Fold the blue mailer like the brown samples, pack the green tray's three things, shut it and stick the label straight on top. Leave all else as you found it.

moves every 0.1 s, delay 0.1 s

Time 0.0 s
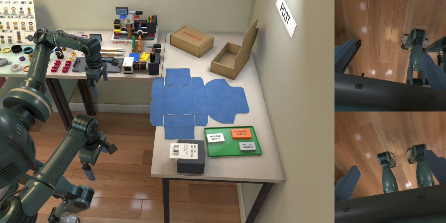C546 R437715388499600500480500402110e404672322 L425709484500600499480499402110e363669524

hold
R500498500 L500499500
R500494500e500494500 L500495500e500495500
R500489500e500488500 L500489500e500488500
R500484500e500483500 L500483500e500482500
R500479500e500480500 L500479500e500479500
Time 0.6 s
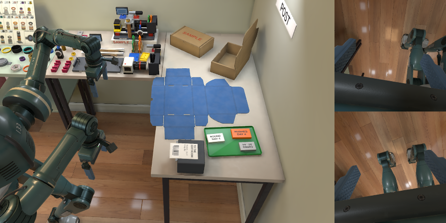C546 R438713388499600500480500402110e404669322 L425707484500600499480499402110e363667524

R500474500e500477501 L500474500e500476499
R500473500e499476501 L500472500e500475499
R500476500e500477501 L500476500e500478499
R500478500e500479500 L500479500e500479500
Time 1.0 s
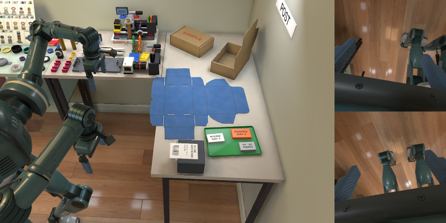C546 R438703388499600500480500402110e404660322 L425697484499600499480499402110e363657524

R500479500e500479500 L500479500e500479500
R500480500e500479500 L500479500e500479500
R500481500e500479500 L500480500e500480500
R500480500e500479500 L500480500e500480500
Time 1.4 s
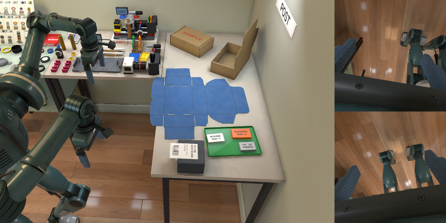C546 R438694388499600500480500402110e403651322 L425688484499600499480499402110e363648524

R500480500e500480500 L500480500e500480500
R500480500e500480500 L500480500e500480500
R500481500e500481500 L500481500e500480500
R500480500e500480500 L500480500e500480500
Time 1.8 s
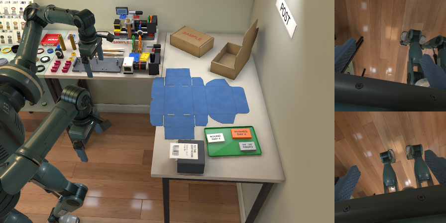C546 R438685388499600500480500402110e403643322 L425679484499600499480499402110e363640524

R500479500e500480500 L500479500e500479500
R500479500e500480500 L500480500e500480500
R500481500e500481500 L500481500e500481500
R500482500e500481500 L500482500e500481501
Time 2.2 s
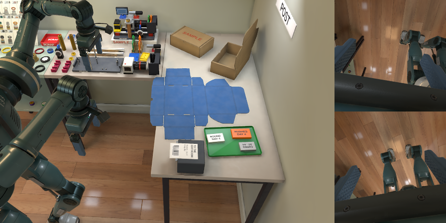C546 R438677388499600500480500402110e403634322 L425671484500600499480499402110e363631524

R500481500e500480499 L500481500e500480501
R500479500e500479499 L500479500e500479500
R500481500e500480500 L500480500e500480500
R500485500e501482499 L500485500e500483501
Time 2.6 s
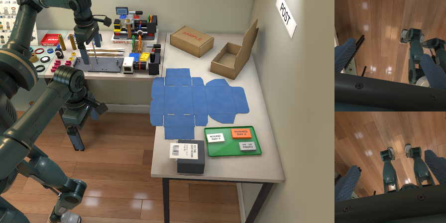C546 R438669388499600500480500402110e404626322 L425663484500600499480499402110e363623524

R500491500e501487499 L500491500e500488502
R500496500 L500496500
hold
hold
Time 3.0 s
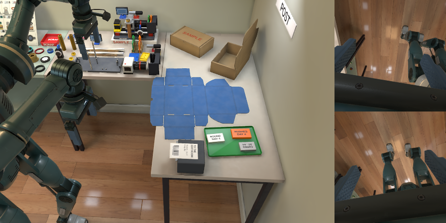C546 R437664388499600500480500402110e404620322 L425659484500600499480499402110e363618524

hold
hold
hold
B501502500
B503505501
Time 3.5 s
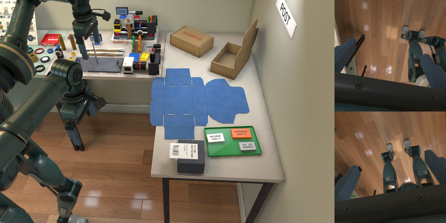C546 R437664388499600500480500402110e404621322 L425658484500600499480499402110e363618524

B505508502
B507511503
B508514504
B510518505
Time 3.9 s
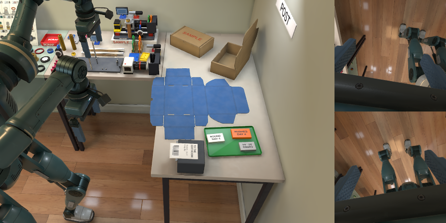C546 R440664391499600500480500402110e406621325 L427658488500600499480499402110e364618527

B512521505
B514523506
B516526507
B517528507
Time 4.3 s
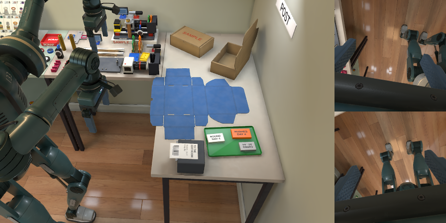C546 R447664401499600500482500402110e414621333 L432658497500600499482499402110e369618535

B518531508
B519533508
B521535509
B522536509
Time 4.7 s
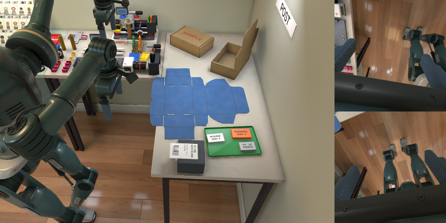C546 R457664415499600500484500401110e425621346 L440658510500600499484499401110e376618546

B522537510
B523539510
B524541510
B524541510
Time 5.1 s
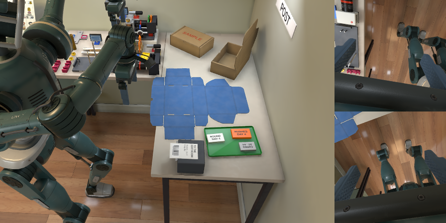C546 R469664432499600500487500401110e439621361 L449658527500600499487499401110e384618561

B524541511
B525542511
B525542511
B525542511
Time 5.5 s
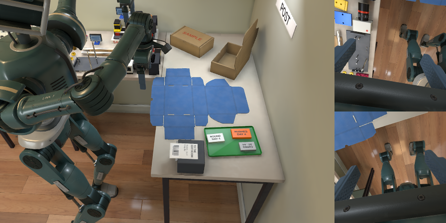C546 R482664451499600500490500400110e453621380 L459658545500600499490499401110e392618577

B524541511
B524540510
B523539510
B522537509
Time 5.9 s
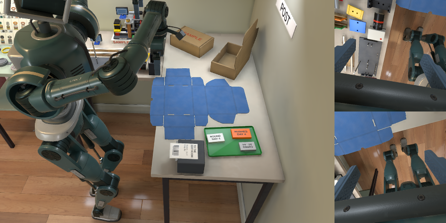C546 R493664470499600500493500400110e467621398 L468658564500600499493499400110e400618593

B521536509
B520535509
B519533509
B518531508
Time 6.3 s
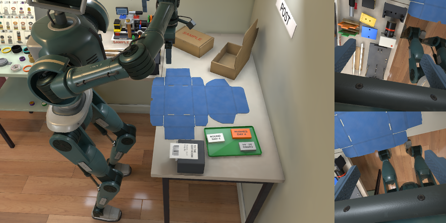C546 R503664487499600500496500400110e479621415 L475658580500600499496499400110e406618608

B517528507
B516525506
B514523506
B512520505
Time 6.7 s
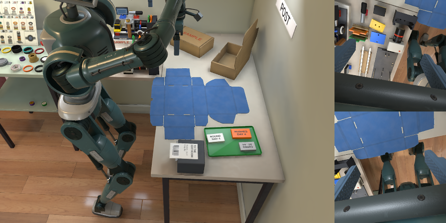C546 R510664500499600500498500400110e488621428 L480658593500600499498499400110e411618620

B510517504
B508514504
B506511503
B505508502
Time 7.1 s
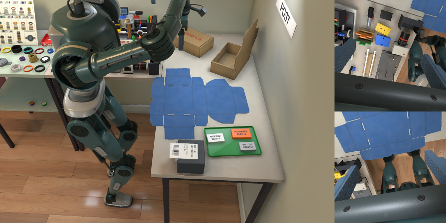C546 R514664508499600500499500400110e493621437 L483658601500600499499499400110e414618627

hold
hold
hold
hold
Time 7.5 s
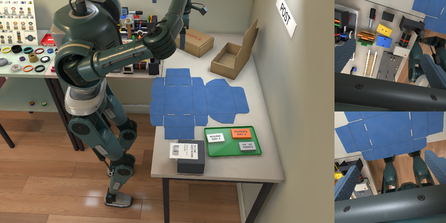C546 R515664510499600500499500400110e495621439 L484658602500600499499499400110e415618629

hold
hold
hold
R491500517511509508460 L506523493491499496460
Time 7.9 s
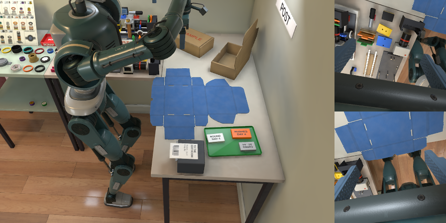C546 R515664510499600500499500400110e495621439 L484658602500600499499499400110e415618629

R482499536523518517460 L514547485483498491460e490531511
R479493548530525524460 L519561481478498488460e485524506
R480484550531529528460 L520559480478498489460e487513502
R485472547530532533460 L525557476483499491460e508518506
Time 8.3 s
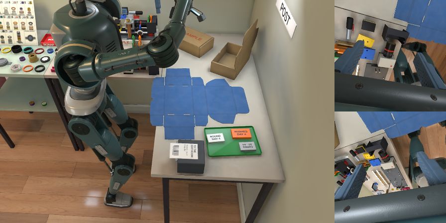C546 R509662525480592534470527409083e497627437 L489677596511596476500476403080e412627632

R493465543528533536460 L532554475491500495460e530532512
R503462535525531536460 L536547476500501500460
R509463527521528534460 L537538477506502503460
R516463520519526534460 L537533478510502505460e566577495
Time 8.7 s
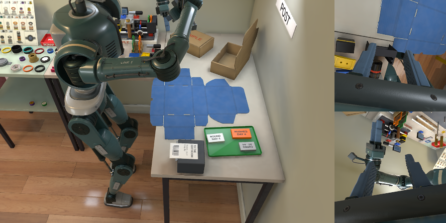C546 R507648541468557575421527445045e499638433 L502698586515593466498466406042e423641636

R525460516520528539460 L542535475512502506462e573573480
R536459510520529543500 L546536472513504506500e576557467
R545462502520529545500 L547539470514504507500
R551468496520528546500 L546540471514504506500
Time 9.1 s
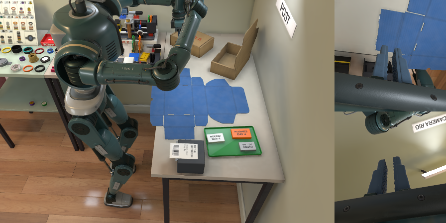C546 R519632547482518597402484485008e499645429 L519713575505598482495482402005e452670629

R556476488519528546500 L544542473513504506500
R561485481519527547500 L537546477511504505500
R563494474519526547500 L522549487507502503500
R563505469519526548500 L509544495503501501500
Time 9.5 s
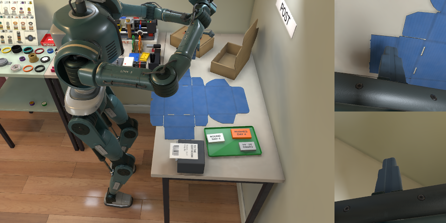C546 R542624541519491598432427506000e498647424 L536730564497600499491498400000e475681610

R560515463518526547500 L502526501
R557526458518527547500 L500509501
R553536453518527547500
R545544452518527546500
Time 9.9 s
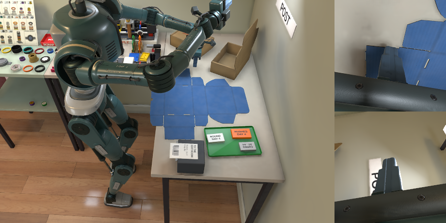C546 R567631525560494580495400496000e495637418 L537740563496600500490500400000e476685605

R536552451517527545500e493479497
R525557452516527543500e494482499
R515562452515527542500e494482500
R505563452514528541500
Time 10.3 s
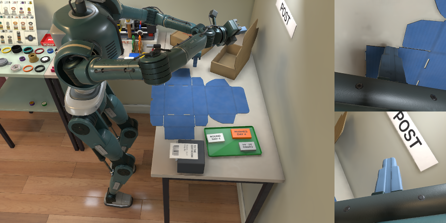C546 R580653505581523554547419464000e492628416 L537740563497600500490500400000e476685605

R495565453513528541500
R486565455511528540500
R476563458509528539500e498499497
R466562459507529540500e499503495
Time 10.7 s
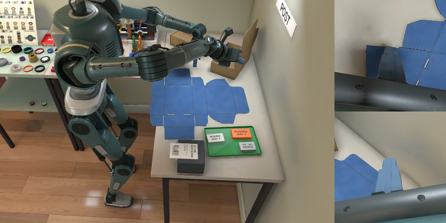C546 R577680486573561529560461430000e490624415 L537740563497600500490500400000e476685605

R456557461505529539500e499506493
R449551463503529539500e499508492
R442545464501529539500 L500500500
R440540468498527537500
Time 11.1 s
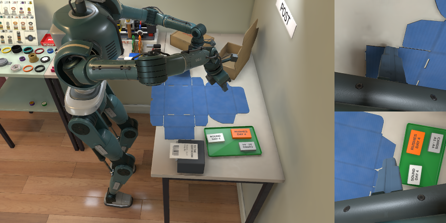C546 R561700471544589512542492409000e489626412 L537740564497600500490500400000e476685605

R441541472496523533500
R453546479496517526500
R474558489498510515500
R493562497
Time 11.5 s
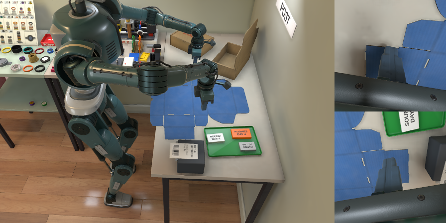C546 R537720459498600500509501400000e490632409 L537740564497600500490500400000e476685605

R500553500
R501534501
R500515501
R500504500
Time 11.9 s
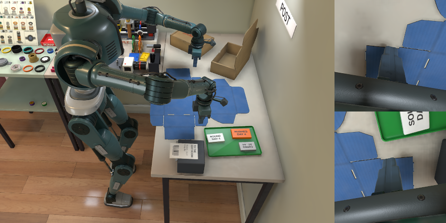C546 R536740459496600500508501400000e494645412 L537740564497600500490500400000e476685605

hold
hold
R502515502 L501516498
R502530504 L502530497
R501534504 L501534497
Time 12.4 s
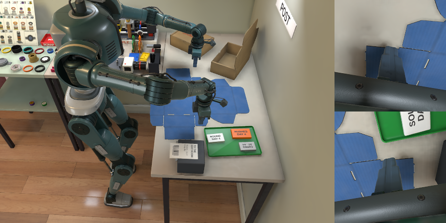C546 R536741459497600500508501400000e494647412 L537741563497600500491500400000e476686605

R501526503 L501526498
R500519502 L500519498
R500515501 L500514500
R501508500 L500508501
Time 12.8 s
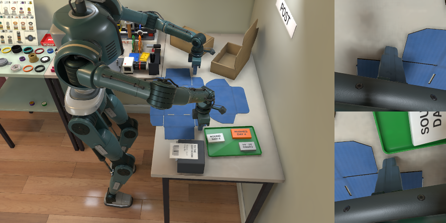C546 R536753460496600500508501400000e495655416 L537753562496600500490500400000e476690602

hold
hold
R500503507 L500503494
R500502513 L500502488
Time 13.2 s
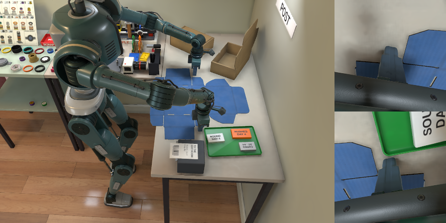C546 R537754460497600500508501400000e495656417 L537754562497600500490499400000e475690602

R501501515 L500501485
R500501510500500499500 L500501490500501499500
R500500504500500493500e498501494 L500500495500501493500
R500499503500500485500e495498486 L500499497500500485500
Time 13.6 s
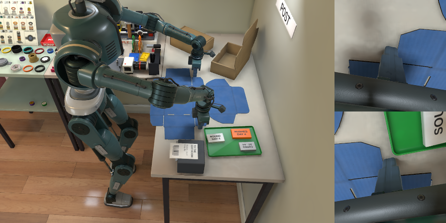C546 R537754464497600499507500400000e496656419 L537754559497600501490500400000e476691600

R499496503501500481500e492497480 L500496497499500481500
R499494503501500480500e491501480 L500494497499500480500
R500491505504502480500 L501491495496498480500
R500489506507505482500 L500489494493495481500
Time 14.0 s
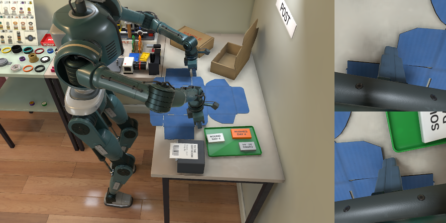C546 R537753464521598499507497400000e494656412 L537753559521598501491503400000e469692607

R499485510512508489500 L499485491489492488500
R499483513515510496500 L499484489485490496500
R499481517513507499500 L499488490486493500500
R500481522509504500500 L500494493489496500500e496497507
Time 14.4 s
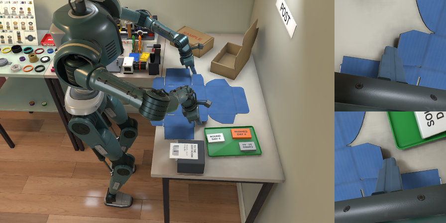C546 R537748466537593507496510401000e490656405 L537747557537592492502490400000e462692613

R501485531503501500500e510494516 L500499495493499500500
R502492537497500501500e518494532 L500500496
R500500536490500500500
R496509533488500500500 L500498499
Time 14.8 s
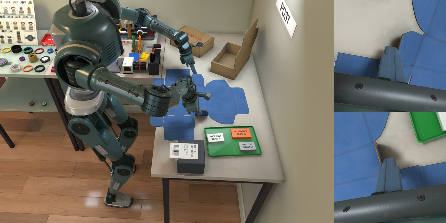C546 R537742477537592510492514401000e493654410 L537746555537591484505480402000e461691615

R495518526492500500500 L500497498
R498522518497500500500 L500496497499500500500
R500520510 L500494494495500500500
R500514504 L500491491491500500500
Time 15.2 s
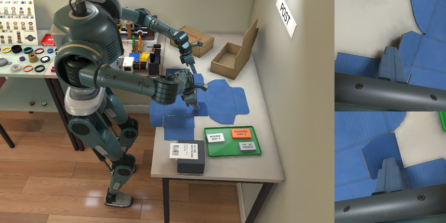C546 R536747488537593499492502400000e498659425 L537745554537591483505480402000e461691614

R500507501 L500489485492500500500
R500503500 L500488479
L498491472504500500500
L497496469511500500500
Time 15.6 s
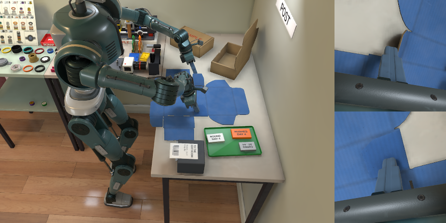C546 R536751489537593500492503400000e498662427 L537741549537589475505471404000e462691614

L498506469515500500500
L500514471516499500500
L500521477513499500500
L500523483509500500500
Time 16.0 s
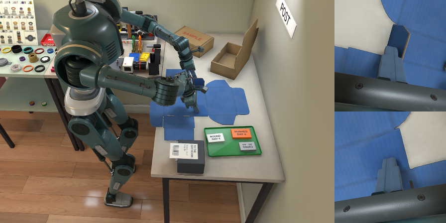C546 R536751489537593500493503400000e498662427 L536742536538592492505489401000e471696602

L500522491505500500500
L500518495
L499511498
R500498499 L499502501
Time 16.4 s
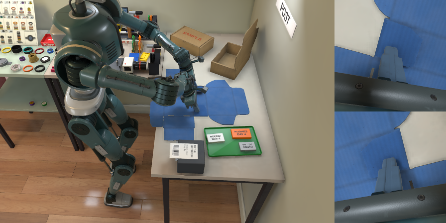C546 R536751489537593500493503400000e498662427 L536750531538593500506498400000e474699594

R500485493500500501500e500486493 L499486510500500502500e501490510
R499472485500500504500 L499473521500500504500
R492475472500500510500 L495473535500501509500
R480489463500499515500 L485486541500501514500
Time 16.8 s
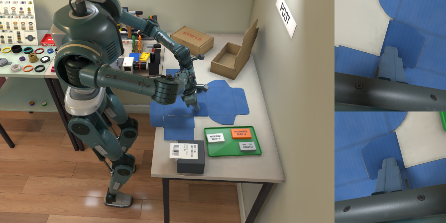C546 R536745486535594500492503400000e498656424 L536746535536593500506498400000e474696597

R463500469500497517500 L466497533500502517500
R447506484499496517500e492498481 L449505518500504517500
R439511493499496516500e495500489 L439510509501504516500
R442513494499496514500 L441513507501503514500
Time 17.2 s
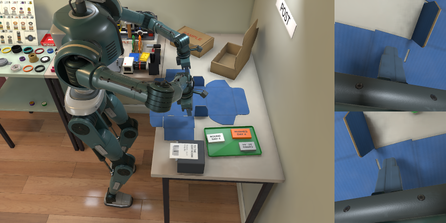C546 R522744475514599501495501400000e494653412 L523743548515599499502499400000e469692608

R455518496500498509500 L452519504501502510500
R471522498500499504500 L468522502500501505500
R485520500 L483521501500501502500
R495515500 L494516500
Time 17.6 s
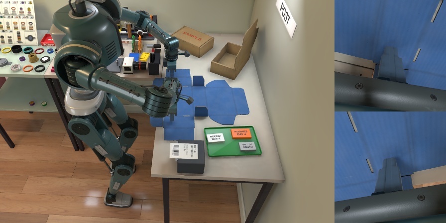C546 R503750473501600500499500400000e492657409 L503750550501600500499500400000e461694612

R500508500 L499509500
hold
hold
R509504498 L509504498e507499496
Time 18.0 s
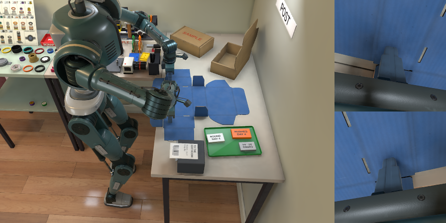C546 R501753473501600500499500400000e492659410 L502753550501600500499500400000e460694613

R518504497 L518504496
R527504495 L526504495
R526503494 L525503497
R512495490499501500500 L507495507500499500500
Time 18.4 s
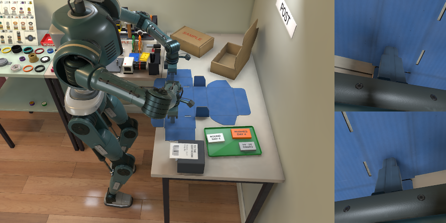C546 R506753473500600501499501400000e492659410 L506753549499600500498500400000e463694610

R498487484e494486486 L488488518500498500500
R478486474500502500500 L473492526500497500500
R467494465500503500500 L471503528500496499500
R473505470500504500500 L481512518500497498500
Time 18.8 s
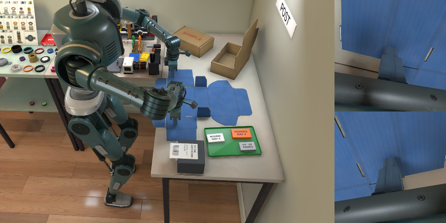C546 R506750466499600500498500400000e489655404 L504750555499600500501500400000e459691616

R485511482500504499500 L493512507
R494513493500502499500 L499508501500500499500
R498513498500500498500 L500506501
hold
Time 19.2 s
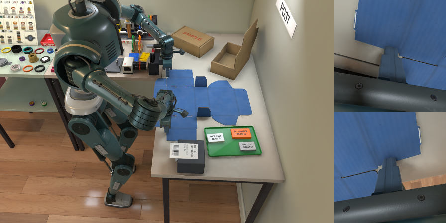C546 R497753457501600500493500400000e483657396 L499753560502600500503499400000e453689620

R500506501500500500500
hold
hold
R497500502500498504500 L498500502501503504500
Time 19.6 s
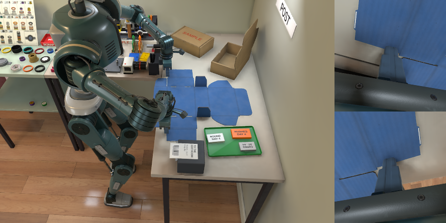C546 R497753457502600500493500400000e483657396 L499753560502600500503499400000e453689620

R493495504500496507500 L495496503501506507500
R489496504 L491496502500505506500
R488498502501498502500 L489498501
R492504500e500500500 L492503500
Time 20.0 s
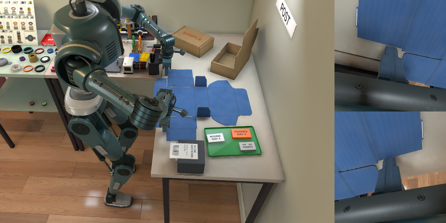C546 R494752458496600500497500400000e484657396 L496752561496600500498500400000e454688620

R499506500500500500500 L499506500
R508504500 L508505500
R514502500 L514502499
R517500500 L518501499
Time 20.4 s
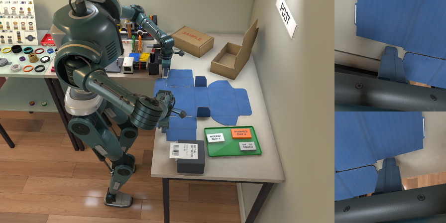C546 R495754458496600500497500400000e484657397 L496754561495600500498500400000e453689620

R516500500 L516500500
R510500500 L511500500
R503500500 L503501500500500499500
R493502502500503497500 L493502498500497496500
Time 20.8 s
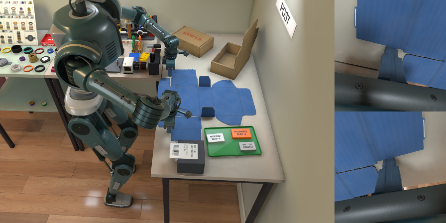C546 R500754458496600500497500400000e485657398 L502754561495600500498500400000e456690618

R487503504500505494500 L487503496500495494500
R488502504500504495500 L488503496500496496500
hold
L496503499
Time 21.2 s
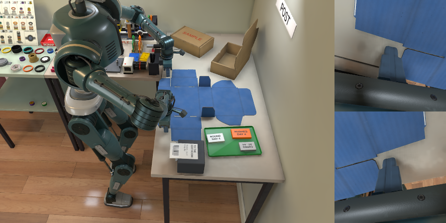C546 R497754459502600500493500400000e484658397 L499754560502600500502500400000e453690620

hold
R498502501 L496503498500500501500
R498502505500502499500 L495502494500498500500
R498501510500503499500 L494502489500497499500
R498501511501502499500e506500508 L496501489499497499500
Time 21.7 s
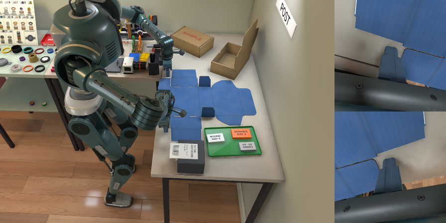C546 R497754459503600499491500400000e485658397 L498754559503600501504500400000e453690620

R500501507501501501500e504500506 L498501492499499501500
R500500504501500508500e504497505 L499500496500500508500
R501498503501500515500 L500498497500500516500
R501495504501500519500 L500495496499500520500
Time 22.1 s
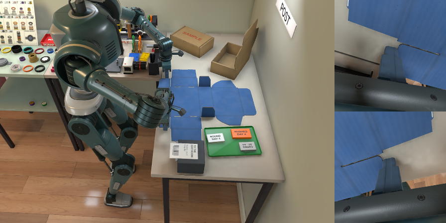C546 R496754462499600499489499401000e486658400 L497754557500600501506501400000e455692618

R501493505502500520500 L500493496498500520500
R500491506505497520500 L499491494496503520500
R500488508508494518500 L500489492493506518500
R501485511512491511500 L500486489488509512500
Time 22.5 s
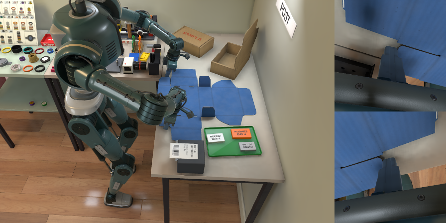C546 R496752462472596500491498400000e488658403 L497751557472596501505502400000e462693612

R501482514515490504500 L500484487484510504500
R501481518514493500500 L500488488485507500500
R500482522510496499500 L500494492488504500500
R500485530503498499500
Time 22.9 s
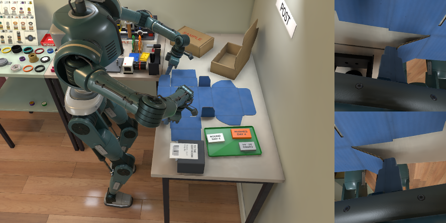C546 R496745466462592511503513401000e487659401 L497746554463592490493487401000e464692612

R499492537497500500500e519494530 L500501496496501500500
R502501536491500500500e523497542 L500500498
R505510532488500500500e522503549 L500498499
R505518526492500500500 L500497498
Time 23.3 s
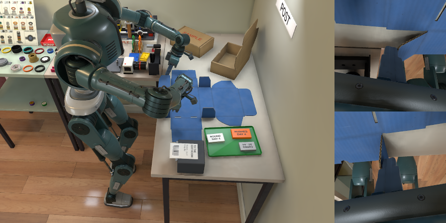C546 R496741479463593508504510401000e493657411 L497745553462591485491480402000e463692612

R503521519 L500497497
R501520510 L500494494495500500500
R501515504 L500491491491500500500e498496504
R500508501500500500500 L500489485492500500500
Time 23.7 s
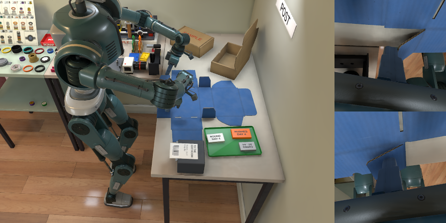C546 R498749487463593501504503400000e497662424 L497744551462591483491478403000e463692612

L500488479
L501491472504500500500
L502496469511500500500
L502505468515500500500e531501468
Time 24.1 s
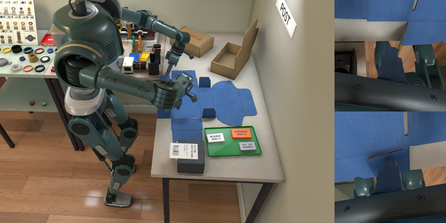C546 R498751488463593501504503400000e497663425 L497739543462590478491473404000e466692609

L501513471516500500500e530499467
L500520478513500500500
L500524483509500500500
L500523490
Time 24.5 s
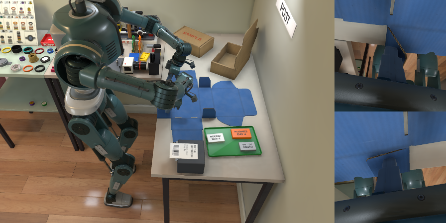C546 R498751488463593501504503400000e497663425 L498744532462592498491494401000e477694596

L500518495
L500511498
R500498499 L500502501500500499500
R500485494500500499500 L500485510
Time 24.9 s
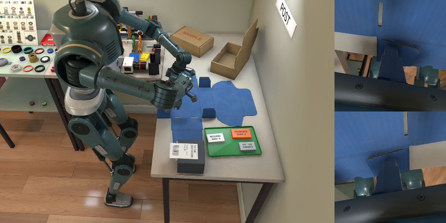C546 R498751488463593501504503400000e497663425 L498751529462592501491497400000e478696591

R500472486500500497500 L500471521500500497500e502477525
R499474472500500491500 L500472533500500491500e493472539
R497484462499500485500 L499483541500500485500e480476546
R495493466499500481500 L497492535500500482500
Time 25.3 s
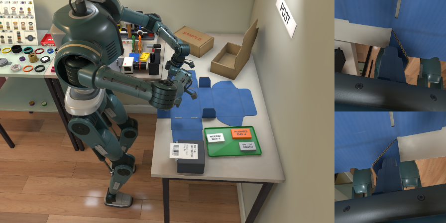C546 R498743482468595501505503400000e496656417 L498743536468595501491498400000e477689601

R494495478500499480500 L495495523499501481500
R495496488500499484500 L495496513499501483500
R496497493500499488500 L496497509500501486500
R498499497500499493500 L498498505
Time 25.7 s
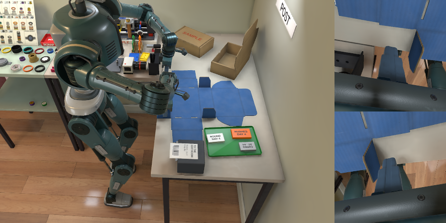C546 R495740471494600501506501400000e490649405 L496740547493600500490499401000e467684615

R499500499
L501500500500500500500
hold
R499500498499498500540 L502498498500502500540
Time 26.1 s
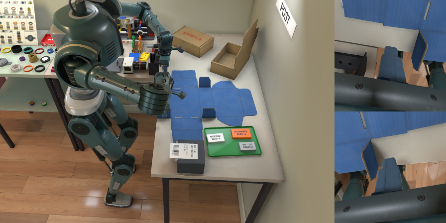C546 R495739470500600501507501400000e489649404 L496739549500600500489500401000e464683617

R491501492499486498540e498493497 L514488490500513500540
R483502485499473497540e493494489 L529478480500526500540
R479503483498465496540e489505482 L541480469500537500540
R478504485498464496536e488514482 L546488460500544501540
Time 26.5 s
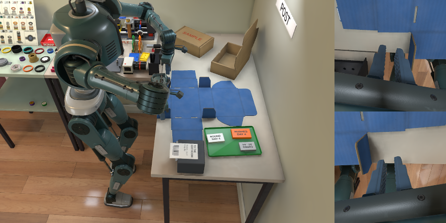C546 R491740467503600500525499403020e488647402 L501735545500600500472500404021e470682613

R479506494497464496500 L546497456500546501540
R479507503496464496500e503511505 L547501454500547500540e524498472
R479508511496464496500e509517513 L546504455500546500535e532491448
R479509516496465496500e511521519 L546508455501545500500
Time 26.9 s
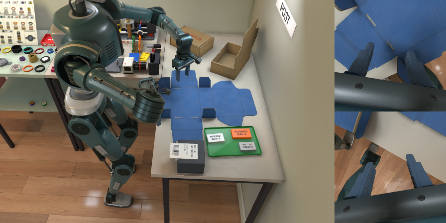C546 R483742464509600499570493429056e486652399 L520732527500600499420499440058e486681595

R480510519495465495500 L542521456501539500500
R483510523495468494500 L534535463500531499500
R491510530496477492500 L522542476499519499500
R500509533498488491500 L511542488499509499500
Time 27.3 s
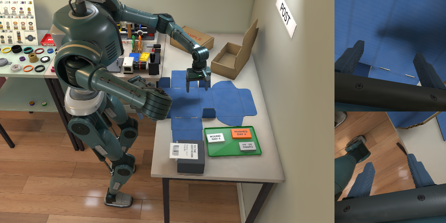C546 R474746472517599499594483472056e493659411 L537740510499600501400499492084e495679572

R507505523500496494500 L503537497500503499500
R510500509501499497500 L501528500
R513494501500500497500 L500516501
R516490500500500496500
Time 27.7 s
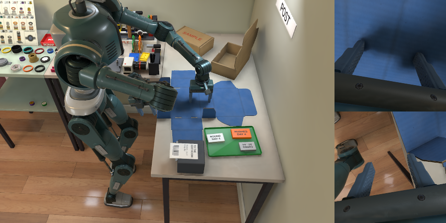C546 R476748481526597500595474483056e497664422 L540753506500600500400500500084e494684564

R522485500500500493500e502485499
R529482500500500489500e502484499
R536485500500500487500e502484499
R540490500501501488500
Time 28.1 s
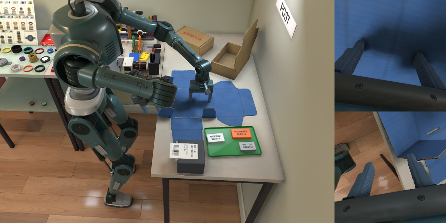C546 R483742481535594500592465483056e497658422 L540753506500600500400500500084e494684564

R541497500501501490500
R540501499500500492500
R538498497498497496500
R534492498497495499500e499480493
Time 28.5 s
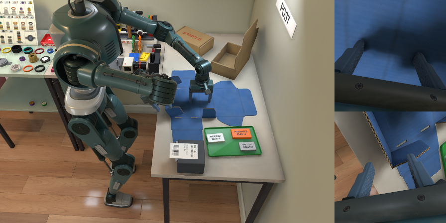C546 R497739481549587500586452483056e497655421 L540753506500600500400500500084e494684564

R519494516497492500500e505486514
R504501539498491500500e510500537
R498505558504492501500e509513543 L500512500
R498505563510495502500e506516535
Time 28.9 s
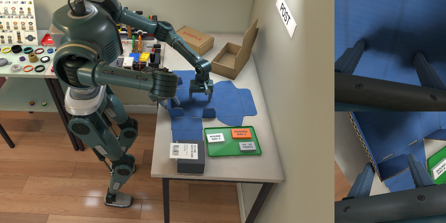C546 R505738487550587501587451494056e499651426 L540753506500600500400500500084e494684564

R499506562514497505500e503517527
R500509557515496510500e501516516
R501512540514494519500
R501515521513492526500
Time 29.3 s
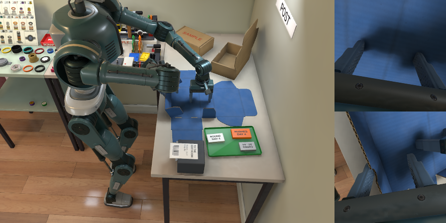C546 R504740509544588514590456492056e500657438 L540753506500600500400500501084e494684564

R501514509512492528500
R502512507511493525500
R503507504507496516500
R503504501
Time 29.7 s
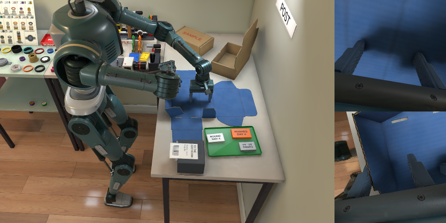C546 R503745518506593535600494499056e499660432 L540753506500600500400500501084e494684564

hold
hold
R502502499500500500460
R502502499500500500460
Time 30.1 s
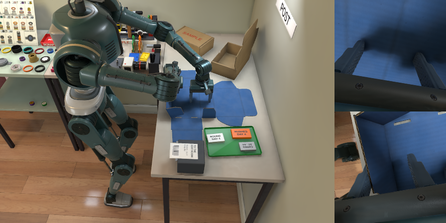C546 R503746519500593538600500500056e499661431 L540753506500600500400500501084e494684564

R502502499500500500460
R502502499499500500460
R502502499499500500466
hold
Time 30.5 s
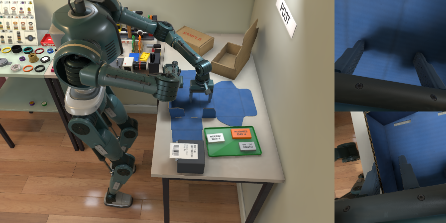C546 R503746519500593538600500500025e499661431 L540753506500600500400500501084e494684564

hold
hold
hold
hold
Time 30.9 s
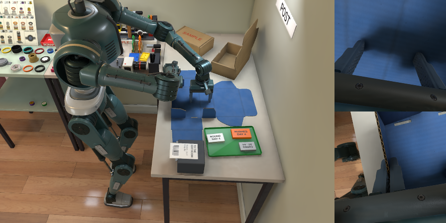C546 R503746519500593537600500500002e499661432 L540753506500600500400500501084e494684564

R503502498500500500500
hold
R502502498
R501502498
R500502498
R499502498
L499505501
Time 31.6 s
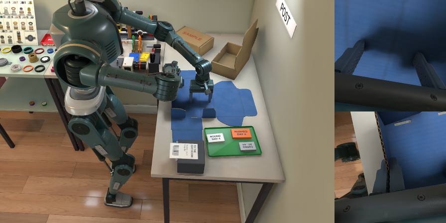C546 R503746519501593537600499500002e499661431 L540753506500600500400500501084e494684564

L501493503
R497502500 L504483511
R494502502 L508477524
R491502505 L509484536
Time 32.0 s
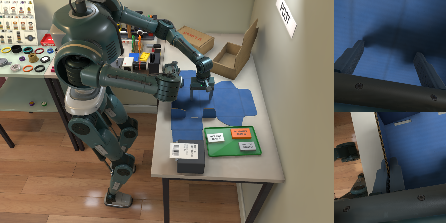C546 R503746519501593537600499500002e499660431 L541749509500600500400500500084e495683566

R489502507e501500508 L506492544e496492535
R488502508 L502499546e493494537
R488503508 L500501547
R490505506 L499503543
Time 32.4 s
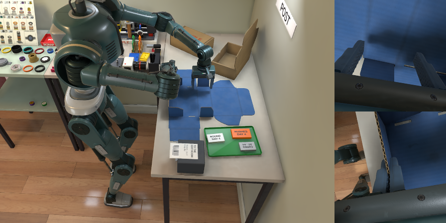C546 R500746522502593537600498499002e500660434 L544746527501600500400501500084e493679580

R492510504 L499503535
R494512502 L499503522
L500503511
L501502503
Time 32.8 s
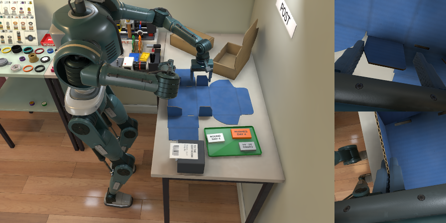C546 R499746522503593537600497499002e500661435 L543747539501600500400501500084e489679590

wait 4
L501501501
hold
hold
L501501500
hold
hold
L498501498500501500500
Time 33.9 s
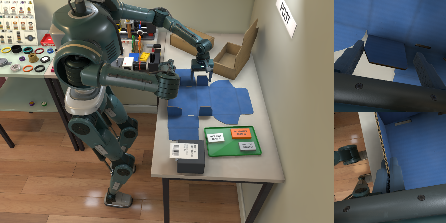C546 R499746522503593537600497499002e500661435 L543747540500600500400500500084e489679590

L495500496500502500500
L490496498
L484492502
L479488503
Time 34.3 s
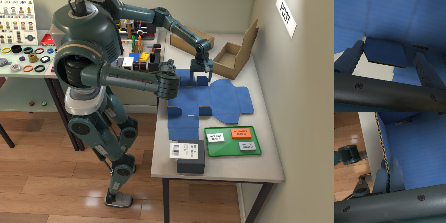C546 R499746522503593537600498499002e500661435 L542746539502600500400502502085e489679591

L477486501
L474485499
L471488498
L469493499
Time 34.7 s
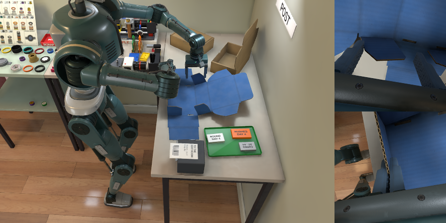C546 R498746523501593538600499501002e500661435 L535738539503600500400503502085e486677598

L469498499
L470504499
L472508498
L476511499e494503506
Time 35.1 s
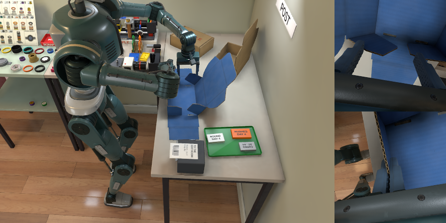C546 R498746523501593538600498501002e500661435 L524735538503600500400503502084e483677603

L481513500e496502504
L488513501
L494512501
hold
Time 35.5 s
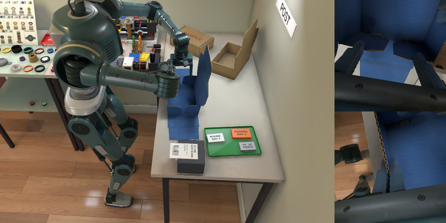C546 R498746523502593538600498501002e500661435 L517736538503600500400503502084e481677605

hold
R501501501500500500500
hold
hold
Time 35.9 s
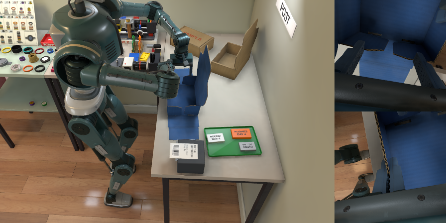C546 R498746523502593537600497501002e500661435 L517736538503600500400503502084e481677605

hold
R501501500500500500500
hold
hold
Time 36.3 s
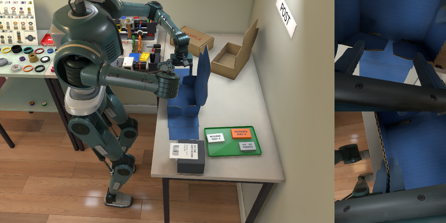C546 R498746523503593538600497501002e500661435 L517736538502600500400502502084e481677605

hold
R501501500500500500500
hold
hold
hold
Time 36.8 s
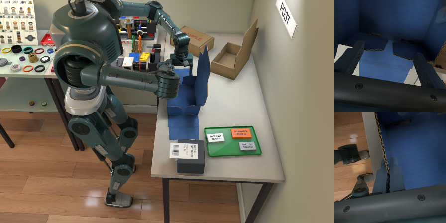C546 R498746523503593538600496501002e500661435 L517736538502600500400502502084e481677605

R501501500500500501510 L500514501500500502490
L503517501
hold
R501498500500500501500
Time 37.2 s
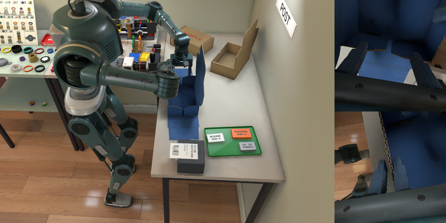C546 R498746523503593538600496501012e500661435 L517737538502600500400502502073e482677604

R499487497500501504500 L503515502
R500473491499502504500
R502466478496507503500
R506468464493512503500
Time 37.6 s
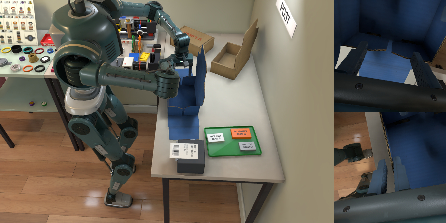C546 R498738520500593537600500499012e500658433 L517737538502600500400502502073e482677604

R510479451489519504500e493472471 Le499505498
R514489442486523505500e491475470
R514495439485525505500e490481473
R514497439485525505500e489484473
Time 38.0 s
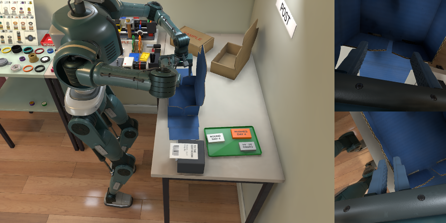C546 R501730499503598521596503471012e497647421 L517737538503600500400503502073e482678604

R514498439486526505500
R515503439487528505500
R516511442492531505500
R517519447496532503500e483506470
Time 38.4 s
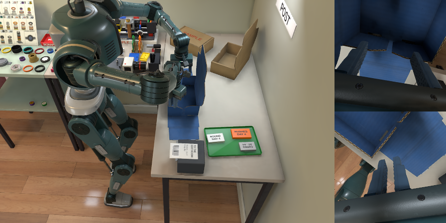C546 R506730474501600502578500437012e492642409 L517737538503600500400503502073e481677604

R516525448498533502500e482509471
R517525449499534501500e482511474
R517526449500535502500e481512475
R517527452500533501500e483515479
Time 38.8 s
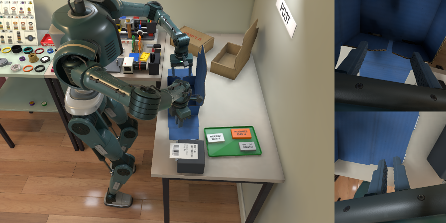C546 R512739452498600500539501408012e484646397 L517737538503600500400503502073e481677604

R514530464499525501500e487522485 Le499504499
R509531478499516501500e494522494
R505527490500508501500e499518500
R504518497
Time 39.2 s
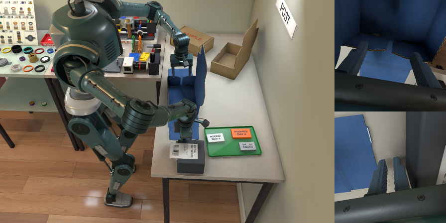C546 R516751439496600500507500400012e479654391 L517737538503600500400503502073e481677604

R502509501
hold
hold
R504503507499498500500
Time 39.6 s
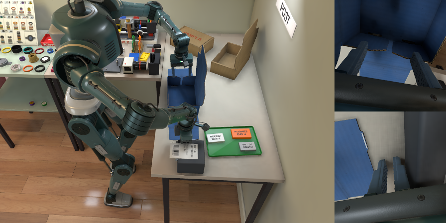C546 R517754438497600500506501400012e479656391 L517737538503600500400503502073e481677604

R507503513
R507503514500498500500
R505503509500499499500
R504501505500499493500
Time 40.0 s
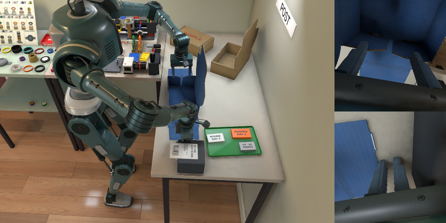C546 R518754441497600499509499400012e481656394 L517737538503600500400503502073e482677604

R503499504501500485500
R503495503501500481500
R502492504501500480500
R502490506503501481500
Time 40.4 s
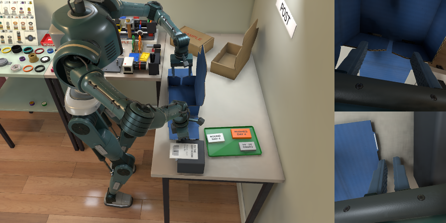C546 R518753442518598499508497400012e478656390 L517737537503600500400503502073e481677604

R502488508507504483500
R501484511514508488500 L502515502500500503500
R501482514520510494500e477498482
R501481517522508498500
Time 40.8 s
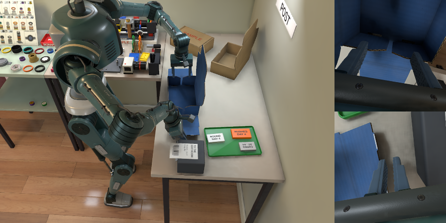C546 R518747444538592507499508400012e470657383 L517737538503600500400503502073e482677604

R501481518521504499500
R502487513514502499500
hold
R502500503
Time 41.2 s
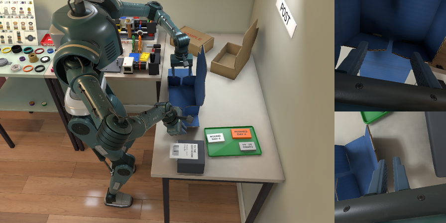C546 R518740448541587526493531405012e462656378 L517737538503600500400503502073e482677604

R502501503
R502500504501499500540
R503491510506497498540
R504482517512495495540
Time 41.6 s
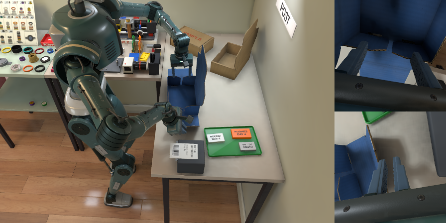C546 R518740449541587526494532405012e462656378 L517737538503600500400503502073e482677604

R507480525515497493539
R509484531515501493500
R511490535514503495500
R511495537512503496500
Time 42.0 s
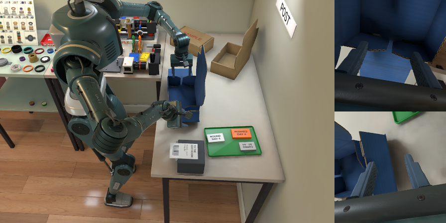C546 R520732460549575545500551414053e459658376 L517737537503600500400503502073e482677604

R512502538509503496500
R511507539506503496500e520527519
R510511535503503496500e520526521
R510513531501503496500
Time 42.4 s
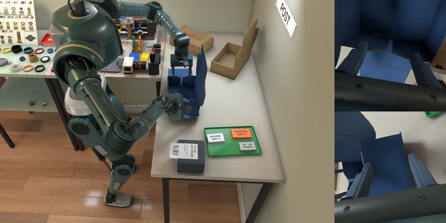C546 R523732475554567551500561421060e466667382 L517737537503600500400503502073e482677604

R508513527
R505516528
R503520523
hold
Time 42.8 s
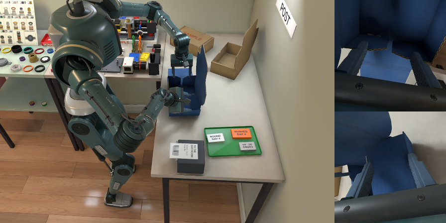C546 R525730484560563549502560420059e471673388 L517737537503600501400503502073e482677604

hold
R504525500
hold
hold
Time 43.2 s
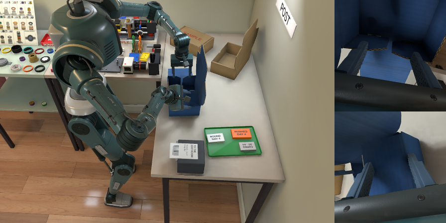C546 R525730487559563550502561421059e473675390 L517737537502600500400502502073e482677604

hold
R504514496499499504500
R504504495499498504500
R505502496
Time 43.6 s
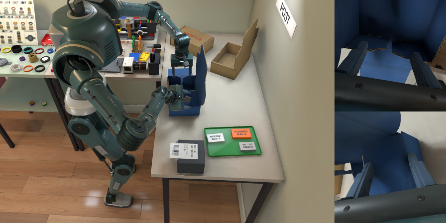C546 R525730486558564551502561421060e473674390 L517737537502600500400502502073e482677604

R506504497
R505510497
R504515500
R504515505e503507506
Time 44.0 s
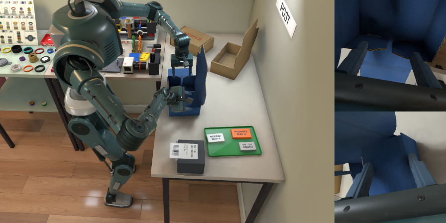C546 R526732485556565551502561421060e473673389 L517737537502600500400502502073e482677604

R504511508e505505507
Re504503505
R502505502
hold
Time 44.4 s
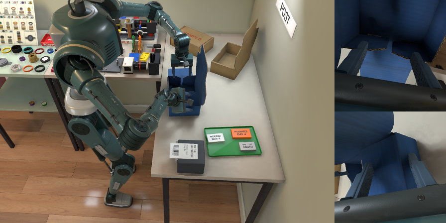C546 R526735487556565552502561421060e474675392 L517737537502600500400502502073e482677604

hold
hold
R504504499492500500478 L501509502
R505506498484500500500 L501504502
R505509500478500500500 L501502502
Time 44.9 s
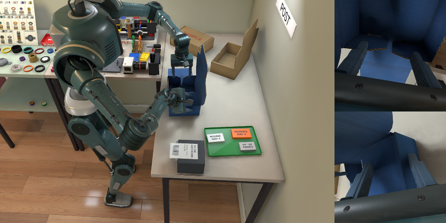C546 R527736487556566549502558419058e475675392 L517737537502600500400502502074e482677604

R503514502476500500500e527493530 L501501502
R501520502474500500500e528496537 L500501501
R500525502474500500500e526501542
R500524501473501499500e523504544 L501500500
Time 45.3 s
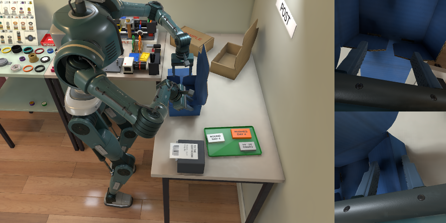C546 R528740487557578526503529404038e486672403 L517736538500600500400500502074e482677604

R500520499473501499500e519504544 L501497500
R500513494473500500500e515502541 L501491500
R500507491476500500500e511499533 L500486500
R500504493485500500500e506499520 L500490500
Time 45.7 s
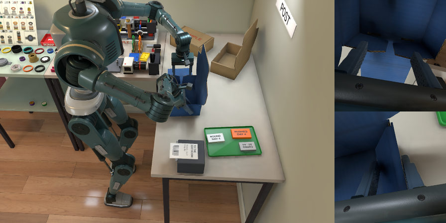C546 R528748487558582495502492400038e494673421 L518735538500600500400500502074e482676604

hold
R500503498499501500497
R500503498499501500496
hold
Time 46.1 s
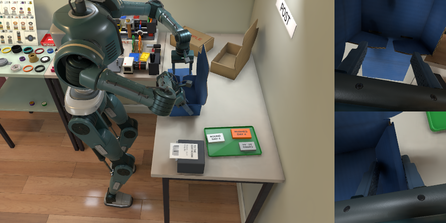C546 R528748486558580485503479402038e495672426 L517732538500600500400500502074e482675605

hold
R500503499
hold
R500500500500500500500
R500500500500500500503
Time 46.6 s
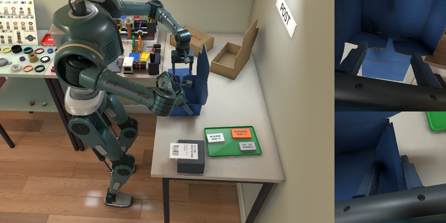C546 R528748485558580485503480402036e495672425 L517732538500600500400500502074e482675605

hold
hold
hold
R500502496499501500490 L500497520500483500460
R499502492499501501490 L500495538500467500460
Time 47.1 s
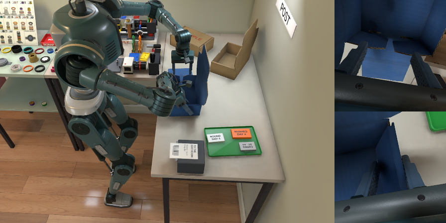C546 R528748485558580485503480402039e495672425 L517732538500600500400500502074e482675605

R499502493500501501464 L499501547500458500460
R500502495501501500500 L499510543500457500460
R500503499504501500500 L499517543500456500460
R500503500505501500500 L499520544500456501460
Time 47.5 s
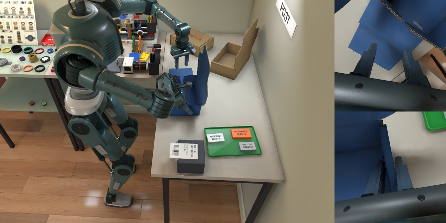C546 R528748484558581488503483402017e494672422 L517732554500600500413500451040e473674615

R501506499503502501500 L499522546500456501500
R501507498501502500500 L500523547501457501500
R501506498498502500500 L500522545501458501500e481496513
L500519540501463501500
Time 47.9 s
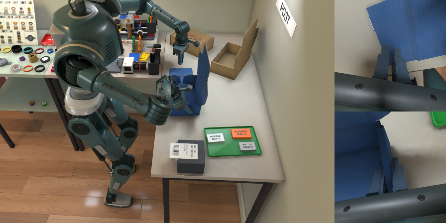C546 R527747484558582500503498400008e491673415 L517741573498600500459499409002e462675622

L500512525500476501500
L500505510
L500501501500499500500
hold
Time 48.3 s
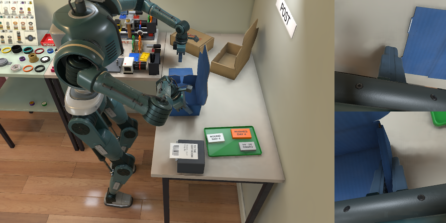C546 R527747484558582501503499400008e491673415 L517746584496600500494499400000e458674625

R501504498495501500509
R501509499494501500500
R501514499
R501519500497501500509e502507511
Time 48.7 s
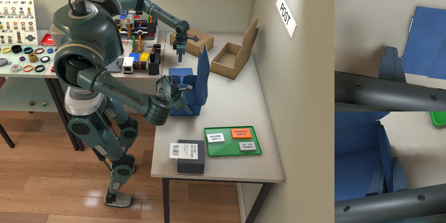C546 R527747484558582499503497400010e492673416 L517746584497600500494500400000e458674625

R501524500498501500500
R500521499498501501509
hold
hold
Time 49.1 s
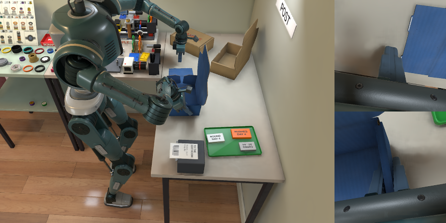C546 R527750484557582499503497400011e492674417 L516746584497600500493500400000e458674625

hold
hold
hold
hold
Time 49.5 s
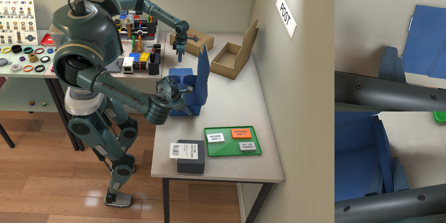C546 R527750484556583499503497400011e492674417 L517746584497600500493500400000e458674625

R501516500499501499500
R501517500500501499500
hold
hold
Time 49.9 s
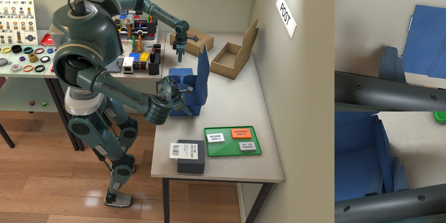C546 R527750484556583499502497400011e492674417 L517746584497600500493500400000e458674625

hold
hold
R502501500500500500500
hold
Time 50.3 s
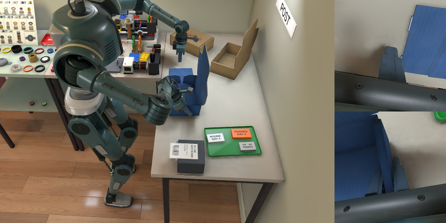C546 R527750484555583499502498400011e492674416 L517746584497600500493500400000e458674625

hold
R501502500499500499509
hold
R500500500500500500500
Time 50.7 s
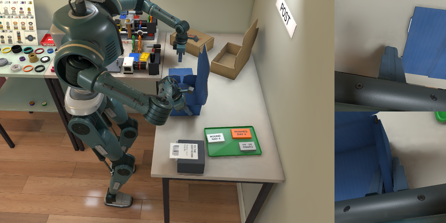C546 R527750485554584500503498400010e492673416 L517746584496600500494500400000e458674625

hold
hold
hold
R501500500500500500528
hold
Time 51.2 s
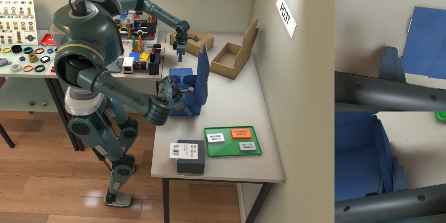C546 R527750485554584500503499400010e492673416 L517746584496600500493500400000e458674625

hold
hold
R500501500
hold
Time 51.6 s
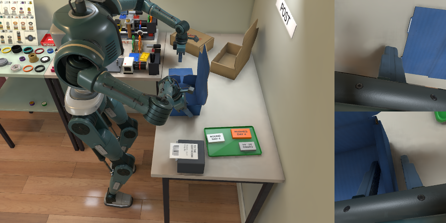C546 R527750485554584500503499400038e492673416 L517746584496600500493500400000e458674625

R500500501499500498500
R500496505498500496500
R500493509496500496500
R500495503489501498500
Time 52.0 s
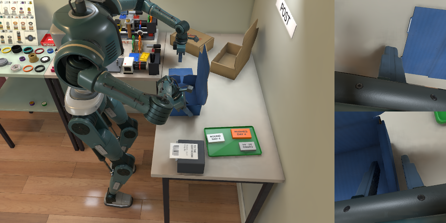C546 R527749485556583499503497400038e492674417 L517746584496600500493500400000e458674625

R500500496483501499500
R500502494486500499500
hold
hold
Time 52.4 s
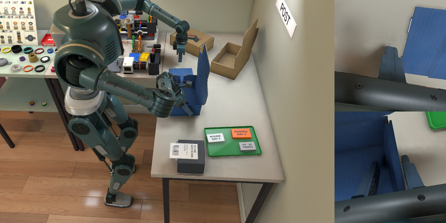C546 R527749485558580484502479402038e495674425 L517747584496600500493500400000e458674625

hold
R501500497500500500462
R501500494
R500500495501500500500
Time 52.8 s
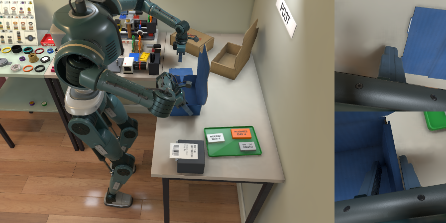C546 R528748484558580483502478402027e495674425 L517747584496600500493500400000e458674625

R499500498503500500500
R500502498504501501500e499498493
R501507497502502501500
R501508496501502501500
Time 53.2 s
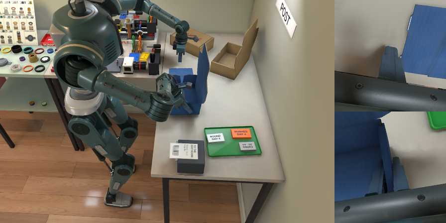C546 R527746485558581495504492400010e493672419 L517746584497600500493500400000e458674625

R501507496500502500500 L501500500
R500505496498502500500
hold
hold
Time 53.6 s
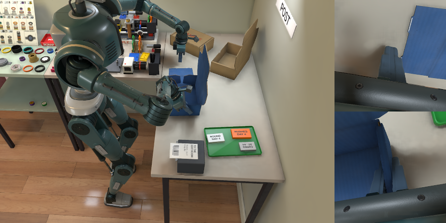C546 R527748484558582500503498400008e492673415 L517746584496600500494500400000e458674625

hold
R501508498495501500509
R501513498494501500500
R500517498495501500500
R500521499498501501509
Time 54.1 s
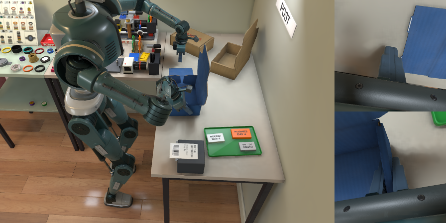C546 R528748484558582499503497400010e492674416 L517746584497600500493500400000e458674625

R500522498
R500519498497501501500
hold
hold
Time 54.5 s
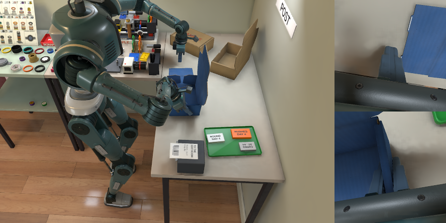C546 R528750484558582499503497400010e491675416 L517746584497600500493500400000e458674625

hold
hold
R501517499499501500500
R501518499
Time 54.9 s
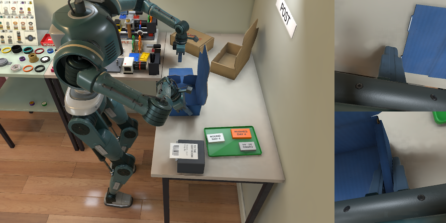C546 R527750484557582499503497400010e491675416 L517746584497600500493500400000e458674625

hold
hold
hold
hold
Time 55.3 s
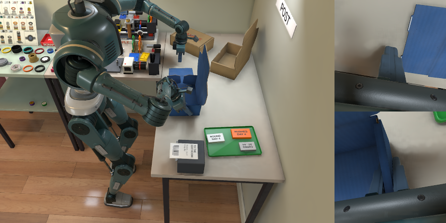C546 R527750484557582500502498400010e491675416 L517746584497600500493500400000e458674625

hold
R501518498499500499504
R501520497e499507505
hold
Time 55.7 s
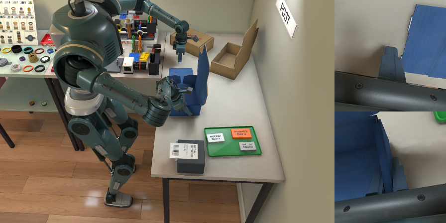C546 R527750484556583500502499400009e491675416 L517746584497600500493500400000e458674625

hold
hold
hold
R501521497498500499509
hold
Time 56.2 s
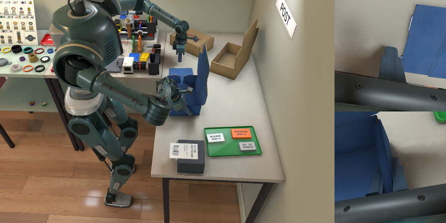C546 R527750484556583500502499400009e491674416 L516746584497600500493500400000e458674625

hold
R501521497498500499509
hold
hold
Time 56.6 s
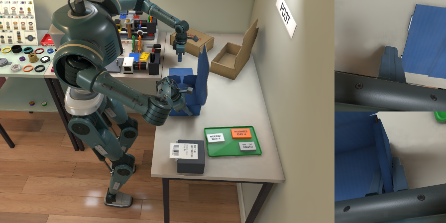C546 R527750484556583500502499400010e491674416 L516746584497600500493500400000e458674625

R502521497498500498510
R502522497498500498506
hold
hold
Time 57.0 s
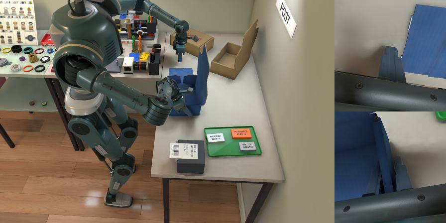C546 R527751485555584500503498400016e492674416 L516746584497600500493500400000e458674625

hold
R503520496
hold
hold
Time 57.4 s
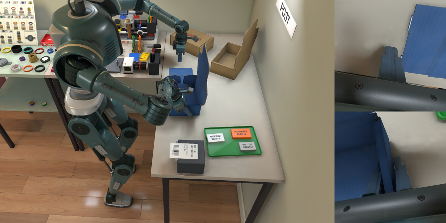C546 R527751485554584500503499400016e492674416 L516746584497600500493500400000e458674625

hold
hold
hold
hold
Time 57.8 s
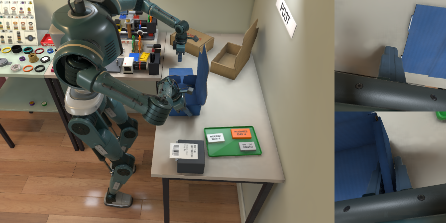C546 R527751485554584500503498400016e492674416 L516746584497600500493500400000e458674625

hold
hold
R503522494495501495500
R503522492491501495500
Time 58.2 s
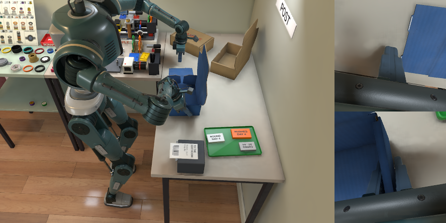C546 R527751485554584500503498400016e492674416 L516746584497600500493500400000e458674625

R503523492
hold
hold
R503515496 L502512498
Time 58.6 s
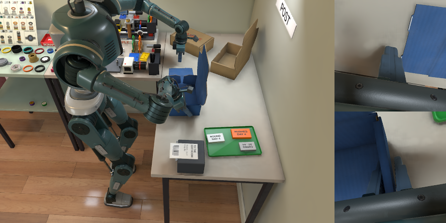C546 R527751484554584496503493400016e492674418 L516746584497600500493500400000e458674625

R502509497 L502521497
R502503498 L502522497
R502500499 L501515499500501500500
R502499499 L500508499
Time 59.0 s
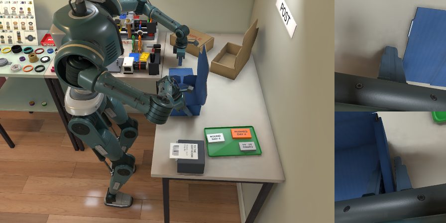C546 R527751484554584495504492400016e492674418 L517753583496600500493500400000e459676624

hold
R501502499498501497500
hold
R500503499500501498493 L501502498
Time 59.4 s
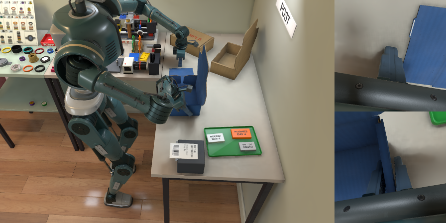C546 R527750484556582494503491400016e492674418 L517754583497600500493500400000e459677623

R501508500503501499500e499502498 L502502492
R501512500506500499500 L504501486
R501513499503500499500 L504501487
L504501494500500499500
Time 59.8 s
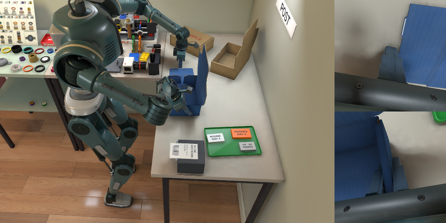C546 R527750484557582500502498400010e492674416 L517754579497600500492500400000e461678622

L502499498500500493500
L502497498500500485500
L502494498500500480500
L502492497500500479500
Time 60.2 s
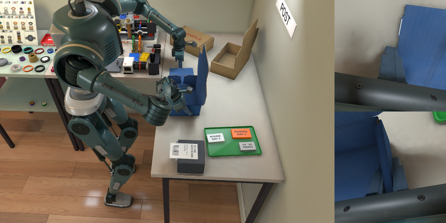C546 R527750484557582500502498400009e491674416 L518753579510599501493502400000e458677624

L502489495498498480500
L502487494494496483500
L502484490487492488500
L501481487480490494500
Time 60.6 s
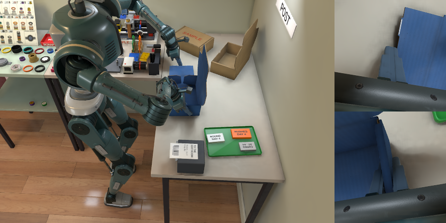C546 R527750484557582500502498400009e491674416 L518749578534594499497500400000e449674629

L501479484477492498500
L502480483479495498500
L502487487486498499500
hold
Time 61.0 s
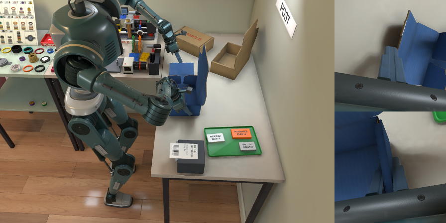C546 R527750484557582500502498400009e491674416 L518740573541588476508471405000e442668633

hold
hold
L503491491494503497540
L504481483488505493540
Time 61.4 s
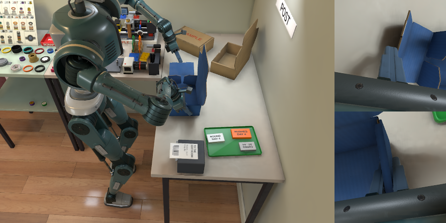C546 R527750484557582500502498400009e491674416 L518739572541587474508468406000e442667633

L507478475485503492540
L509483470485499493540
L511489467485497494540
L511496467485497495540
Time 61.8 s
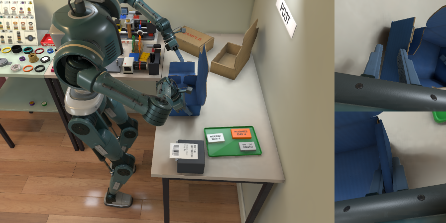C546 R527750484557582500502498400009e491674416 L520731562549575456502449414031e440666634

L510504470486497495537
L510509473488497496500e509518493
L508512477491498497500
L508511479495498498500
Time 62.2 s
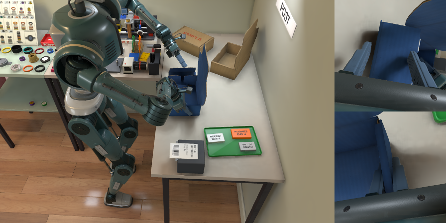C546 R527750484557582500502498400009e491674416 L523732550555563445501433425067e443672632

L507510479500498499500
L507507477505498499500
L506505475507498499500
L505504477507499500500
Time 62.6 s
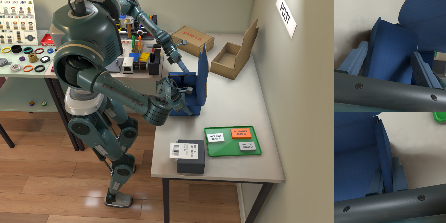C546 R527750484557582500502498400009e491674416 L525735540558562447501434425072e446682627

L504503485505500500500
L503502494502500500500
hold
hold
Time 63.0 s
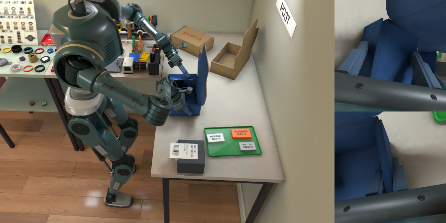C546 R527750484557582500502498400009e491674416 L526735535558564450501438421072e450688622

L502503502503501501466
L503505503507501501500
L503505503512501500500
L502505503517500500500
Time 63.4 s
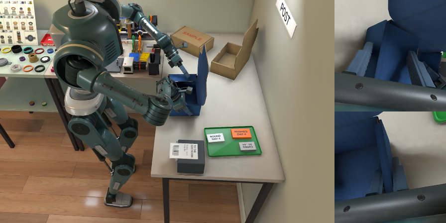C546 R527750484557582500502498400009e491674416 L526736536557568454501444417054e451688622

L502508501520500500500
L501514499522500501500
L501519499522499501500
L501521499522499501500
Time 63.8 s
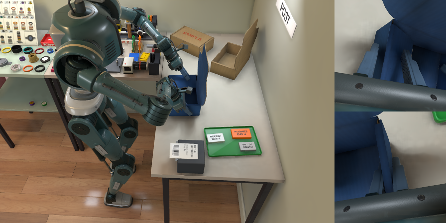C546 R527750484557582500502498400009e491674416 L526739536558578474500469405038e457691617

L501522500525500501500
L501520502527500502500
L501514506526499501500e522507473
L501508509523499501500
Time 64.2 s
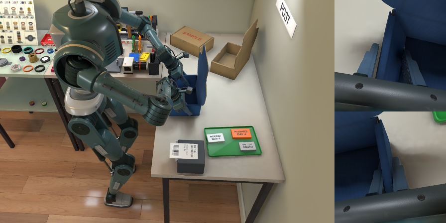C546 R527750484557582500502498400009e491674416 L526746536557582503500503400038e465698606

L501504507515500501500
L501503503507500501500
hold
hold
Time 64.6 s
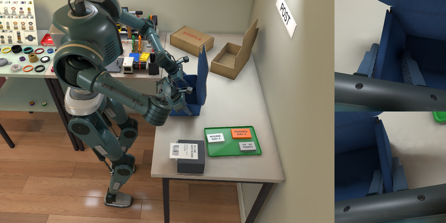C546 R527750484557582500502498400009e491674416 L526747538558580517500520402039e470698600

L501504507500499501490
L501504510500499501490
L501504510500499501490
L501505507500499501490
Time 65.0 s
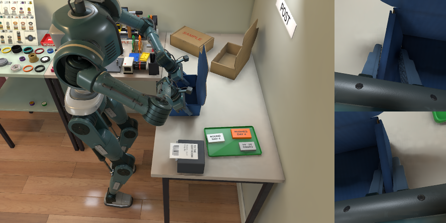C546 R527750484557582500502498400009e491674416 L526747539558580515500519402027e469698601

L501505505497499501490
L501505502494499501490
L501505501492500501491
L501505501493499501493
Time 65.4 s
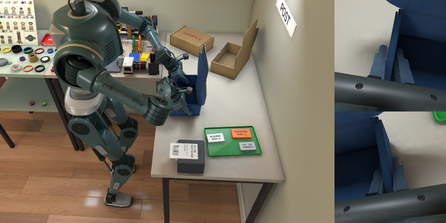C546 R527750484557582500502498400009e491674416 L526747539558581508500510401013e467697604

L501505502497498501494
L501504503502498501495
L501504503
hold
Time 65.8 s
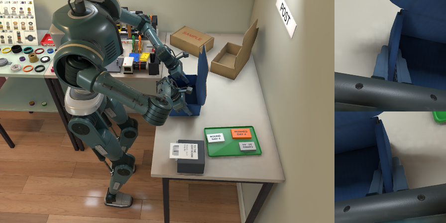C546 R527750484557582500502498400009e491674416 L526747539558582500499501400008e464696607

L501505503
L501510503506498501509
L501515502507498501500
L501521502
L501526502503499501509
L501527502
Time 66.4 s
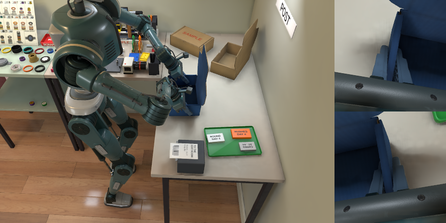C546 R527750484557582500502498400009e491674416 L526747539558581503499504400010e465697606

L500522502503499502509
hold
hold
R500513498 L501516501
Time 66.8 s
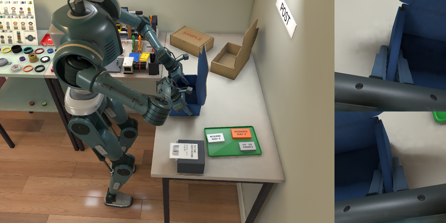C546 R527750484557582500502498400009e491674416 L526750539558582503500504400012e464698606

R499513497 L501516500 B501500502
R498513495499501499500 L501515498502500500500 B501499505
R497513493499502499500 L502515496502501500500 B502498509
R495513491498503500500 L502515494502502500500 B503497513
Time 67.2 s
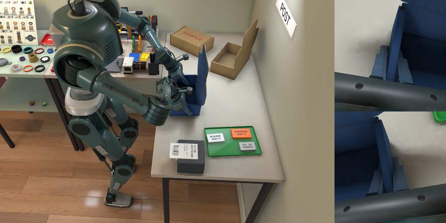C546 R527750484557582500502498400009e492674416 L526750539557582503499504400012e464698606

R493513488498503500500 L501515491502502500500 B504496516
R493513487498504500500 L502515490502503500500 B505495519
R492513486498504500500 L502515489502503500500 B505495521
R492513485498505500500 L502515488502503500500e505504491 B505495522
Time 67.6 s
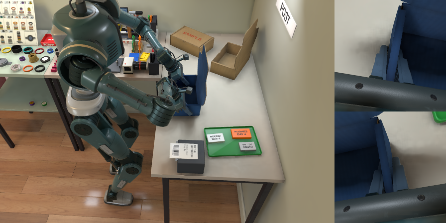C546 R527750484557582500502498400009e496675415 L526750539557582503499505400012e462699605

R491513485498505500500 L502515488502503500500 B505495522
R491513485498505500500 L501515488502503500500 B506495522
R491513485498505500500 L501515488502503500500 B506495522
R492513486498504500500 L502515489502503500500 B505495521
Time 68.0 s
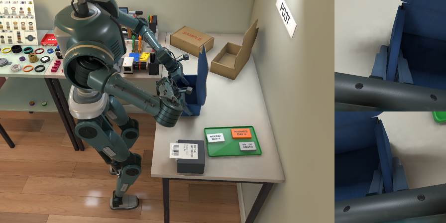C546 R527750484557582500502498400009e502675415 L526750539557582503499505400012e460699604

R493513488498504500500e498505498 L502515491502503500500 B504496518
R494513489498503500500e498505499 L502515492501502500500 B504496516
R495513491498502500500e498505500 L501515494501501500500 B503497512
R497513493498502500500 L502515496 B502498509
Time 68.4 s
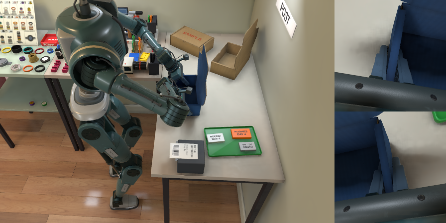C546 R527750484557582500502498400009e508676416 L526750539557582503499505400012e458699603

L502515498502500500500 B501499505
R499513497
hold
hold
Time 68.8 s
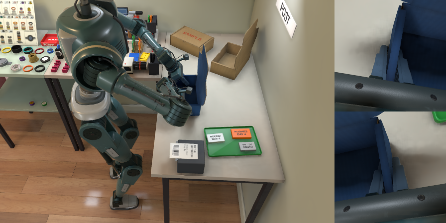C546 R527750484557582500502498400009e509676416 L526750539557582503499505400012e457699602

R502502500500500500500 L502502500500500500500
hold
hold
L502502500501500499500
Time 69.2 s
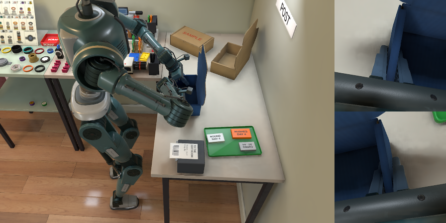C546 R528750484557582500502499400009e509676416 L526750539556583503499504400011e457700602

R500500500500500500500
hold
hold
L501502501
hold
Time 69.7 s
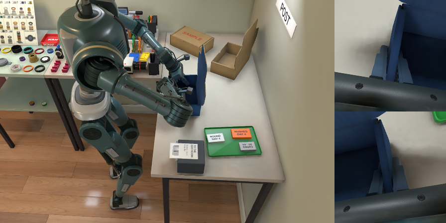C546 R528750484557582500501499400009e509676416 L527750539556583503499504400011e458699602

R500500501500500500540 L501506501501500499523
R500500500500500500540 L501513501
R497492499500500502540 L502510501499499499500
R491473496500501507540 L503494501497499499500
R484455489501502513533 L499474501496499502500
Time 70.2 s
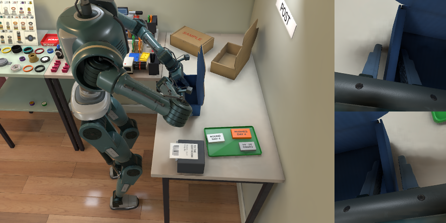C546 R527748484556583500501499400033e509675415 L527750539556583503499504400034e458699602

R474449479501501519500e494465468 L488456501497500508500
R474457463500500521500e484462455 L477451505495498515500
R484472446499500519500 L476455511488494520500
R501485436500500516500 L483462516480489522500
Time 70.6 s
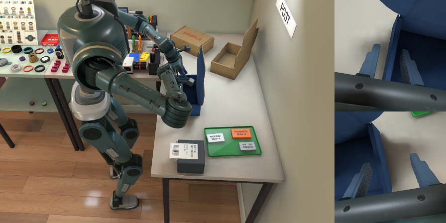C546 R518730476536593500500500400066e506662402 L522736540546589499500499400034e460694606

R517491435500500513500 L494469520474484521500
R536493447500500509500 L502475522470481520500
R555496467 L506478523469479519500
R568499484500499500500e513496511 L507478522469479519500e484493513
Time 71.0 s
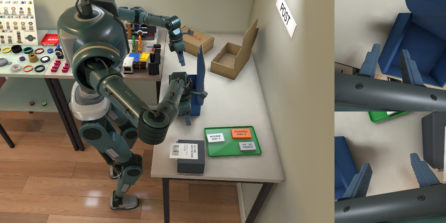C546 R524724451518598501500500400066e489655382 L519722548520595474525470408034e455688613

R572502496499499498500e525497522 L508477520469480520500
R573503502499500497500 L509477516470481521500
R573504507 L512477511471483522500
R571507511500500498500 L514478504471485524500
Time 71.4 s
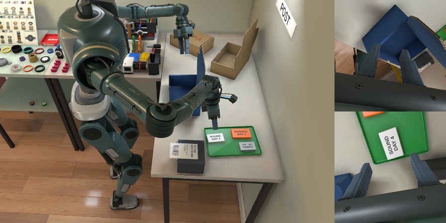C546 R553725447519598500501500400066e497654389 L522713557507579440561449439034e451687617

R568511513 L517479498472487525500
R557520512e526513549 L518480493473489527500
R535534508e517516538 L520480489474490528500
R515539504499499499500 L522480486473491529500
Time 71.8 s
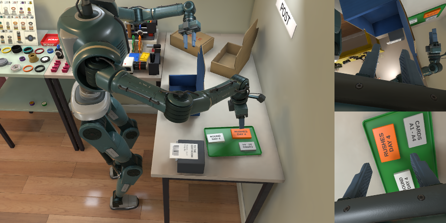C546 R580729451519598501500501400066e510659408 L529704557497550414587459473034e457689612

R504526502 L524480486473491529500
L523481488475491527500
L519484491480493522500
L513489494486495516500
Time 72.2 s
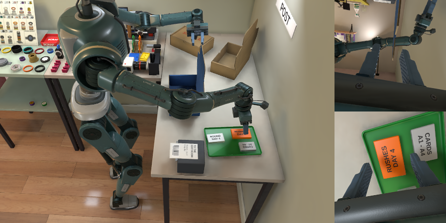C546 R584739452520598500501500400066e512663414 L538696552495517402599488493034e466692602

L507495497493497508500
hold
hold
L500500500500500499500
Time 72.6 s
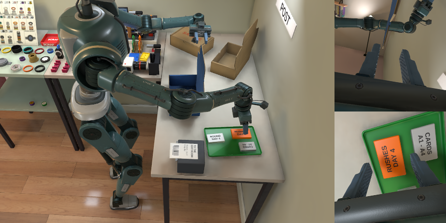C546 R584739452520598500501500400066e512663414 L542692550500500400600507500034e467693599

hold
R500506500500500500503
R500518502
R500528503
R500527503 L500501500
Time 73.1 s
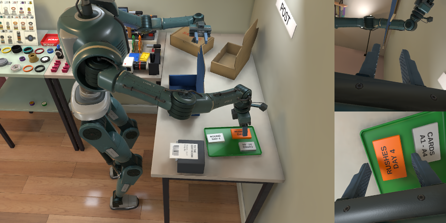C546 R584744452520598500501500400069e512665415 L542692550500500400600507500034e467694599

R500520501
R500510500
hold
hold
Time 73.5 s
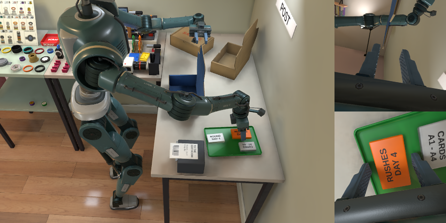C546 R584751453520598500501500400069e512670418 L542692550500500400600507500034e467694599

R500500500500500500478
hold
hold
hold
hold
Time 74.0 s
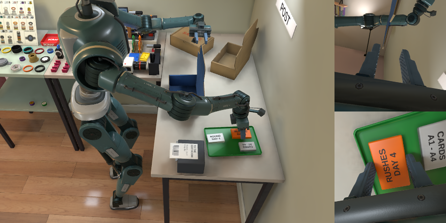C546 R584751453520598500501500400052e512670418 L542692550500500400600507500034e467694599

hold
R500500500500500500493
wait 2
R500500500500500500504
R500499500
R500488500
R500473500
R499458500e501477487
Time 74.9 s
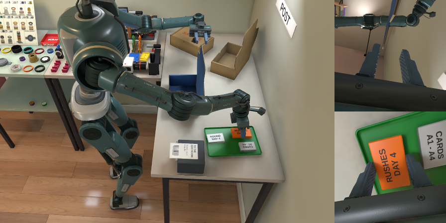C546 R584748453520598500501500400052e512669418 L542692550500500400600507500034e467694599

R497450500e500473485
R484452496e493474474
R467459492e484477462
R449474488e476483454
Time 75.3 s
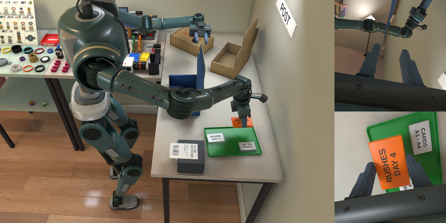C546 R580729452521598500501500400052e511659410 L542692550500499400600507500034e467694599

R436489487e469490452
R429498488500501501500e466494455
R426500491500501502500
R426501496500501503500
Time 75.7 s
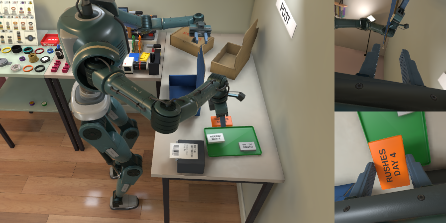C546 R554723447521598500501500400052e499654391 L542692550500500400600507500034e467694599

R426501501500500504500
R432501514500500504500
R440501531e507501506
R460501550500500502500
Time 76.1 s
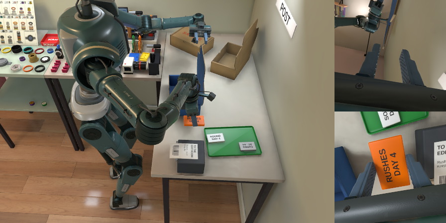C546 R525723450517598500500500400052e489654381 L542692550500500400600507500034e467694599

R482501564500500501500
R497502571500500500500
R503501573e544506568
R506500573501500498500e535504572
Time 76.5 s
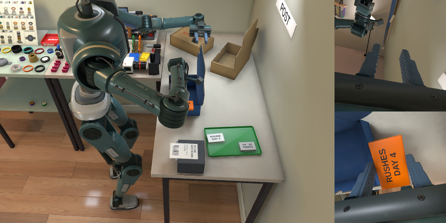C546 R518723476517599500500499400052e505657399 L542693550500500400600507500034e467693599

R507499572501500497500e526504571
R506500573e518506573
R506501572501500498500e511504570
R506508565 L500499500
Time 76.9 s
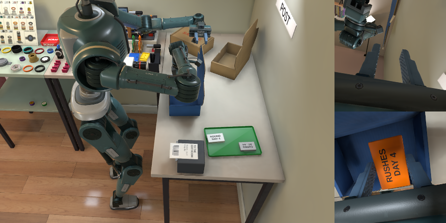C546 R521724506519598500500500400052e517659429 L542693550500500400600507500034e467694599

R505519556501500498500
R504535536
R503547516
R502549502e494524507
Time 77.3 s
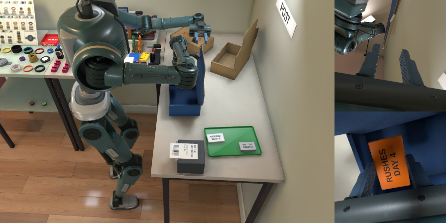C546 R522734526521598500499500400052e517664452 L542692550500500400600507500034e467694599

R501546498
R501533499
R501519499
R501507500
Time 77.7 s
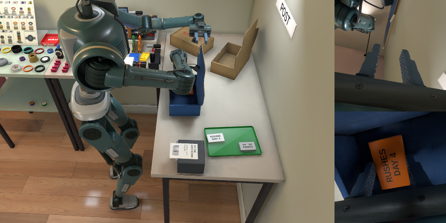C546 R523750526521598500500500400052e514673454 L542692550500500400600507500034e467694599

R500502499
hold
hold
R500500500500500500510
R500500500500500500509
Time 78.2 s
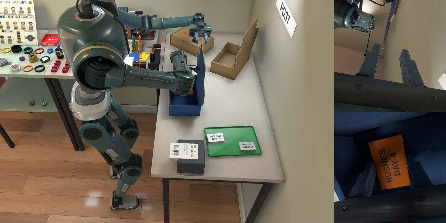C546 R523751526521598500500501400052e514674454 L542692550500500400600507500034e467694599

hold
hold
R500499500
R500479500
R500453499e508474495
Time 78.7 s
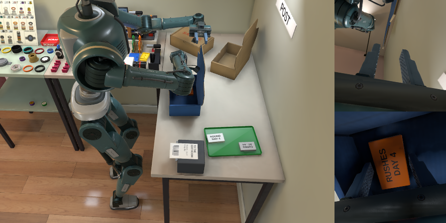C546 R522750526521598500500500400061e514674454 L542692550500500400600507500034e467694599

R499440490e510466485
R497444476e509467472
R497463456499500501500
R495483439499500502500
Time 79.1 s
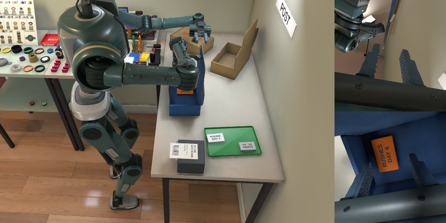C546 R522727520521598501500501400061e517662448 L542692550500499400600507500034e467694599

R494496429499499503500
R494499426
R494499426500500502500e478491427
R493499427500500503500
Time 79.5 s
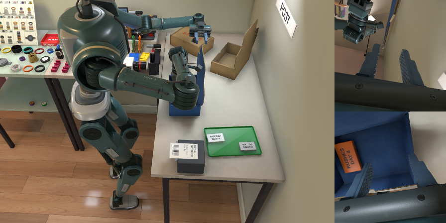C546 R520725491519598501501500400061e515659420 L542692550500500400600507500034e467694599

R494499427
R496499427499499502500
R510499432499499499500
R529499441500500496500
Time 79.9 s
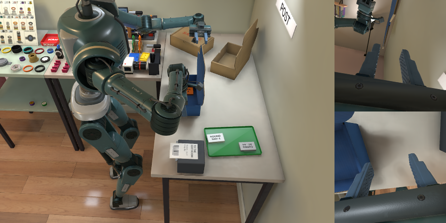C546 R518724461516599501502501400061e499656391 L542692550500500400600507500034e467694599

R550500459500500493500e478493481
R566500476500499491500
R573500488499499490500
R575501490500500491500
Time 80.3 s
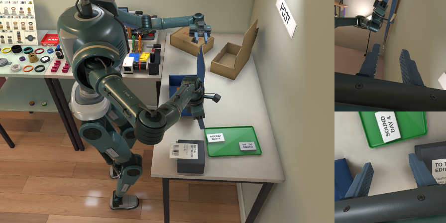C546 R540724446526596502503501400061e488653381 L542692550500500400600507500034e467693599

R573502488500500493500
R573503484500499496500e523500522
R570506482500499498500 Le500500501
R568509482
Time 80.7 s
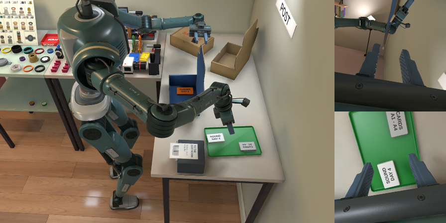C546 R569725439533594501504500400061e496655388 L542693550500500400600507500034e467694599

R551524487
R530542493
R513536498
R504517501
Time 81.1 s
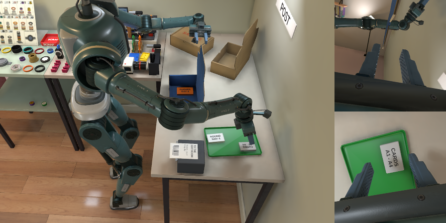C546 R587737434533594501504500400061e505660400 L542692550500500400600507500034e467693599

hold
R499501502
hold
hold
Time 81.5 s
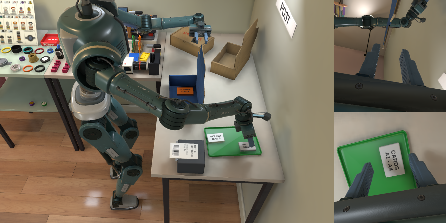C546 R588739434534594501503500400061e506662401 L542692550500500400600507500034e467693599

hold
R500501501
hold
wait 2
R501511501500499500495
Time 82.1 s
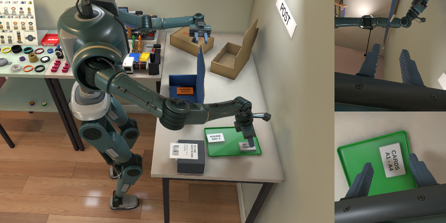C546 R588739434534594501503500400061e506662401 L542692550500500400600507500034e467693599

R503523502
R503528502500500500500
R502525501
R501518500
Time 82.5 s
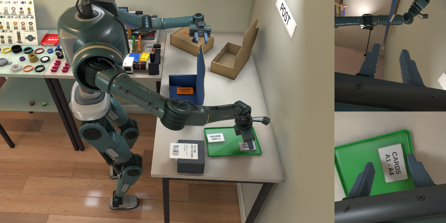C546 R589747435534594502504500400056e507666405 L542692550500500400600507500034e467694599

R500512500
hold
hold
hold
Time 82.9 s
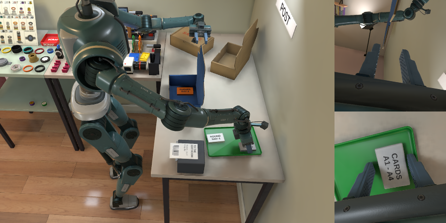C546 R589752435534594502504500400056e507669407 L542692550500500400600507500034e467693599

hold
hold
R501499499
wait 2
R500500500
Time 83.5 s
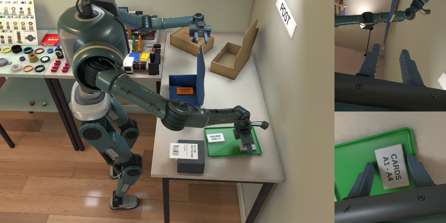C546 R589752435534594502504500400056e507669407 L542692550500500400600507500034e467693599

hold
R500500500500500500486
hold
hold
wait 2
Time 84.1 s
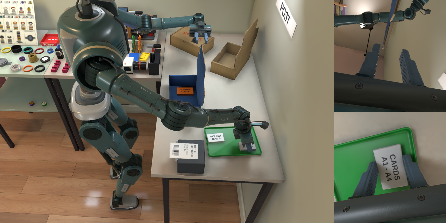C546 R589752435534594502504500400044e507669407 L542692550500500400600507500034e467693599

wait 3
R500497500
R500483500
R500467499
R499454500e496475485
R494450501e494473483
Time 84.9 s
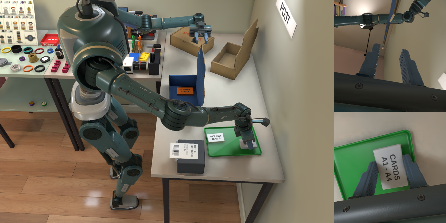C546 R589747435534594502504500400044e507666404 L542692550500500400600507500034e467693599

R479454506
R461464511
R444479516
R434491518500501501500
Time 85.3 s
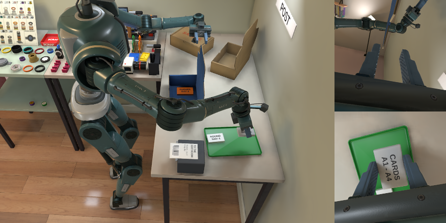C546 R581727437534594502504500400044e502656395 L542692550500500400600507500034e467693599

R429499518500501503500e478493476
R428500516500501504500
R426500512500501507500
R425500510500501509500
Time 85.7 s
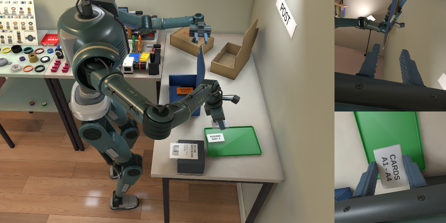C546 R553724444532595501503500400044e492653384 L542692550500500400600507500034e467694599

R429501516500501510500
R436502528500501509500
R457502546499501504500e530504526
R479502562500501499500e547504546
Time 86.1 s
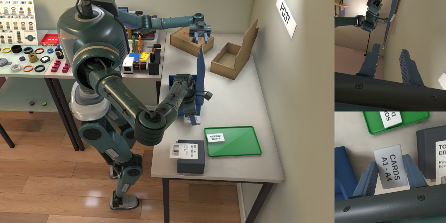C546 R524723451522598501501500400044e489654381 L542692550500500400600507500034e467694599

R497501571500501494500e553506563
R506502572500501492500e547509570
R509508566500500492500e535513567
R508518557501500493500e523516559
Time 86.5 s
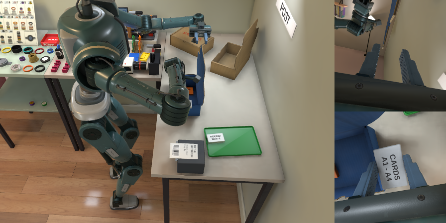C546 R520724478528596499500499400044e508657405 L542693550500500400600507500034e467694599

R505534535501500495500e510523539
R502546514e501526519
R501551501e496528507
R500548499e495526505
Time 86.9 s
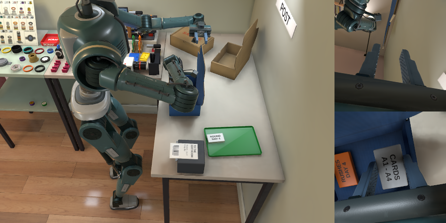C546 R523736494534594500499500400044e514665422 L542692550500500400600507500034e467693599

R500534499e496518503
R500520499e498509502
R500508499e499503500
hold
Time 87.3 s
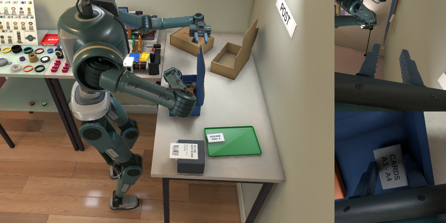C546 R523751494534594500500500400044e513673424 L542692550500500400600507500034e467694599

hold
hold
R500500500500500500509
hold
hold
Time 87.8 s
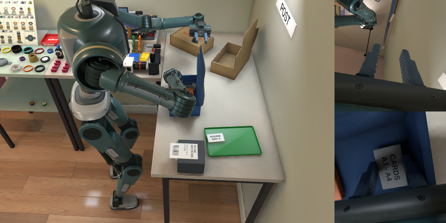C546 R523751494534594500500500400045e513673424 L542692550500500400600507500034e467694599

hold
R500487500
R500465500
R500446496500500501500
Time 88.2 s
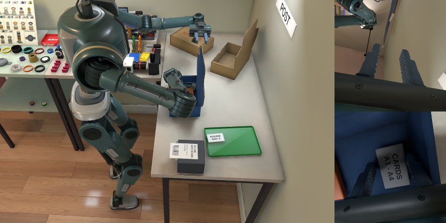C546 R522750494534594500500500400053e513672424 L542692550500500400600507500034e467694599

R498438489500500503500e502464482
R495448472500499506500
R492471449499498511500
R489491432499498515500
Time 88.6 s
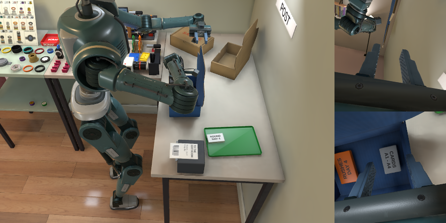C546 R522727489531595501500501400053e513660415 L542692550500499400600507500034e467693599

R489497428499498516500
R499498431499497515500e456488443
R516500437499497514500e463491460
R537503451500497511500e481493481
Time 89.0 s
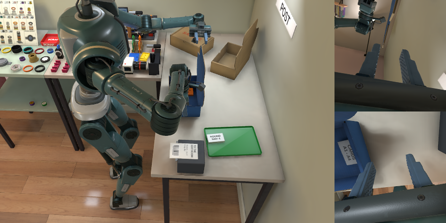C546 R519724461510599500504500400053e497655389 L542692550500500400600507500034e467693599

R556505471500498506500
R567508487499498502500
R568514496499498500500
R554524499
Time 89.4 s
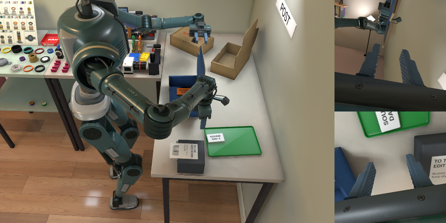C546 R539726446500600501507501400053e495654387 L542692550500500400600507500034e467693599

R530536500500499499500
R510534500
R502519501
R500505501
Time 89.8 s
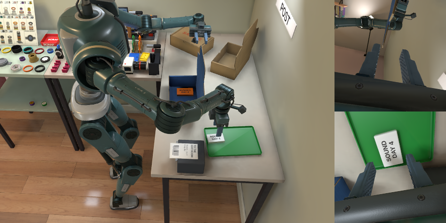C546 R553738445499600501508501400053e502660396 L542692550500500400600507500034e467693599

hold
hold
hold
hold
R500501501
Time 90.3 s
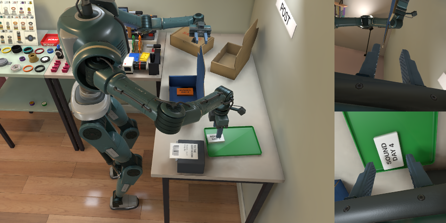C546 R553739446500600500509500400053e502660396 L542692550500500400600507500034e467693599

hold
hold
hold
R500515500500499500512
R499529500500498500500e504509507
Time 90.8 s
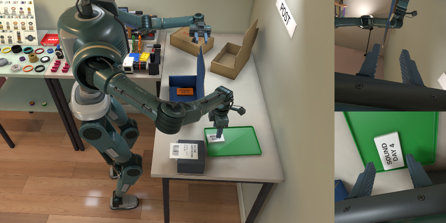C546 R554740446500600500509500400053e502660396 L542692550500500400600507500034e467693599

R499533500
R501525500
R500515500
hold
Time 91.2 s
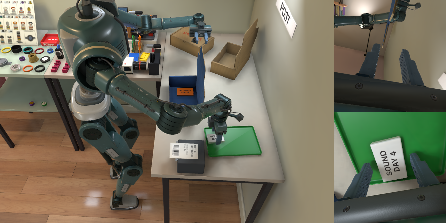C546 R553750446500600500510500401065e504665399 L542692550500500400600507500034e467694599

hold
hold
R500500500500500500480
hold
hold
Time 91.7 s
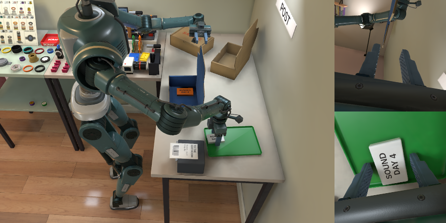C546 R553752446500600500510500401060e504665399 L542692550500500400600507500034e467694599

hold
R500500500500500500496
hold
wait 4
R500488500
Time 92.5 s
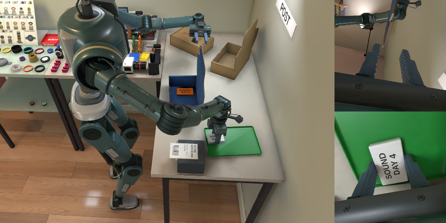C546 R553752446500600500510500401046e504665399 L542692550500500400600507500034e467694599

R500468500
R499452500
R496446500
R482452500e490478484
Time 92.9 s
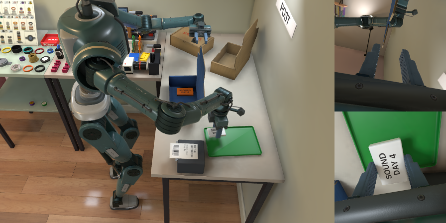C546 R553739446501600500510500401046e502661396 L542692550500500400600507500034e467694599

R460464501500501501500e483482478
R441479503499502501500e477490474
R432489506500502501500e477495477
R436495519500503501500
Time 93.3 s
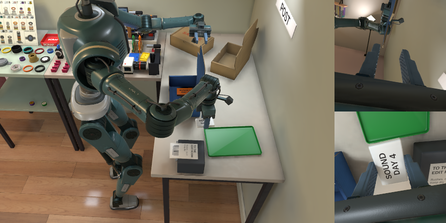C546 R536725447501600500509500400046e496654387 L542692550500500400600507500034e467693599

R447498538500503501500
R466499556500503500500
R487501567500502500500
R501501571500502501500e543505560
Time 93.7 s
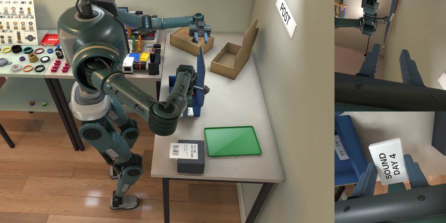C546 R517724464501600500505500400046e498654390 L542692550500500400600507500034e467694599

R506501572500502501500e538503566
R506501572501502500500e530502568
R506503571501502499500
R506513559501502499500
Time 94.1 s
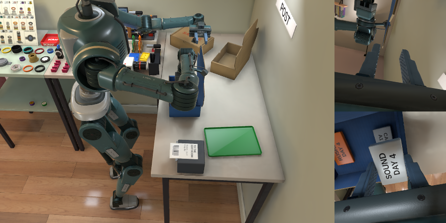C546 R519724494500600499502499400046e514656417 L542692550500500400600507500034e467694599

R504532538
R502547518
R502553505
R502548500e495524505
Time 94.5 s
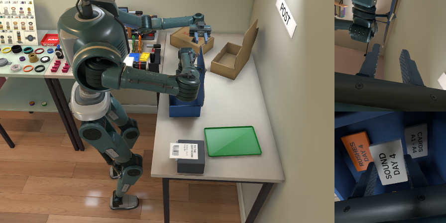C546 R520738508500600500500500400046e517664435 L542692550500500400600507500034e467694599

R501539499e496517505
R500525499
R500511499
hold
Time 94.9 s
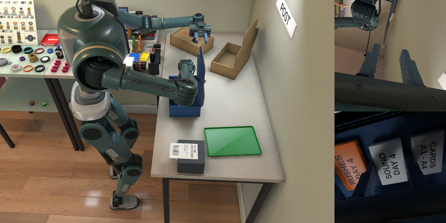C546 R520752508500600500500500400046e515672437 L542692550500500400600507500034e467694599

hold
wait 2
R500500500500500500510
R500500500500500500507
hold
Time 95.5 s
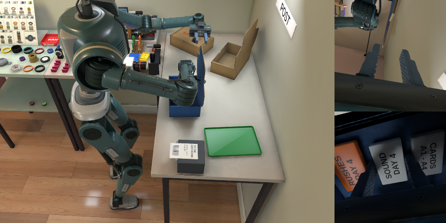C546 R520752508500600500500500400049e515672437 L542692550500500400600507500034e467694599

hold
R500489500
R500470500
R500451498500499500500
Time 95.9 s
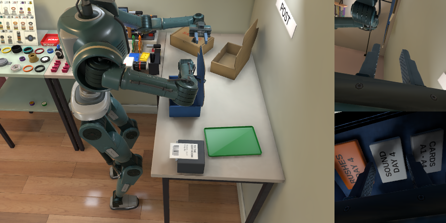C546 R521749508500600500500500400053e515671437 L542692550500500400600507500034e467694599

R499439494500497500500e505467486
R498442480502490500500e501467470
R497457459503480499500e493474448
R496471441504472499500e483481433
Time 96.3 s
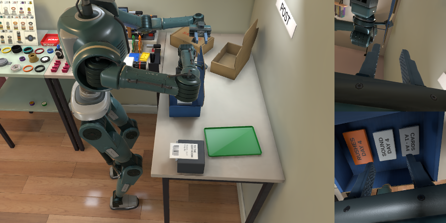C546 R520726502501600502510502401053e517659430 L542692550500499400600507500034e467694599

R495478435505469498500e473484427
R496479436505468498500
R496480437505466497500
R502478447504464495500
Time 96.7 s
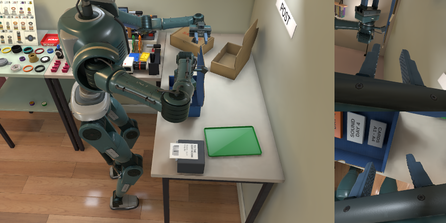C546 R519716476502599510552508415053e507653401 L542692550500500400600507500034e467694599

R509479462503462491500
R516478479502462487500 L496500493500500499500
R520479491502462484500e484491487 L490500481500500496500
R523479500502462484500e492494493 L486500470501500495500
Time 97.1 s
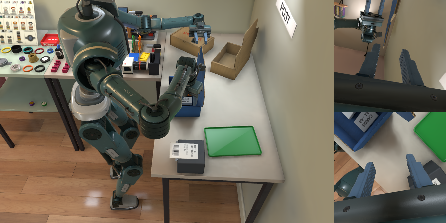C546 R523707462509598518588500453053e491650383 L541692548500500400600506500034e467695600

R525480506502462484500e497495498 L487500465501500495500
R523487513502470489500 L492500465500500497500
R518496522501483497500 L497500467
R511502522500494503500 L500500475
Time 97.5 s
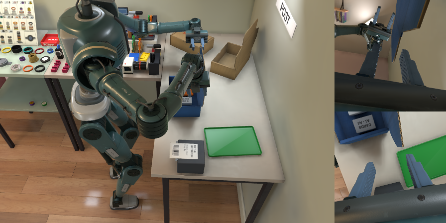C546 R532701466517595527599483498053e490648382 L536692534500500400600499500034e462700598

R505503513
hold
hold
L500500500
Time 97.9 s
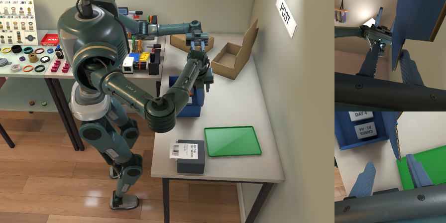C546 R534701471513595527599486500053e496648387 L536692529500500400600500500034e463701596

hold
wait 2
L500499499
hold
hold
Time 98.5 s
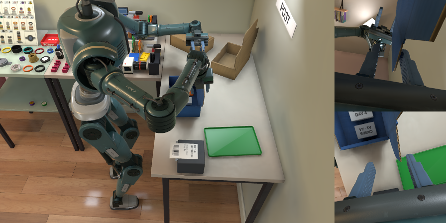C546 R534702470513595527599486500053e495648387 L536692529500500400600500500034e463701596

hold
R500500500500500500481 L500500500500500499466
hold
L500500500500500500500
hold
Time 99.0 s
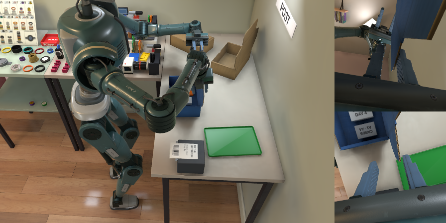C546 R534702470513595527599486500037e495648387 L536692529500500400600499500017e463701596

hold
hold
hold
hold
L495502500500500490500
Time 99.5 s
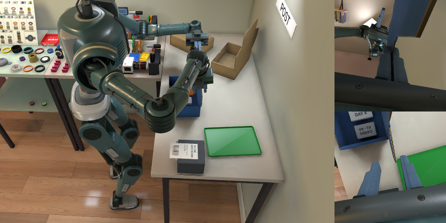C546 R534702470513595527599486500034e495648387 L536692529500500400600499500001e463701596

L488504500500500473500
L482507500500501460500
L480510500501501455500
L480513500501501453500e480514498
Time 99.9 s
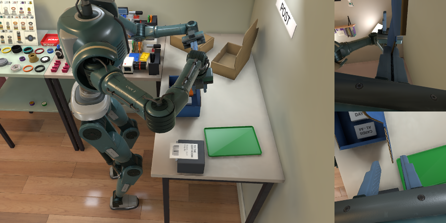C546 R534701470513595527599486500034e495648387 L531692529500500400592460500001e459704596

L482515500501500453500e480513497
L484516500501500453500
L488517500501501453500
L492518500501501453500
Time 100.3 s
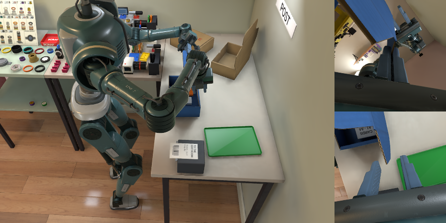C546 R534701470513595527599486500034e495648387 L524696529501500400548412501001e451709595

L496518500501501454500
L499518500501501454500
L502518500501501454500
L504517500502500454500
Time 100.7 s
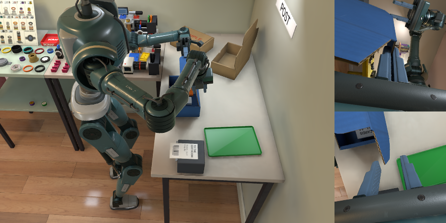C546 R534701470513595527599486500034e495648387 L522702529501499400483402501001e448714590

L506517500502500454500
L508516500502500455500
L510514500502500455500
L508512500502500465500
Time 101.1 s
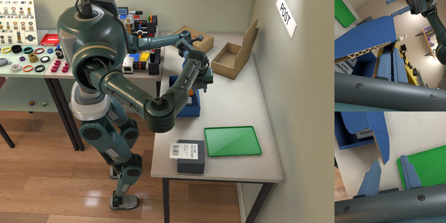C546 R534701470513595527599486500034e495648387 L525706529501499400426433500001e450716584

L505509500501500482500
L500505500501500506500
L495501500501499529500
L493496500501500545500e492498514
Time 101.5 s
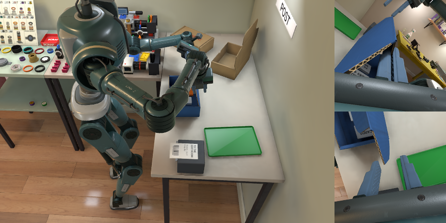C546 R534701470513595527599486500034e495648387 L526707529501499400417445500001e452716582

L493493499500500554500
L495491499500501559500
L498489499499501561500
L501489499498500558500
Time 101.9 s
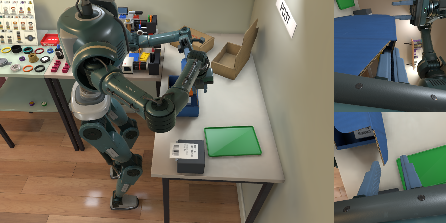C546 R534701470513595527599486500034e495648387 L524702529501501400474403498002e450714588

L504491500499499550500
L504495500500500536500
L502499500501500519500
hold
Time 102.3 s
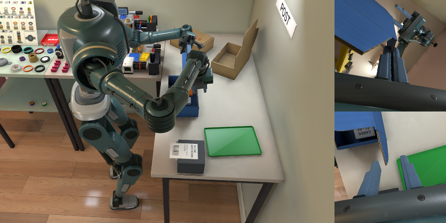C546 R534701470513595527599486500034e495648387 L525697529500500400532405500001e452711592

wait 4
R501500500
hold
hold
hold
L500500500500500500500
hold
hold
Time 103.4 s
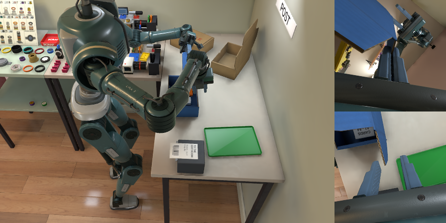C546 R534701470513595527599486500034e495648387 L525697529500500400534406500001e452711592

hold
L500500500500500500533
hold
hold
hold
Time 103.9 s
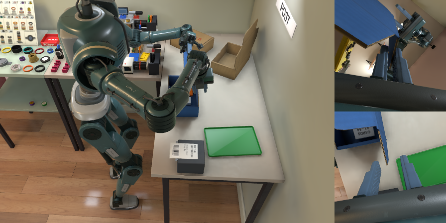C546 R534701470513595527599486500034e495648387 L525697529500500400534406500015e452711592

hold
hold
L500501508501500501500
L500501528502501499500
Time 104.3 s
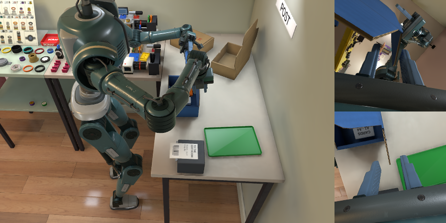C546 R534701470513595527599486500034e495648387 L525697529500500400534406500034e452711592

L499501540506506492500
L498501531513515478500
L497501516519522467500
L498501509521525462500e533467509
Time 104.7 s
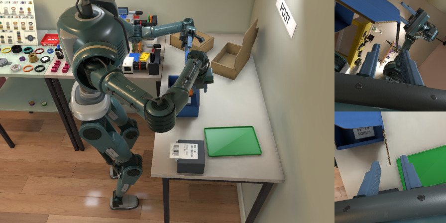C546 R534701471513595527599486500034e495648387 L525698541491510401520403488034e456705597

R500500499 L499501509522526462500e527460516
L501501512523526461500e521456521
L502501512522525461500e514461519
L504501512522525462500e508464518
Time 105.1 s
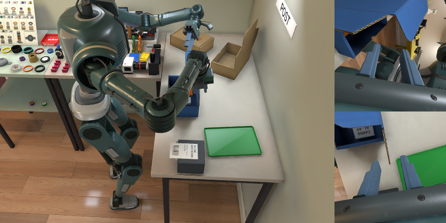C546 R534701470513595527599486500034e495648387 L524698545474550417459417463034e467690602

R500500500 L505500512522525462500e504470515
L506499513522525462500e500478512
L507498512522525462500
L509497512522525462500
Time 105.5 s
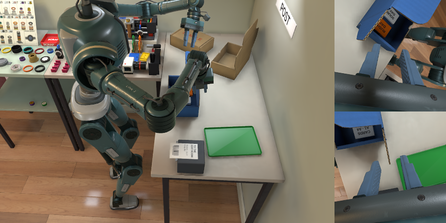C546 R534701470513595527599486500034e495648387 L526698550487583447411466469034e469678609

L512499505520523467500
L515508490514517481500
L516514480507510493500
L510511485503504499500
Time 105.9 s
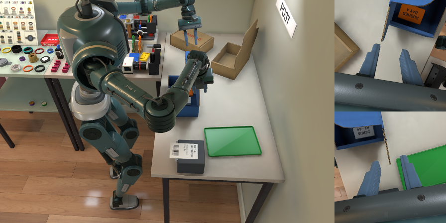C546 R534701470513595527599486500034e495648387 L531699552514595471401513496034e469675611

hold
hold
L500500500
R501503502500501502500 L502503498500500502500
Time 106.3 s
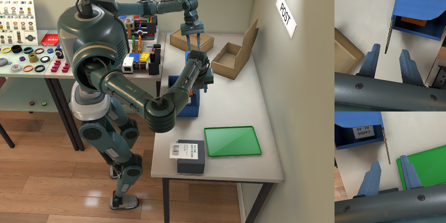C546 R534701470513595527599486500034e495648387 L533701548514595473401514500034e472676608

R501511506500502506500 L505511496500502506500
R501518509500502509500 L507518495499503509500
R501522509 L505522495
R501519506 L502519495500500502500
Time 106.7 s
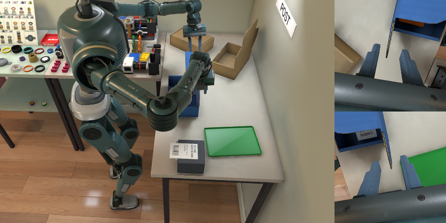C546 R534705472507596527600493498034e498649390 L535705546506596472400507502034e474676604

R500510503 L500510497
hold
hold
R500500500500501500466 L500500500500500500466
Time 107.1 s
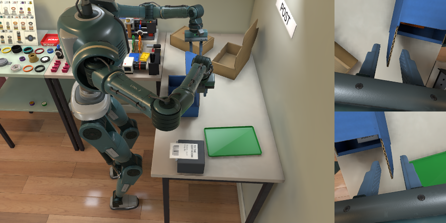C546 R535710474505596527600495498034e500651392 L536710545505596472400505503034e475678603

hold
hold
hold
hold
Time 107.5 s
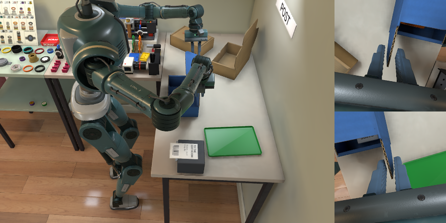C546 R535710474505596527600495497010e500651392 L536710545505596472400505503015e475678603

hold
hold
hold
hold
R501500501501508500500 L499500500500491500500
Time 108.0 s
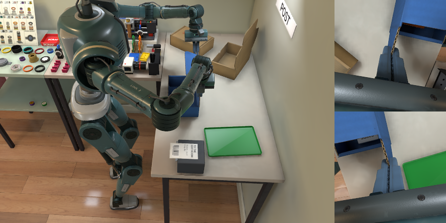C546 R535710474505596527600495497002e500651392 L536710545504596472400505502001e475678603

R501500503501517500500 L497501500499480500500
R502500505502524500500 L497501501499472499500
R504500507502527500500 L499501501499468499500
R507500509502529500500 L501501500499466499500
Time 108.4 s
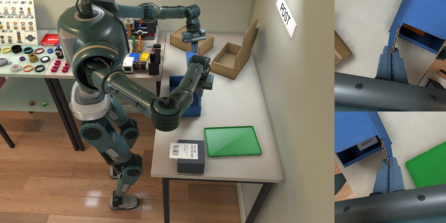C546 R535711475512596526596495472002e499651391 L535710545512596473404505473001e472680605

R511500510502528500500e509497510 L503501500499466499500
R512501511502527499500 L504501498499466499500
R512501512502526498500 L505502497499466497500
R511501512503527497500 L504502496499466496500
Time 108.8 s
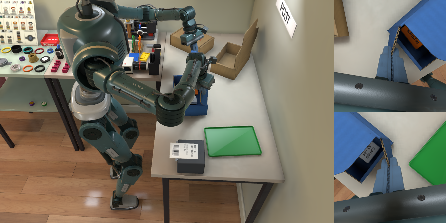C546 R540711479523595522578496437002e503651396 L536711545525595480428504431001e470683605

R510502513503526496500 L504502495498466495500
R510502514504526495500 L505503494498466494500e504507491
R511503513505526494500 L505504493498467493500
R510504513506526492500 L505505493497468491500
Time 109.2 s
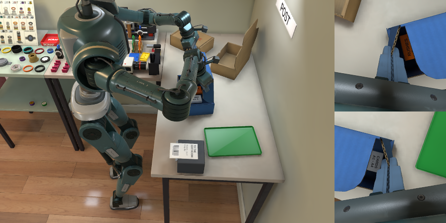C546 R544712484536592515549495413002e507652402 L537712543538592492468505405001e471686602

R509506513507524490500 L504507492497469489500
R506509512508522486500e507511515 L502510493497471485500
R504512509509519482500 L500513492497474480500
R501518506509513476500 L496519494500481475500
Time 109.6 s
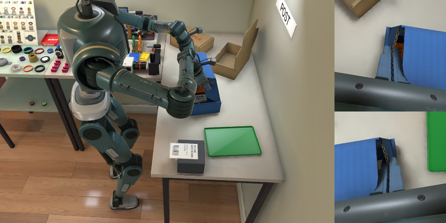C546 R547714489554584510519500402001e511656409 L539714540554584505510500401001e471692597

R496524503508508472500 L492525495503487471500
R493530500507503470500 L490530498505494469500
R491532499506500469500e492542510 L489533499507498469500
R491529499504500473500e492538513 L490530500507499473500
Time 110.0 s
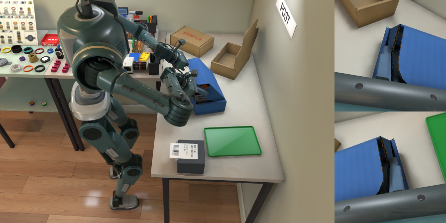C546 R545723490585552513511507401002e509670412 L535723538584552517524493403001e460703596

R492525499503500478500e493531514 L492525499506500478500
R495516499502500487500 L494517499504500487500
R497508499
hold
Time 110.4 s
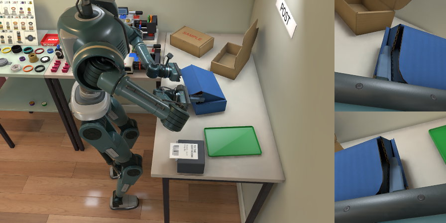C546 R542731490596524516514509401002e506683417 L532731538595524519522493403001e450709596

hold
L500502500500500502540
L500502499500500502540
L500502500500499502540
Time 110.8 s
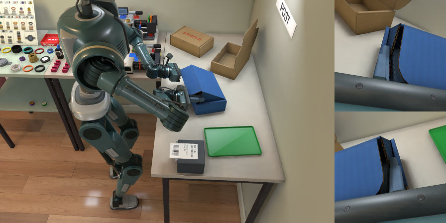C546 R542731490596524515514509401002e506683417 L532732538595525519522492403010e450709596

L500501500500499501540
L500500501501500501540
L500500500501500501540
L500500500500500500540
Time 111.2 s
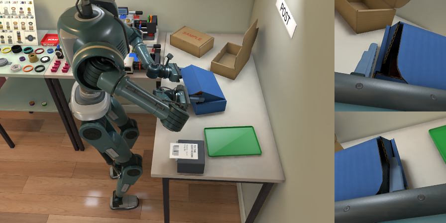C546 R542731490596524515514509401002e506683417 L532732537595526520522493403043e450710595

L500500500500500500540
L500500501500500500540
L500500501500500500539
hold
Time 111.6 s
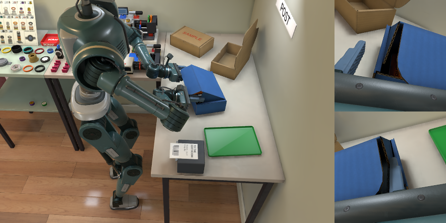C546 R542731490596524515514509401002e506683417 L532732538595526520522493403085e450710595

hold
hold
hold
L494498503
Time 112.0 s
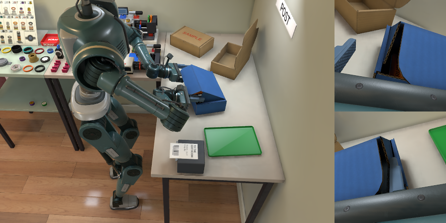C546 R542731490596524515514509401002e506683417 L532732538595526520522493403110e450710596

L477494511e487495516
L466492525499501502500e477486531
L473493544498504505500e471469548
L490494551497507510500e473454554
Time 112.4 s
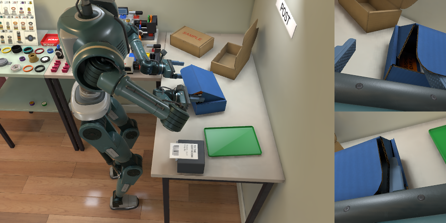C546 R542731490596524515514509401002e506683417 L523730545594528518521493403110e445707602

L503493539495512517500e484448547
L509492521493515523500e495448536
L511491512492516524500e500451527
L510492507492515522500
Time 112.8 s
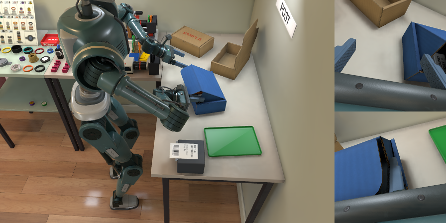C546 R542731490596524515514508401002e506683417 L524727559586552499506489401110e438687621

L509493505493514521500
L508493504493514520500
L510493501492516518500
L515494496491518516500
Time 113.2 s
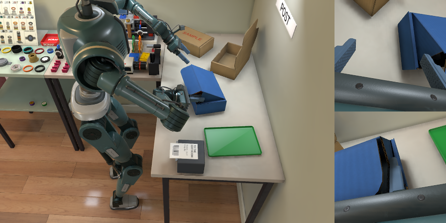C546 R542731490596524515514508401002e506683417 L528723561566572477489479403110e440672627

L519494492491520514500
L521493490490521512500e526505489
L528494482488525508500e533521480
L536496472485529503500
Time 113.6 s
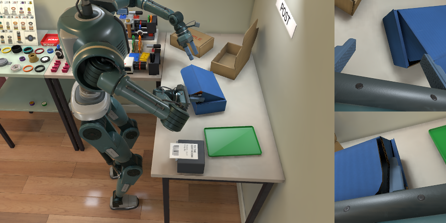C546 R542731490596524515514508401002e506683417 L537720558542577452468463413110e449668625

L541497461484529499500
L542499453485525498500
L535504445489518499500
L526509440495509499500
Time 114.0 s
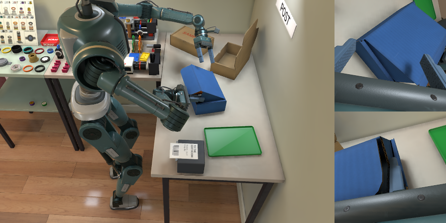C546 R542731490596524515514508401002e506683417 L551719544520566427442448437110e469678609

L516517445
L509525455e515509471
L502526472
L494517487500499500500
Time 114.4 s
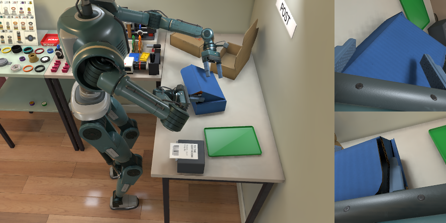C546 R542731490596524515514508401002e506683417 L559727520515562423437446445110e481683591

L491509496
hold
hold
hold
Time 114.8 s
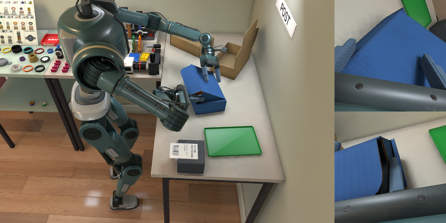C546 R542731490596524515514508401002e506683417 L557730518515561423437446444110e480685591

R500502499499500502517
hold
hold
hold
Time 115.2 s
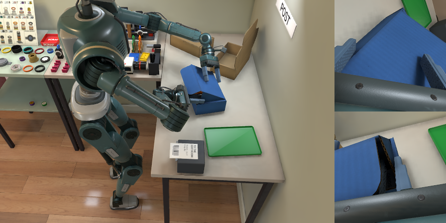C546 R542732490596525515514508401018e506683417 L557730518515561423437445444110e480685591

R489496498500500502500
R467491495499499504500
R451488494496495512500e498494487
R447488496492489524500e501479481
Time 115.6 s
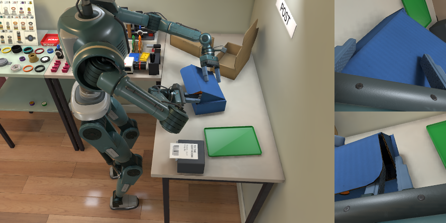C546 R533730489594530516515507401019e506683415 L556730518515561422437445445110e480685591

R456487506490484532500e506466481
R468486521490480534500e506469488
R479484536492478533500e506479497
R488482547494477531500e511481512
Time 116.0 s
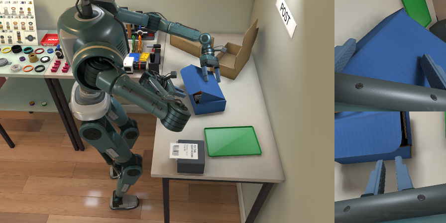C546 R517724493567569529535505407019e507673409 L556730518515561423437445444110e480685591

R495483554496479526500e518478528
R502491558498486518500
R505499549499493510500
R504502527500497504500
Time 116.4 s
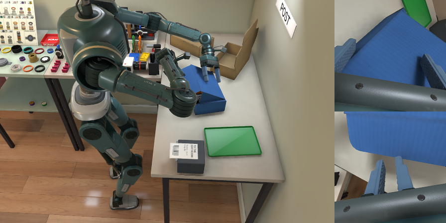C546 R516719515533586538554515417019e513666419 L556730518515561423437445444110e480685591

R502501508
hold
hold
hold
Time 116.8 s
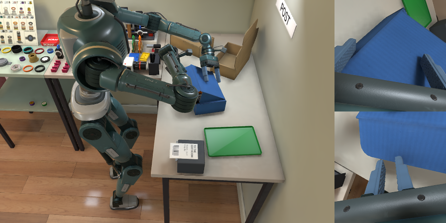C546 R517719520531587538555516418019e515667425 L556730518515562423437445444110e480685591

R502507501
R505513503500501500500
R509517503
R512517503
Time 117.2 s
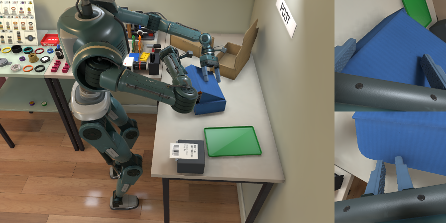C546 R518723520531587538555516418019e514668426 L556730518515561423437445444110e480685591

R516515503
R518512503
R520508504e501498503
R519505503 L499501500501501498500
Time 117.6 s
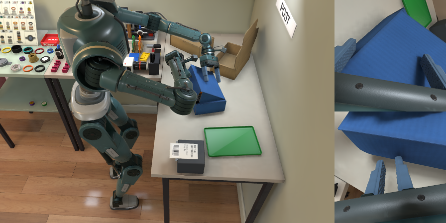C546 R524728521531587538554517418018e514671426 L556730518515562423437445444110e480685591

R511508502 L498503500502501492500
R500511500 L497506500503501486500
R491506498 L497507500504501483500
R485495497 L497508500504501483500
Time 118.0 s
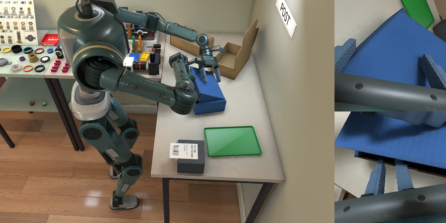C546 R527732522531587538554517418018e514672427 L556731518522560424431455444110e478687593

R477487496 L497509500505500483500
R474485491499498497500 L497510500505500482500
R489489470495491487500e498488477 L498507500504500481500e488506510
R508493448491483475500e492480456 L498508501504500483500
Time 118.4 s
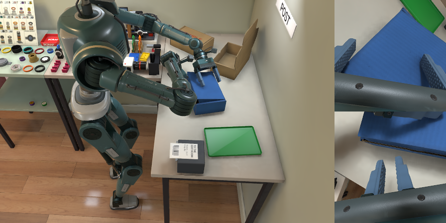C546 R518727519533586538557514419019e514672425 L555733518537557426422475442110e472690597

R519495435488477468500 L499509500504500487500
R520495434488476467500 L500510500503500492500
R520494435488476466500 L500509501
R519493435488476466500e448486432 L500504501
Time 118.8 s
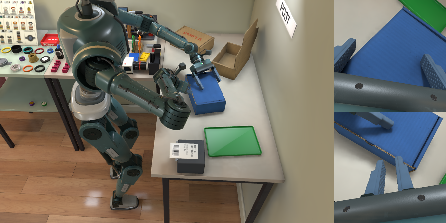C546 R525725493557572540576472442019e506664403 L555735518546552428420490441110e469692599

R519493436488476466500e438486437 L502491501502498503500
R517492439489477467500 L504479501504494506500
R512494449490482473500 L505477501505491507500e511482504
R508496462492486479500 L503488500505490509500e508491498
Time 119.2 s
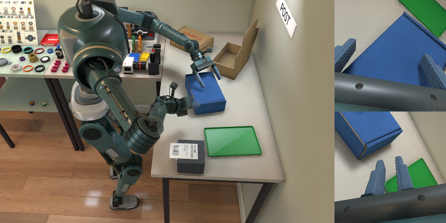C546 R532722467571548552567430475019e482659377 L555730518546557432423488437110e470689601

R508496471494489483500e466499485 L502496500505490510500e507496494
R508496471495489484500 L503496500505489510500
R502497463493492483500 L501496500506487512500
R495497454490495479500 L500496500508483516500
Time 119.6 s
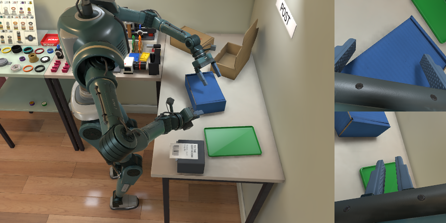C546 R535721454572536560550414492019e465657369 L556728518547568444435483426110e474686599

R483497451489501479500 L500495499509480518500
R465498454491513484500 L500494499510478520500
R451498459493526489500 L499493499510478522500
R444500461494533493500 L498492499511477522500
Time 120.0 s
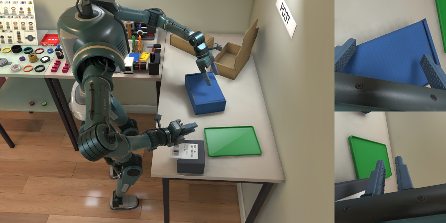C546 R525720434584525548527404502019e453651366 L556726517539586467464481409110e482680592

R444501462494535495500 L497492499511478522500
R444501463494534495500 L497492498511478522500
R448501467495531496500 L497492498510479521500
R466501479496520497500 L496493498509481518500
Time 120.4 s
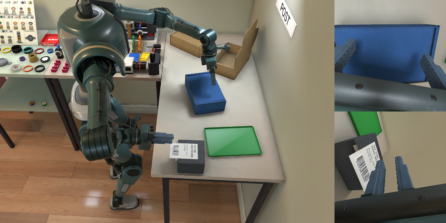C546 R501719419598519502519402499019e453653366 L555722517516598490499490400110e491673577

R487501492 L496494498507485514500e510482470
L498497499504492508500e506487482
L500498500
R500500501
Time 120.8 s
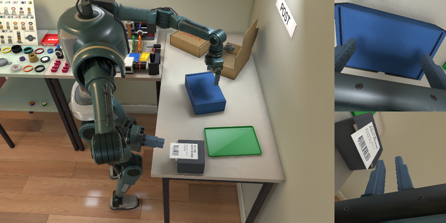C546 R496719415598517489517402499019e458660367 L554720516500600501518501402110e496666564

hold
R500503500501499500506
R502518500503490500500
R504533501504480500500
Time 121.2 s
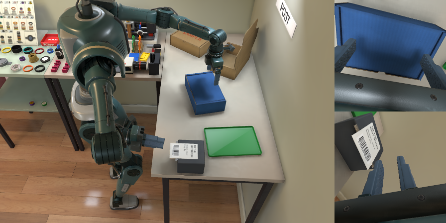C546 R496720415598517491517401498025e458660367 L554720516500600500517500401110e496666564

R507537501503478500500
R512530502502482500500e499502500
R518517504502490500500
R519507504501496501500
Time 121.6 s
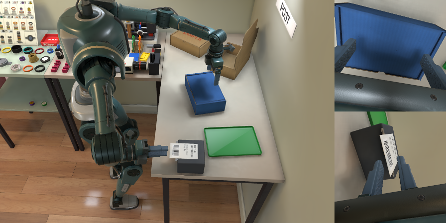C546 R500734416597516519517401499025e458661367 L554720516500600500517500401110e496666564

R514501503
hold
hold
hold
hold
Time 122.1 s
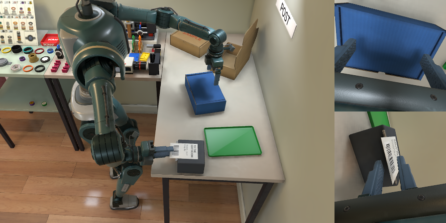C546 R504735417596517521518402499025e458661367 L554720516500600500517500401110e496666564

hold
R500500500500500500476 L500500500500500500460
L500500500500500500460
L500500500500500500460
L500500500500500500460
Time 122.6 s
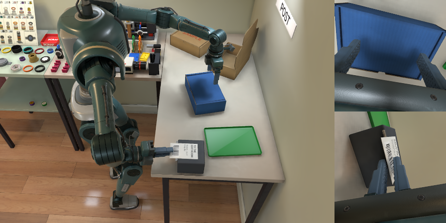C546 R504735417596517521518402499012e458661367 L554720516500600500517500401097e496666564

L500500500500500500460
R500503500 L500501500500500500460
L500501500500500500461
L501500500
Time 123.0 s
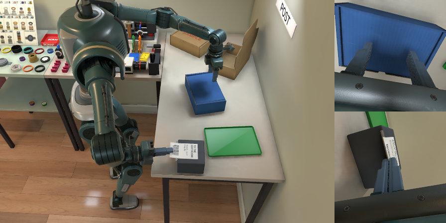C546 R504734417597516521516401499000e458661367 L554721516500600500517500401054e496666564

hold
hold
hold
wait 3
R499496500
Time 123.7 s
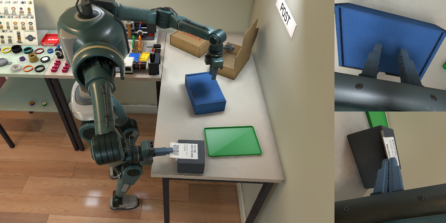C546 R504734417597516521516401499000e458661367 L554720517500600500517500401030e496666564

R496482499
R494468502
R492462509500499500500
R502469523500498500500
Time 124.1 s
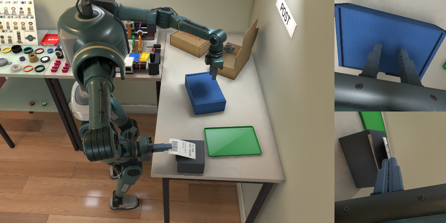C546 R502725417596517521518402499000e454654366 L554720516500600500517500401030e496666564

R520484541500496500500
R534496553500494500500
R538500557500494500500
R537500558500494500500
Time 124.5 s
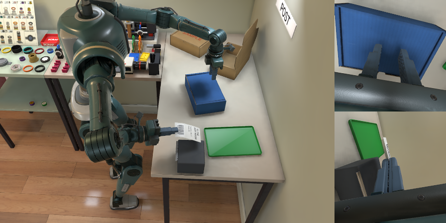C546 R511719434595517527518402500000e455655366 L554720516500600500517500401030e496666564

R537500558500494500500e540536519
R537501558500494500500e543533524
R537501557500494500500e543529528
R536500558500494500500e541527533
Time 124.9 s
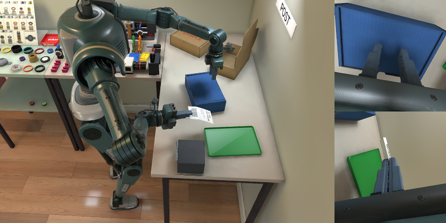C546 R527719458592517535517402501000e471670373 L554720516500600500517500401030e496666564

R533500558500495500500e540524536
R525501558500496501500e537523540
R514502559500497501500e533524544
R503502559500498500500e528525547
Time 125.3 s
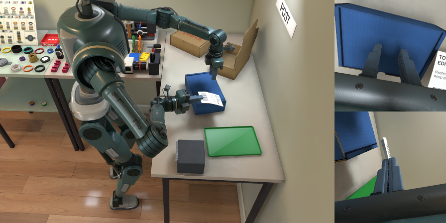C546 R539720483590517541517402502000e488681388 L554721516500600500517500401030e496666564

R494503558e522527550
R490503555e517525550
R488503550e512521548
R491501538
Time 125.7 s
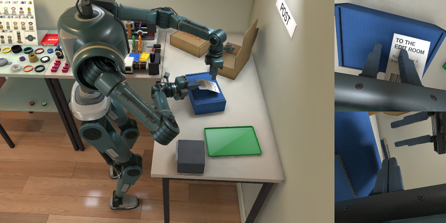C546 R537721506589517542517402502000e498691409 L554720516500600500517500401030e496666564

R495501519
hold
hold
hold
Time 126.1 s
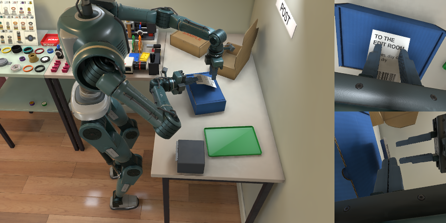C546 R535721514589517542517402502000e499695419 L554720516500600500517500401030e496666564

R504507500
R507515501 L500502500
R504522501 L501514499
R499523501500501500500 L501527499500501500500
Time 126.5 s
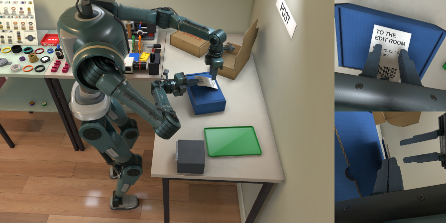C546 R537725514589517542517402502000e499696419 L554721516500600500517500401030e496666564

R496520500 L501533499
R496515499 L501531500500501500500
R497508499 L501525500
L501519499
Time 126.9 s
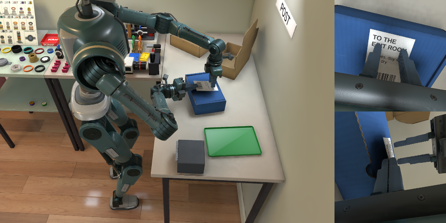C546 R536732513590517541517401502000e496700420 L555734516500600500516500401030e495672561

L500511500
hold
hold
R500498500500500501512
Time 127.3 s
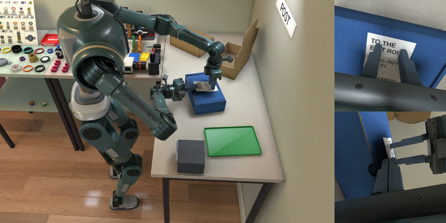C546 R536733514590516541517401503000e496700420 L555736516501600500516500401029e494673560

R500496500
hold
R498499499
R490500496e500499497
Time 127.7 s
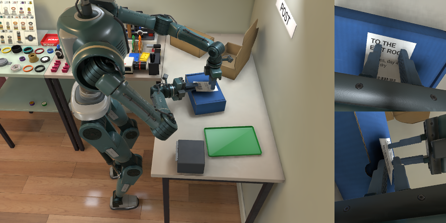C546 R536732514590517541517402502012e497700420 L555736516501600500516500401029e494673560

R482499490500500501500
R482494477501504506500
R485490464502508512500 L500506500
R491487452504512518500e492487465 L500500500
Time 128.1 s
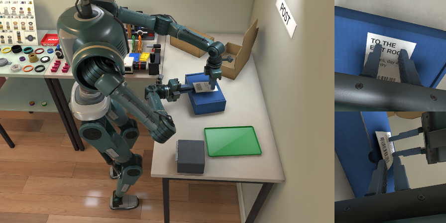C546 R529730507590522538523403501012e495700417 L555736516501600500516500401029e494673560

R496485445505515522500e493480461 L498493500
R499482442505516524500e492474459 L484490497
R497482444504516523500e491470460 L470492495e497501526
R496483448504515522500 L474506497
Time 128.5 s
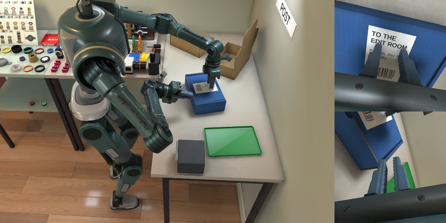C546 R527723485585547522551415487012e492692401 L551733515500600500516500401030e494673563

R497486456504512519500 L488517499
R499492473502508511500 L497516499
R500497490 L499506499
R501501500500501501500 L499498500
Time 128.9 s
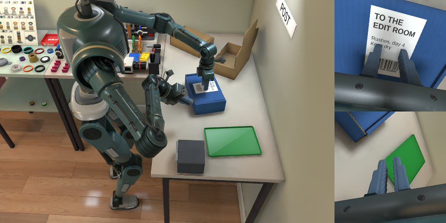C546 R525718470576564513565428476012e487681388 L546736515501600500516500401029e493675568

R502501500 L496490499
L483486496
L471490495
L475508497
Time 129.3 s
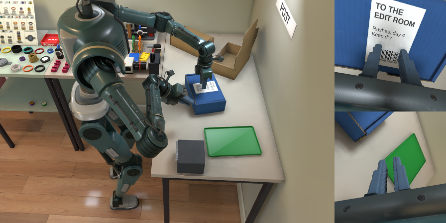C546 R525718470575564512565428476012e487681388 L541732513500600500516500401030e493675570

L488522499
L497520499
L500507499
L499497500
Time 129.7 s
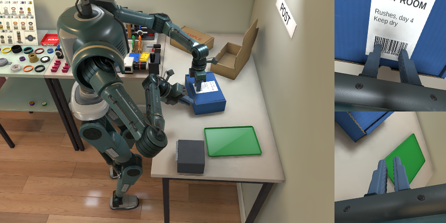C546 R525718470576564512565428476012e487681388 L536736513501600500516500401029e491678573

L499488500
L500486499
hold
L500498500
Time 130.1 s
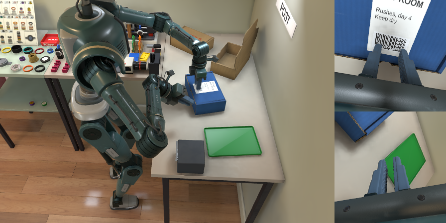C546 R525718470576564512565428476012e487681388 L536733513500600500516500401030e491677574

hold
hold
hold
R500500500500500500540 L496494514501500499540e498494515
R500500500500500500540 L492488529501500497500
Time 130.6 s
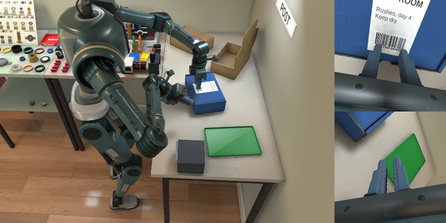C546 R525718470576564512565428476012e487681388 L536732513500600500516500401030e491676573

R500500501500500500540 L488482543501500496500
R500500501500500500540 L485479548500500496500
R500500500500500500538 L485477551501500495500
L485477552501500495500
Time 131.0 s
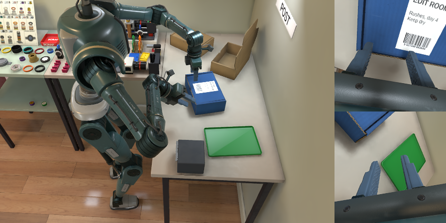C546 R525718470576564513565428476041e487681388 L532726528505600501516500401062e486673590

L484478552501500496500
L485479550501500496500e468485541
L488484539501500497500
L492489525
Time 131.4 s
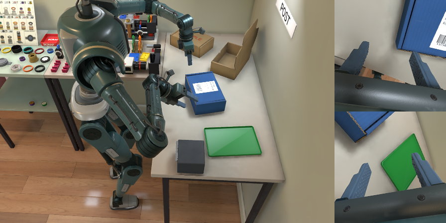C546 R525718470576564513565428476070e487681388 L525717550512599502516500401070e474668609

L497495511
L500498504
hold
L500500500
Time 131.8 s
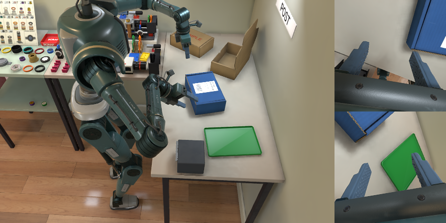C546 R525718470576564512565428476070e487681388 L524713556513599502516500401070e469666613

hold
hold
hold
hold
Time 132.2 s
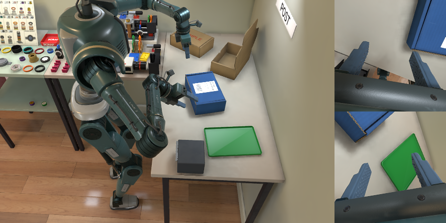C546 R525718470576564512565428476070e487681388 L524713556513599503516500401070e469666613

hold
hold
hold
hold
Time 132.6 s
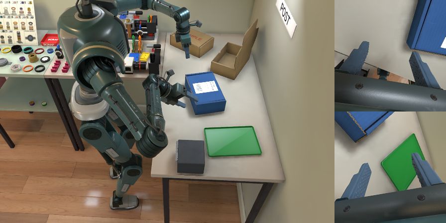C546 R525718470576564512565428476070e487681388 L524713556513599503516500401070e469666613

done
